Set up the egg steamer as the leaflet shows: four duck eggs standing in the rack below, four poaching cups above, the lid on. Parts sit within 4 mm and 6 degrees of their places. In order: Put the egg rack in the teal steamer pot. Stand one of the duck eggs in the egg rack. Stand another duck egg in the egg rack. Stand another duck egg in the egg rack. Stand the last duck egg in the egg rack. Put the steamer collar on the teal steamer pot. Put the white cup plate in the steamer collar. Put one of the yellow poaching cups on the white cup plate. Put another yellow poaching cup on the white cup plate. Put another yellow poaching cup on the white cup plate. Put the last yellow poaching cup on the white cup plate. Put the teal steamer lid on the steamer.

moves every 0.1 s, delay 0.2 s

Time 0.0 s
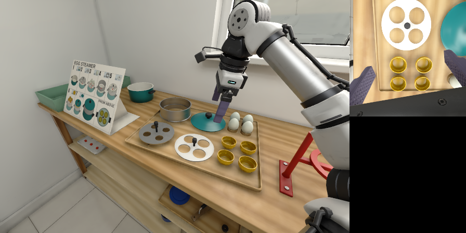C532 R533556348488599512519490598110e573552277 E487531

hold
E509503
E531509
E564519
E598529
E627538
E644543
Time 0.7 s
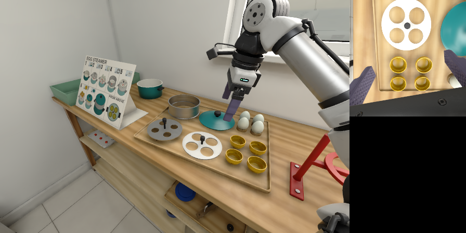C534 R545555344490599513529490595110e578551269 E493533

E649544
E640541
E618535
E585525
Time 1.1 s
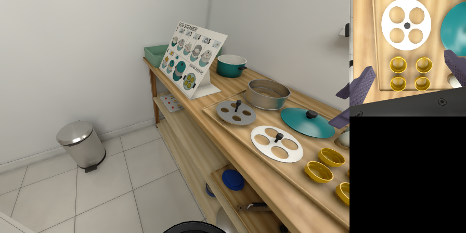C543 R599551304498599517574490566110e588548223 E524542

hold
hold
hold
hold
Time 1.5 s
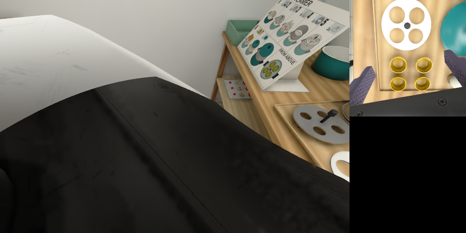C550 R622549258505599516595490530110e578545189 E549550

hold
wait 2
E495500
E475497
E443493
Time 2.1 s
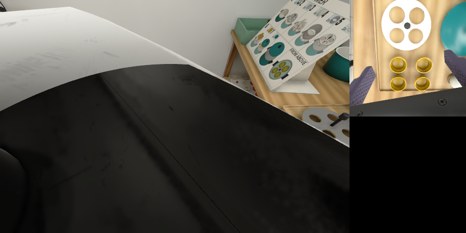C551 R622549255506599516596490528110e577545187 E550550

E408489
E380486
E366484
E368484
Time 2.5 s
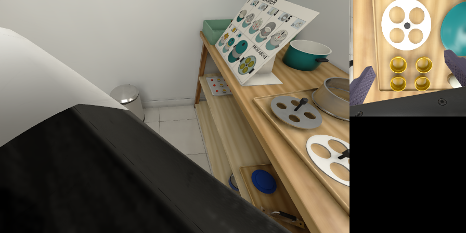C549 R613549283502599517586490549110e585546206 E536548

E387486
E420490
hold
hold
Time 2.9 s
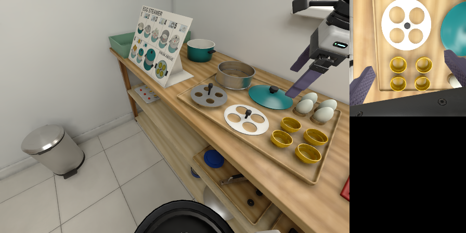C545 R571551332493599515550490586110e585547252 E506545

hold
hold
hold
hold
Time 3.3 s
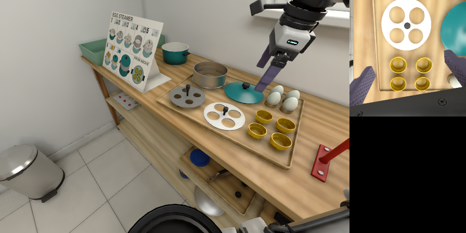C545 R559551339492599514540490591110e582547261 E500544

hold
R500499500
R500496500e500496500
R500492500e500492500
R500487500e500487500
R500484500e500483500
R500479500e500479500
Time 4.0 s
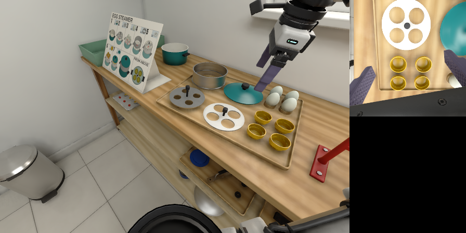C545 R559551339491599514540490591110e582547261 E500544

R500476500e500477500
R500472500e499475501
R500474500e499475501
R500475500e499476500
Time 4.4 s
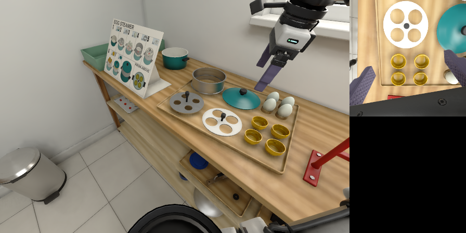C545 R560550339491599514540490591110e582547261 E500544

R500479500e500479500
R500479500e500479500
R500479500e500479500
R500479500e500479500
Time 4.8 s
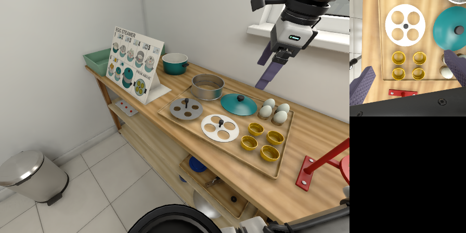C545 R559549339491599515540490591110e582546261 E500544

R500480500e500480500
R500480500e500480500
R500480500e500480500
R500480500e500480500
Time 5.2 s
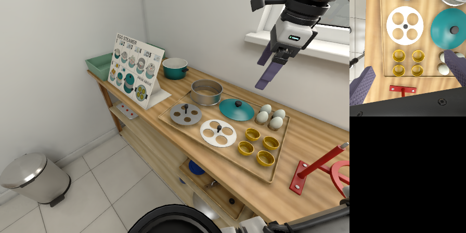C545 R559549339491599514540490591110e582546261 E500544

R500480500e500480500
R500480500e500480500
R500480500e500480500
R500480500e500480500
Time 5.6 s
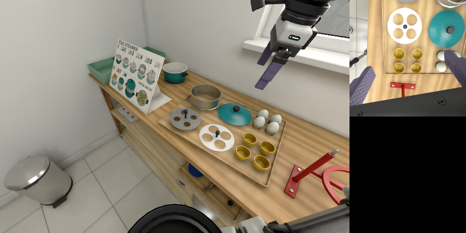C545 R559549339491599514540490591110e582546261 E500544

R500480500e500480500
R500480500e500480500
R500481500e500480500
R500481500e501481500
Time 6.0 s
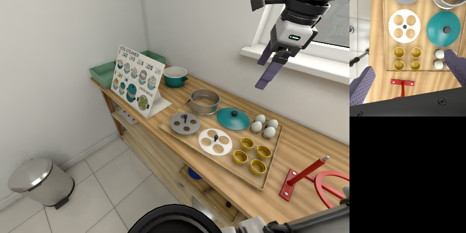C545 R559549339491599514540490591110e582546261 E500544

R500479500e500479500
R500479500e500479500
R500480500e500479499
R500480500e500479500
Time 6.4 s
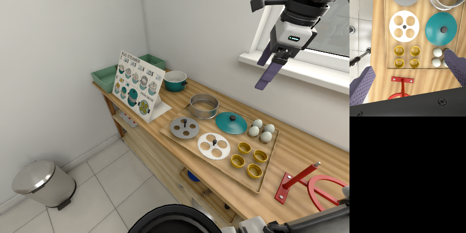C545 R559549339491599514540490591110e582546261 E500544

R500479500e500479500
R500478500e500479500
R500479500e500479500
R500480500e500480500
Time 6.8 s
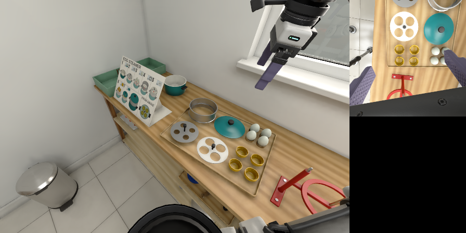C545 R559549339491599514540490591110e582546261 E500544

R500482500e501481500
R500484500e502482498
R500489500e502486498
R500494500
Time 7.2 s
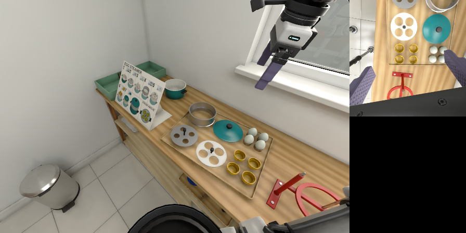C545 R559549339491599514540490591110e582546261 E500544

hold
hold
hold
hold
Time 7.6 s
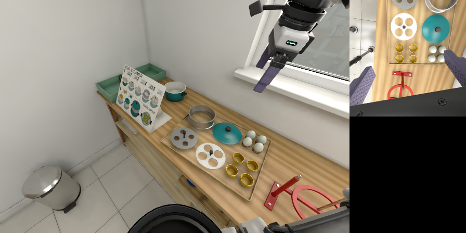C545 R559551339492599514541490591110e582547261 E500544

hold
R501500503503498499500
R501500506506496497500
R501499510509494496500
R501498513513492494500e503505493
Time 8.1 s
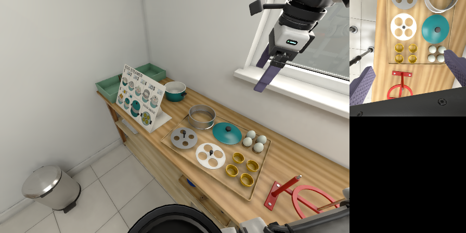C545 R560551339492598516540489591110e582548261 E500544

R502496516517490492500e504506490
R503492519521487489500e505509488
R502487521524485485500e506513488
R501482522526483481500e506514487
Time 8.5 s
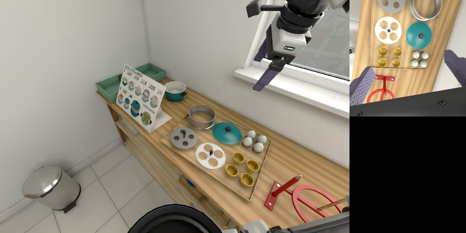C545 R560550345498595532528470591110e584550258 E500544

R500475521529482477500e506515485
R497471520530482472500e506516483
R492471518529483467500e505514483
R484477517527484463500e503510483
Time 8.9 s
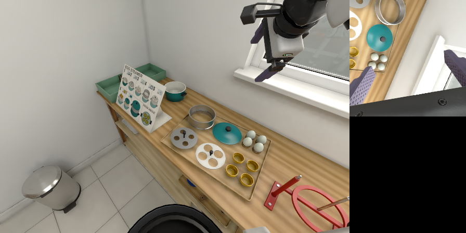C545 R561543353509576564494436577110e586555253 E500544

R475485515524485461500e502507484
R466493512522484461500e501506484
R461494510521483460500e501506485
R461489507522482460500e501507485
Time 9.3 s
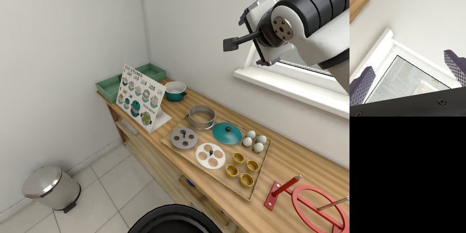C545 R555534361521539590443430543110e587560246 E500544

R462479504524481459500e501509488
R464472500525482458500e502512492
R464471495527483456500e502514494
R462477489527485454500e503515492
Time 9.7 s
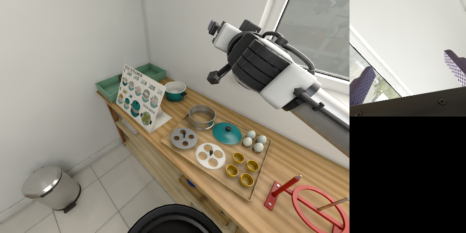C545 R539528364507500600405468507110e588562240 E500544

R459487482527486452500e502515492
R457500478527487451500e501516495
R457514476526487450500
R458528475524488450500
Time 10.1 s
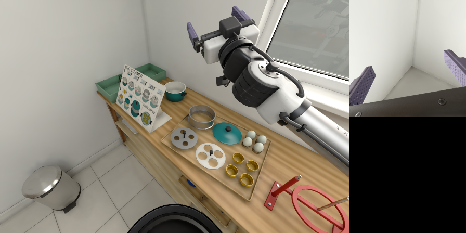C545 R523519360474470592407535486110e588567237 E500544

R462540475523488451500
R468550476521488452500e501513494
R476557478519489454500e500513495
R484562481517489455500e500510495
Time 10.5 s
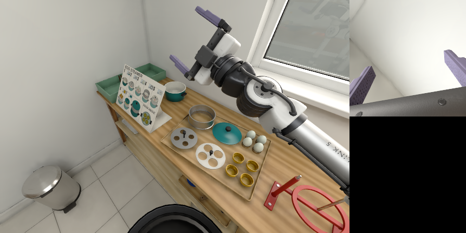C545 R505530350438474574457590496110e589573235 E500544

R492565483515489457500e500511496
R499565485513489460500e500510496
R505562486510489463500e500507496
R510558488508490466500e500505496
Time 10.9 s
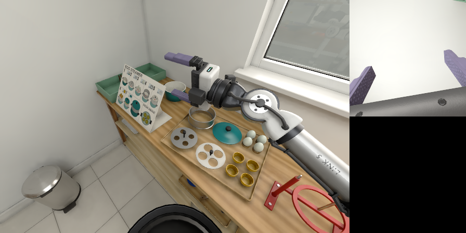C545 R498554342420505559519597518110e589578233 E500544

R514553490507491470500
R516546491505492473500
R516540492503493477500
R515532493502494480500
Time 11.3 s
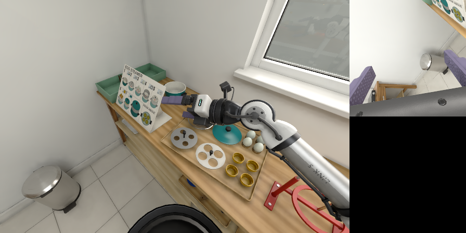C545 R501579337422537551558574535110e588581231 E500544

R513526495501495484500
R511518496501496488500
R507512497501498493500
R504506499
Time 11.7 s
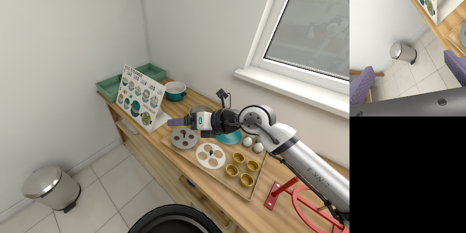C545 R507593334432557546573553543110e588578228 E500544

R501502500500500499500
hold
hold
hold
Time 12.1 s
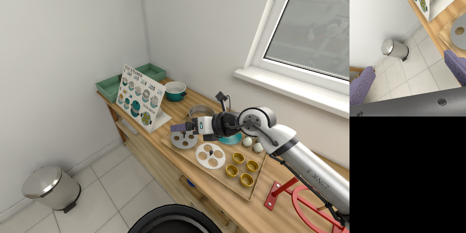C545 R510596333434561545575548545110e588577227 E500544

R501506506500501498500
R502515514499502495460e505517520
R502525525499504492460e505512531
R503533533499505489460
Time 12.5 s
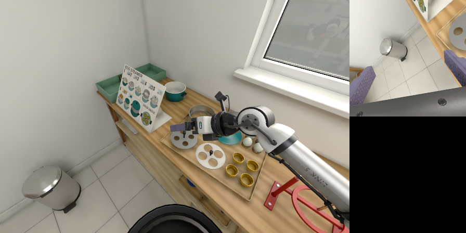C545 R510598335436562545577547544110e588576228 E500544

R505539538499506486500
R505542540500507486500
R506543541500508486460
R506543541499508485460
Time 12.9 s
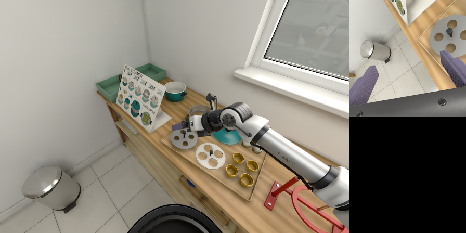C545 R511612348450572548586535538092e590575242 E500544

R507542541499508485470
R506542540500507485500e489497553
R505543532500507486500
R503541524499506487500
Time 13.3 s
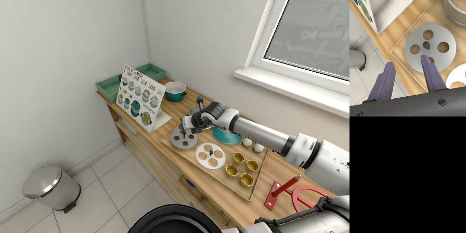C545 R514630365470581551594517528040e587566263 E500544

R502533515499505490500
R501523508500504493500
R501512503
hold
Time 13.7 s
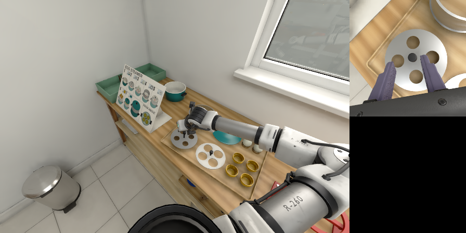C545 R515645374487585551598502521040e583570280 E500544

hold
hold
R501506503
R501513506
R500521508
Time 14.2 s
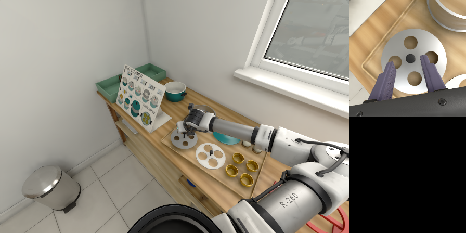C545 R515647374490585552598500520040e582572282 E500544

R500523509
R499520507
R500515505500500500460
R500509502
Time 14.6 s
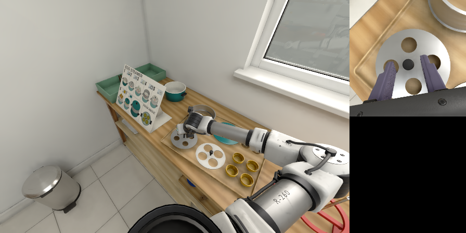C545 R515655378489585551598500520040e581577285 E500544

R500505501
hold
hold
hold
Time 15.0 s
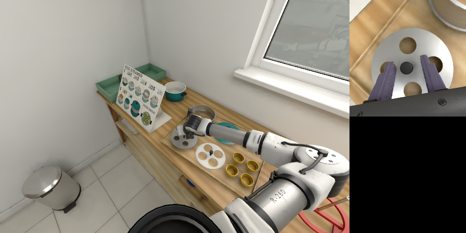C545 R515659378489585552598500520036e581580286 E500544

hold
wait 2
R500491500
R500481500e500484499
R500467500
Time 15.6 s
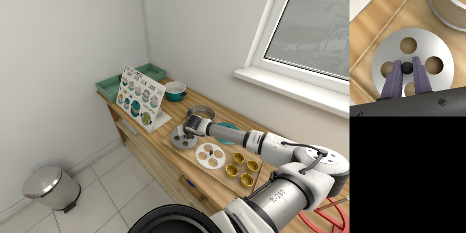C545 R515659378489585552598500520017e581580286 E500544

R500458500
R500454500
R500457500
R500466500
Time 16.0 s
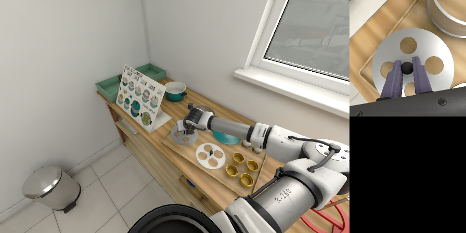C545 R515647378489585551598500520017e581572285 E500544

R500477500
R500488500
hold
hold
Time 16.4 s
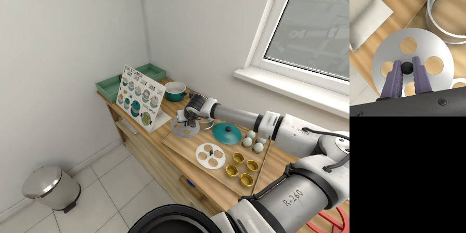C545 R515633378489585551598500520017e580564283 E500544

hold
hold
B501503497
B502506494
B504509491
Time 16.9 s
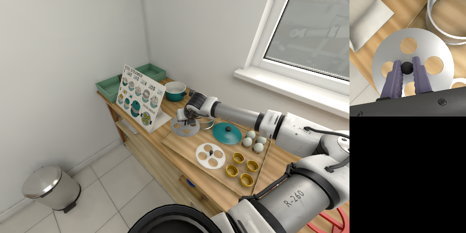C545 R515632378489585552598500520017e580563283 E500544

B505512488
B506515484
B507518481
B508520479
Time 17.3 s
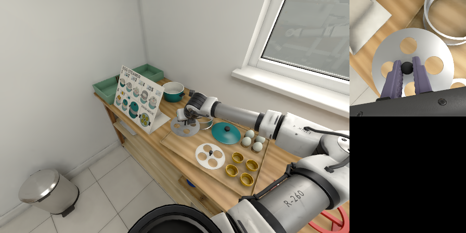C545 R515632378489585552598500520017e580563283 E500544

B509523476
B510526473
B511529470
B512531468
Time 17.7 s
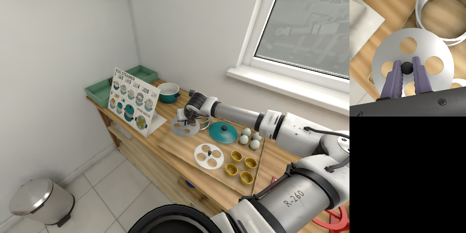C545 R515632378489585552598500520017e581563283 E500544

B514533466
B515535463
B515537461
B516539459
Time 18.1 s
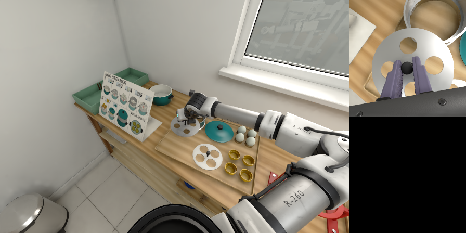C545 R515632379489585552598500520017e581563283 E500544

B517541458
B518542456
B518543454
B519545453
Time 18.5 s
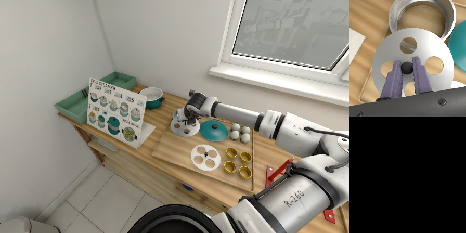C545 R515632379489585552598500520017e581563283 E500544

B519546452
B520546451
B520547451
B520547450
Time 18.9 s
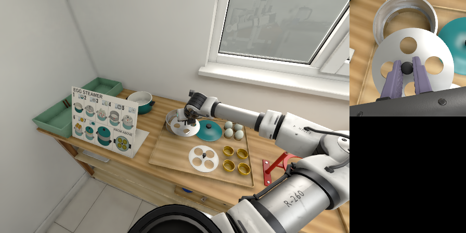C545 R515632379489585552598500520017e581563283 E500544

B520547450
B520547450
B520548451
B520547451
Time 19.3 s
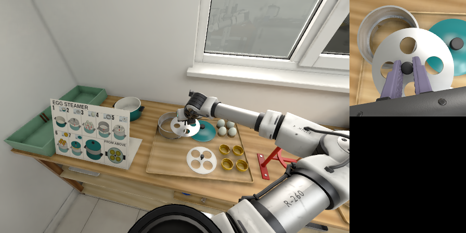C545 R515632379489585552598500520017e581563283 E500544

B519546451
B519545452
B519545453
B518544455
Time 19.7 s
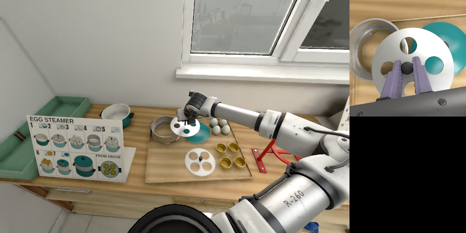C545 R515632378489585551598500520017e581563283 E500544

B517542456
B517540458
B516538459
B515537461
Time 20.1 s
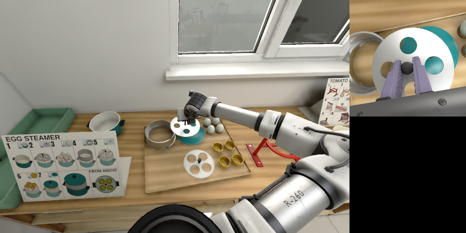C545 R515632379489585552598500520017e581563283 E500544

B514535464
B514533466
B513530468
B511528471
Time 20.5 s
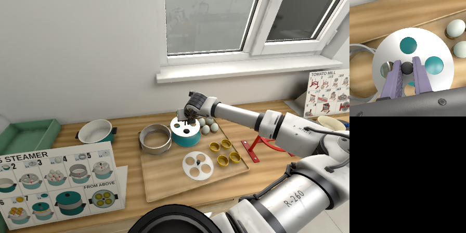C545 R515632379489585552598500520017e581563283 E500544

B510526474
B509523476
B508520479
B506517482
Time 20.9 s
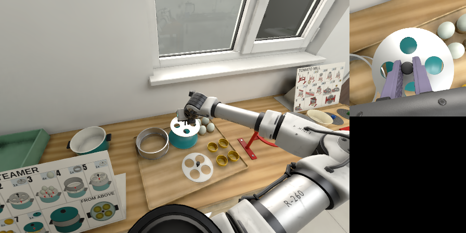C545 R515632379489585552598500520017e581563283 E500544

B505514485
B504511488
B504508491
B502506495
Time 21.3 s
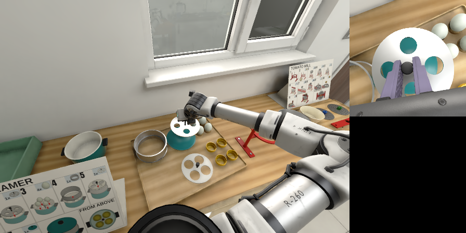C545 R515632379489585552598500520017e581563283 E500544

hold
hold
hold
hold
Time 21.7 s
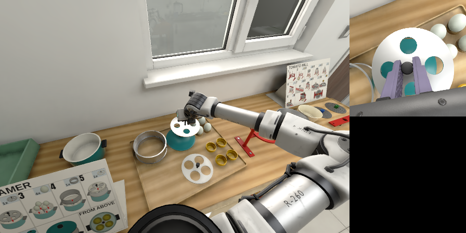C545 R515632378489585552598500520017e581563283 E500544

hold
hold
R491499498500498500500
R480500497500495500500
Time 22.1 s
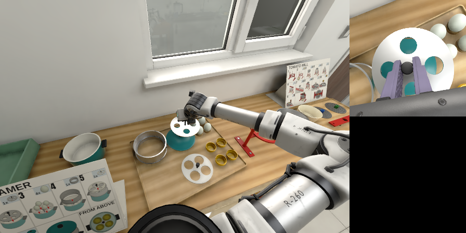C545 R515632378489585552598500520017e580563283 E500544

R465500496500492500500
R455500495500490500500
R447499493500488500500
R443499492500486500500
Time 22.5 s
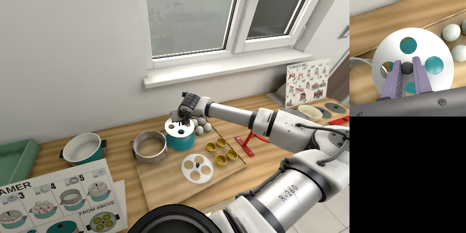C545 R505632377485585550596500527017e579563286 E500544

R441499492500486500500
R442499492500486501500
R442499492500486501500e474499531
R442500492500486501500e470500532
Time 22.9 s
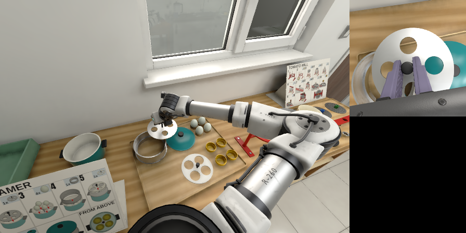C545 R481632375476585547589500545017e572564298 E500544

R442500491500486500500
R442500491500487500500
R442499492500487500500
R442499492500486500500
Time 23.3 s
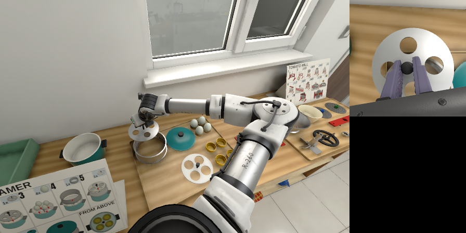C545 R457632372467585541579501562017e560565312 E500544

R442499491500486501500
R443500491501486501500
R443501490501487500500
R443501490500487500500
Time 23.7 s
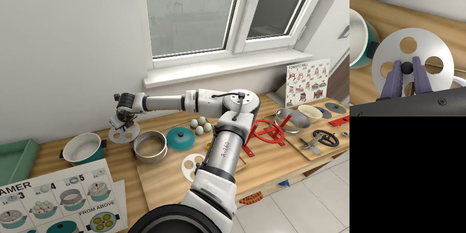C545 R433632369460585533565501576017e545567324 E500544

R442502489500486501500
R444502489500486501500
R448503489500487500500
R454503490500489500500
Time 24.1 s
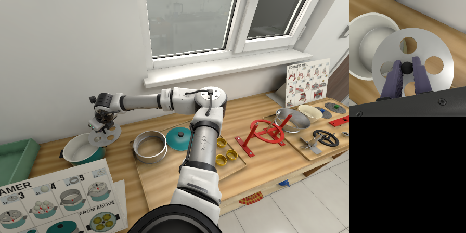C545 R410633365454585525549501587017e527570332 E500544

R465502492500492501500
R476501494500495501500
R488500497
R496500499501499500500
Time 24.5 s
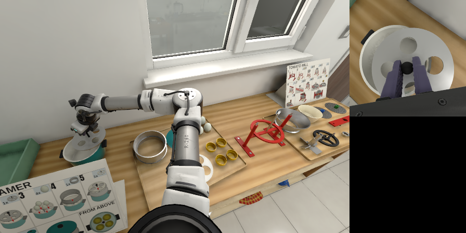C545 R392634361451585518536501593017e511573336 E500544

hold
hold
hold
hold
R495501494
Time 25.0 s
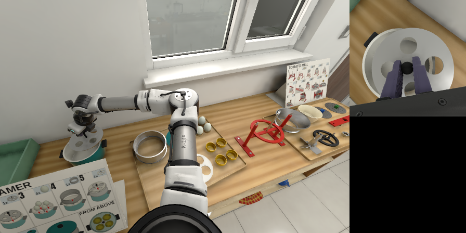C545 R390634361451585518535500594017e508574336 E500544

R489503488499501500500
R485507484
R486509484500501500500
R491513489
R496517495
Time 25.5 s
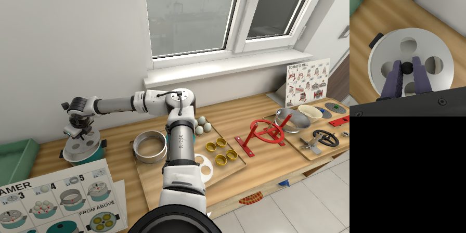C545 R387636357451585518536501593017e504574337 E500544

R499520500
R500522500
R500527500
R500530500
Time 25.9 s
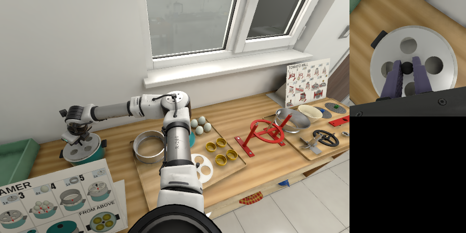C545 R384642354451585518536501593017e501577337 E500544

R500528500
R500522500
R501516500
R501511499
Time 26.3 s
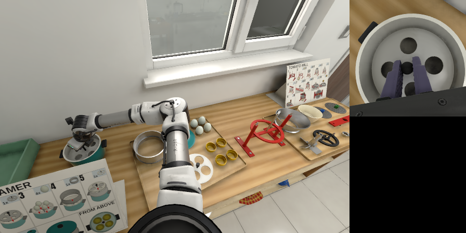C545 R384654354451585518536501593017e500584337 E500544

R500505500
R500502500
hold
hold
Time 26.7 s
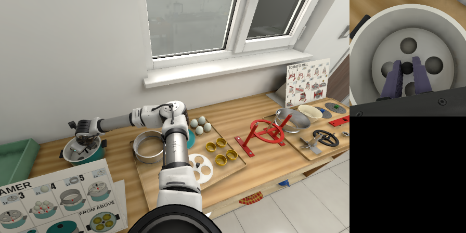C545 R384659354451585519536500593017e500586337 E500544

R500502500499500500517
hold
hold
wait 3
R501495500e502494500
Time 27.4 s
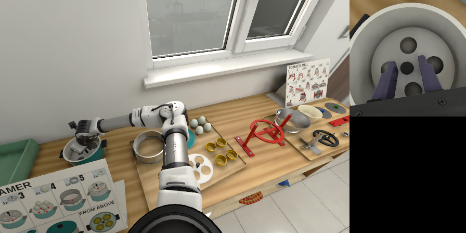C545 R384659354451585518536501593034e500587337 E500544

R504487499e504488501
R508476498500502500500
R513466497500504500500
R522460500501507500500
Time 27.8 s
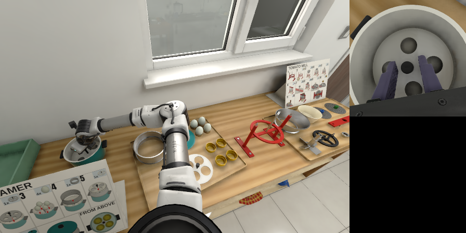C545 R385657354451585518536501593034e501584337 E500544

R536466503501512499500
R547475507500515500500
R553483511500516500500
R555490512500516500523
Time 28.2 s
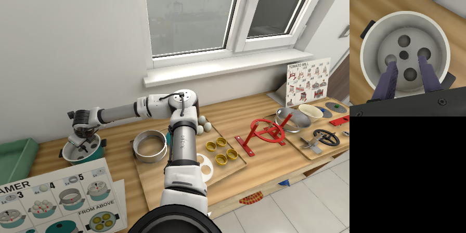C545 R394641354453585524546500589034e510574336 E500544

R556494512501516500500
R556497513501516500500
R557498513500516500500
R556500513500516500500
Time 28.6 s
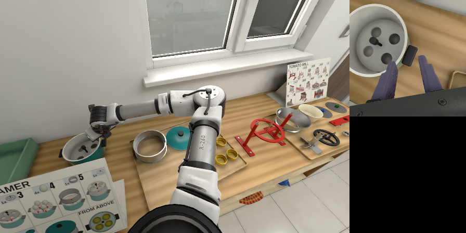C545 R416636358459584535565500576041e528569331 E500544

R557501513500516500500e539494479
R557501513501516499500
R557501513501516499500
R556502512500516500500
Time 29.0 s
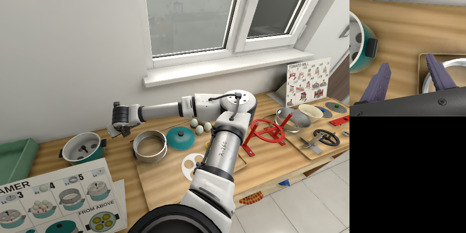C545 R439636363468584543580500560057e545568323 E500544

R557501513500516500500
R557501513501516500500e530496472
R557501512501515500500
R557501512501516500500
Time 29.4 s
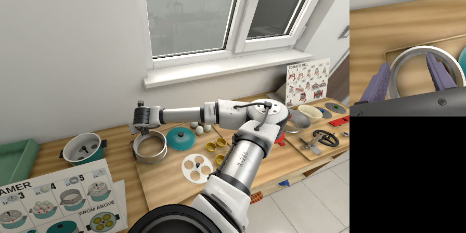C545 R463637368478584550592500540057e560568313 E500544

R557501513500516500500
R557501513500516500500e519497474
R557501512501516500500
R557502512501516499500
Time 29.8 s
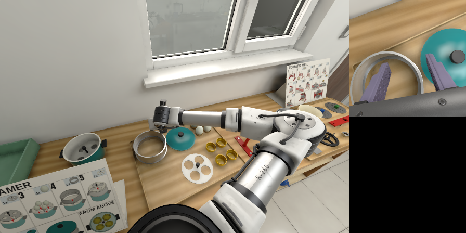C545 R487637373490583555598500519057e571567301 E500544

R557503512501516500500
R557505513500516500500e511503481
R556509513500516500500e509503484
R551513513501515500500e505507491
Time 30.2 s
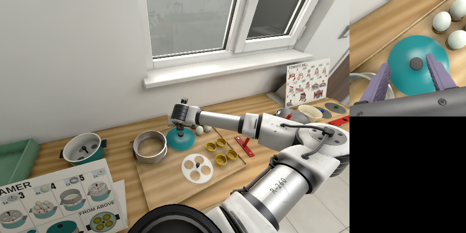C545 R510638377503582557600500496057e578567290 E500544

R544518513501514500500
R532520511501512500500
R520519509500508500500
R509514505500505500500
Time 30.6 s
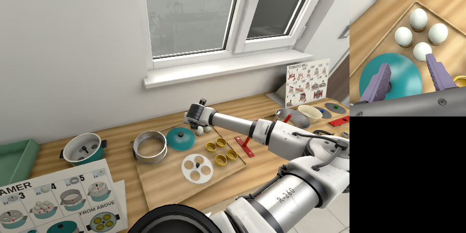C545 R532644382514582555597500475057e581571285 E500544

hold
hold
hold
hold
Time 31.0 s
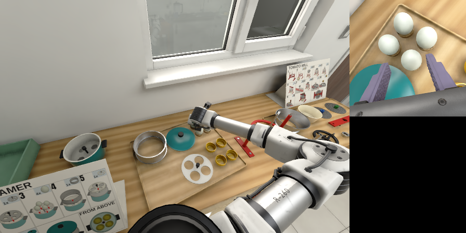C545 R537650385519582554594500467057e581575286 E500544

R501509502
R503519503
R504530506
R504533509
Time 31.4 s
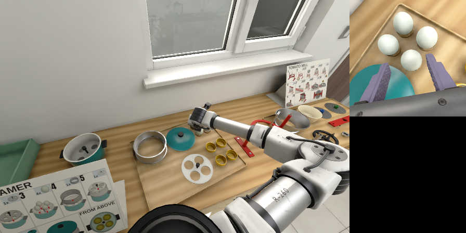C545 R537652385519582554594500467057e581576286 E500544

R503529508
R502521506500500500495e497511505
R501512503e497505505
R501505502
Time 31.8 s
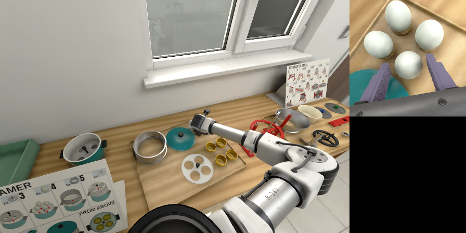C545 R539664388519582554594500467057e579584289 E500544

R501502501
R500500500500500500495
R500500500500500500495
R500500500500500500495
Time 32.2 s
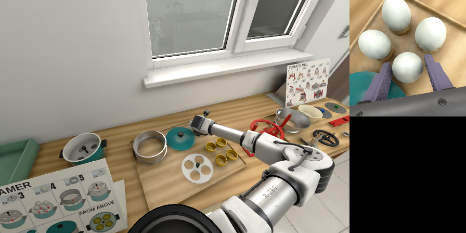C545 R539666389519582554594500467049e579585290 E500544

R500500500500500500495
R500500500500500500496
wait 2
R500491500500500500506
R499480500
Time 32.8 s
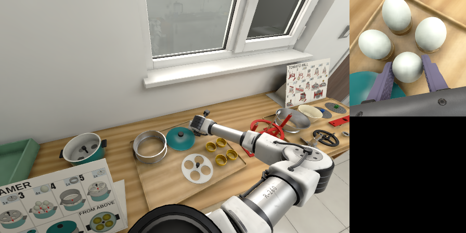C545 R539666389519582554594500467043e579585290 E500544

R498466499
R494458498
R481457496500499500500e497472503
R466462494500498499500e492475511
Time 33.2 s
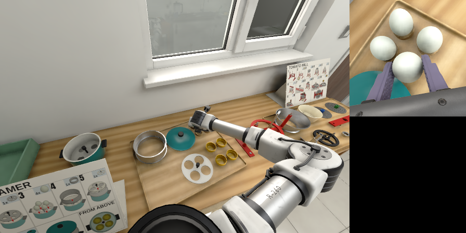C545 R539656389519582554594500467043e579581289 E500544

R454471493e488482518
R449480491500499500500e484489523
R446488491500498500500
R445492490
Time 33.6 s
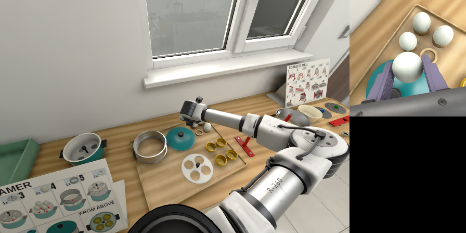C545 R524642386518582554595500468043e577571293 E500544

R444495490500498500500
R443497490
R444498490499498500500
R444498490
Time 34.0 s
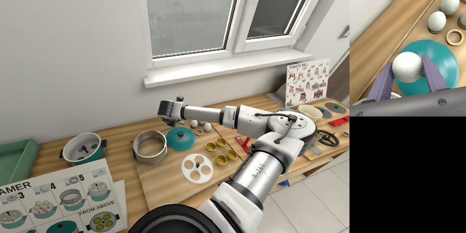C545 R501639383517582555596500471043e568570304 E500544

R444498490500499501500
R443499490500498501500e459500530
R444499490500498500500e458501528
R444499490e454503527
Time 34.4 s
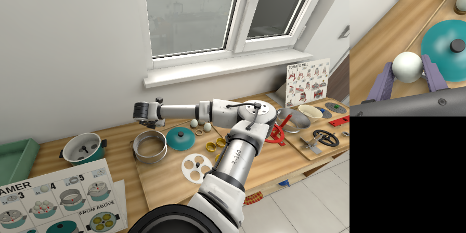C545 R478638379516582555596500472043e555571318 E500544

R444499490500499500500
R444498491500498500500
R444498490
R444499490500498500500
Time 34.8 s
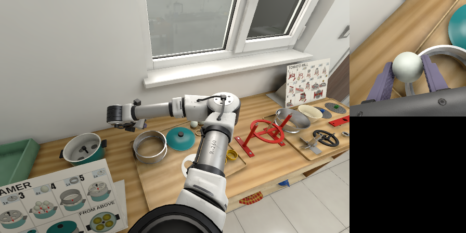C545 R455638375515582555597500474043e536573329 E500544

R444499490
R443499490500498501500
R443499490500498501500
R444501490
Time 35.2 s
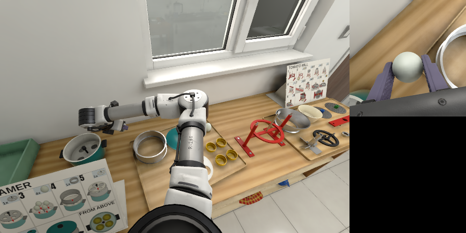C545 R431637371514582555597499476043e515574335 E500544

R444503490501498500500
R445505490
R449509491500498500500
R456512492
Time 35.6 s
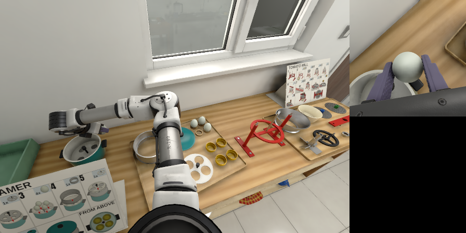C545 R408638368512582556598500479043e493577337 E500544

R468513495
R480511496500499501500
R491506499
hold
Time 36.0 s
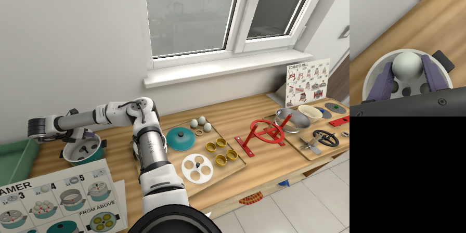C545 R392643365512582556598500480043e475580333 E500544

R500500500
hold
R500501500
R501508500
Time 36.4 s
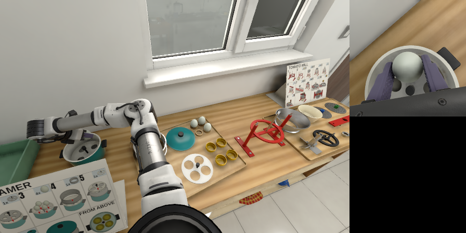C545 R390644365511582556598500481043e473581333 E500544

R501516500
R500526500
R500531500
R500532500
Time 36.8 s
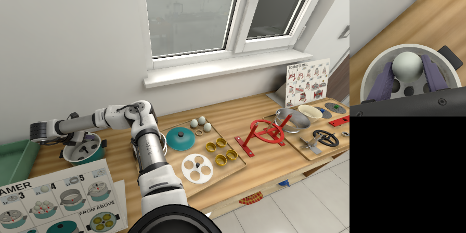C545 R391648365511582556598500481043e473583333 E500544

R500528500
R500520500
R500514499
R500510500
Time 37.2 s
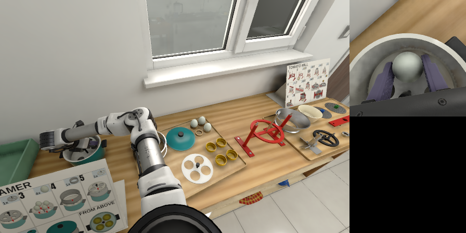C545 R390661365511582556598500481043e472590332 E500544

R500509500
R500505500
hold
hold
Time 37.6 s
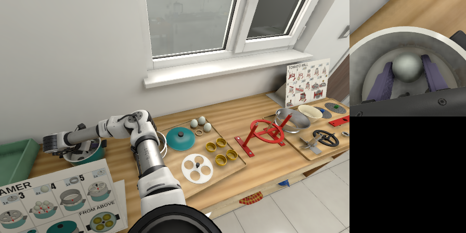C545 R390664365511582556598500481043e471592332 E500544

R500503500500500500510
hold
hold
hold
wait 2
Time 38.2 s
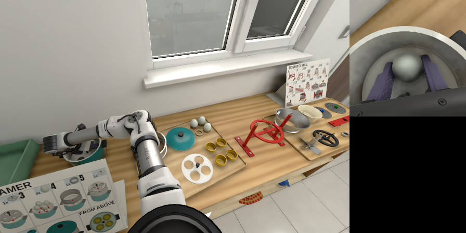C545 R390664365511582557598500481043e471592332 E500544

R500494498
R500486495
R499474492
R498463489
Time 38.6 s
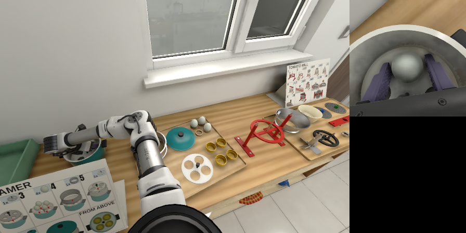C545 R390664364511582556598500481053e471592332 E500544

R503456488500499499500
R514455489499497499500
R529461495499496500500
R543472502499495500500
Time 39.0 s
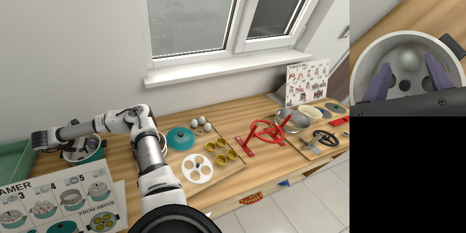C545 R390651360510582556598500481053e473585333 E500544

R552483506499494499500
R556491509499494499500
R557495510499494500504
R557498511499494500500
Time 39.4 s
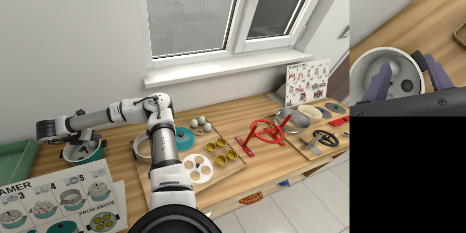C545 R406638360507583556599500488053e491577336 E500544

R557499512499494500500e562492491
R556500512499495499500e561491487
R556501512499495499500e562491482
R556501512499494500500
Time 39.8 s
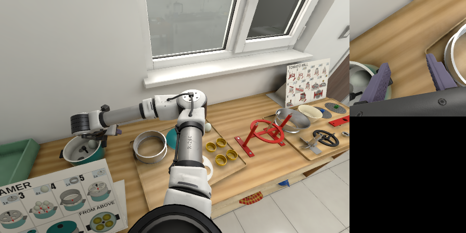C545 R429637364501583555600500497057e517574335 E500544

R556501512499494500500
R556500512499494500500
R556501512499494500500
R556501512499494500500
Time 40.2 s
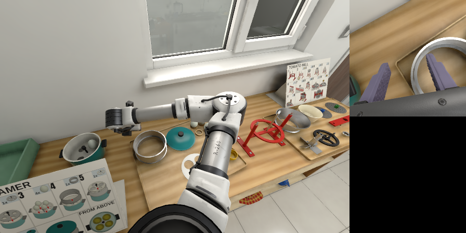C545 R452636368497584554600500506057e542571326 E500544

R556501512499494500500
R556501512499494499500e540493460
R556501512500495500500e534492460
R556500512500495500500e529494461
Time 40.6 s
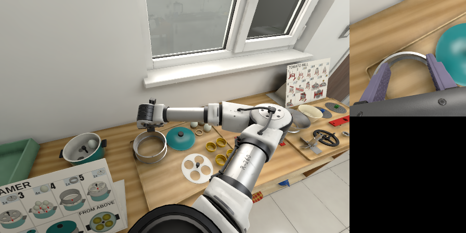C545 R475637373493585553599500514057e563570310 E500544

R556500512499494500500
R555500512499494500500
R556501512499494500500
R556502512499494500500
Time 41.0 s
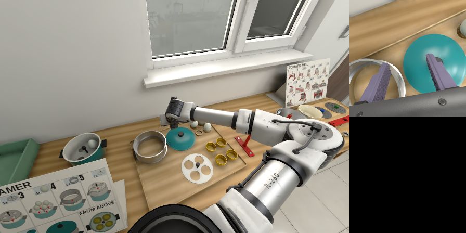C545 R499637378489585551597500522057e575568294 E500544

R556502512500494500500
R555502512500494500500
R556504513499494499500
R555507514499494499500
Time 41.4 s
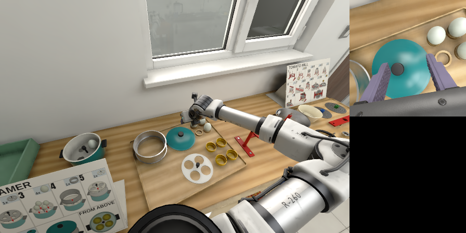C545 R522638382484586549595500531057e582569281 E500544

R551513514500494500500
R544518513500495500500
R532520512500496499500
R518520509500497499500
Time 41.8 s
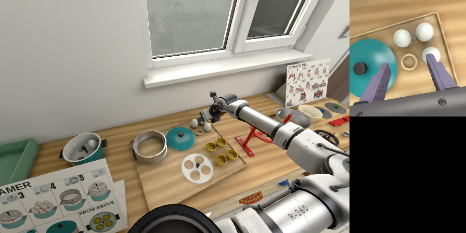C545 R544641387480586547592500539057e585574276 E500544

R507515505500498500500
R502507502
hold
hold
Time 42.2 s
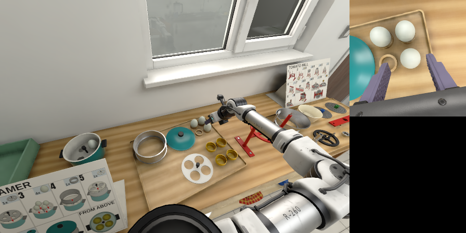C545 R553649391478586545590500543057e585582277 E500544

hold
R499509501
R498520503
R496530506
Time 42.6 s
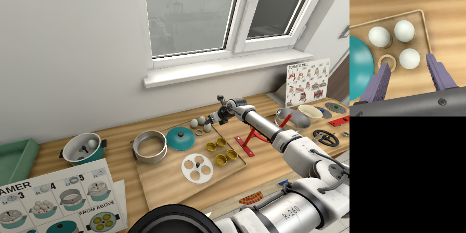C545 R554649391478586545590500543057e584582277 E500544

R496534508
R496530507
R498522505500500499495
R499512503
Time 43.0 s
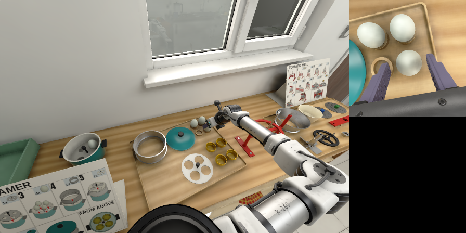C545 R552661393478586545590500543057e583587280 E500544

R500505502
R500502501500500500495
hold
R500500500500500500495
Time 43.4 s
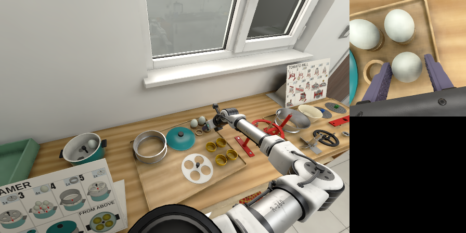C545 R552666394479587545590500543047e582591283 E500544

hold
R500500500500500500496
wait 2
R500490499
R500479499
R498465499500499500500
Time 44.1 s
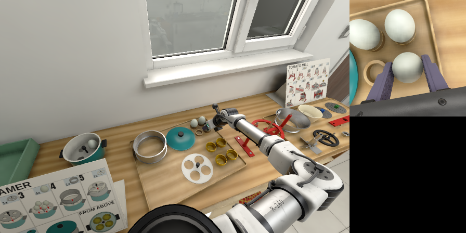C545 R552666395479587545590500543044e582591283 E500544

R493457498500497500500
R479456496500495500500
R464461493500494500500
R451472490500493500500
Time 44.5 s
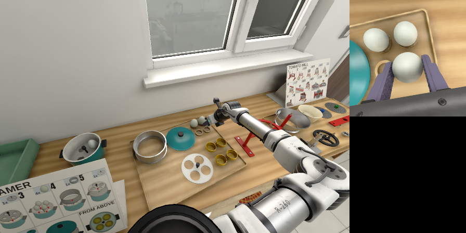C545 R551654394478587545589500545044e583584282 E500544

R446481488500492500500
R444488488499492501500
R443492488499493501500
R442495488500493500500
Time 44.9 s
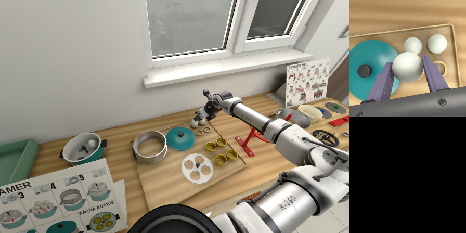C545 R533641391474587543585499553044e582576283 E500544

R442497487500493500500
R443498487500493500500
R443499487500493500500
R443499487500492500500
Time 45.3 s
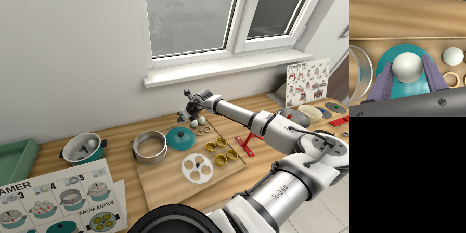C545 R509639386470587540579500561044e578572290 E500544

R442499487500492500500
R442498488500493501500
R443498488500493501500
R443499487500493500500
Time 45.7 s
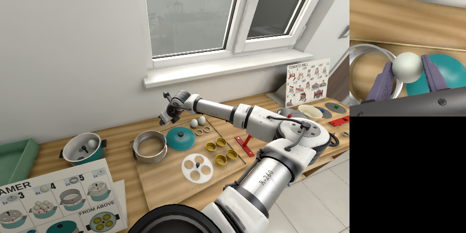C545 R485638381466587536572500569044e571570301 E500544

R443499487500493500500
R443499487500493500500
R443498488500492500500
R442498488500492500500
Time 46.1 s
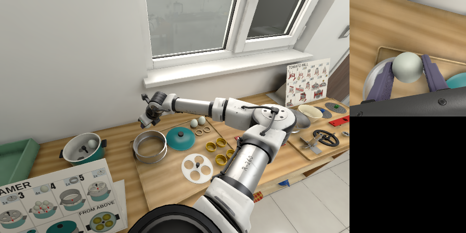C545 R461638376462587532565500576044e560570313 E500544

R442498488500493500500
R443499487501493501500
R443499487501493501500
R443499487500493500500
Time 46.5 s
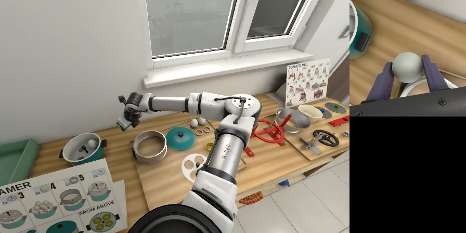C545 R437637372459587528557500582044e544570324 E500544

R443499487500493500500
R443499487500493500500
R443500488500493500500
R443502488500493500500
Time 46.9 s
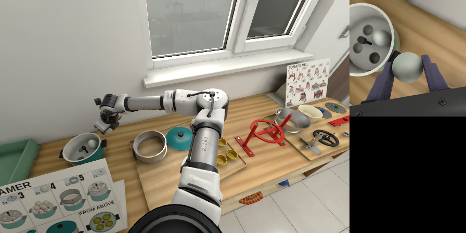C545 R414637367457587524548500588044e526572332 E500544

R444505488500493501500
R449509488500493501500
R455512490501494501500
R467513493501496500500
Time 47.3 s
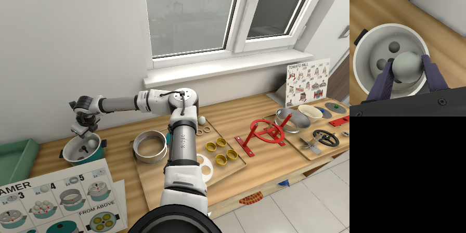C545 R390638362454587519539500592044e505574336 E500544

R479511495500497500500
R491506498
hold
hold
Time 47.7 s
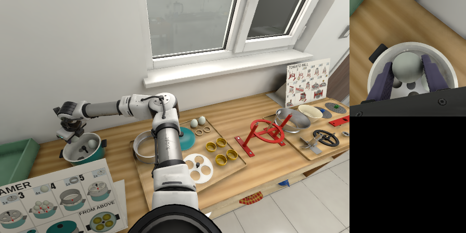C545 R376643359453587516532500595044e491578336 E500544

hold
R500508500
R499517501
R499527501
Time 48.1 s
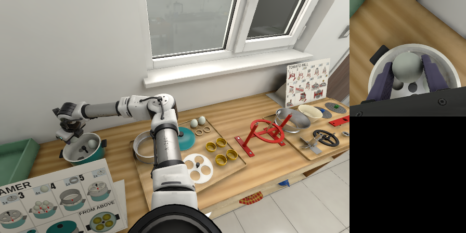C545 R375644359453587516532500595044e491579336 E500544

R500532501
R500533500
R500529500
R500521499
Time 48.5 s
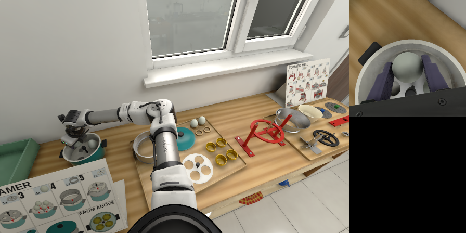C545 R375655359453587516532500595044e489584336 E500544

R501514500
R501510500
R500508500
R499505500
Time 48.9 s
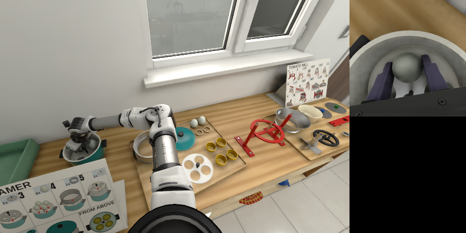C545 R375663359453587516532500595044e489589336 E500544

R500503500
hold
hold
R500503500500500500510
R500503500500500500509
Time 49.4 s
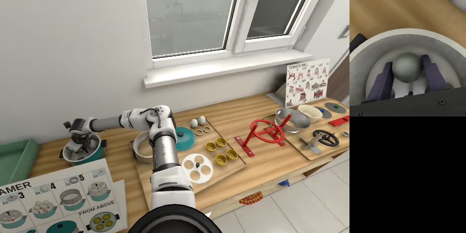C545 R375664359453587516532500595044e488590336 E500544

hold
hold
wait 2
R502495500
R504486499
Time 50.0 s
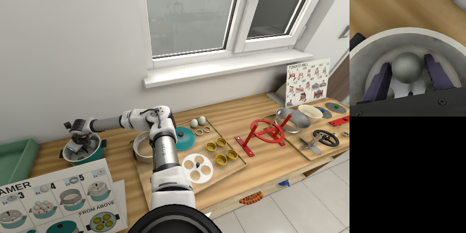C545 R375665359453587516532500595053e488591336 E500544

R507474498
R509462497
R516457498500500499500
R525456500500499498500
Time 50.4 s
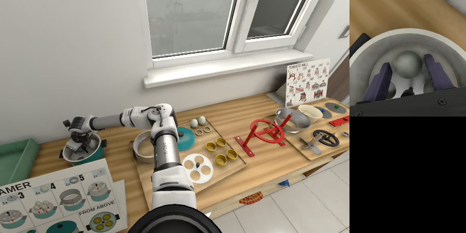C545 R376660358453587516532500595053e491588336 E500544

R537463505499499497500
R546472510499499497500
R553483513499499496504
R556490515499498496500
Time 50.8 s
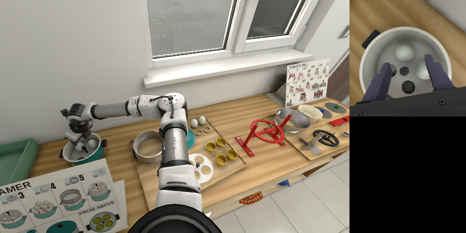C545 R386643359454587516531499595053e501577337 E500544

R556494517499498496500
R556497517498499497500
R556499517498499497500
R557501517499499496500
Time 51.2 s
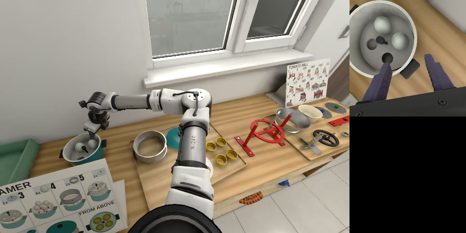C545 R408637364458590514530499595053e519573334 E500544

R556502517499499496500
R556502517499499496500
R556501518499499497500
R556501518499498496500
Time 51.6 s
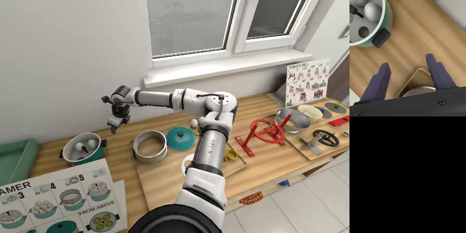C545 R431637371463592512528499596057e536573329 E500544

R556501518499499496500
R556501518499499496500
R556501518499499497500
R556501517499499497500
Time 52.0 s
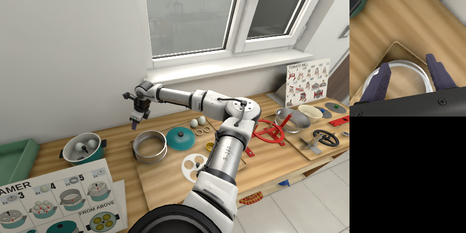C545 R455637378467594510526499596057e549573322 E500544

R556501517499499496500
R556501518499499496500
R556501518499499496500
R556502518499499497500
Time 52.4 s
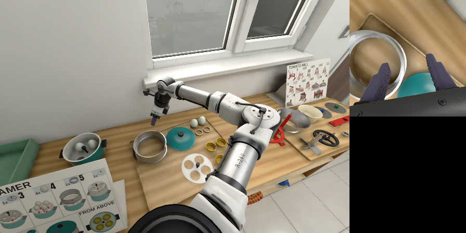C545 R478638384471595508525499597057e558574315 E500544

R556502518499499496500
R556503518499499496500
R556504518499499496500
R556508518500499497500
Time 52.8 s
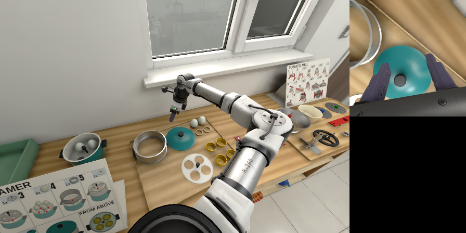C545 R501638391475597506524500597057e562574311 E500544

R552513516500499497500
R545519514499499496500
R532522511
R518521508500499498500
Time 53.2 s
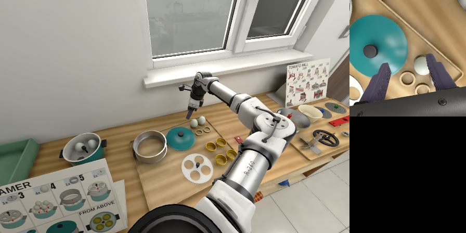C545 R524641398479598505522500598057e564576310 E500544

R507516503
hold
R500501501
hold
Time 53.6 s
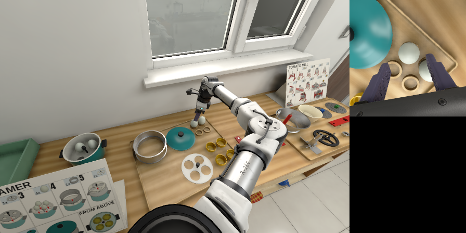C545 R533650401482598503520500598057e562581312 E500544

R500500500500500499500
hold
hold
R499509500
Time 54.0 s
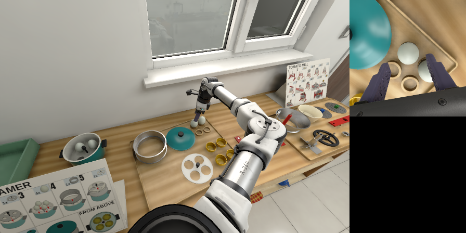C545 R533650401483598504521500598057e562581312 E500544

R498518501
R497529501
R497533501
R498530500
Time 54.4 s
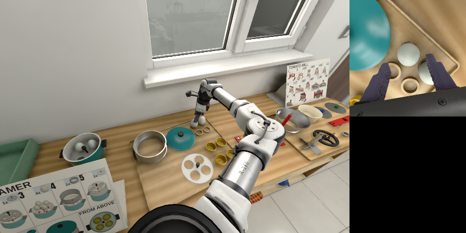C545 R533653401483599504520500598057e562582312 E500544

R498521500500500500495
R499512500
R499506500
hold
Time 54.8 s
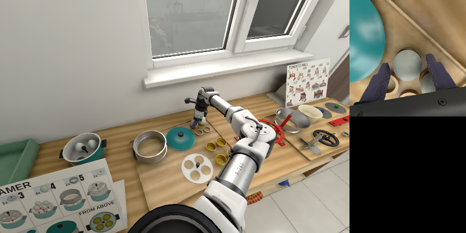C545 R532665402483599503520500598057e560588313 E500544

R500500500500500500495
hold
R500500500500500500495
hold
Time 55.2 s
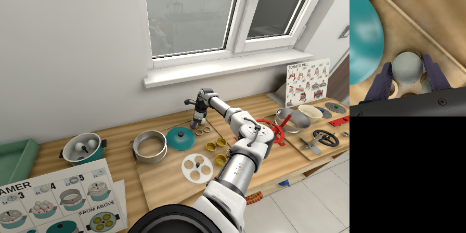C545 R532667402483599503520500598048e560589313 E500544

R500500500500500500496
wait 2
R500491500
R500481500
R499467499500501500500
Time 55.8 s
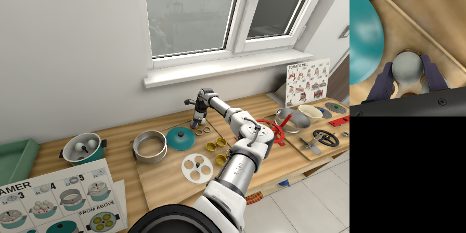C545 R532667402483599503521500598043e560589313 E500544

R495459497
R483456493500502500500
R470461488500502500500
R458470484500502500500
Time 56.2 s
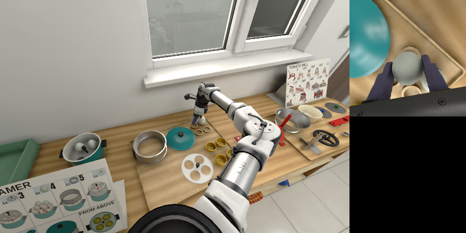C545 R531655401483599504521500598043e561583312 E500544

R453479481499502500500
R450487479499503500500
R449491479
R448494479500502501500
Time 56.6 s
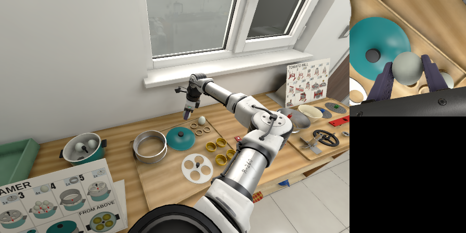C545 R516642395484599504524500597043e562574311 E500544

R448496480500502501500
R448498480500503500500
R448499479500503500500
R448499479500503500500
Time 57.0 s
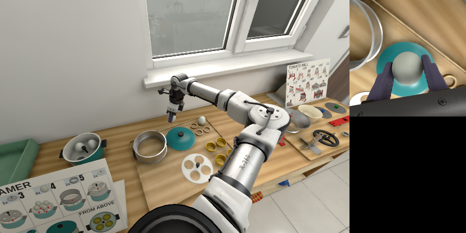C545 R495639387484599505528500596043e559571314 E500544

R448498479
R448498479499502500500
R449499479499503500500
R449499480
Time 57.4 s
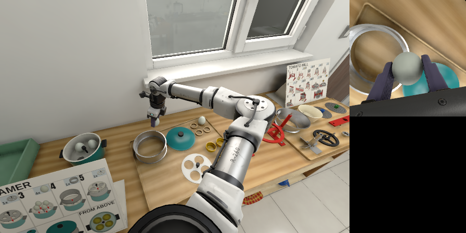C545 R473638379484599506532499595043e551568319 E500544

R448499479500502500500
R448498479500503500500
R448498479500503501500
R448499480500502501500
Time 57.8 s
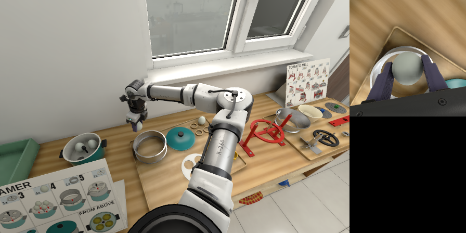C545 R451638371485599506535500594043e539566326 E500544

R448499480500502500500
R448500480500503500500
R448501479
R449503479500502500500
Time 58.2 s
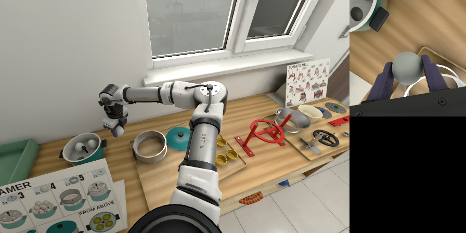C545 R430638363484599506538500592043e523565332 E500544

R450505480500503500500
R453509481
R459512484500502500500
R471512489
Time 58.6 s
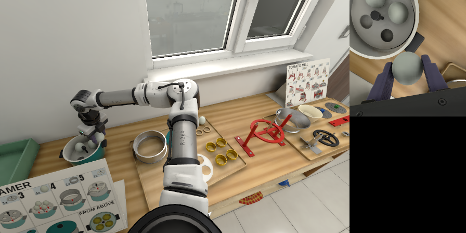C545 R408639355485599507542500591043e505566335 E500544

R482510493501501501500
R492507497
hold
hold
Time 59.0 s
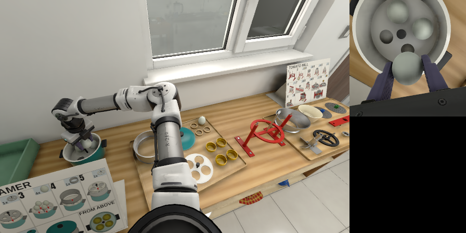C545 R395644350485599507544500590043e492568336 E500544

hold
R500507499
R500516499
R500526500
R500531501
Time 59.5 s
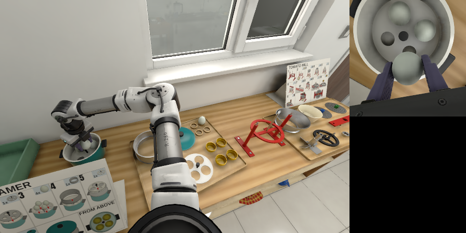C545 R395645350484598508544500590043e492569336 E500544

R500532500
R500528500
R500521500500501500500
R500514500
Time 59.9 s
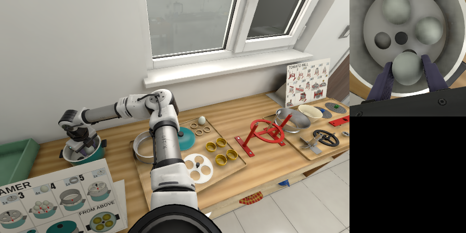C545 R394657349485599508544500590043e490575336 E500544

R500510500
R500508500
R500505500
hold
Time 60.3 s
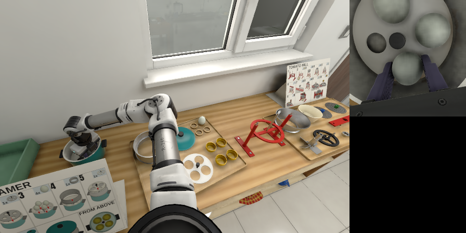C545 R395664349485599508545500590043e489579336 E500544

hold
R500503500499500500510
hold
hold
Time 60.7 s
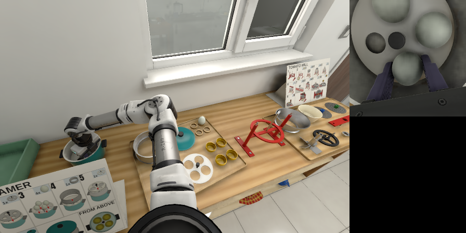C545 R394665350485598508544500590043e489580336 E500544

hold
hold
hold
R500494499
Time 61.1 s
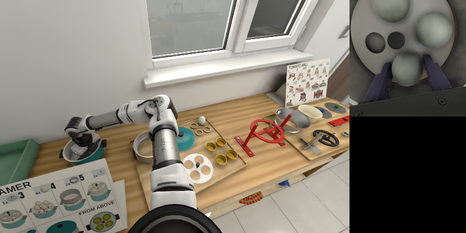C545 R395665350484599507544500590053e489580336 E500544

R501485499
R502473499
R503461499
R510455501500501499500
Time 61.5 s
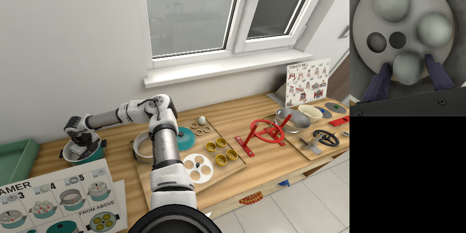C545 R395663349485599507544501590053e490579336 E500544

R521454506500504500500
R533462511500507500500
R544473517500508500500
R550484520500508499504
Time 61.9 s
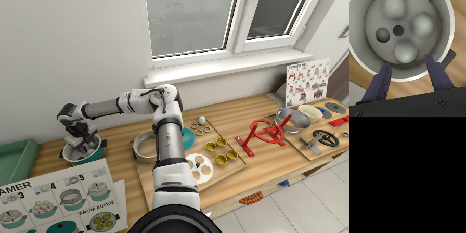C545 R399646350485599508547500588053e496569336 E500544

R554491522500508499500
R554494521500507500500
R554497522500507500500
R554499522500508500500
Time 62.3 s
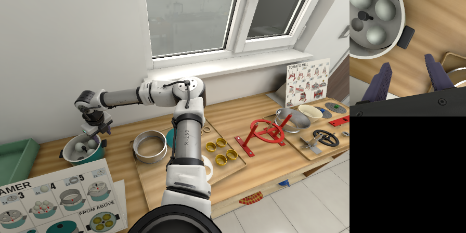C545 R419638357486599510556500583053e514563334 E500544

R554501523500508500500
R554501522500508500500
R554501522500508499500
R555501523500508499500
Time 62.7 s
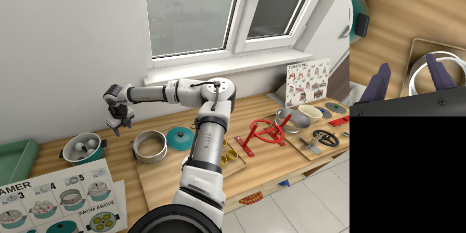C545 R441637366486598511565500576057e532561329 E500544

R555501523500508500500
R554501523500508500500
R554501522500508500500
R554501522500508500500
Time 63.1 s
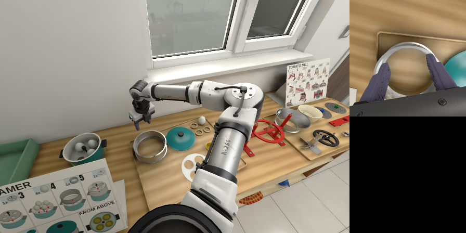C545 R464637375488598513573500568057e546561321 E500544

R554501522500508500500
R554501523500508499500
R554501523500508499500
R554501523500508500500
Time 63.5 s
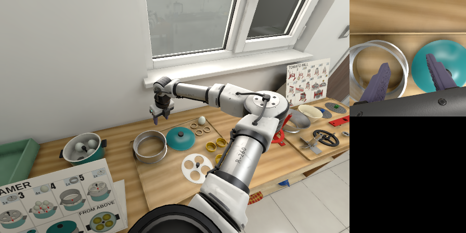C545 R486638384489598514581500559057e557562314 E500544

R554501522500508500500
R554501522500508500500
R554502523500508500500
R554505523500508500500
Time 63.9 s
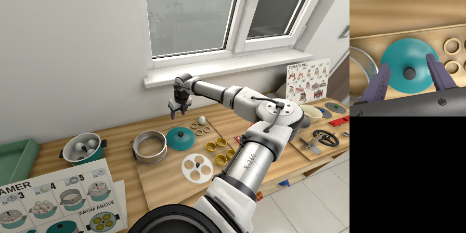C545 R509638393491599515587500550057e562565309 E500544

R554509523500508499500
R550513522501508499500
R542519520501507500500
R531522515501506500500
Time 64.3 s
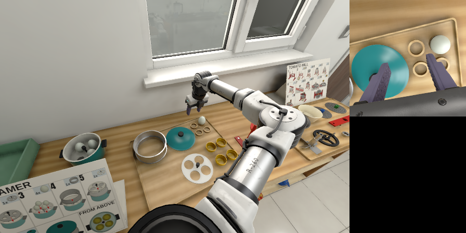C545 R531640401493599515592501540057e564568308 E500544

R518521509500504500500
R507515505500502499500
hold
hold
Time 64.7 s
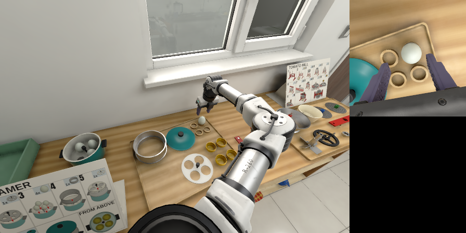C545 R545648407494599516595501532057e563575310 E500544

hold
R500500500
R500505499
R501513498
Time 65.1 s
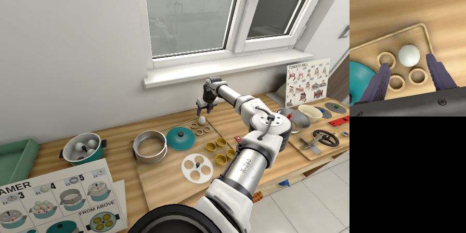C545 R545650408495599516595500531057e563576311 E500544

R501523498
R501532500
R500533502
R499526502
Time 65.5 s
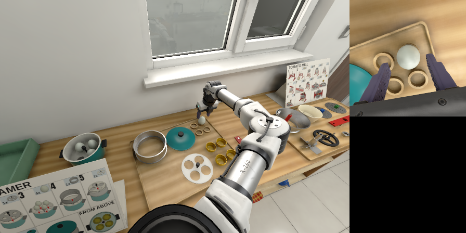C545 R546656407495599516595500531057e563578311 E500544

R499516501501500500495
R499508500
R500503500
hold
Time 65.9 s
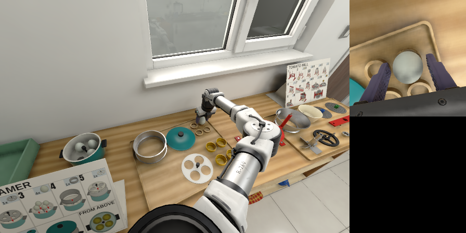C545 R546666408495598517595500531057e562584312 E500544

hold
R500500500500500500495
hold
R500500500500500500495
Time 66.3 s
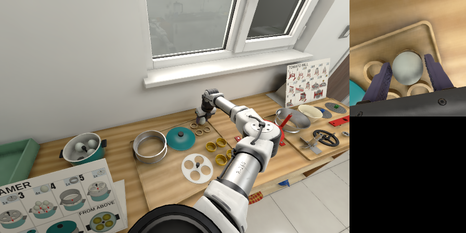C545 R546666408495598517595500531047e562585312 E500544

hold
R500500500500500500496
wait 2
R500490500
R500479500
R498465499500502500500
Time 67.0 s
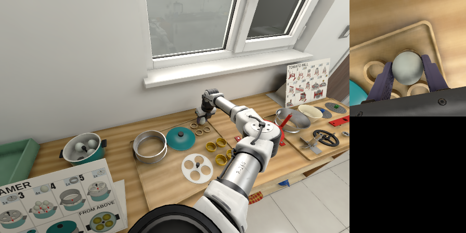C545 R546666408495598517595500531044e562585312 E500544

R493458497499503500500
R481456493499504500500
R468461487500506500500
R457471482500507500500
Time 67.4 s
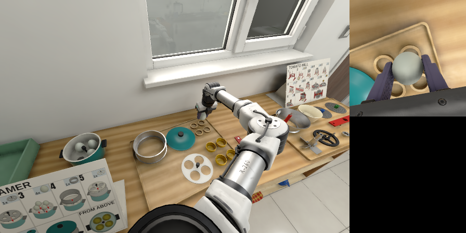C545 R544654407495598517596500529044e563578311 E500544

R451480480500507500500
R447489479499507500500
R446493479499507500500
R446495478499506501500
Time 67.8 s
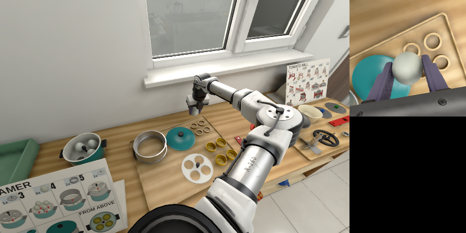C545 R528641401497598518598499520044e563567309 E500544

R447497478500506501500
R446498478500507500500
R446499479500507500500
R446499479499507500500
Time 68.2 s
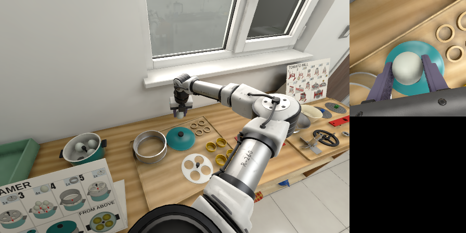C545 R506639393498598518599500511044e559561312 E500544

R447499478499507500500
R447498478500507500500
R447499478500507500500
R446499479500506500500
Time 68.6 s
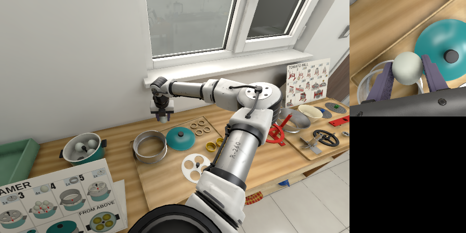C545 R484639384500599517600500500044e550557318 E500544

R446499479500506500500
R447499479500507500500
R447499478500507500500
R447499478500507500500
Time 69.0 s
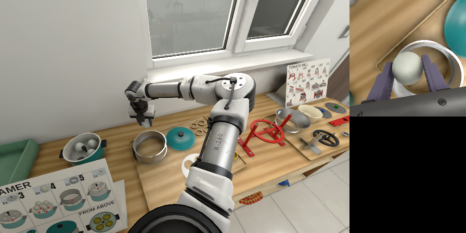C545 R461638376502598518600500491044e537555325 E500544

R446498479500507500500
R447499479500507500500
R446499478500506501500
R447499478500506501500
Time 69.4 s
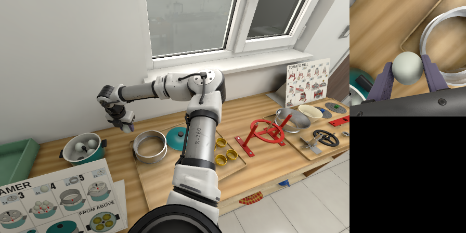C545 R439638367504598517598499481044e519554331 E500544

R446499479500507500500
R446500479500507500500
R446501478500507500500
R447502478500507500500
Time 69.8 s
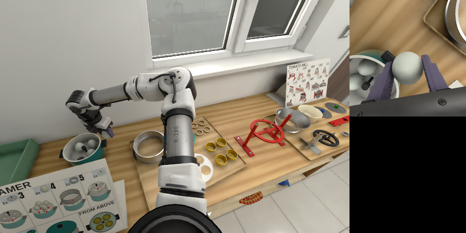C545 R417637359505598517596500472044e499556333 E500544

R448505479500507500500
R452509481500506500500
R458512483500505500500
R469513488500504501500
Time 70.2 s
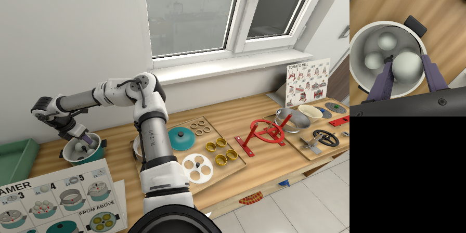C545 R395638350507598516592499462044e478560332 E500544

R480511492501503501500
R491507497
hold
hold
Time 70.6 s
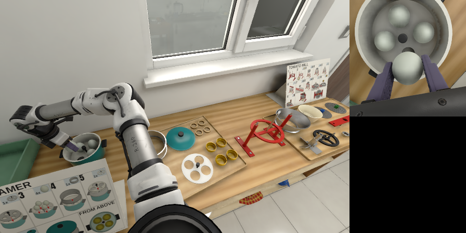C545 R381643345508598516590500456044e464565328 E500544

hold
R500507500
R500517500
R501527500
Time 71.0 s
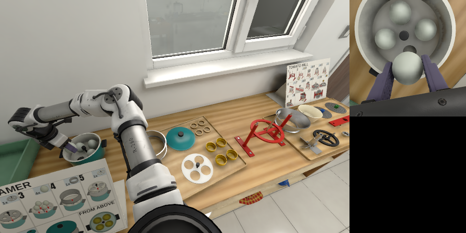C545 R380644345508598516590500456044e463565328 E500544

R501532500
R500532500
R500528499
R500520500500500500500
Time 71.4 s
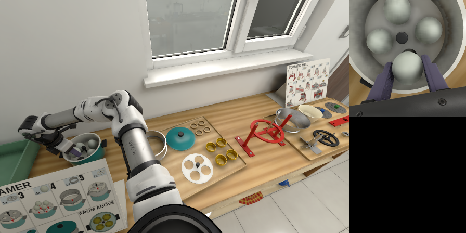C545 R381656345508598516590500456044e462570328 E500544

R501514500
R500509500
R500508500
R500505500
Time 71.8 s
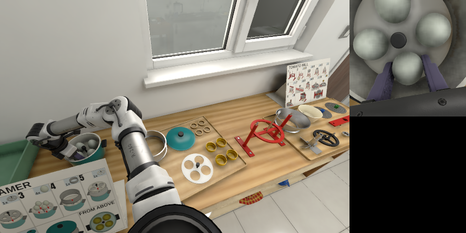C545 R381663345508598516590500456044e461575328 E500544

hold
hold
R500503500500500500510
hold
hold
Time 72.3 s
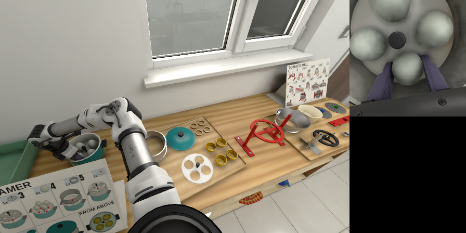C545 R381665345508598516590500456043e460577328 E500544

hold
hold
hold
R500494500
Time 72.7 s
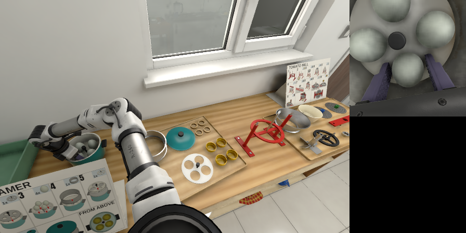C545 R381666345508598516590500456054e461577328 E500544

R499485499
R499473498
R498462497
R505455499501497500500
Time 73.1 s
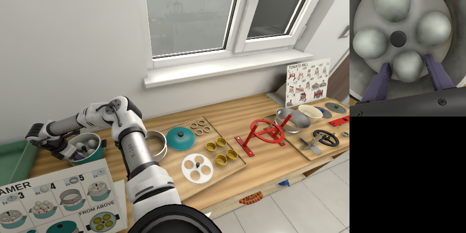C545 R380662344508598516590500456054e461575328 E500544

R516454502502490500500
R531461507504485501500
R543472512505482501500
R551484515505482501476
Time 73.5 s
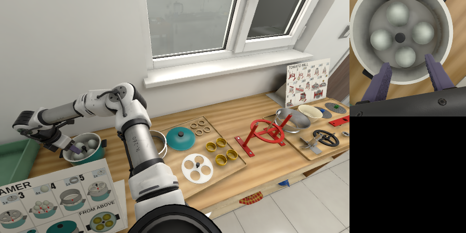C545 R384644345506598519593501464054e466565329 E500544

R554491516505482501500
R555495516505482501500
R555497515505482501500e566496501
R554498516505482501500e569507499
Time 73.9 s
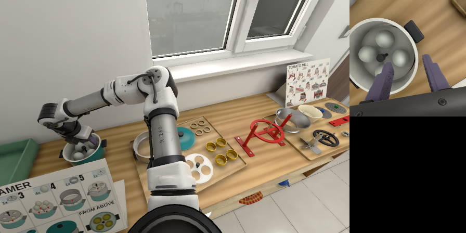C545 R405637350498596527599505490039e489554332 E500544

R554500516505482501500
R554500516506482501500
R554500515506482501500
R554500515505482502500
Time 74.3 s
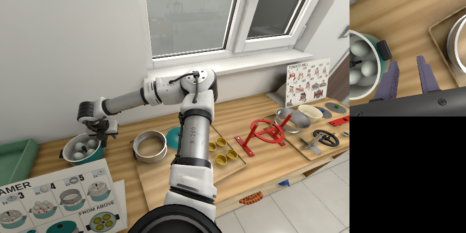C545 R428637356489594533599506516030e517554331 E500544

R554501516505482502500
R554502516505482501500
R553502516505482501500e552501465
R553504516505482502500e548503463
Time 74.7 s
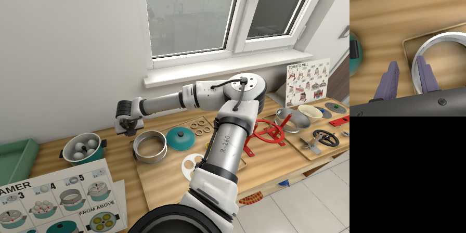C545 R450637362478591536591506541030e543554321 E500544

R553507516506482502500
R549512516506483501500
R542517516505484501500
R530520513504486501500
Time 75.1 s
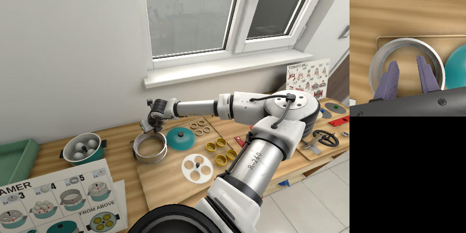C545 R472639369467587536577503563030e563556306 E500544

R517520509503490501500
R506515505502494500500
hold
hold
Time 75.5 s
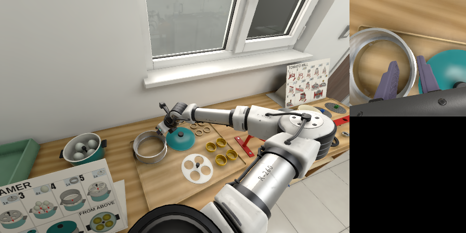C545 R483647373460585534565501576030e571564299 E500544

hold
R500500500
R499504501
R498511504
R496520506
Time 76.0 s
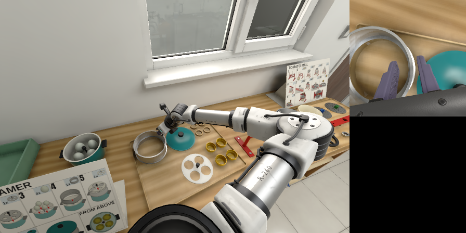C545 R483648373460585534564500576030e571566299 E500544

R494527506
R494526506
R495521504
R497514503500500500470
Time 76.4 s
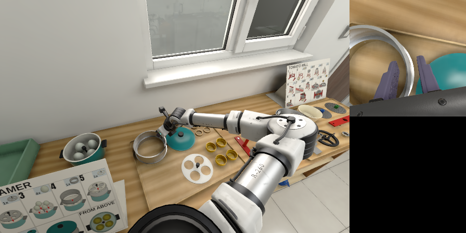C545 R481657375460585533564500577030e570570303 E500544

R498508501
hold
hold
hold
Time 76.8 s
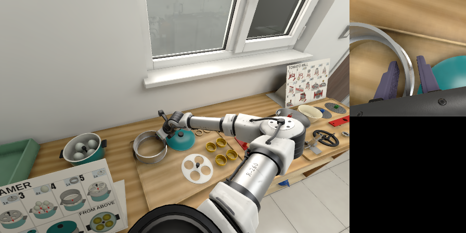C545 R480662377460585533564500577030e568575305 E500544

R500500500
hold
hold
hold
R500491500
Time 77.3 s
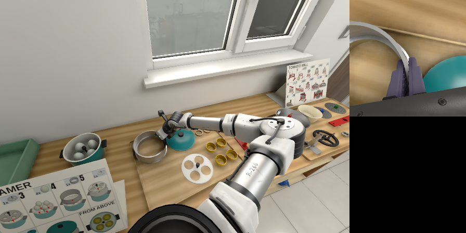C545 R480662377460585534564500577005e568575305 E500544

R499480500
R495465499
R488457498
R474456498
R462461497
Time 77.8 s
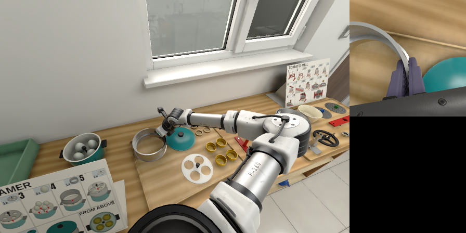C545 R480655376460585534564500577005e568570304 E500544

R452469495
R448476496
R444482496e463487527
R443486496
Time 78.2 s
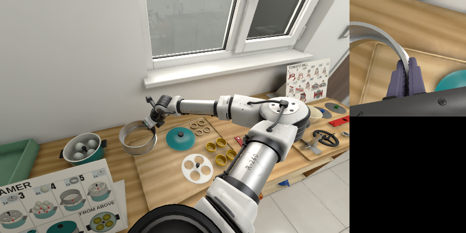C545 R466638376460585534564500576005e561561309 E500544

R443489495
R443491495
R443493495
R442494495
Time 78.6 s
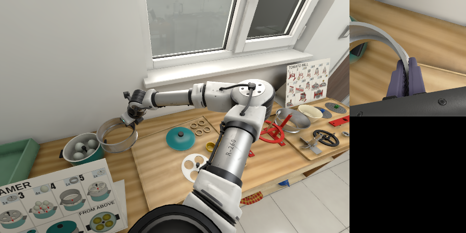C545 R442632374460585534564500576005e545557321 E500544

R442496495
R443497495
R447501496
R452504496
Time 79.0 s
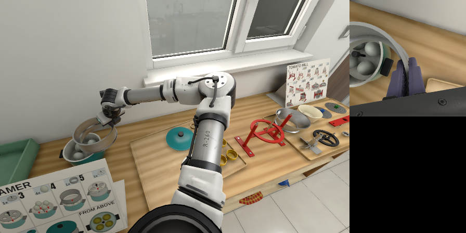C545 R418630373460585534564500576005e526557330 E500544

R465507497
R478508498
R490506499
R497502500
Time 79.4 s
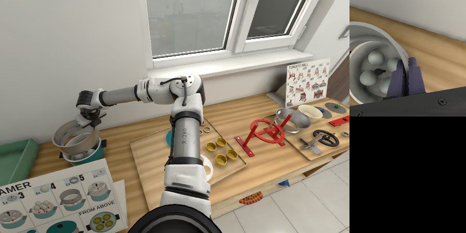C545 R399631371460585534564500576005e508560334 E500544

hold
R501499500499500500500
hold
hold
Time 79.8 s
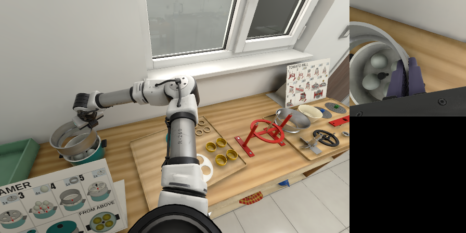C545 R396633371460585534564500576005e506561335 E500544

R500506500
R500512500
R500520499e497508502
R501522499e498509502
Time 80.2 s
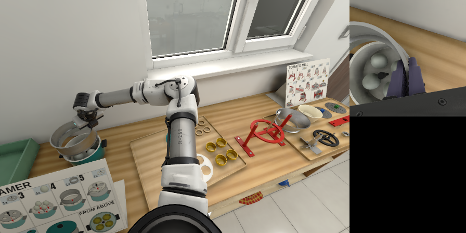C545 R396634371460585533564500576005e506562335 E500544

R501520499e498510502
R501514500e501507501
R501508500
hold
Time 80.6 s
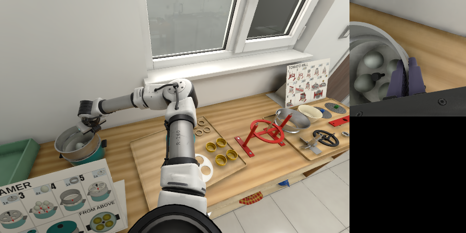C545 R396642371460585533564500577005e505566335 E500544

hold
R500502500500500500519
hold
hold
hold
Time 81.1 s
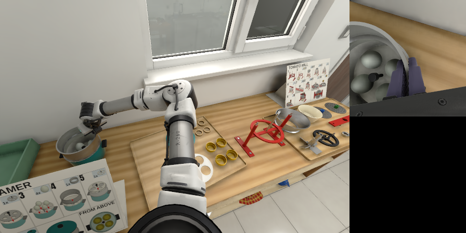C545 R396644371460585534564500577005e504566336 E500544

hold
hold
R500498499
R502490498
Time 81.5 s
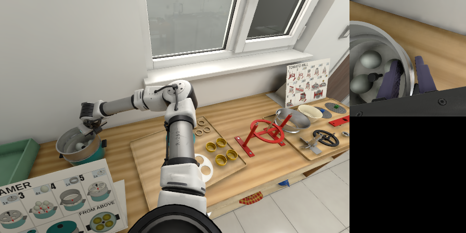C545 R397644371460585534564500577024e504567336 E500544

R505481497
R510468495
R517460493
R531463492499501500500
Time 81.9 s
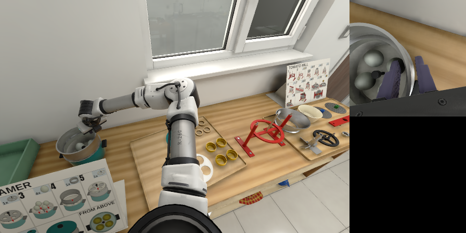C545 R398639370460585534564500577024e506564335 E500544

R545473493
R554485495
R558494496500501499516
R559502497500502499500e553500480
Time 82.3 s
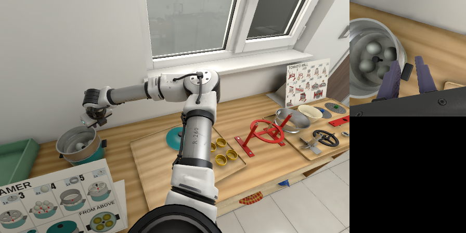C545 R412625367460585534565501576024e519555331 E500544

R559505497
R558507494499501500500
R558507490499501500500
R557507487
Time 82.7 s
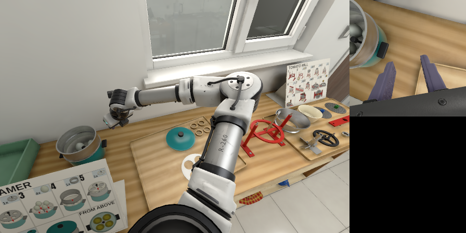C545 R436626365461585535567500575040e540554322 E500544

R557507487500502499500
R557507487
R557507487e538498455
R557507487499501500500e535498452
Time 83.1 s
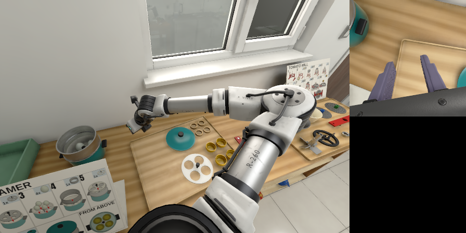C545 R459629360462586535568500573040e560554308 E500544

R557507487499502500500
R557507488
R556507487500501499500
R554507482500502499500
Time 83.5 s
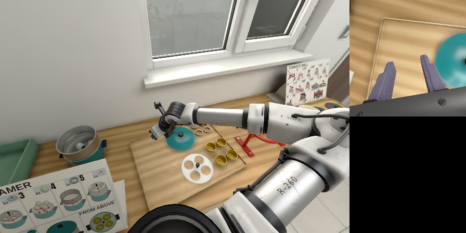C545 R483631354463586535570500572040e575554288 E500544

R552508476
R551510473
R550514473499501500500
R548519473499502500500
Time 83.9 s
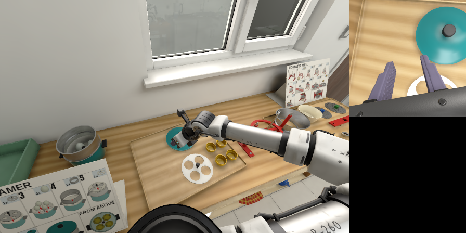C545 R505634346464586536571500571040e584556265 E500544

R545524475
R537530479500501499500
R527534486500501499500
R515531493
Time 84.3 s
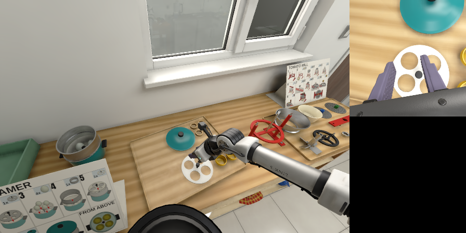C545 R525643335465586536572500569040e588561242 E500544

R506523498499501500500
R501513500
hold
R500500500
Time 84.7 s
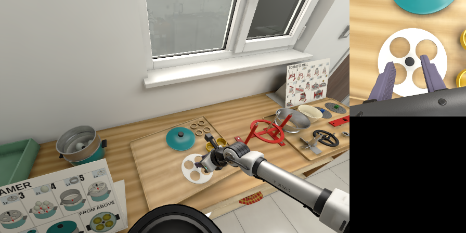C545 R530654332465586536573500568040e588568236 E500544

hold
hold
hold
R499506501
R498513502
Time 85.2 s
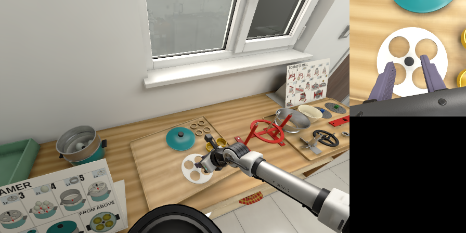C545 R530655332466587536573500568040e589568237 E500544

R497520503
R497522504
R497519504
R497514503500500500460
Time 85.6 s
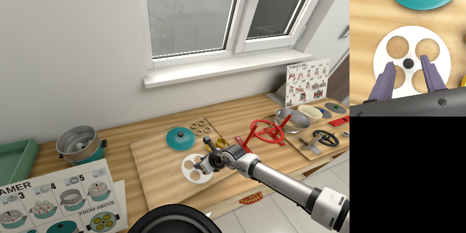C545 R529661333466587536573501568040e589571239 E500544

R498508501
R500504501
hold
R500501500
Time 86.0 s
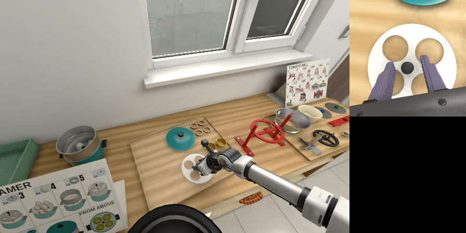C545 R528666334466587536573500568036e590576242 E500544

hold
hold
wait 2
R500491500
R499480500
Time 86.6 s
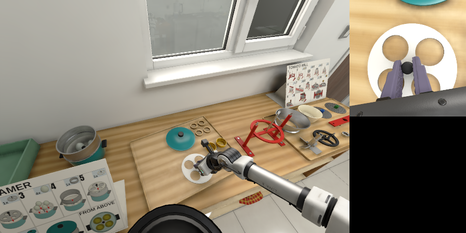C545 R528666334466587536573500568016e590576242 E500544

R496466502
R491456504500501500500
R483453510
R473456515500501500500
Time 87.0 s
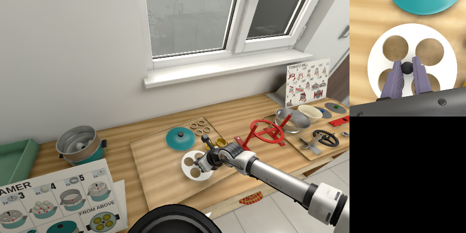C545 R527656334466587536573500568016e589571241 E500544

R463463521500501500500
R457470524
R454478526500501500500
R453483527500502500500
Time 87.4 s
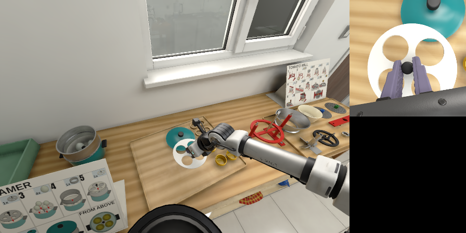C545 R515639341467587537574500567016e588560249 E500544

R451487528
R450490527501501500500
R447492520501501500500
R445493512
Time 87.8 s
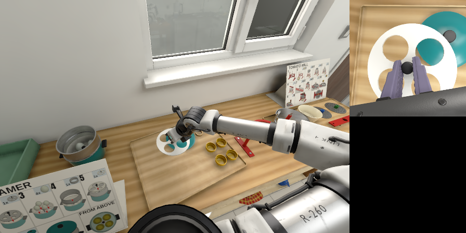C545 R496632353467587537576500565016e582555273 E500544

R443494507500502500500
R443494507
R442494508
R443494507500501501500
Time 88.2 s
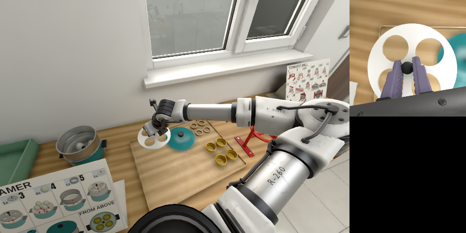C545 R473630358469587538577500564016e571554295 E500544

R443494507
R443493507501502500500
R443493505e448497533
R443494501500501500500e449496528
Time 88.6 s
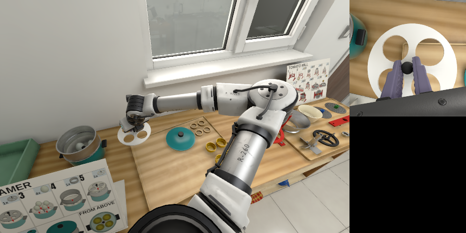C545 R449627362469587538578501563016e554554313 E500544

R444494496500501501500
R444494491
R443496489500501500500
R443499490500501500500
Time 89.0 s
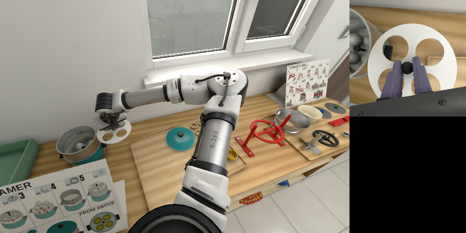C545 R425625362469587539579501561016e533553326 E500544

R447503494500502500500
R453505497
R464505500
R476504501
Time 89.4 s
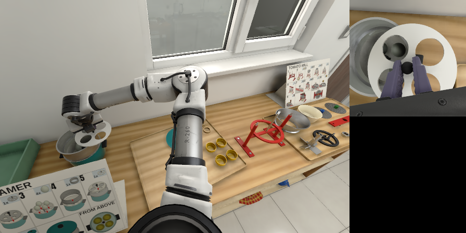C545 R403625359470587540581500559016e511554332 E500544

R488502501
hold
hold
hold
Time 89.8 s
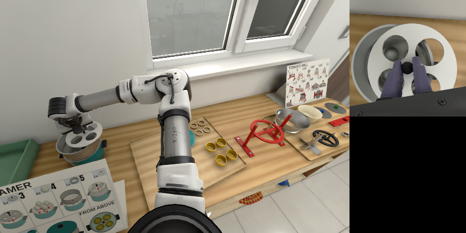C545 R394627359470587540581500559016e500557334 E500544

R492501496
R483503493
R477506490
R478509490
R486515493
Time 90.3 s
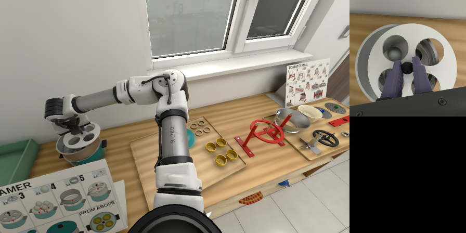C545 R391627358470587540581500559016e496558334 E500544

R494520497
R499523500500501501500
R500523500
R501520500
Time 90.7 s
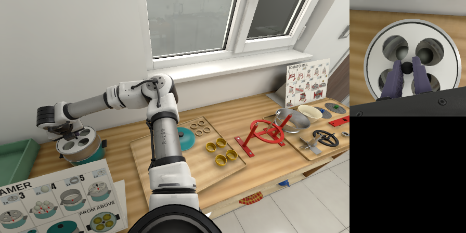C545 R385633355470587540581500559016e490561334 E500544

R500514499
R500507500
hold
hold
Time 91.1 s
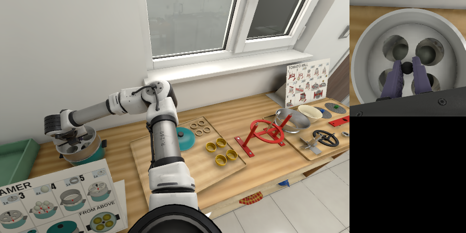C545 R385641355470586540581501559016e489566335 E500544

R500503500500500500518
hold
hold
hold
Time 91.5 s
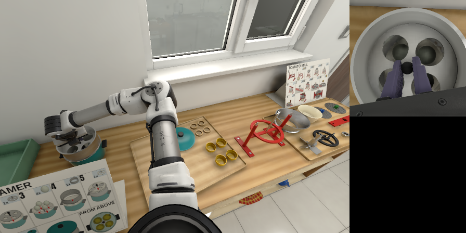C545 R384641355470586541581500559016e489566335 E500544

R500500500
hold
R501495499e501494499
R502487497e503488498
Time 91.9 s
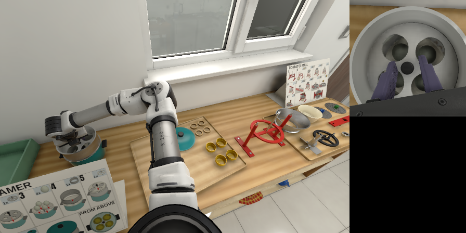C545 R384642355470586541581501559034e489566335 E500544

R508475495500501500500
R516465495500503499500
R528465497500506499500
R542474501501508500500
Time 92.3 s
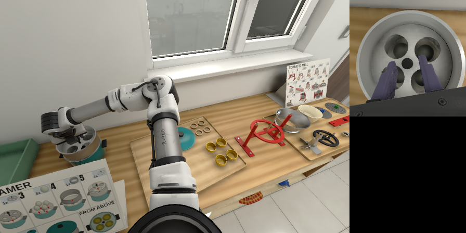C545 R387634354470586541582501558034e490562334 E500544

R553485506501509500500
R557493509501509500500e551503498
R558499511500509500533e552508496
R558504512500509500500e550505492
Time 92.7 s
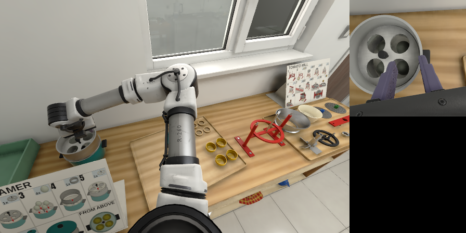C545 R404625354475586545587500548034e504553332 E500544

R558505511501509499500
R558506507501510499500
R558506504501510500500
R559507504501509500500
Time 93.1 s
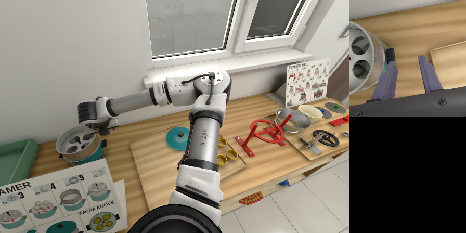C545 R428626358481585549593499537038e525554329 E500544

R559507504500509500500
R558507503500509500500e543497473
R558506503501509500500e541496470
R558506503501509499500e540496468
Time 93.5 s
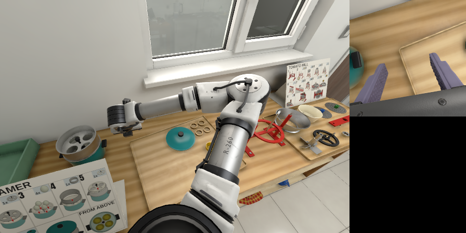C545 R453628360487585552597500524067e544554321 E500544

R558507503501510500500e538499466
R558507503501510500500
R559506503500509500500
R558506504500509500500
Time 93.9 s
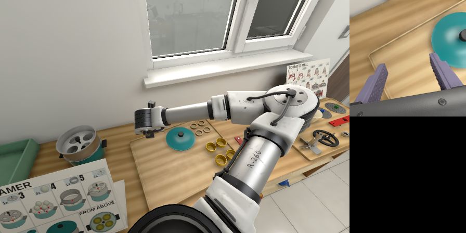C545 R477631360494584554599500511067e560553307 E500544

R558507503501509499500e527500461
R558507503501509499500e523499461
R558506501501510500500e522500459
R558507497501510500500e520501458
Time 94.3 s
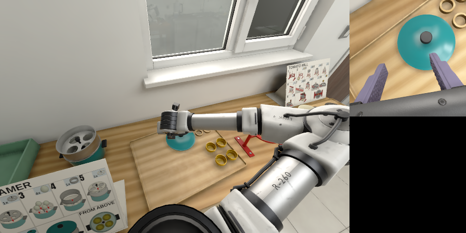C545 R501634361502583555600499499067e574554291 E500544

R557510494501509500500e517503459
R557512493501509500500e515504459
R555517493501509500500e513508463
R553523494501509500500
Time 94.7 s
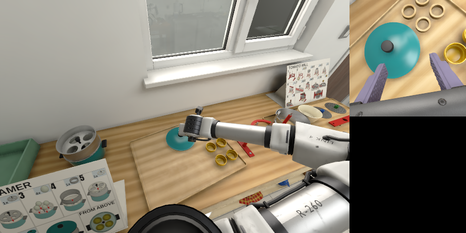C545 R525637360509583555599500485067e582555274 E500544

R546529497501509500500
R536534500500509500500
R524533501500507500500
R514527502500505500500e503520503
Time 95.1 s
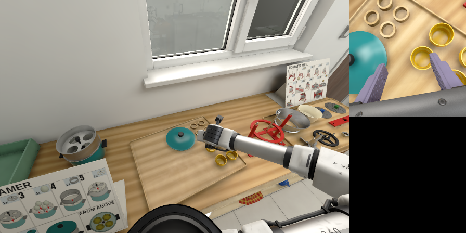C545 R545647357515582555596500473067e586561261 E500544

R506517502501503499500
hold
hold
hold
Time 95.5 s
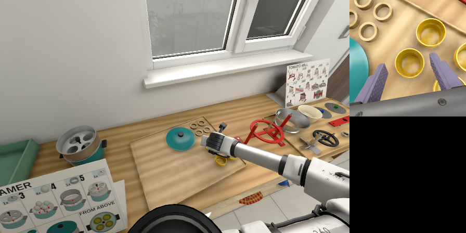C545 R550658358519582554594500467067e588570261 E500544

hold
R501508502
R502516505
R502520506
R502517505500500500482
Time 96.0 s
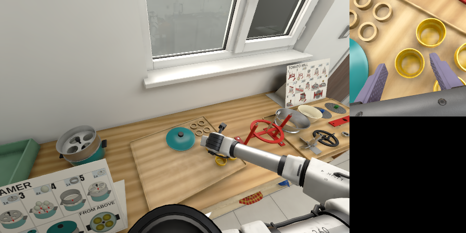C545 R550658358519582554594500467067e588571262 E500544

R501511503
R500505501
hold
R501500500
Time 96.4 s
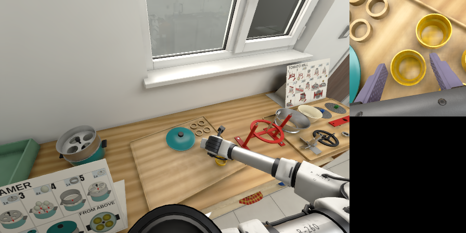C545 R551665360519582554594500467067e588577264 E500544

hold
hold
R500500500
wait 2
R500491500500500500505
R499480500e499481499
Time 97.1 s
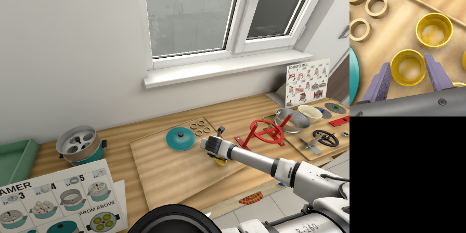C545 R551666360519582554594500467053e588578264 E500544

R497466500e498469498
R491458500
R482454500
R472455500e491469510
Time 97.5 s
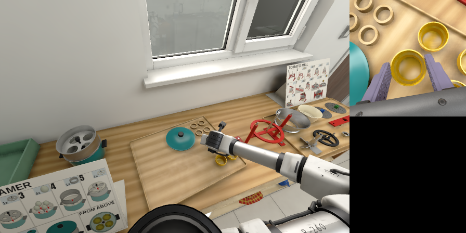C545 R550655360520582554594500467053e588571263 E500544

R461461500e489473519
R454469500499500500500
R449477501
R447482502
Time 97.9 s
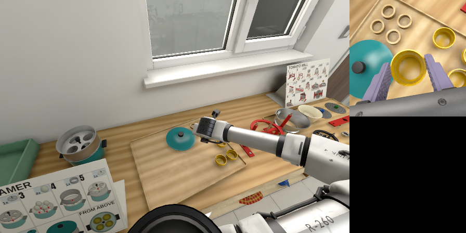C545 R537638361519582554594500467053e585558267 E500544

R444487501e479494546
R444490501e475495548
R444493501e471498549
R443495501e466501550
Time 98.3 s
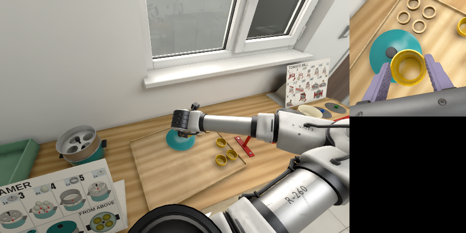C545 R515631361519582554594500466053e578555283 E500544

R443495501e461501549
R443495501
R443495501
R443495501
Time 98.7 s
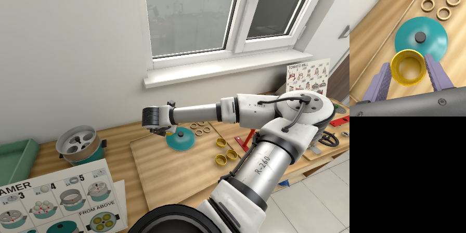C545 R492629362520582554594500466053e565554303 E500544

R443494501
R443494501
R443494501
R443495501
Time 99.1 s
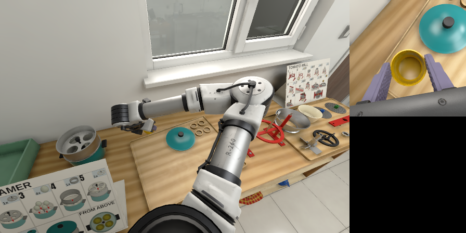C545 R468626363519582554594500466053e546555320 E500544

R443495500
R443495500
R443495501
R443495501
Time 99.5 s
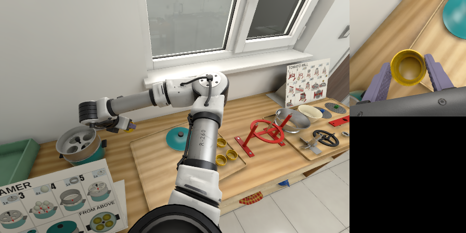C545 R445624363520582554594500466053e524557330 E500544

R443496501
R443497501
R443499501
R443501501
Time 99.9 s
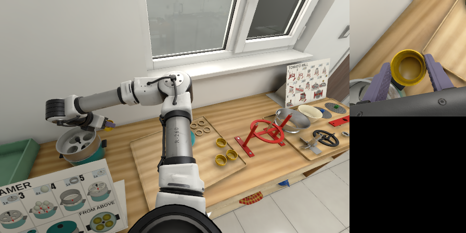C545 R421623364520582554594500466053e501559334 E500544

R447506501
R454509501501500500500
R467511501
R479511501
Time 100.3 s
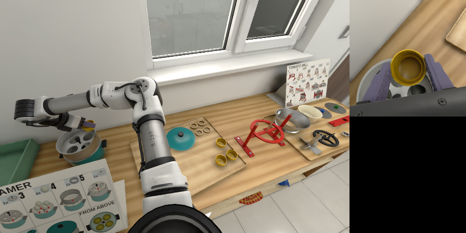C545 R399624365520582554594499466053e479562333 E500544

R491507501
hold
hold
hold
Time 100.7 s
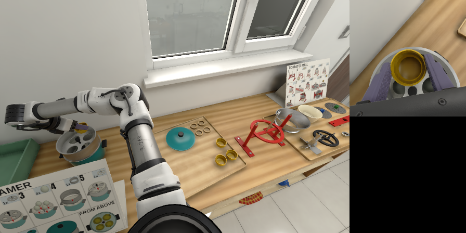C545 R391627365520581555594500466053e468566330 E500544

hold
R500509500
R500519500
R500528500
R500529500
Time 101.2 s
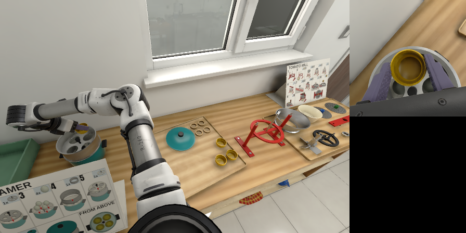C545 R391630365520582554594500466053e468567330 E500544

R500525499
R500517499
R500513500
R500511500
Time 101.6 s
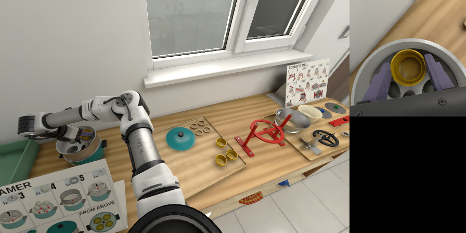C545 R391639365520581555594500466053e467572331 E500544

R500507500
hold
R500502500499500500500
hold
R500502500499501500510
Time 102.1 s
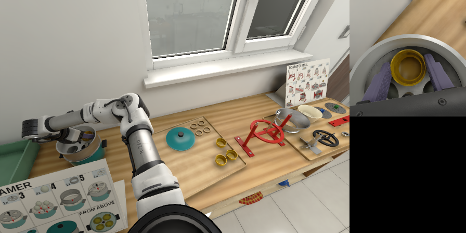C545 R391643365520581555594500466053e467574331 E500544

hold
hold
R501502500
R501499499
R499491497
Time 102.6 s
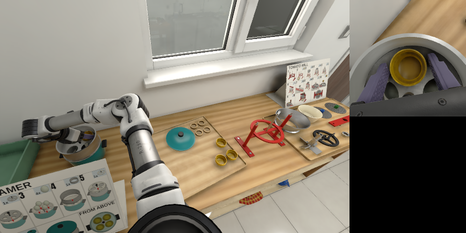C545 R391644365520582554594500465063e467575330 E500544

R498481495500499500500
R499469491
R505461489500498500500
R521463489500497500500
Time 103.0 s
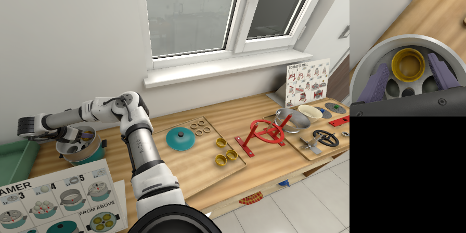C545 R391639363520582554594500466063e467573330 E500544

R539471493500495500500
R551483496499495500500
R556492499499495500504
R557499501499495499500
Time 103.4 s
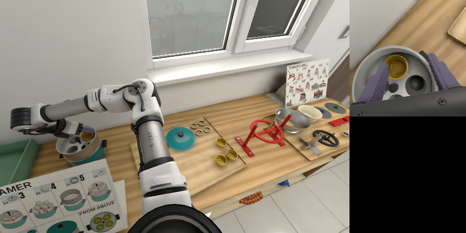C545 R401625359516582555596500471063e477564332 E500544

R557502502499494499500
R557504502498494500500
R558505502498495500500
R557505502499495500500
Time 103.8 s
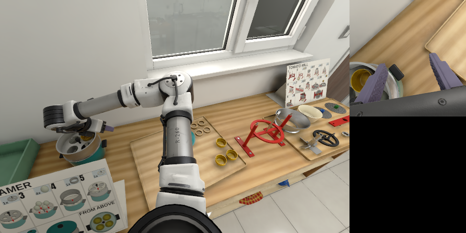C545 R424625359512582555598500479067e502559334 E500544

R556506502499495499500
R556506502499495499500
R556506503499495500500e559496473
R556506503499494500500e559496467
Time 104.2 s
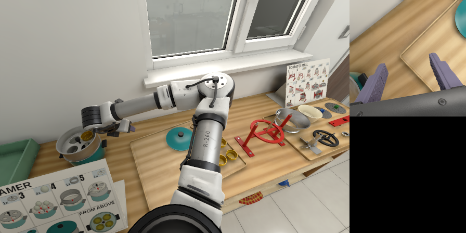C545 R447627360508583555599499487067e528557329 E500544

R556506502499494500500e558497462
R556506502499495500500e554501459
R556506502499495500500e550500455
R556506503499494500500e546501451
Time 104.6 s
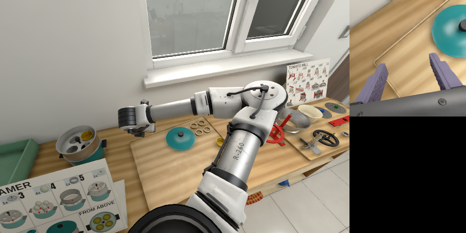C545 R471629360503584554600499495067e552556316 E500544

R556506503499494500500e542500448
R556506502499495500500e537501447
R556506502500495500500e530499447
R556506502500495500500
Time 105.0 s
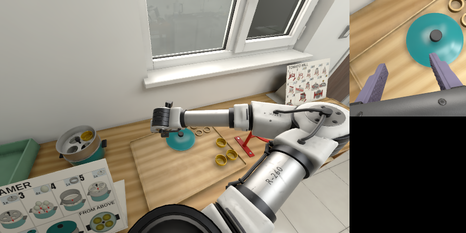C545 R494632361499585553600499503067e571556296 E500544

R556505503499495500500
R556505503499494500500
R556506503499494500500
R556507503499495500500e508498464
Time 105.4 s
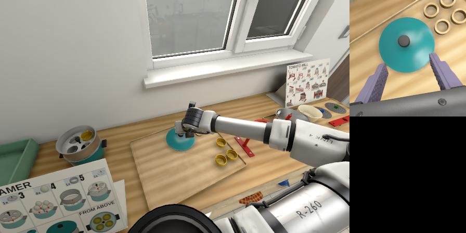C545 R517634362495585552599499511067e582556275 E500544

R555507503500495500500
R555510503500494500500
R555513503499494500500
R553519505499494500500
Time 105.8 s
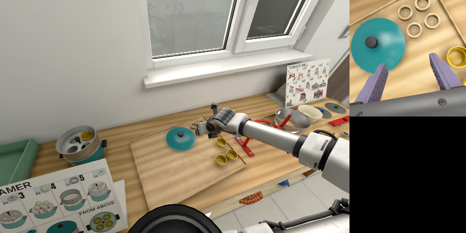C545 R540637362491586551598499518067e586556259 E500544

R549525505499494500500
R539531506500495500500
R528534506500496500500
R515530505500497499500
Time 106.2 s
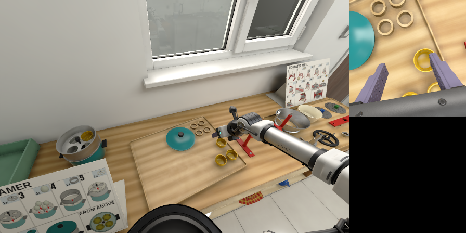C545 R561645364486586548596500527067e588564252 E500544

R506522503500498499500
R501512501
R500504501500499500500
hold
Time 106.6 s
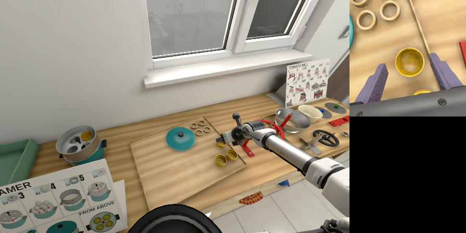C545 R567657365485587548595500530067e589574254 E500544

hold
R499508502
R499517503
R499521504
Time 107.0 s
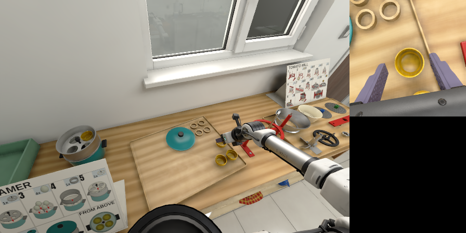C545 R567657366484587548595500531067e589575254 E500544

R499518504500500500483
R499511503
R499506501
hold
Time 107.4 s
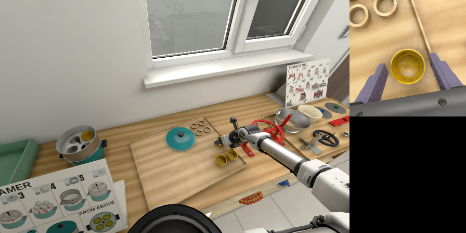C545 R566665367484587548595500531067e589579257 E500544

hold
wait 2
R500500500500501500495
hold
hold
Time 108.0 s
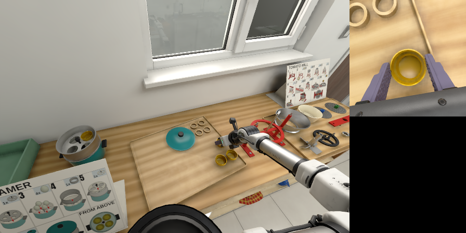C545 R566666367484587548595500531054e589580257 E500544

R500490500
R499479500500499500500
R496465500500497500500
R490457499500495500500
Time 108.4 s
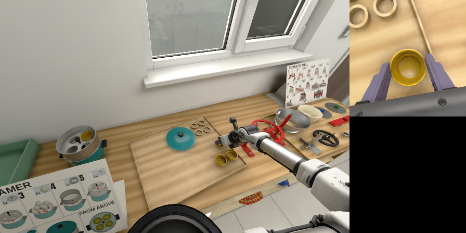C545 R566663367485586548595500530054e589579257 E500544

R480453499500493500500
R469455498500492500500
R458462497500492500500
R450470497499493500500
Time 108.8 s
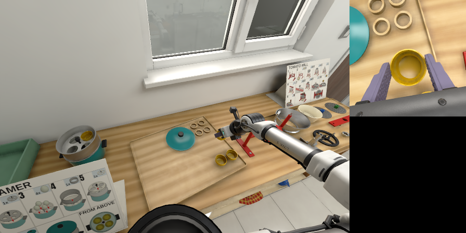C545 R561646367481586547593500538054e589570255 E500544

R445478497499493500500
R443483497500492500500
R443488497500492501500
R442492497500492501500
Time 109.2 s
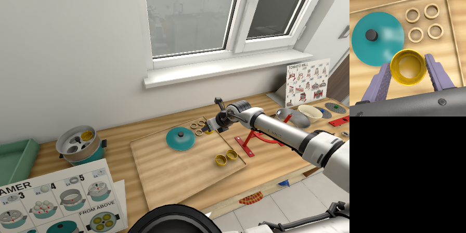C545 R540634366477587544588500547054e587561259 E500544

R441495497500493500500
R440495497500493500500
R441495496500492500500
R441495496500492500500
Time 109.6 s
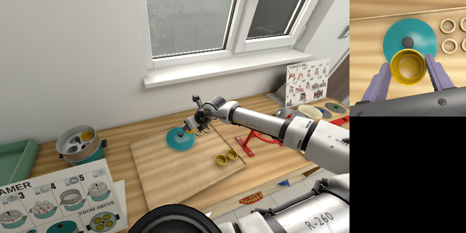C545 R516631365472587541583500556054e583556269 E500544

R441495497500492501500
R441495497500492501500e483506538
R442496496500493500500e483514539
R442496496500493500500
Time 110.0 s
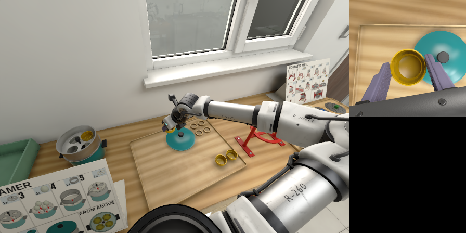C545 R491628364467587538576500565054e577552284 E500544

R441495497500493500500
R441495497500492500500
R442495497500492500500
R442495497500493500500
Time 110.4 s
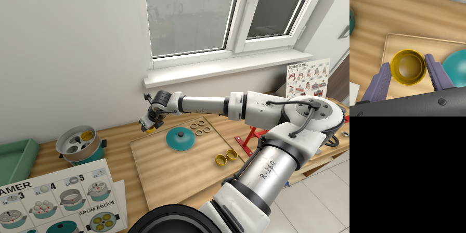C545 R467627363464587534569500572054e568556300 E500544

R441495497501493500500
R441495496501492501500
R442495496500492501500
R442495496500493501500
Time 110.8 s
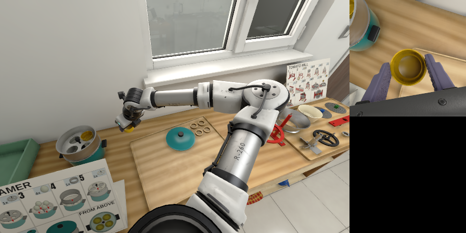C545 R443625362461587530561500579054e552555316 E500544

R441496497500493500500
R441496497500492500500
R441496496500492500500
R442497496500493501500
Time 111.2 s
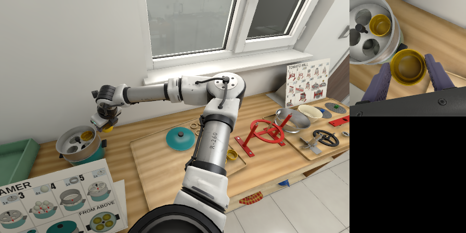C545 R418623361458587526552500585054e533556327 E500544

R442499497501493501500
R442502497501493500500
R446506497500493500500
R453510497500494501500
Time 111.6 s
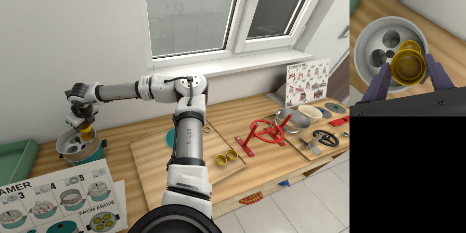C545 R394622360455587521542500591054e512559334 E500544

R466512498500495501500
R478511499
R490506500
hold
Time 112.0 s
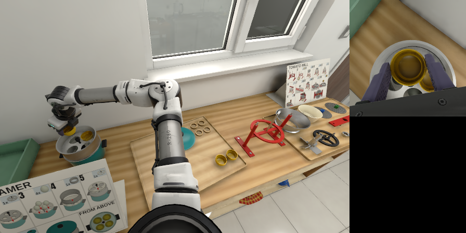C545 R377626359453587517535501594054e494565335 E500544

R501500501
R501500501500499500500
hold
R500500500
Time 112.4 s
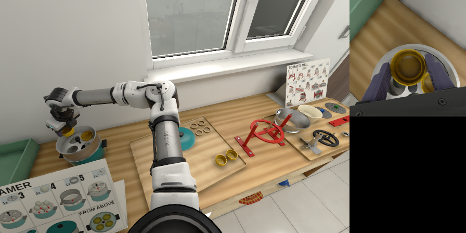C545 R375627359453587517535500594054e491566335 E500544

R500502500
R499509500
R499518500
R499526500
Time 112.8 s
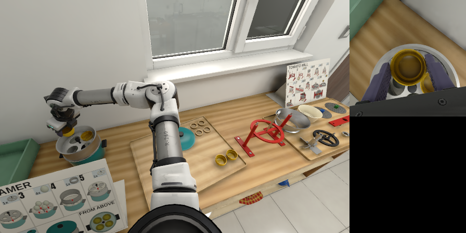C545 R375628359453587517534500594054e491566335 E500544

R500529500
R500525501
R500519500
R500514500
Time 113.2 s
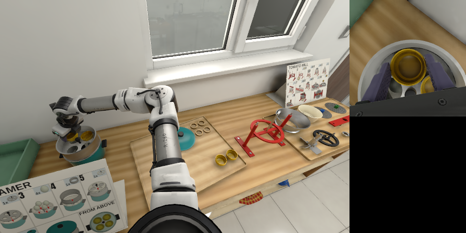C545 R375638359453587516534501594054e490571336 E500544

R500511499
R500506500
R500503500
hold
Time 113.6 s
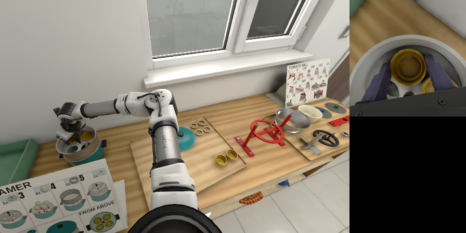C545 R375644359453587517534500594054e490574336 E500544

hold
R500502500500500500510
R500502500500500500508
hold
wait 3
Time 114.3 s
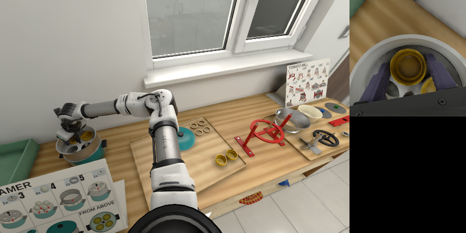C545 R375644359453587517534501594064e490575336 E500544

R502495500
R504487499
R508475498500500499500
R513464496
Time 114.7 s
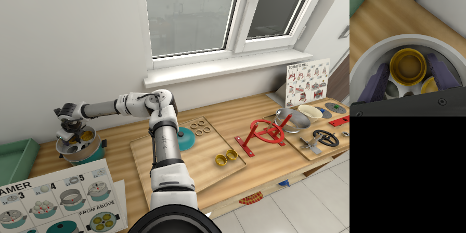C545 R375644359453587517534500594062e490575336 E500544

R524462495500501498500
R538468494499501497500
R549478494498501497500
R555487495498501497500
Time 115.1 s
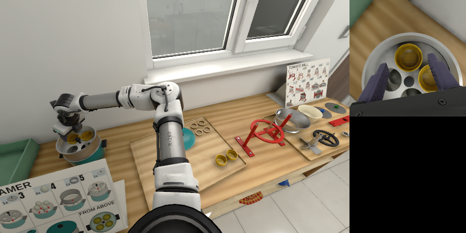C545 R381631358454587517534500594062e496567336 E500544

R557495495498501496505
R558500495498501496500
R558503495498501496500
R558505495498501496500e548491483
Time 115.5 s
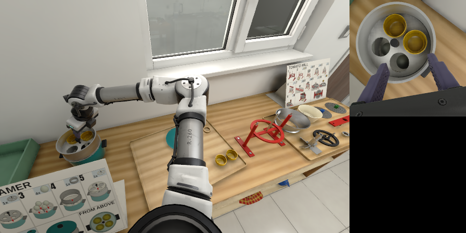C545 R402624355458589516536500593062e515560333 E500544

R558506495498501496500e546493481
R558506495498501496500
R558507495498501496500
R558507495498501496500
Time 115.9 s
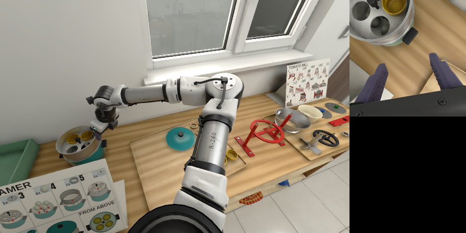C545 R426626353463592515538500593067e535557326 E500544

R558507495498501496500
R557506495498501496500
R557507495
R557507495499500497500
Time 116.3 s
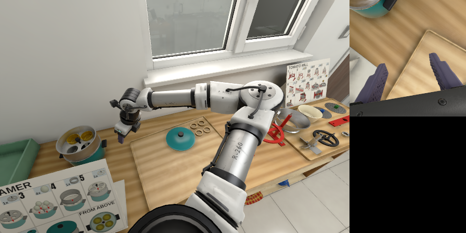C545 R449628351468594513539501592067e553557315 E500544

R558506495498501496500
R557506495498501495500
R557506496498501496500
R557506495498501496500
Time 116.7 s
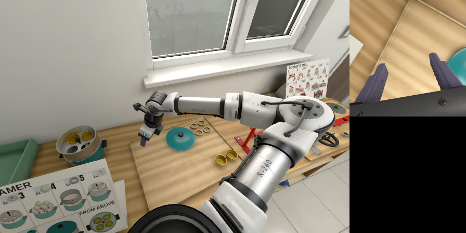C545 R473631348472595511540501592067e568557301 E500544

R558506495499501496500
R557507495499501496500
R557506496498501497500
R557506496498501497500
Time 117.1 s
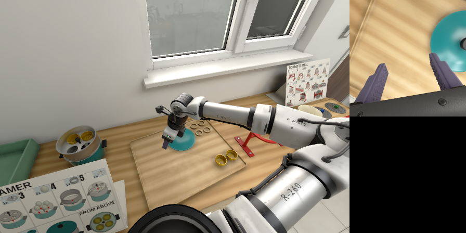C545 R497633346477597510541500591067e578558284 E500544

R558506495498501496500
R557507496499501496500
R557509496499501496500
R556512496499501496500
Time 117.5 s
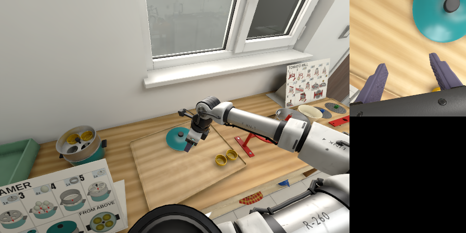C545 R521636343482598508543501590067e584559269 E500544

R555517496498501496500
R552523496498501496500
R545529497499502497500
R534534497499501497500
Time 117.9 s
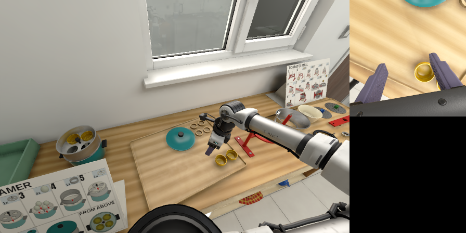C545 R544641341487599506544500590067e587561258 E500544

R522533498499501497500
R511527500
R504517500500501498500
R501508500
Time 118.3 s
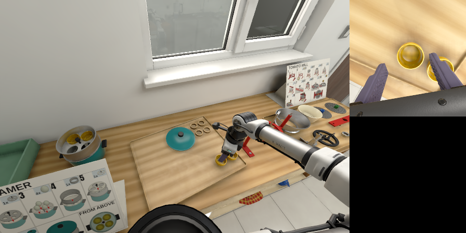C545 R559654340491599504545501589067e588567255 E500544

hold
hold
hold
R499508500
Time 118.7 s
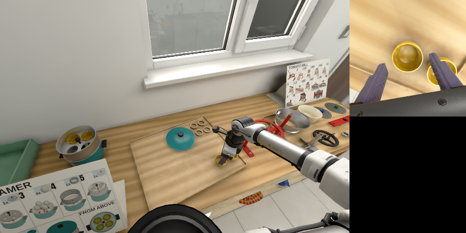C545 R560659340492600504546500589067e589569256 E500544

R499516500
R499519500
R499516500500500500483
R499511500
R500506500
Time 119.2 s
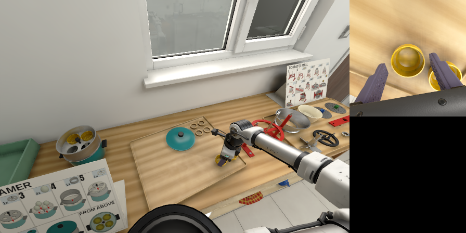C545 R559664340492600504546500589067e589572257 E500544

hold
hold
hold
hold
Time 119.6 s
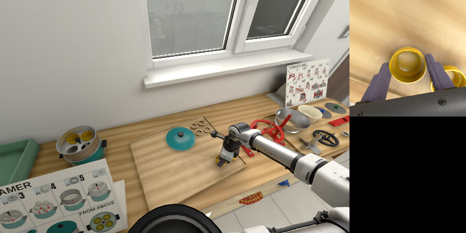C545 R559667340492600504546500589054e589574258 E500544

R500500500500500500495
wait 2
R500490500
R499479500
R496465500
R491457500
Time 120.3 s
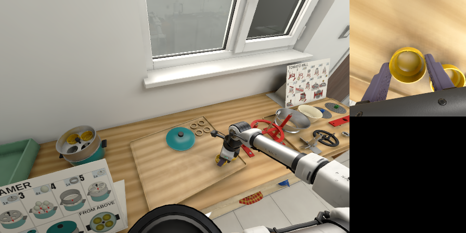C545 R559664340493600504546500589053e589573258 E500544

R481453501500501500500
R470455501
R459462501499501500500
R452469502499501500500
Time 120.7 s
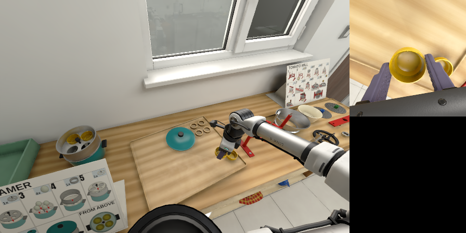C545 R554647340493600504547499588053e588563256 E500544

R447477502500501500500
R445483502500502501500
R443488502
R442491502500501500500e489503538
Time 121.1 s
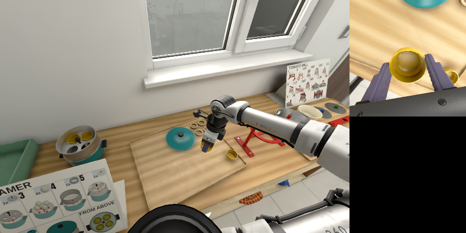C545 R534635341493600504548500588053e584554263 E500544

R442494502500501500500e489511541
R442495503e484507543
R442495503500501500500e478497544
R442495502500501500500
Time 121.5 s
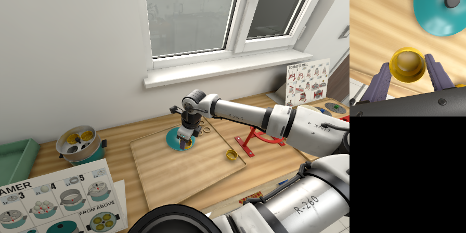C545 R510631342493600504550500587053e580554278 E500544

R442495502500502500500
R442495503
R442494503500501501500
R442494503500501501500e464512542
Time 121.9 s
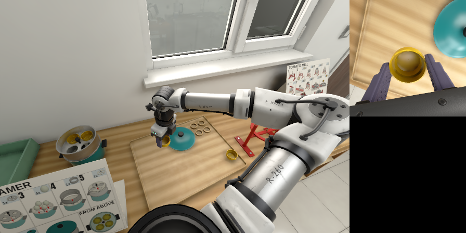C545 R486629344493600504552500586053e569552297 E500544

R442495502e461516541
R442495503500501500500e456508537
R442494503e451499532
R442494502501502500500
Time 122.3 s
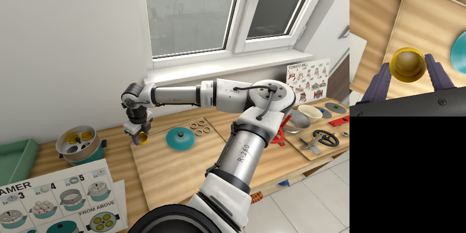C545 R462627345493600504553500585053e553554314 E500544

R442495502
R442495503500501501500
R442496503500501501500
R442497503500502500500
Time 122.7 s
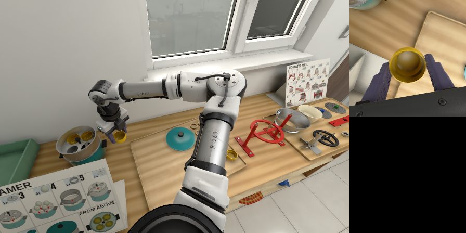C545 R438625347493600505554500584053e532554326 E500544

R442499503
R442501503
R446506502501501501500
R453509502
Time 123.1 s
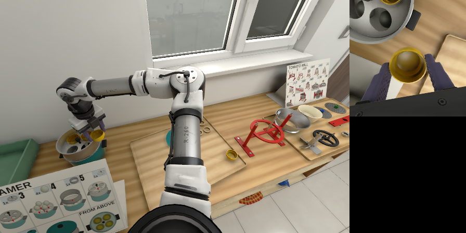C545 R414624348494600504556500583053e509555333 E500544

R466512502
R479511502500501500500
R491508501
R497503500
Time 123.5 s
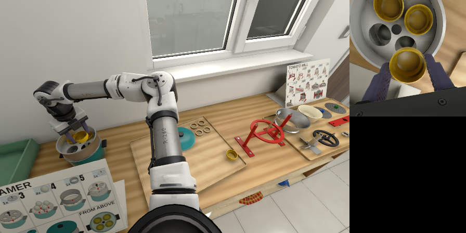C545 R396627349494600505557500582053e490559334 E500544

hold
hold
R500508501
R499518501
R499527500
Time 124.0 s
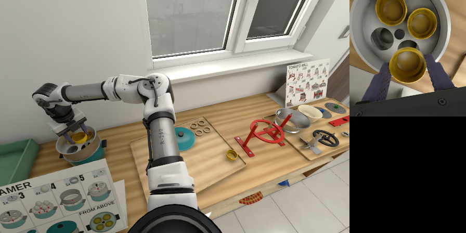C545 R395629349494600505558500582053e487560334 E500544

R500529500
R500525499500500501500
R500518500
R500513500
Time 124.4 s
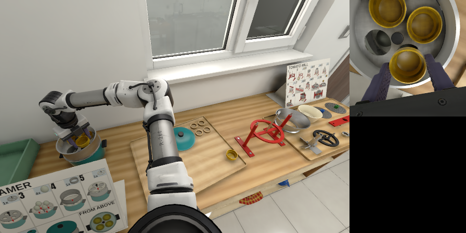C545 R395638349494600505558500582053e486565334 E500544

R500511500
hold
hold
hold
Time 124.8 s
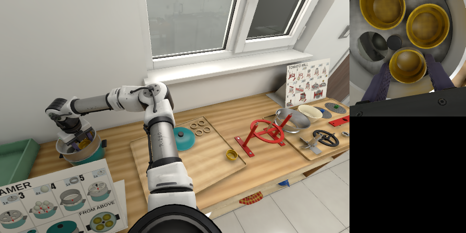C545 R395645349493600505558500582053e486568335 E500544

R500502500500500500510
R500502500500500500508
hold
hold
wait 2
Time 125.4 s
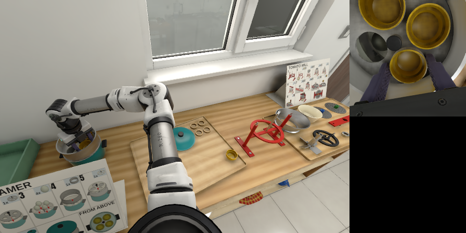C545 R395645349493600505558500582063e486568335 E500544

R501494500
R501486500
R503474499
R506462499500501500500
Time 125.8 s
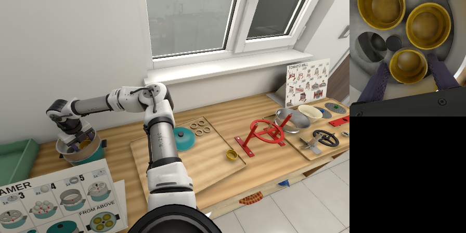C545 R395645349493600505558500582061e486568335 E500544

R518460499500503500500
R535467500500505500500
R548478499500506499500
R555488500500507499500
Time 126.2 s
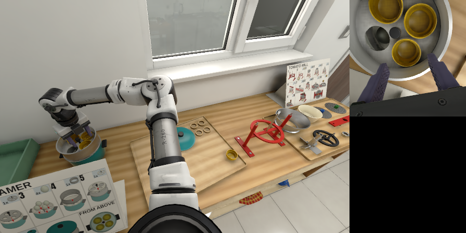C545 R398631349493600505559500581061e491561334 E500544

R557496500500507500505
R558500500499507500500
R558502500499507500500
R557504500499506499500
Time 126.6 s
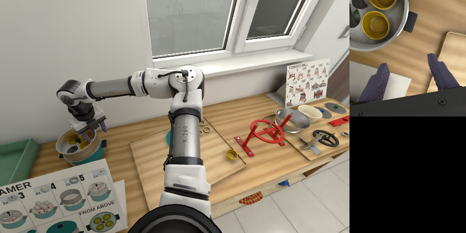C545 R419625348493600506566500575061e511554332 E500544

R557506500500506499500
R557506500500507500500
R557506500500507500500
R557506500500507500500
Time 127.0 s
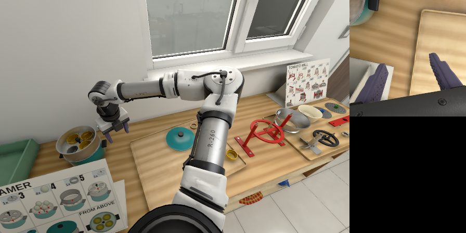C545 R443626348494600507573500569066e533552325 E500544

R557506500499506499500
R557506500499506499500
R556506500500506500500
R556506500500507500500
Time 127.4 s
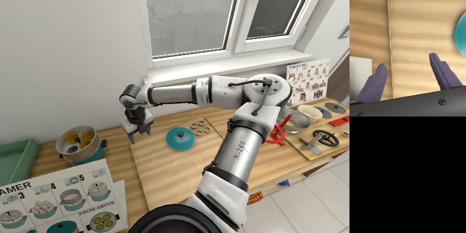C545 R466629348494600507579500561066e553551314 E500544

R557506499500507500500
R557506500500507499500
R557506500500506499500e528507461
R557506501500506500500
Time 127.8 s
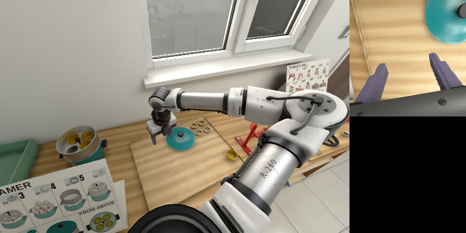C545 R490631347495600508585500553066e568552298 E500544

R557506500500507500500
R557506500500507500500
R556506500500507499500
R556506501500507500500
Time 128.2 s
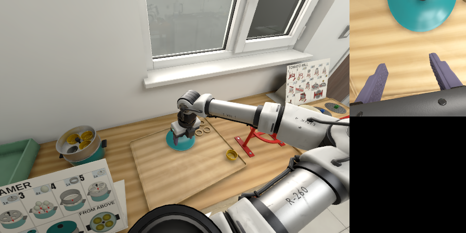C545 R513634347496600508589500545066e579555281 E500544

R556506501500506500500
R557507500500506500500
R556509500500507499500
R556513500500507499500
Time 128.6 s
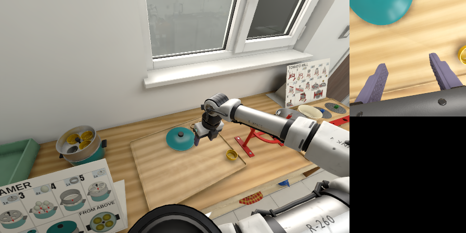C545 R537636347496600508593500537066e585558267 E500544

R554517501500506500500
R552523501500506500500
R545529501500507500500
R534535501500506499500
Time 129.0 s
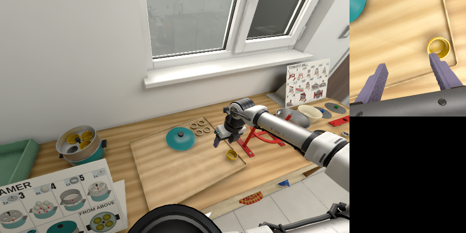C545 R560641346497600508596500528066e587562258 E500544

R521533501500505499500
R510527501
R503517501500502500500
hold
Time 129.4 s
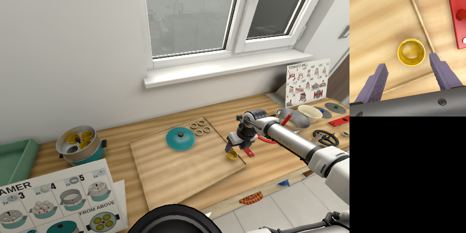C545 R575654346498600508598500520066e589569256 E500544

hold
hold
R500500500
R500501500
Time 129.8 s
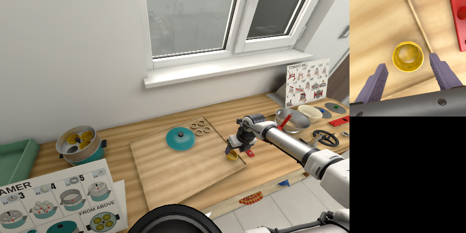C545 R576659347498600508598500518066e589572257 E500544

R500508501
R500515502
R499518502
R500516501501500500483
R500510500
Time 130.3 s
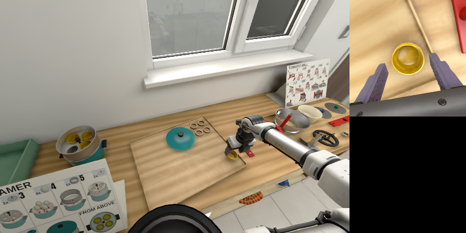C545 R576662347498600508598500518066e589573258 E500544

R500505500
R500502500
hold
hold
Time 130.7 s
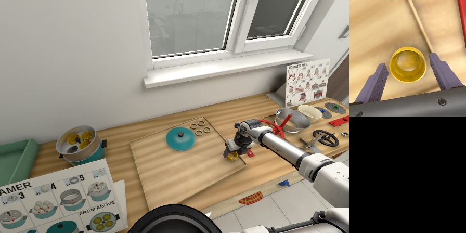C545 R575666347498600509598500518063e589576259 E500544

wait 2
R500491500500500500505
R500480500
R497467500500502500500
R492458499499504500500
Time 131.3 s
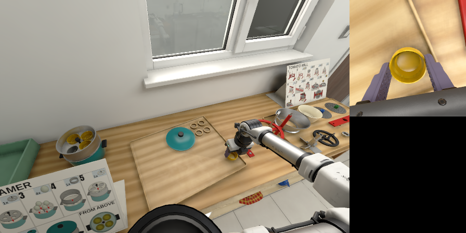C545 R575666347498600509598500518053e589575258 E500544

R481454499499504500500
R471455499500504500500
R461462499500505500500
R454469499500506500500
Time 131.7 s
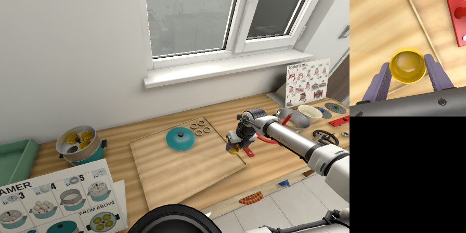C545 R572650347499600509599500514053e588566257 E500544

R448477498499505500500e494484514
R446483498499505500500
R445489498500505501500
R444492498500505501500
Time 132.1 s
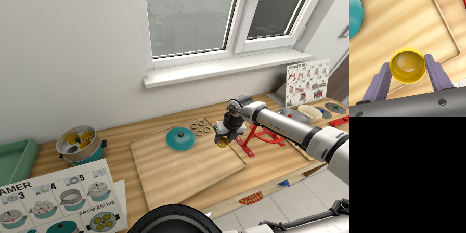C545 R554636347500600509600499507053e586556260 E500544

R443494498500505500500
R443495499500505500500e491506534
R444496499500505500500e491511536
R444496499500505501500e485505539
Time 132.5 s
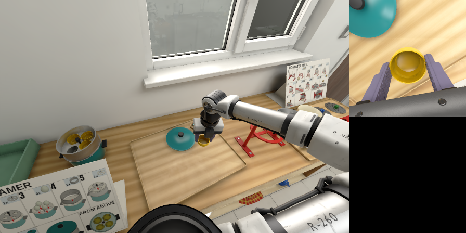C545 R531632347500600509600500499053e582551270 E500544

R444495498500505500500e479493540
R443496498500505500500e474493542
R443496498500505500500
R444496499500505501500e471505543
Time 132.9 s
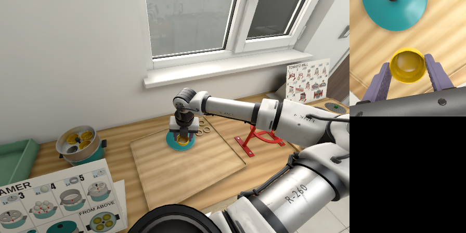C545 R507630346501600509600500492053e576553286 E500544

R444495499500505501500e470513543
R444496498500505500500e463510543
R443496499500505500500
R443495499500505500500
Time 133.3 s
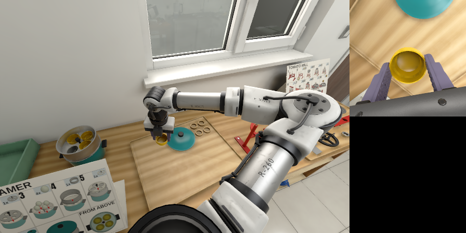C545 R484629346501600509599500485053e564554304 E500544

R444495499500505501500
R444496498500505501500
R443496498500505500500
R443496499500505500500
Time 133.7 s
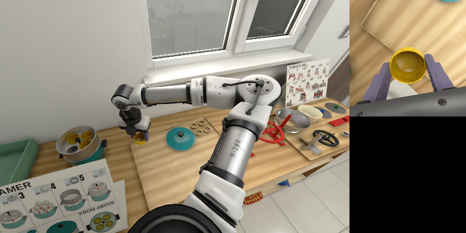C545 R460627346502600509597500478053e545553319 E500544

R443495499500505500500
R444495498500505501500
R443496498501505501500
R443496499501505500500
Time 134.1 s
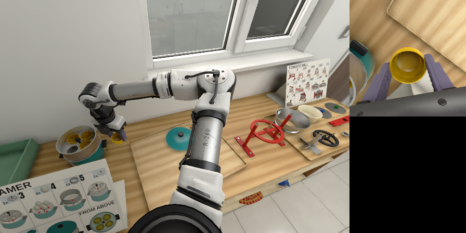C545 R437625346503600508596500470053e523552329 E500544

R443497499500505500500
R443498499500505500500
R443500498500505501500
R444502498501505501500
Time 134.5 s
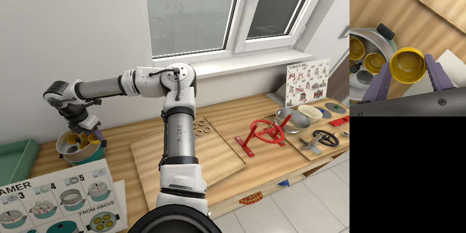C545 R413623345504600508593499464053e500553333 E500544

R449507499501505501500
R455510500501504500500
R467512500500503500500
R479511500500502501500
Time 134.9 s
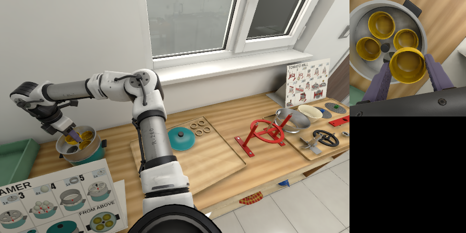C545 R391624345504600508590500457053e478557331 E500544

R491507500
R497503500
hold
hold
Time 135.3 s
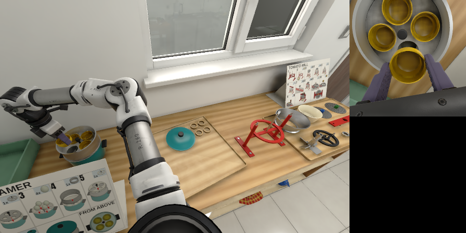C545 R381628345504600508589500454053e467561329 E500544

R500509501
R500519501
R500527501
R500528500
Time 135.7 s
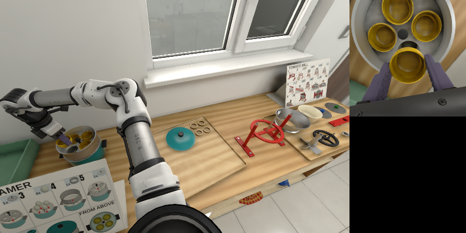C545 R380631345504600508589500454053e467561329 E500544

R501524499
R501518500
R500513500
R500511500
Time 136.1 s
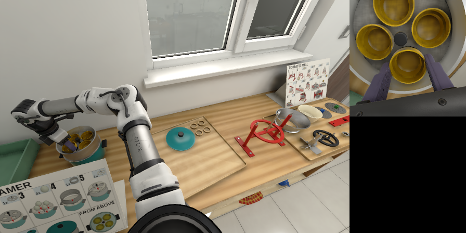C545 R380641345504600508589500454053e466567329 E500544

R500507500
hold
hold
R500502500500500500510
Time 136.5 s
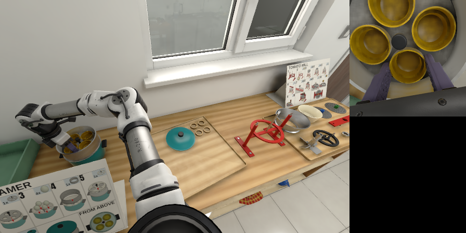C545 R380645345504600508589500454053e466569330 E500544

hold
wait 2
R500500500
hold
R500494500
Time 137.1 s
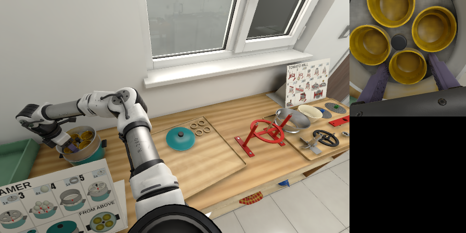C545 R381645345504600508589500454063e466569330 E500544

R500486499
R502474499
R504463500501499499500e506483499
R515460503503497499500
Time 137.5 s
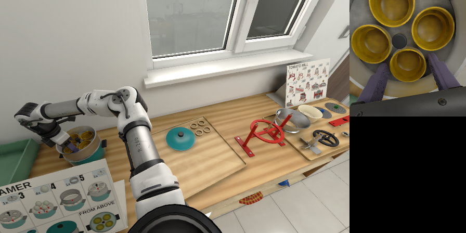C545 R381643345504600508589500454063e467568330 E500544

R532467507504496499500
R548478510505495499500
R554488512505495498500
R555496512505495498491
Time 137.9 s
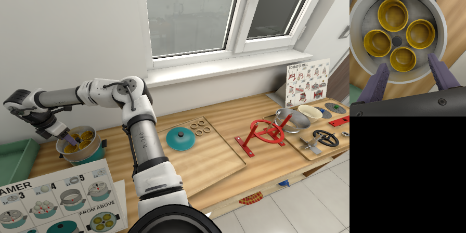C545 R387628346504599512590501457063e474559331 E500544

R555501513505495498500
R557503513505495498500e553493500
R556504513505495499500e556506501
R556506513505495499500e556509498
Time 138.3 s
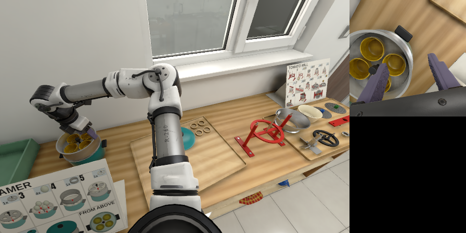C545 R409625350505598520593502464063e495552332 E500544

R555507513505495499500e553504493
R555506513505495498500
R555505513505495498500
R555506513505495498500
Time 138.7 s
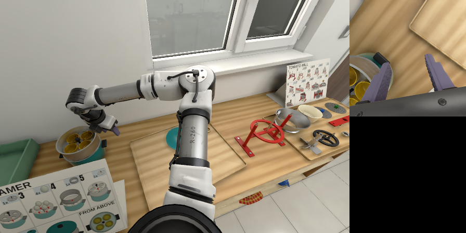C545 R433627355505596527596504471054e518554331 E500544

R555506513505495498500
R555506513505494499500
R555506513506494499500
R555507513506495499500e550516471
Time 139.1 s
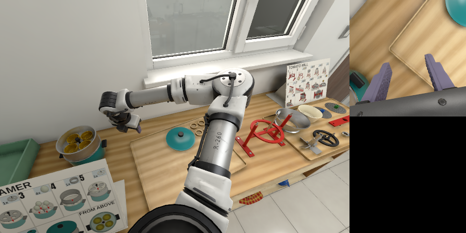C545 R455630361505594535598503479054e538552323 E500544

R554507513505495499500e548520469
R554509513505495499500
R554511513505495498500
R552515514506495498500
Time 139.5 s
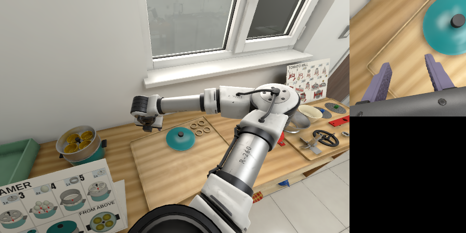C545 R478632366503591542599503487054e558557311 E500544

R550520515506495499500
R543526515505495499500
R534531514505496499500
R522530511504497499500
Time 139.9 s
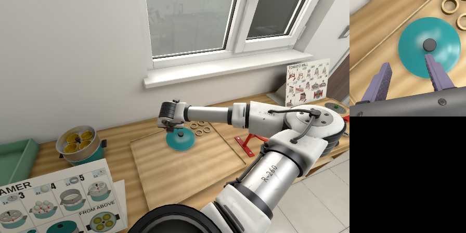C545 R500638371502587549600501494054e572561297 E500544

R511525507503498499500
R505515504e501508501
R501507501501499500500
hold
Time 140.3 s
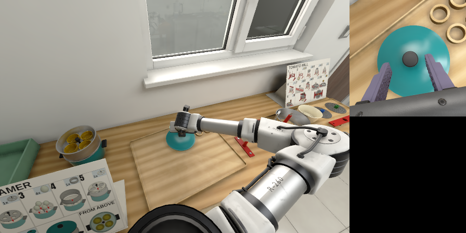C545 R510650375500584554600500499054e577569292 E500544

hold
hold
R499505503
R499511505
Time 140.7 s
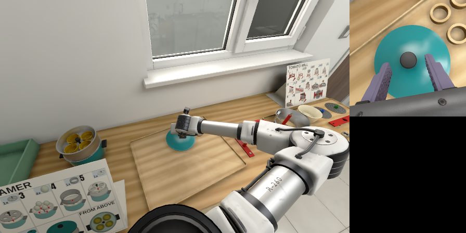C545 R511652376500584554600500500054e577570292 E500544

R500517506
R500519507
R499517506
R500513504500500500460
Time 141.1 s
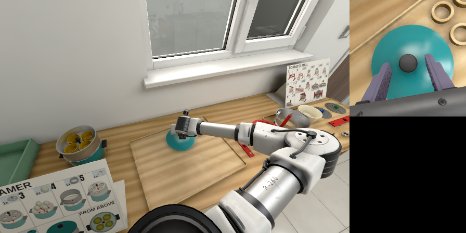C545 R511657378500584554600500500054e576573294 E500544

R500508502500500500460
R500504501500500500460
hold
R500500500500500500460
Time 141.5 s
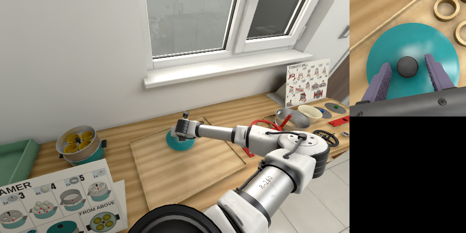C545 R510662379500584554600500500048e575578295 E500544

hold
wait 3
R500490500
R500479500e500482498
R496465499500497500500e500471496
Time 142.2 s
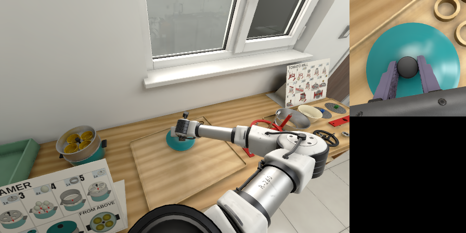C545 R510662379500584554600500500031e575578295 E500544

R491455498500494500500e499465494
R481450497500492500500e496466497
R471452495500491500500e491468502
R460460493500491500500e486474510
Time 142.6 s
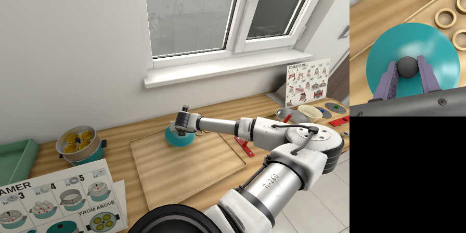C545 R509649379498584554600500504031e575568294 E500544

R453468492501491500500e482480516
R447475491501491500500
R445480491500491500500
R443486490500490500500
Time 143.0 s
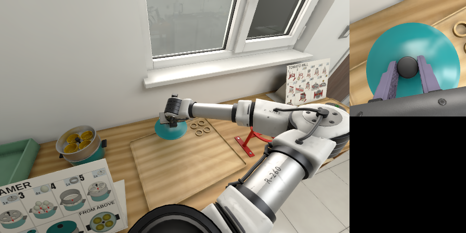C545 R494632377491584553599500517031e570557297 E500544

R442489490500490500500
R442491490500491500500e468496529
R442491491500491501500e465494527
R442491490500491501500e463497526
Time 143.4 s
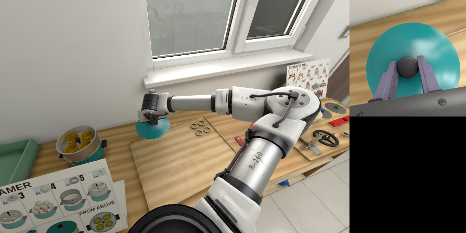C545 R470626373484584552595499530031e560554308 E500544

R442491489500491500500
R442491490500491500500
R442492490500491500500
R442493490500491500500
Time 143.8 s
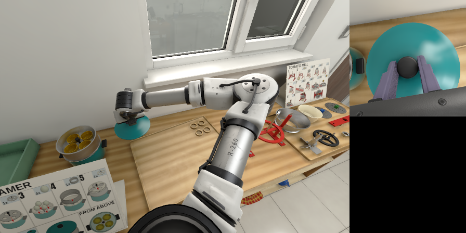C545 R446623369478584549591500542031e545553320 E500544

R442494489501490501500
R442497489500490501500
R443499489500491501500
R446501489500492500500
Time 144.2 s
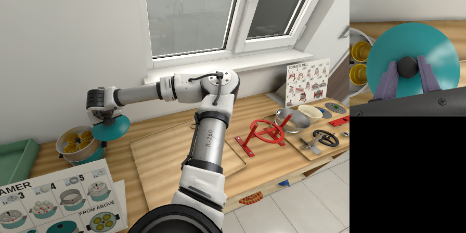C545 R422620366471584546585500553031e527554328 E500544

R452503490501492500500e459504507
R464504493500494500500
R477504495500496501500
R489502497
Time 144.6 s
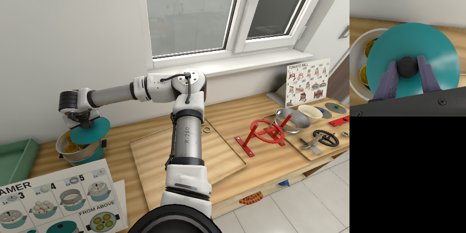C545 R399621361466584542577500563031e508556333 E500544

hold
hold
hold
hold
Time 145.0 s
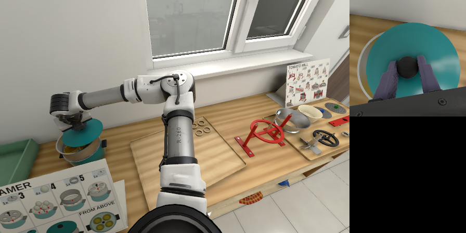C545 R393622360464584540575500566031e503558334 E500544

R493501496
R485502491
R480504488
R481506489
R488508492
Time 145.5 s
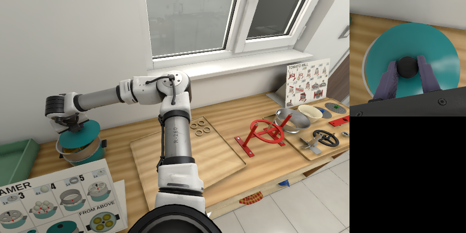C545 R389623358464584540575500566031e500558334 E500544

R494510495
R499511498
R500511499
hold
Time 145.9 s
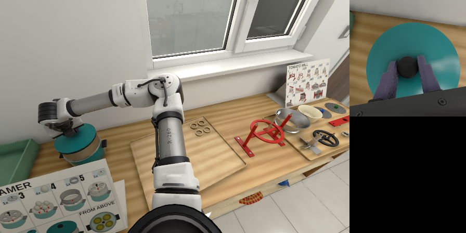C545 R384627355464584540575500566031e494560334 E500544

hold
R500504500499500499517
hold
hold
hold
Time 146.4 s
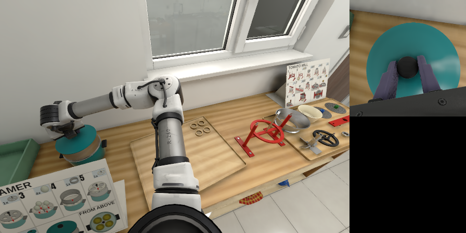C545 R384629355464584541575500566031e494562335 E500544

hold
R500500500500500500500
R501498499
R502492498
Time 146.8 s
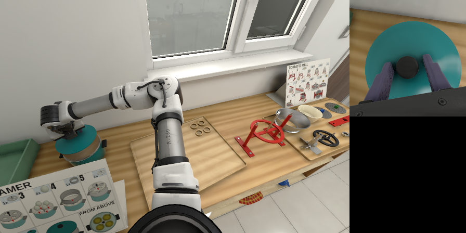C545 R384630355464584540575500566048e494562335 E500544

R503485497
R507476493
R512470489500500500540
R519468482500500500540
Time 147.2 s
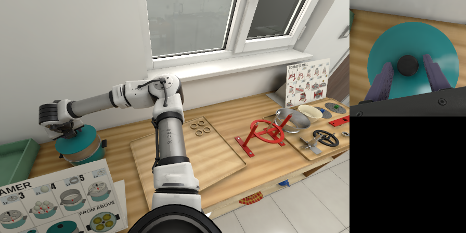C545 R385627354464584540575500566048e495560334 E500544

R525470475500500500540e525484495
R531477471500500499540e528494497
R534483470500500499538e530497497
R532488472
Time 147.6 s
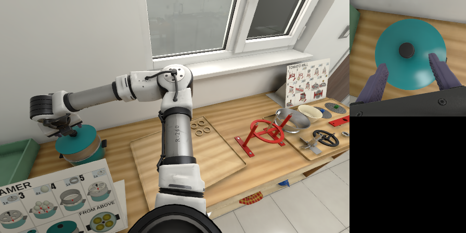C545 R392614347464584540575500566072e502553333 E500544

R527490475
R519493481
R513495487e511502499
R507498494e506508502
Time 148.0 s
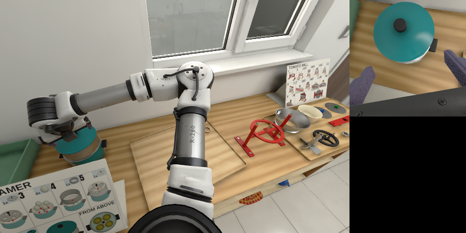C545 R405608336464584541575500566110e513551331 E500544

hold
hold
hold
hold
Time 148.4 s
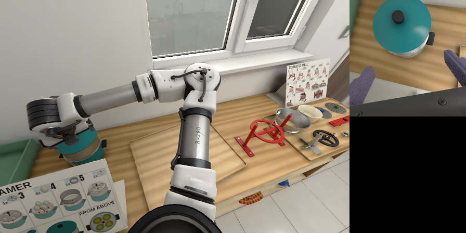C545 R408607332464584540575500566110e516552330 E500544

hold
hold
hold
hold
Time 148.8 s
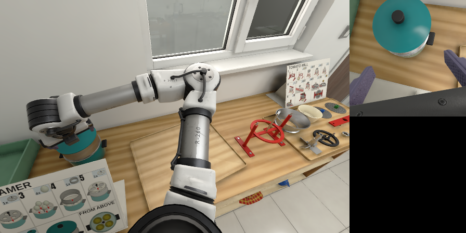C545 R408607332465584540575500566110e516552331 E500544

hold
hold
hold
hold
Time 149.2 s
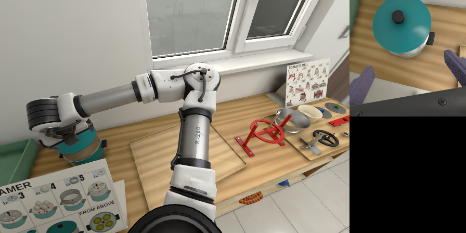C545 R408607332465584540575500566110e516552331 E500544

done
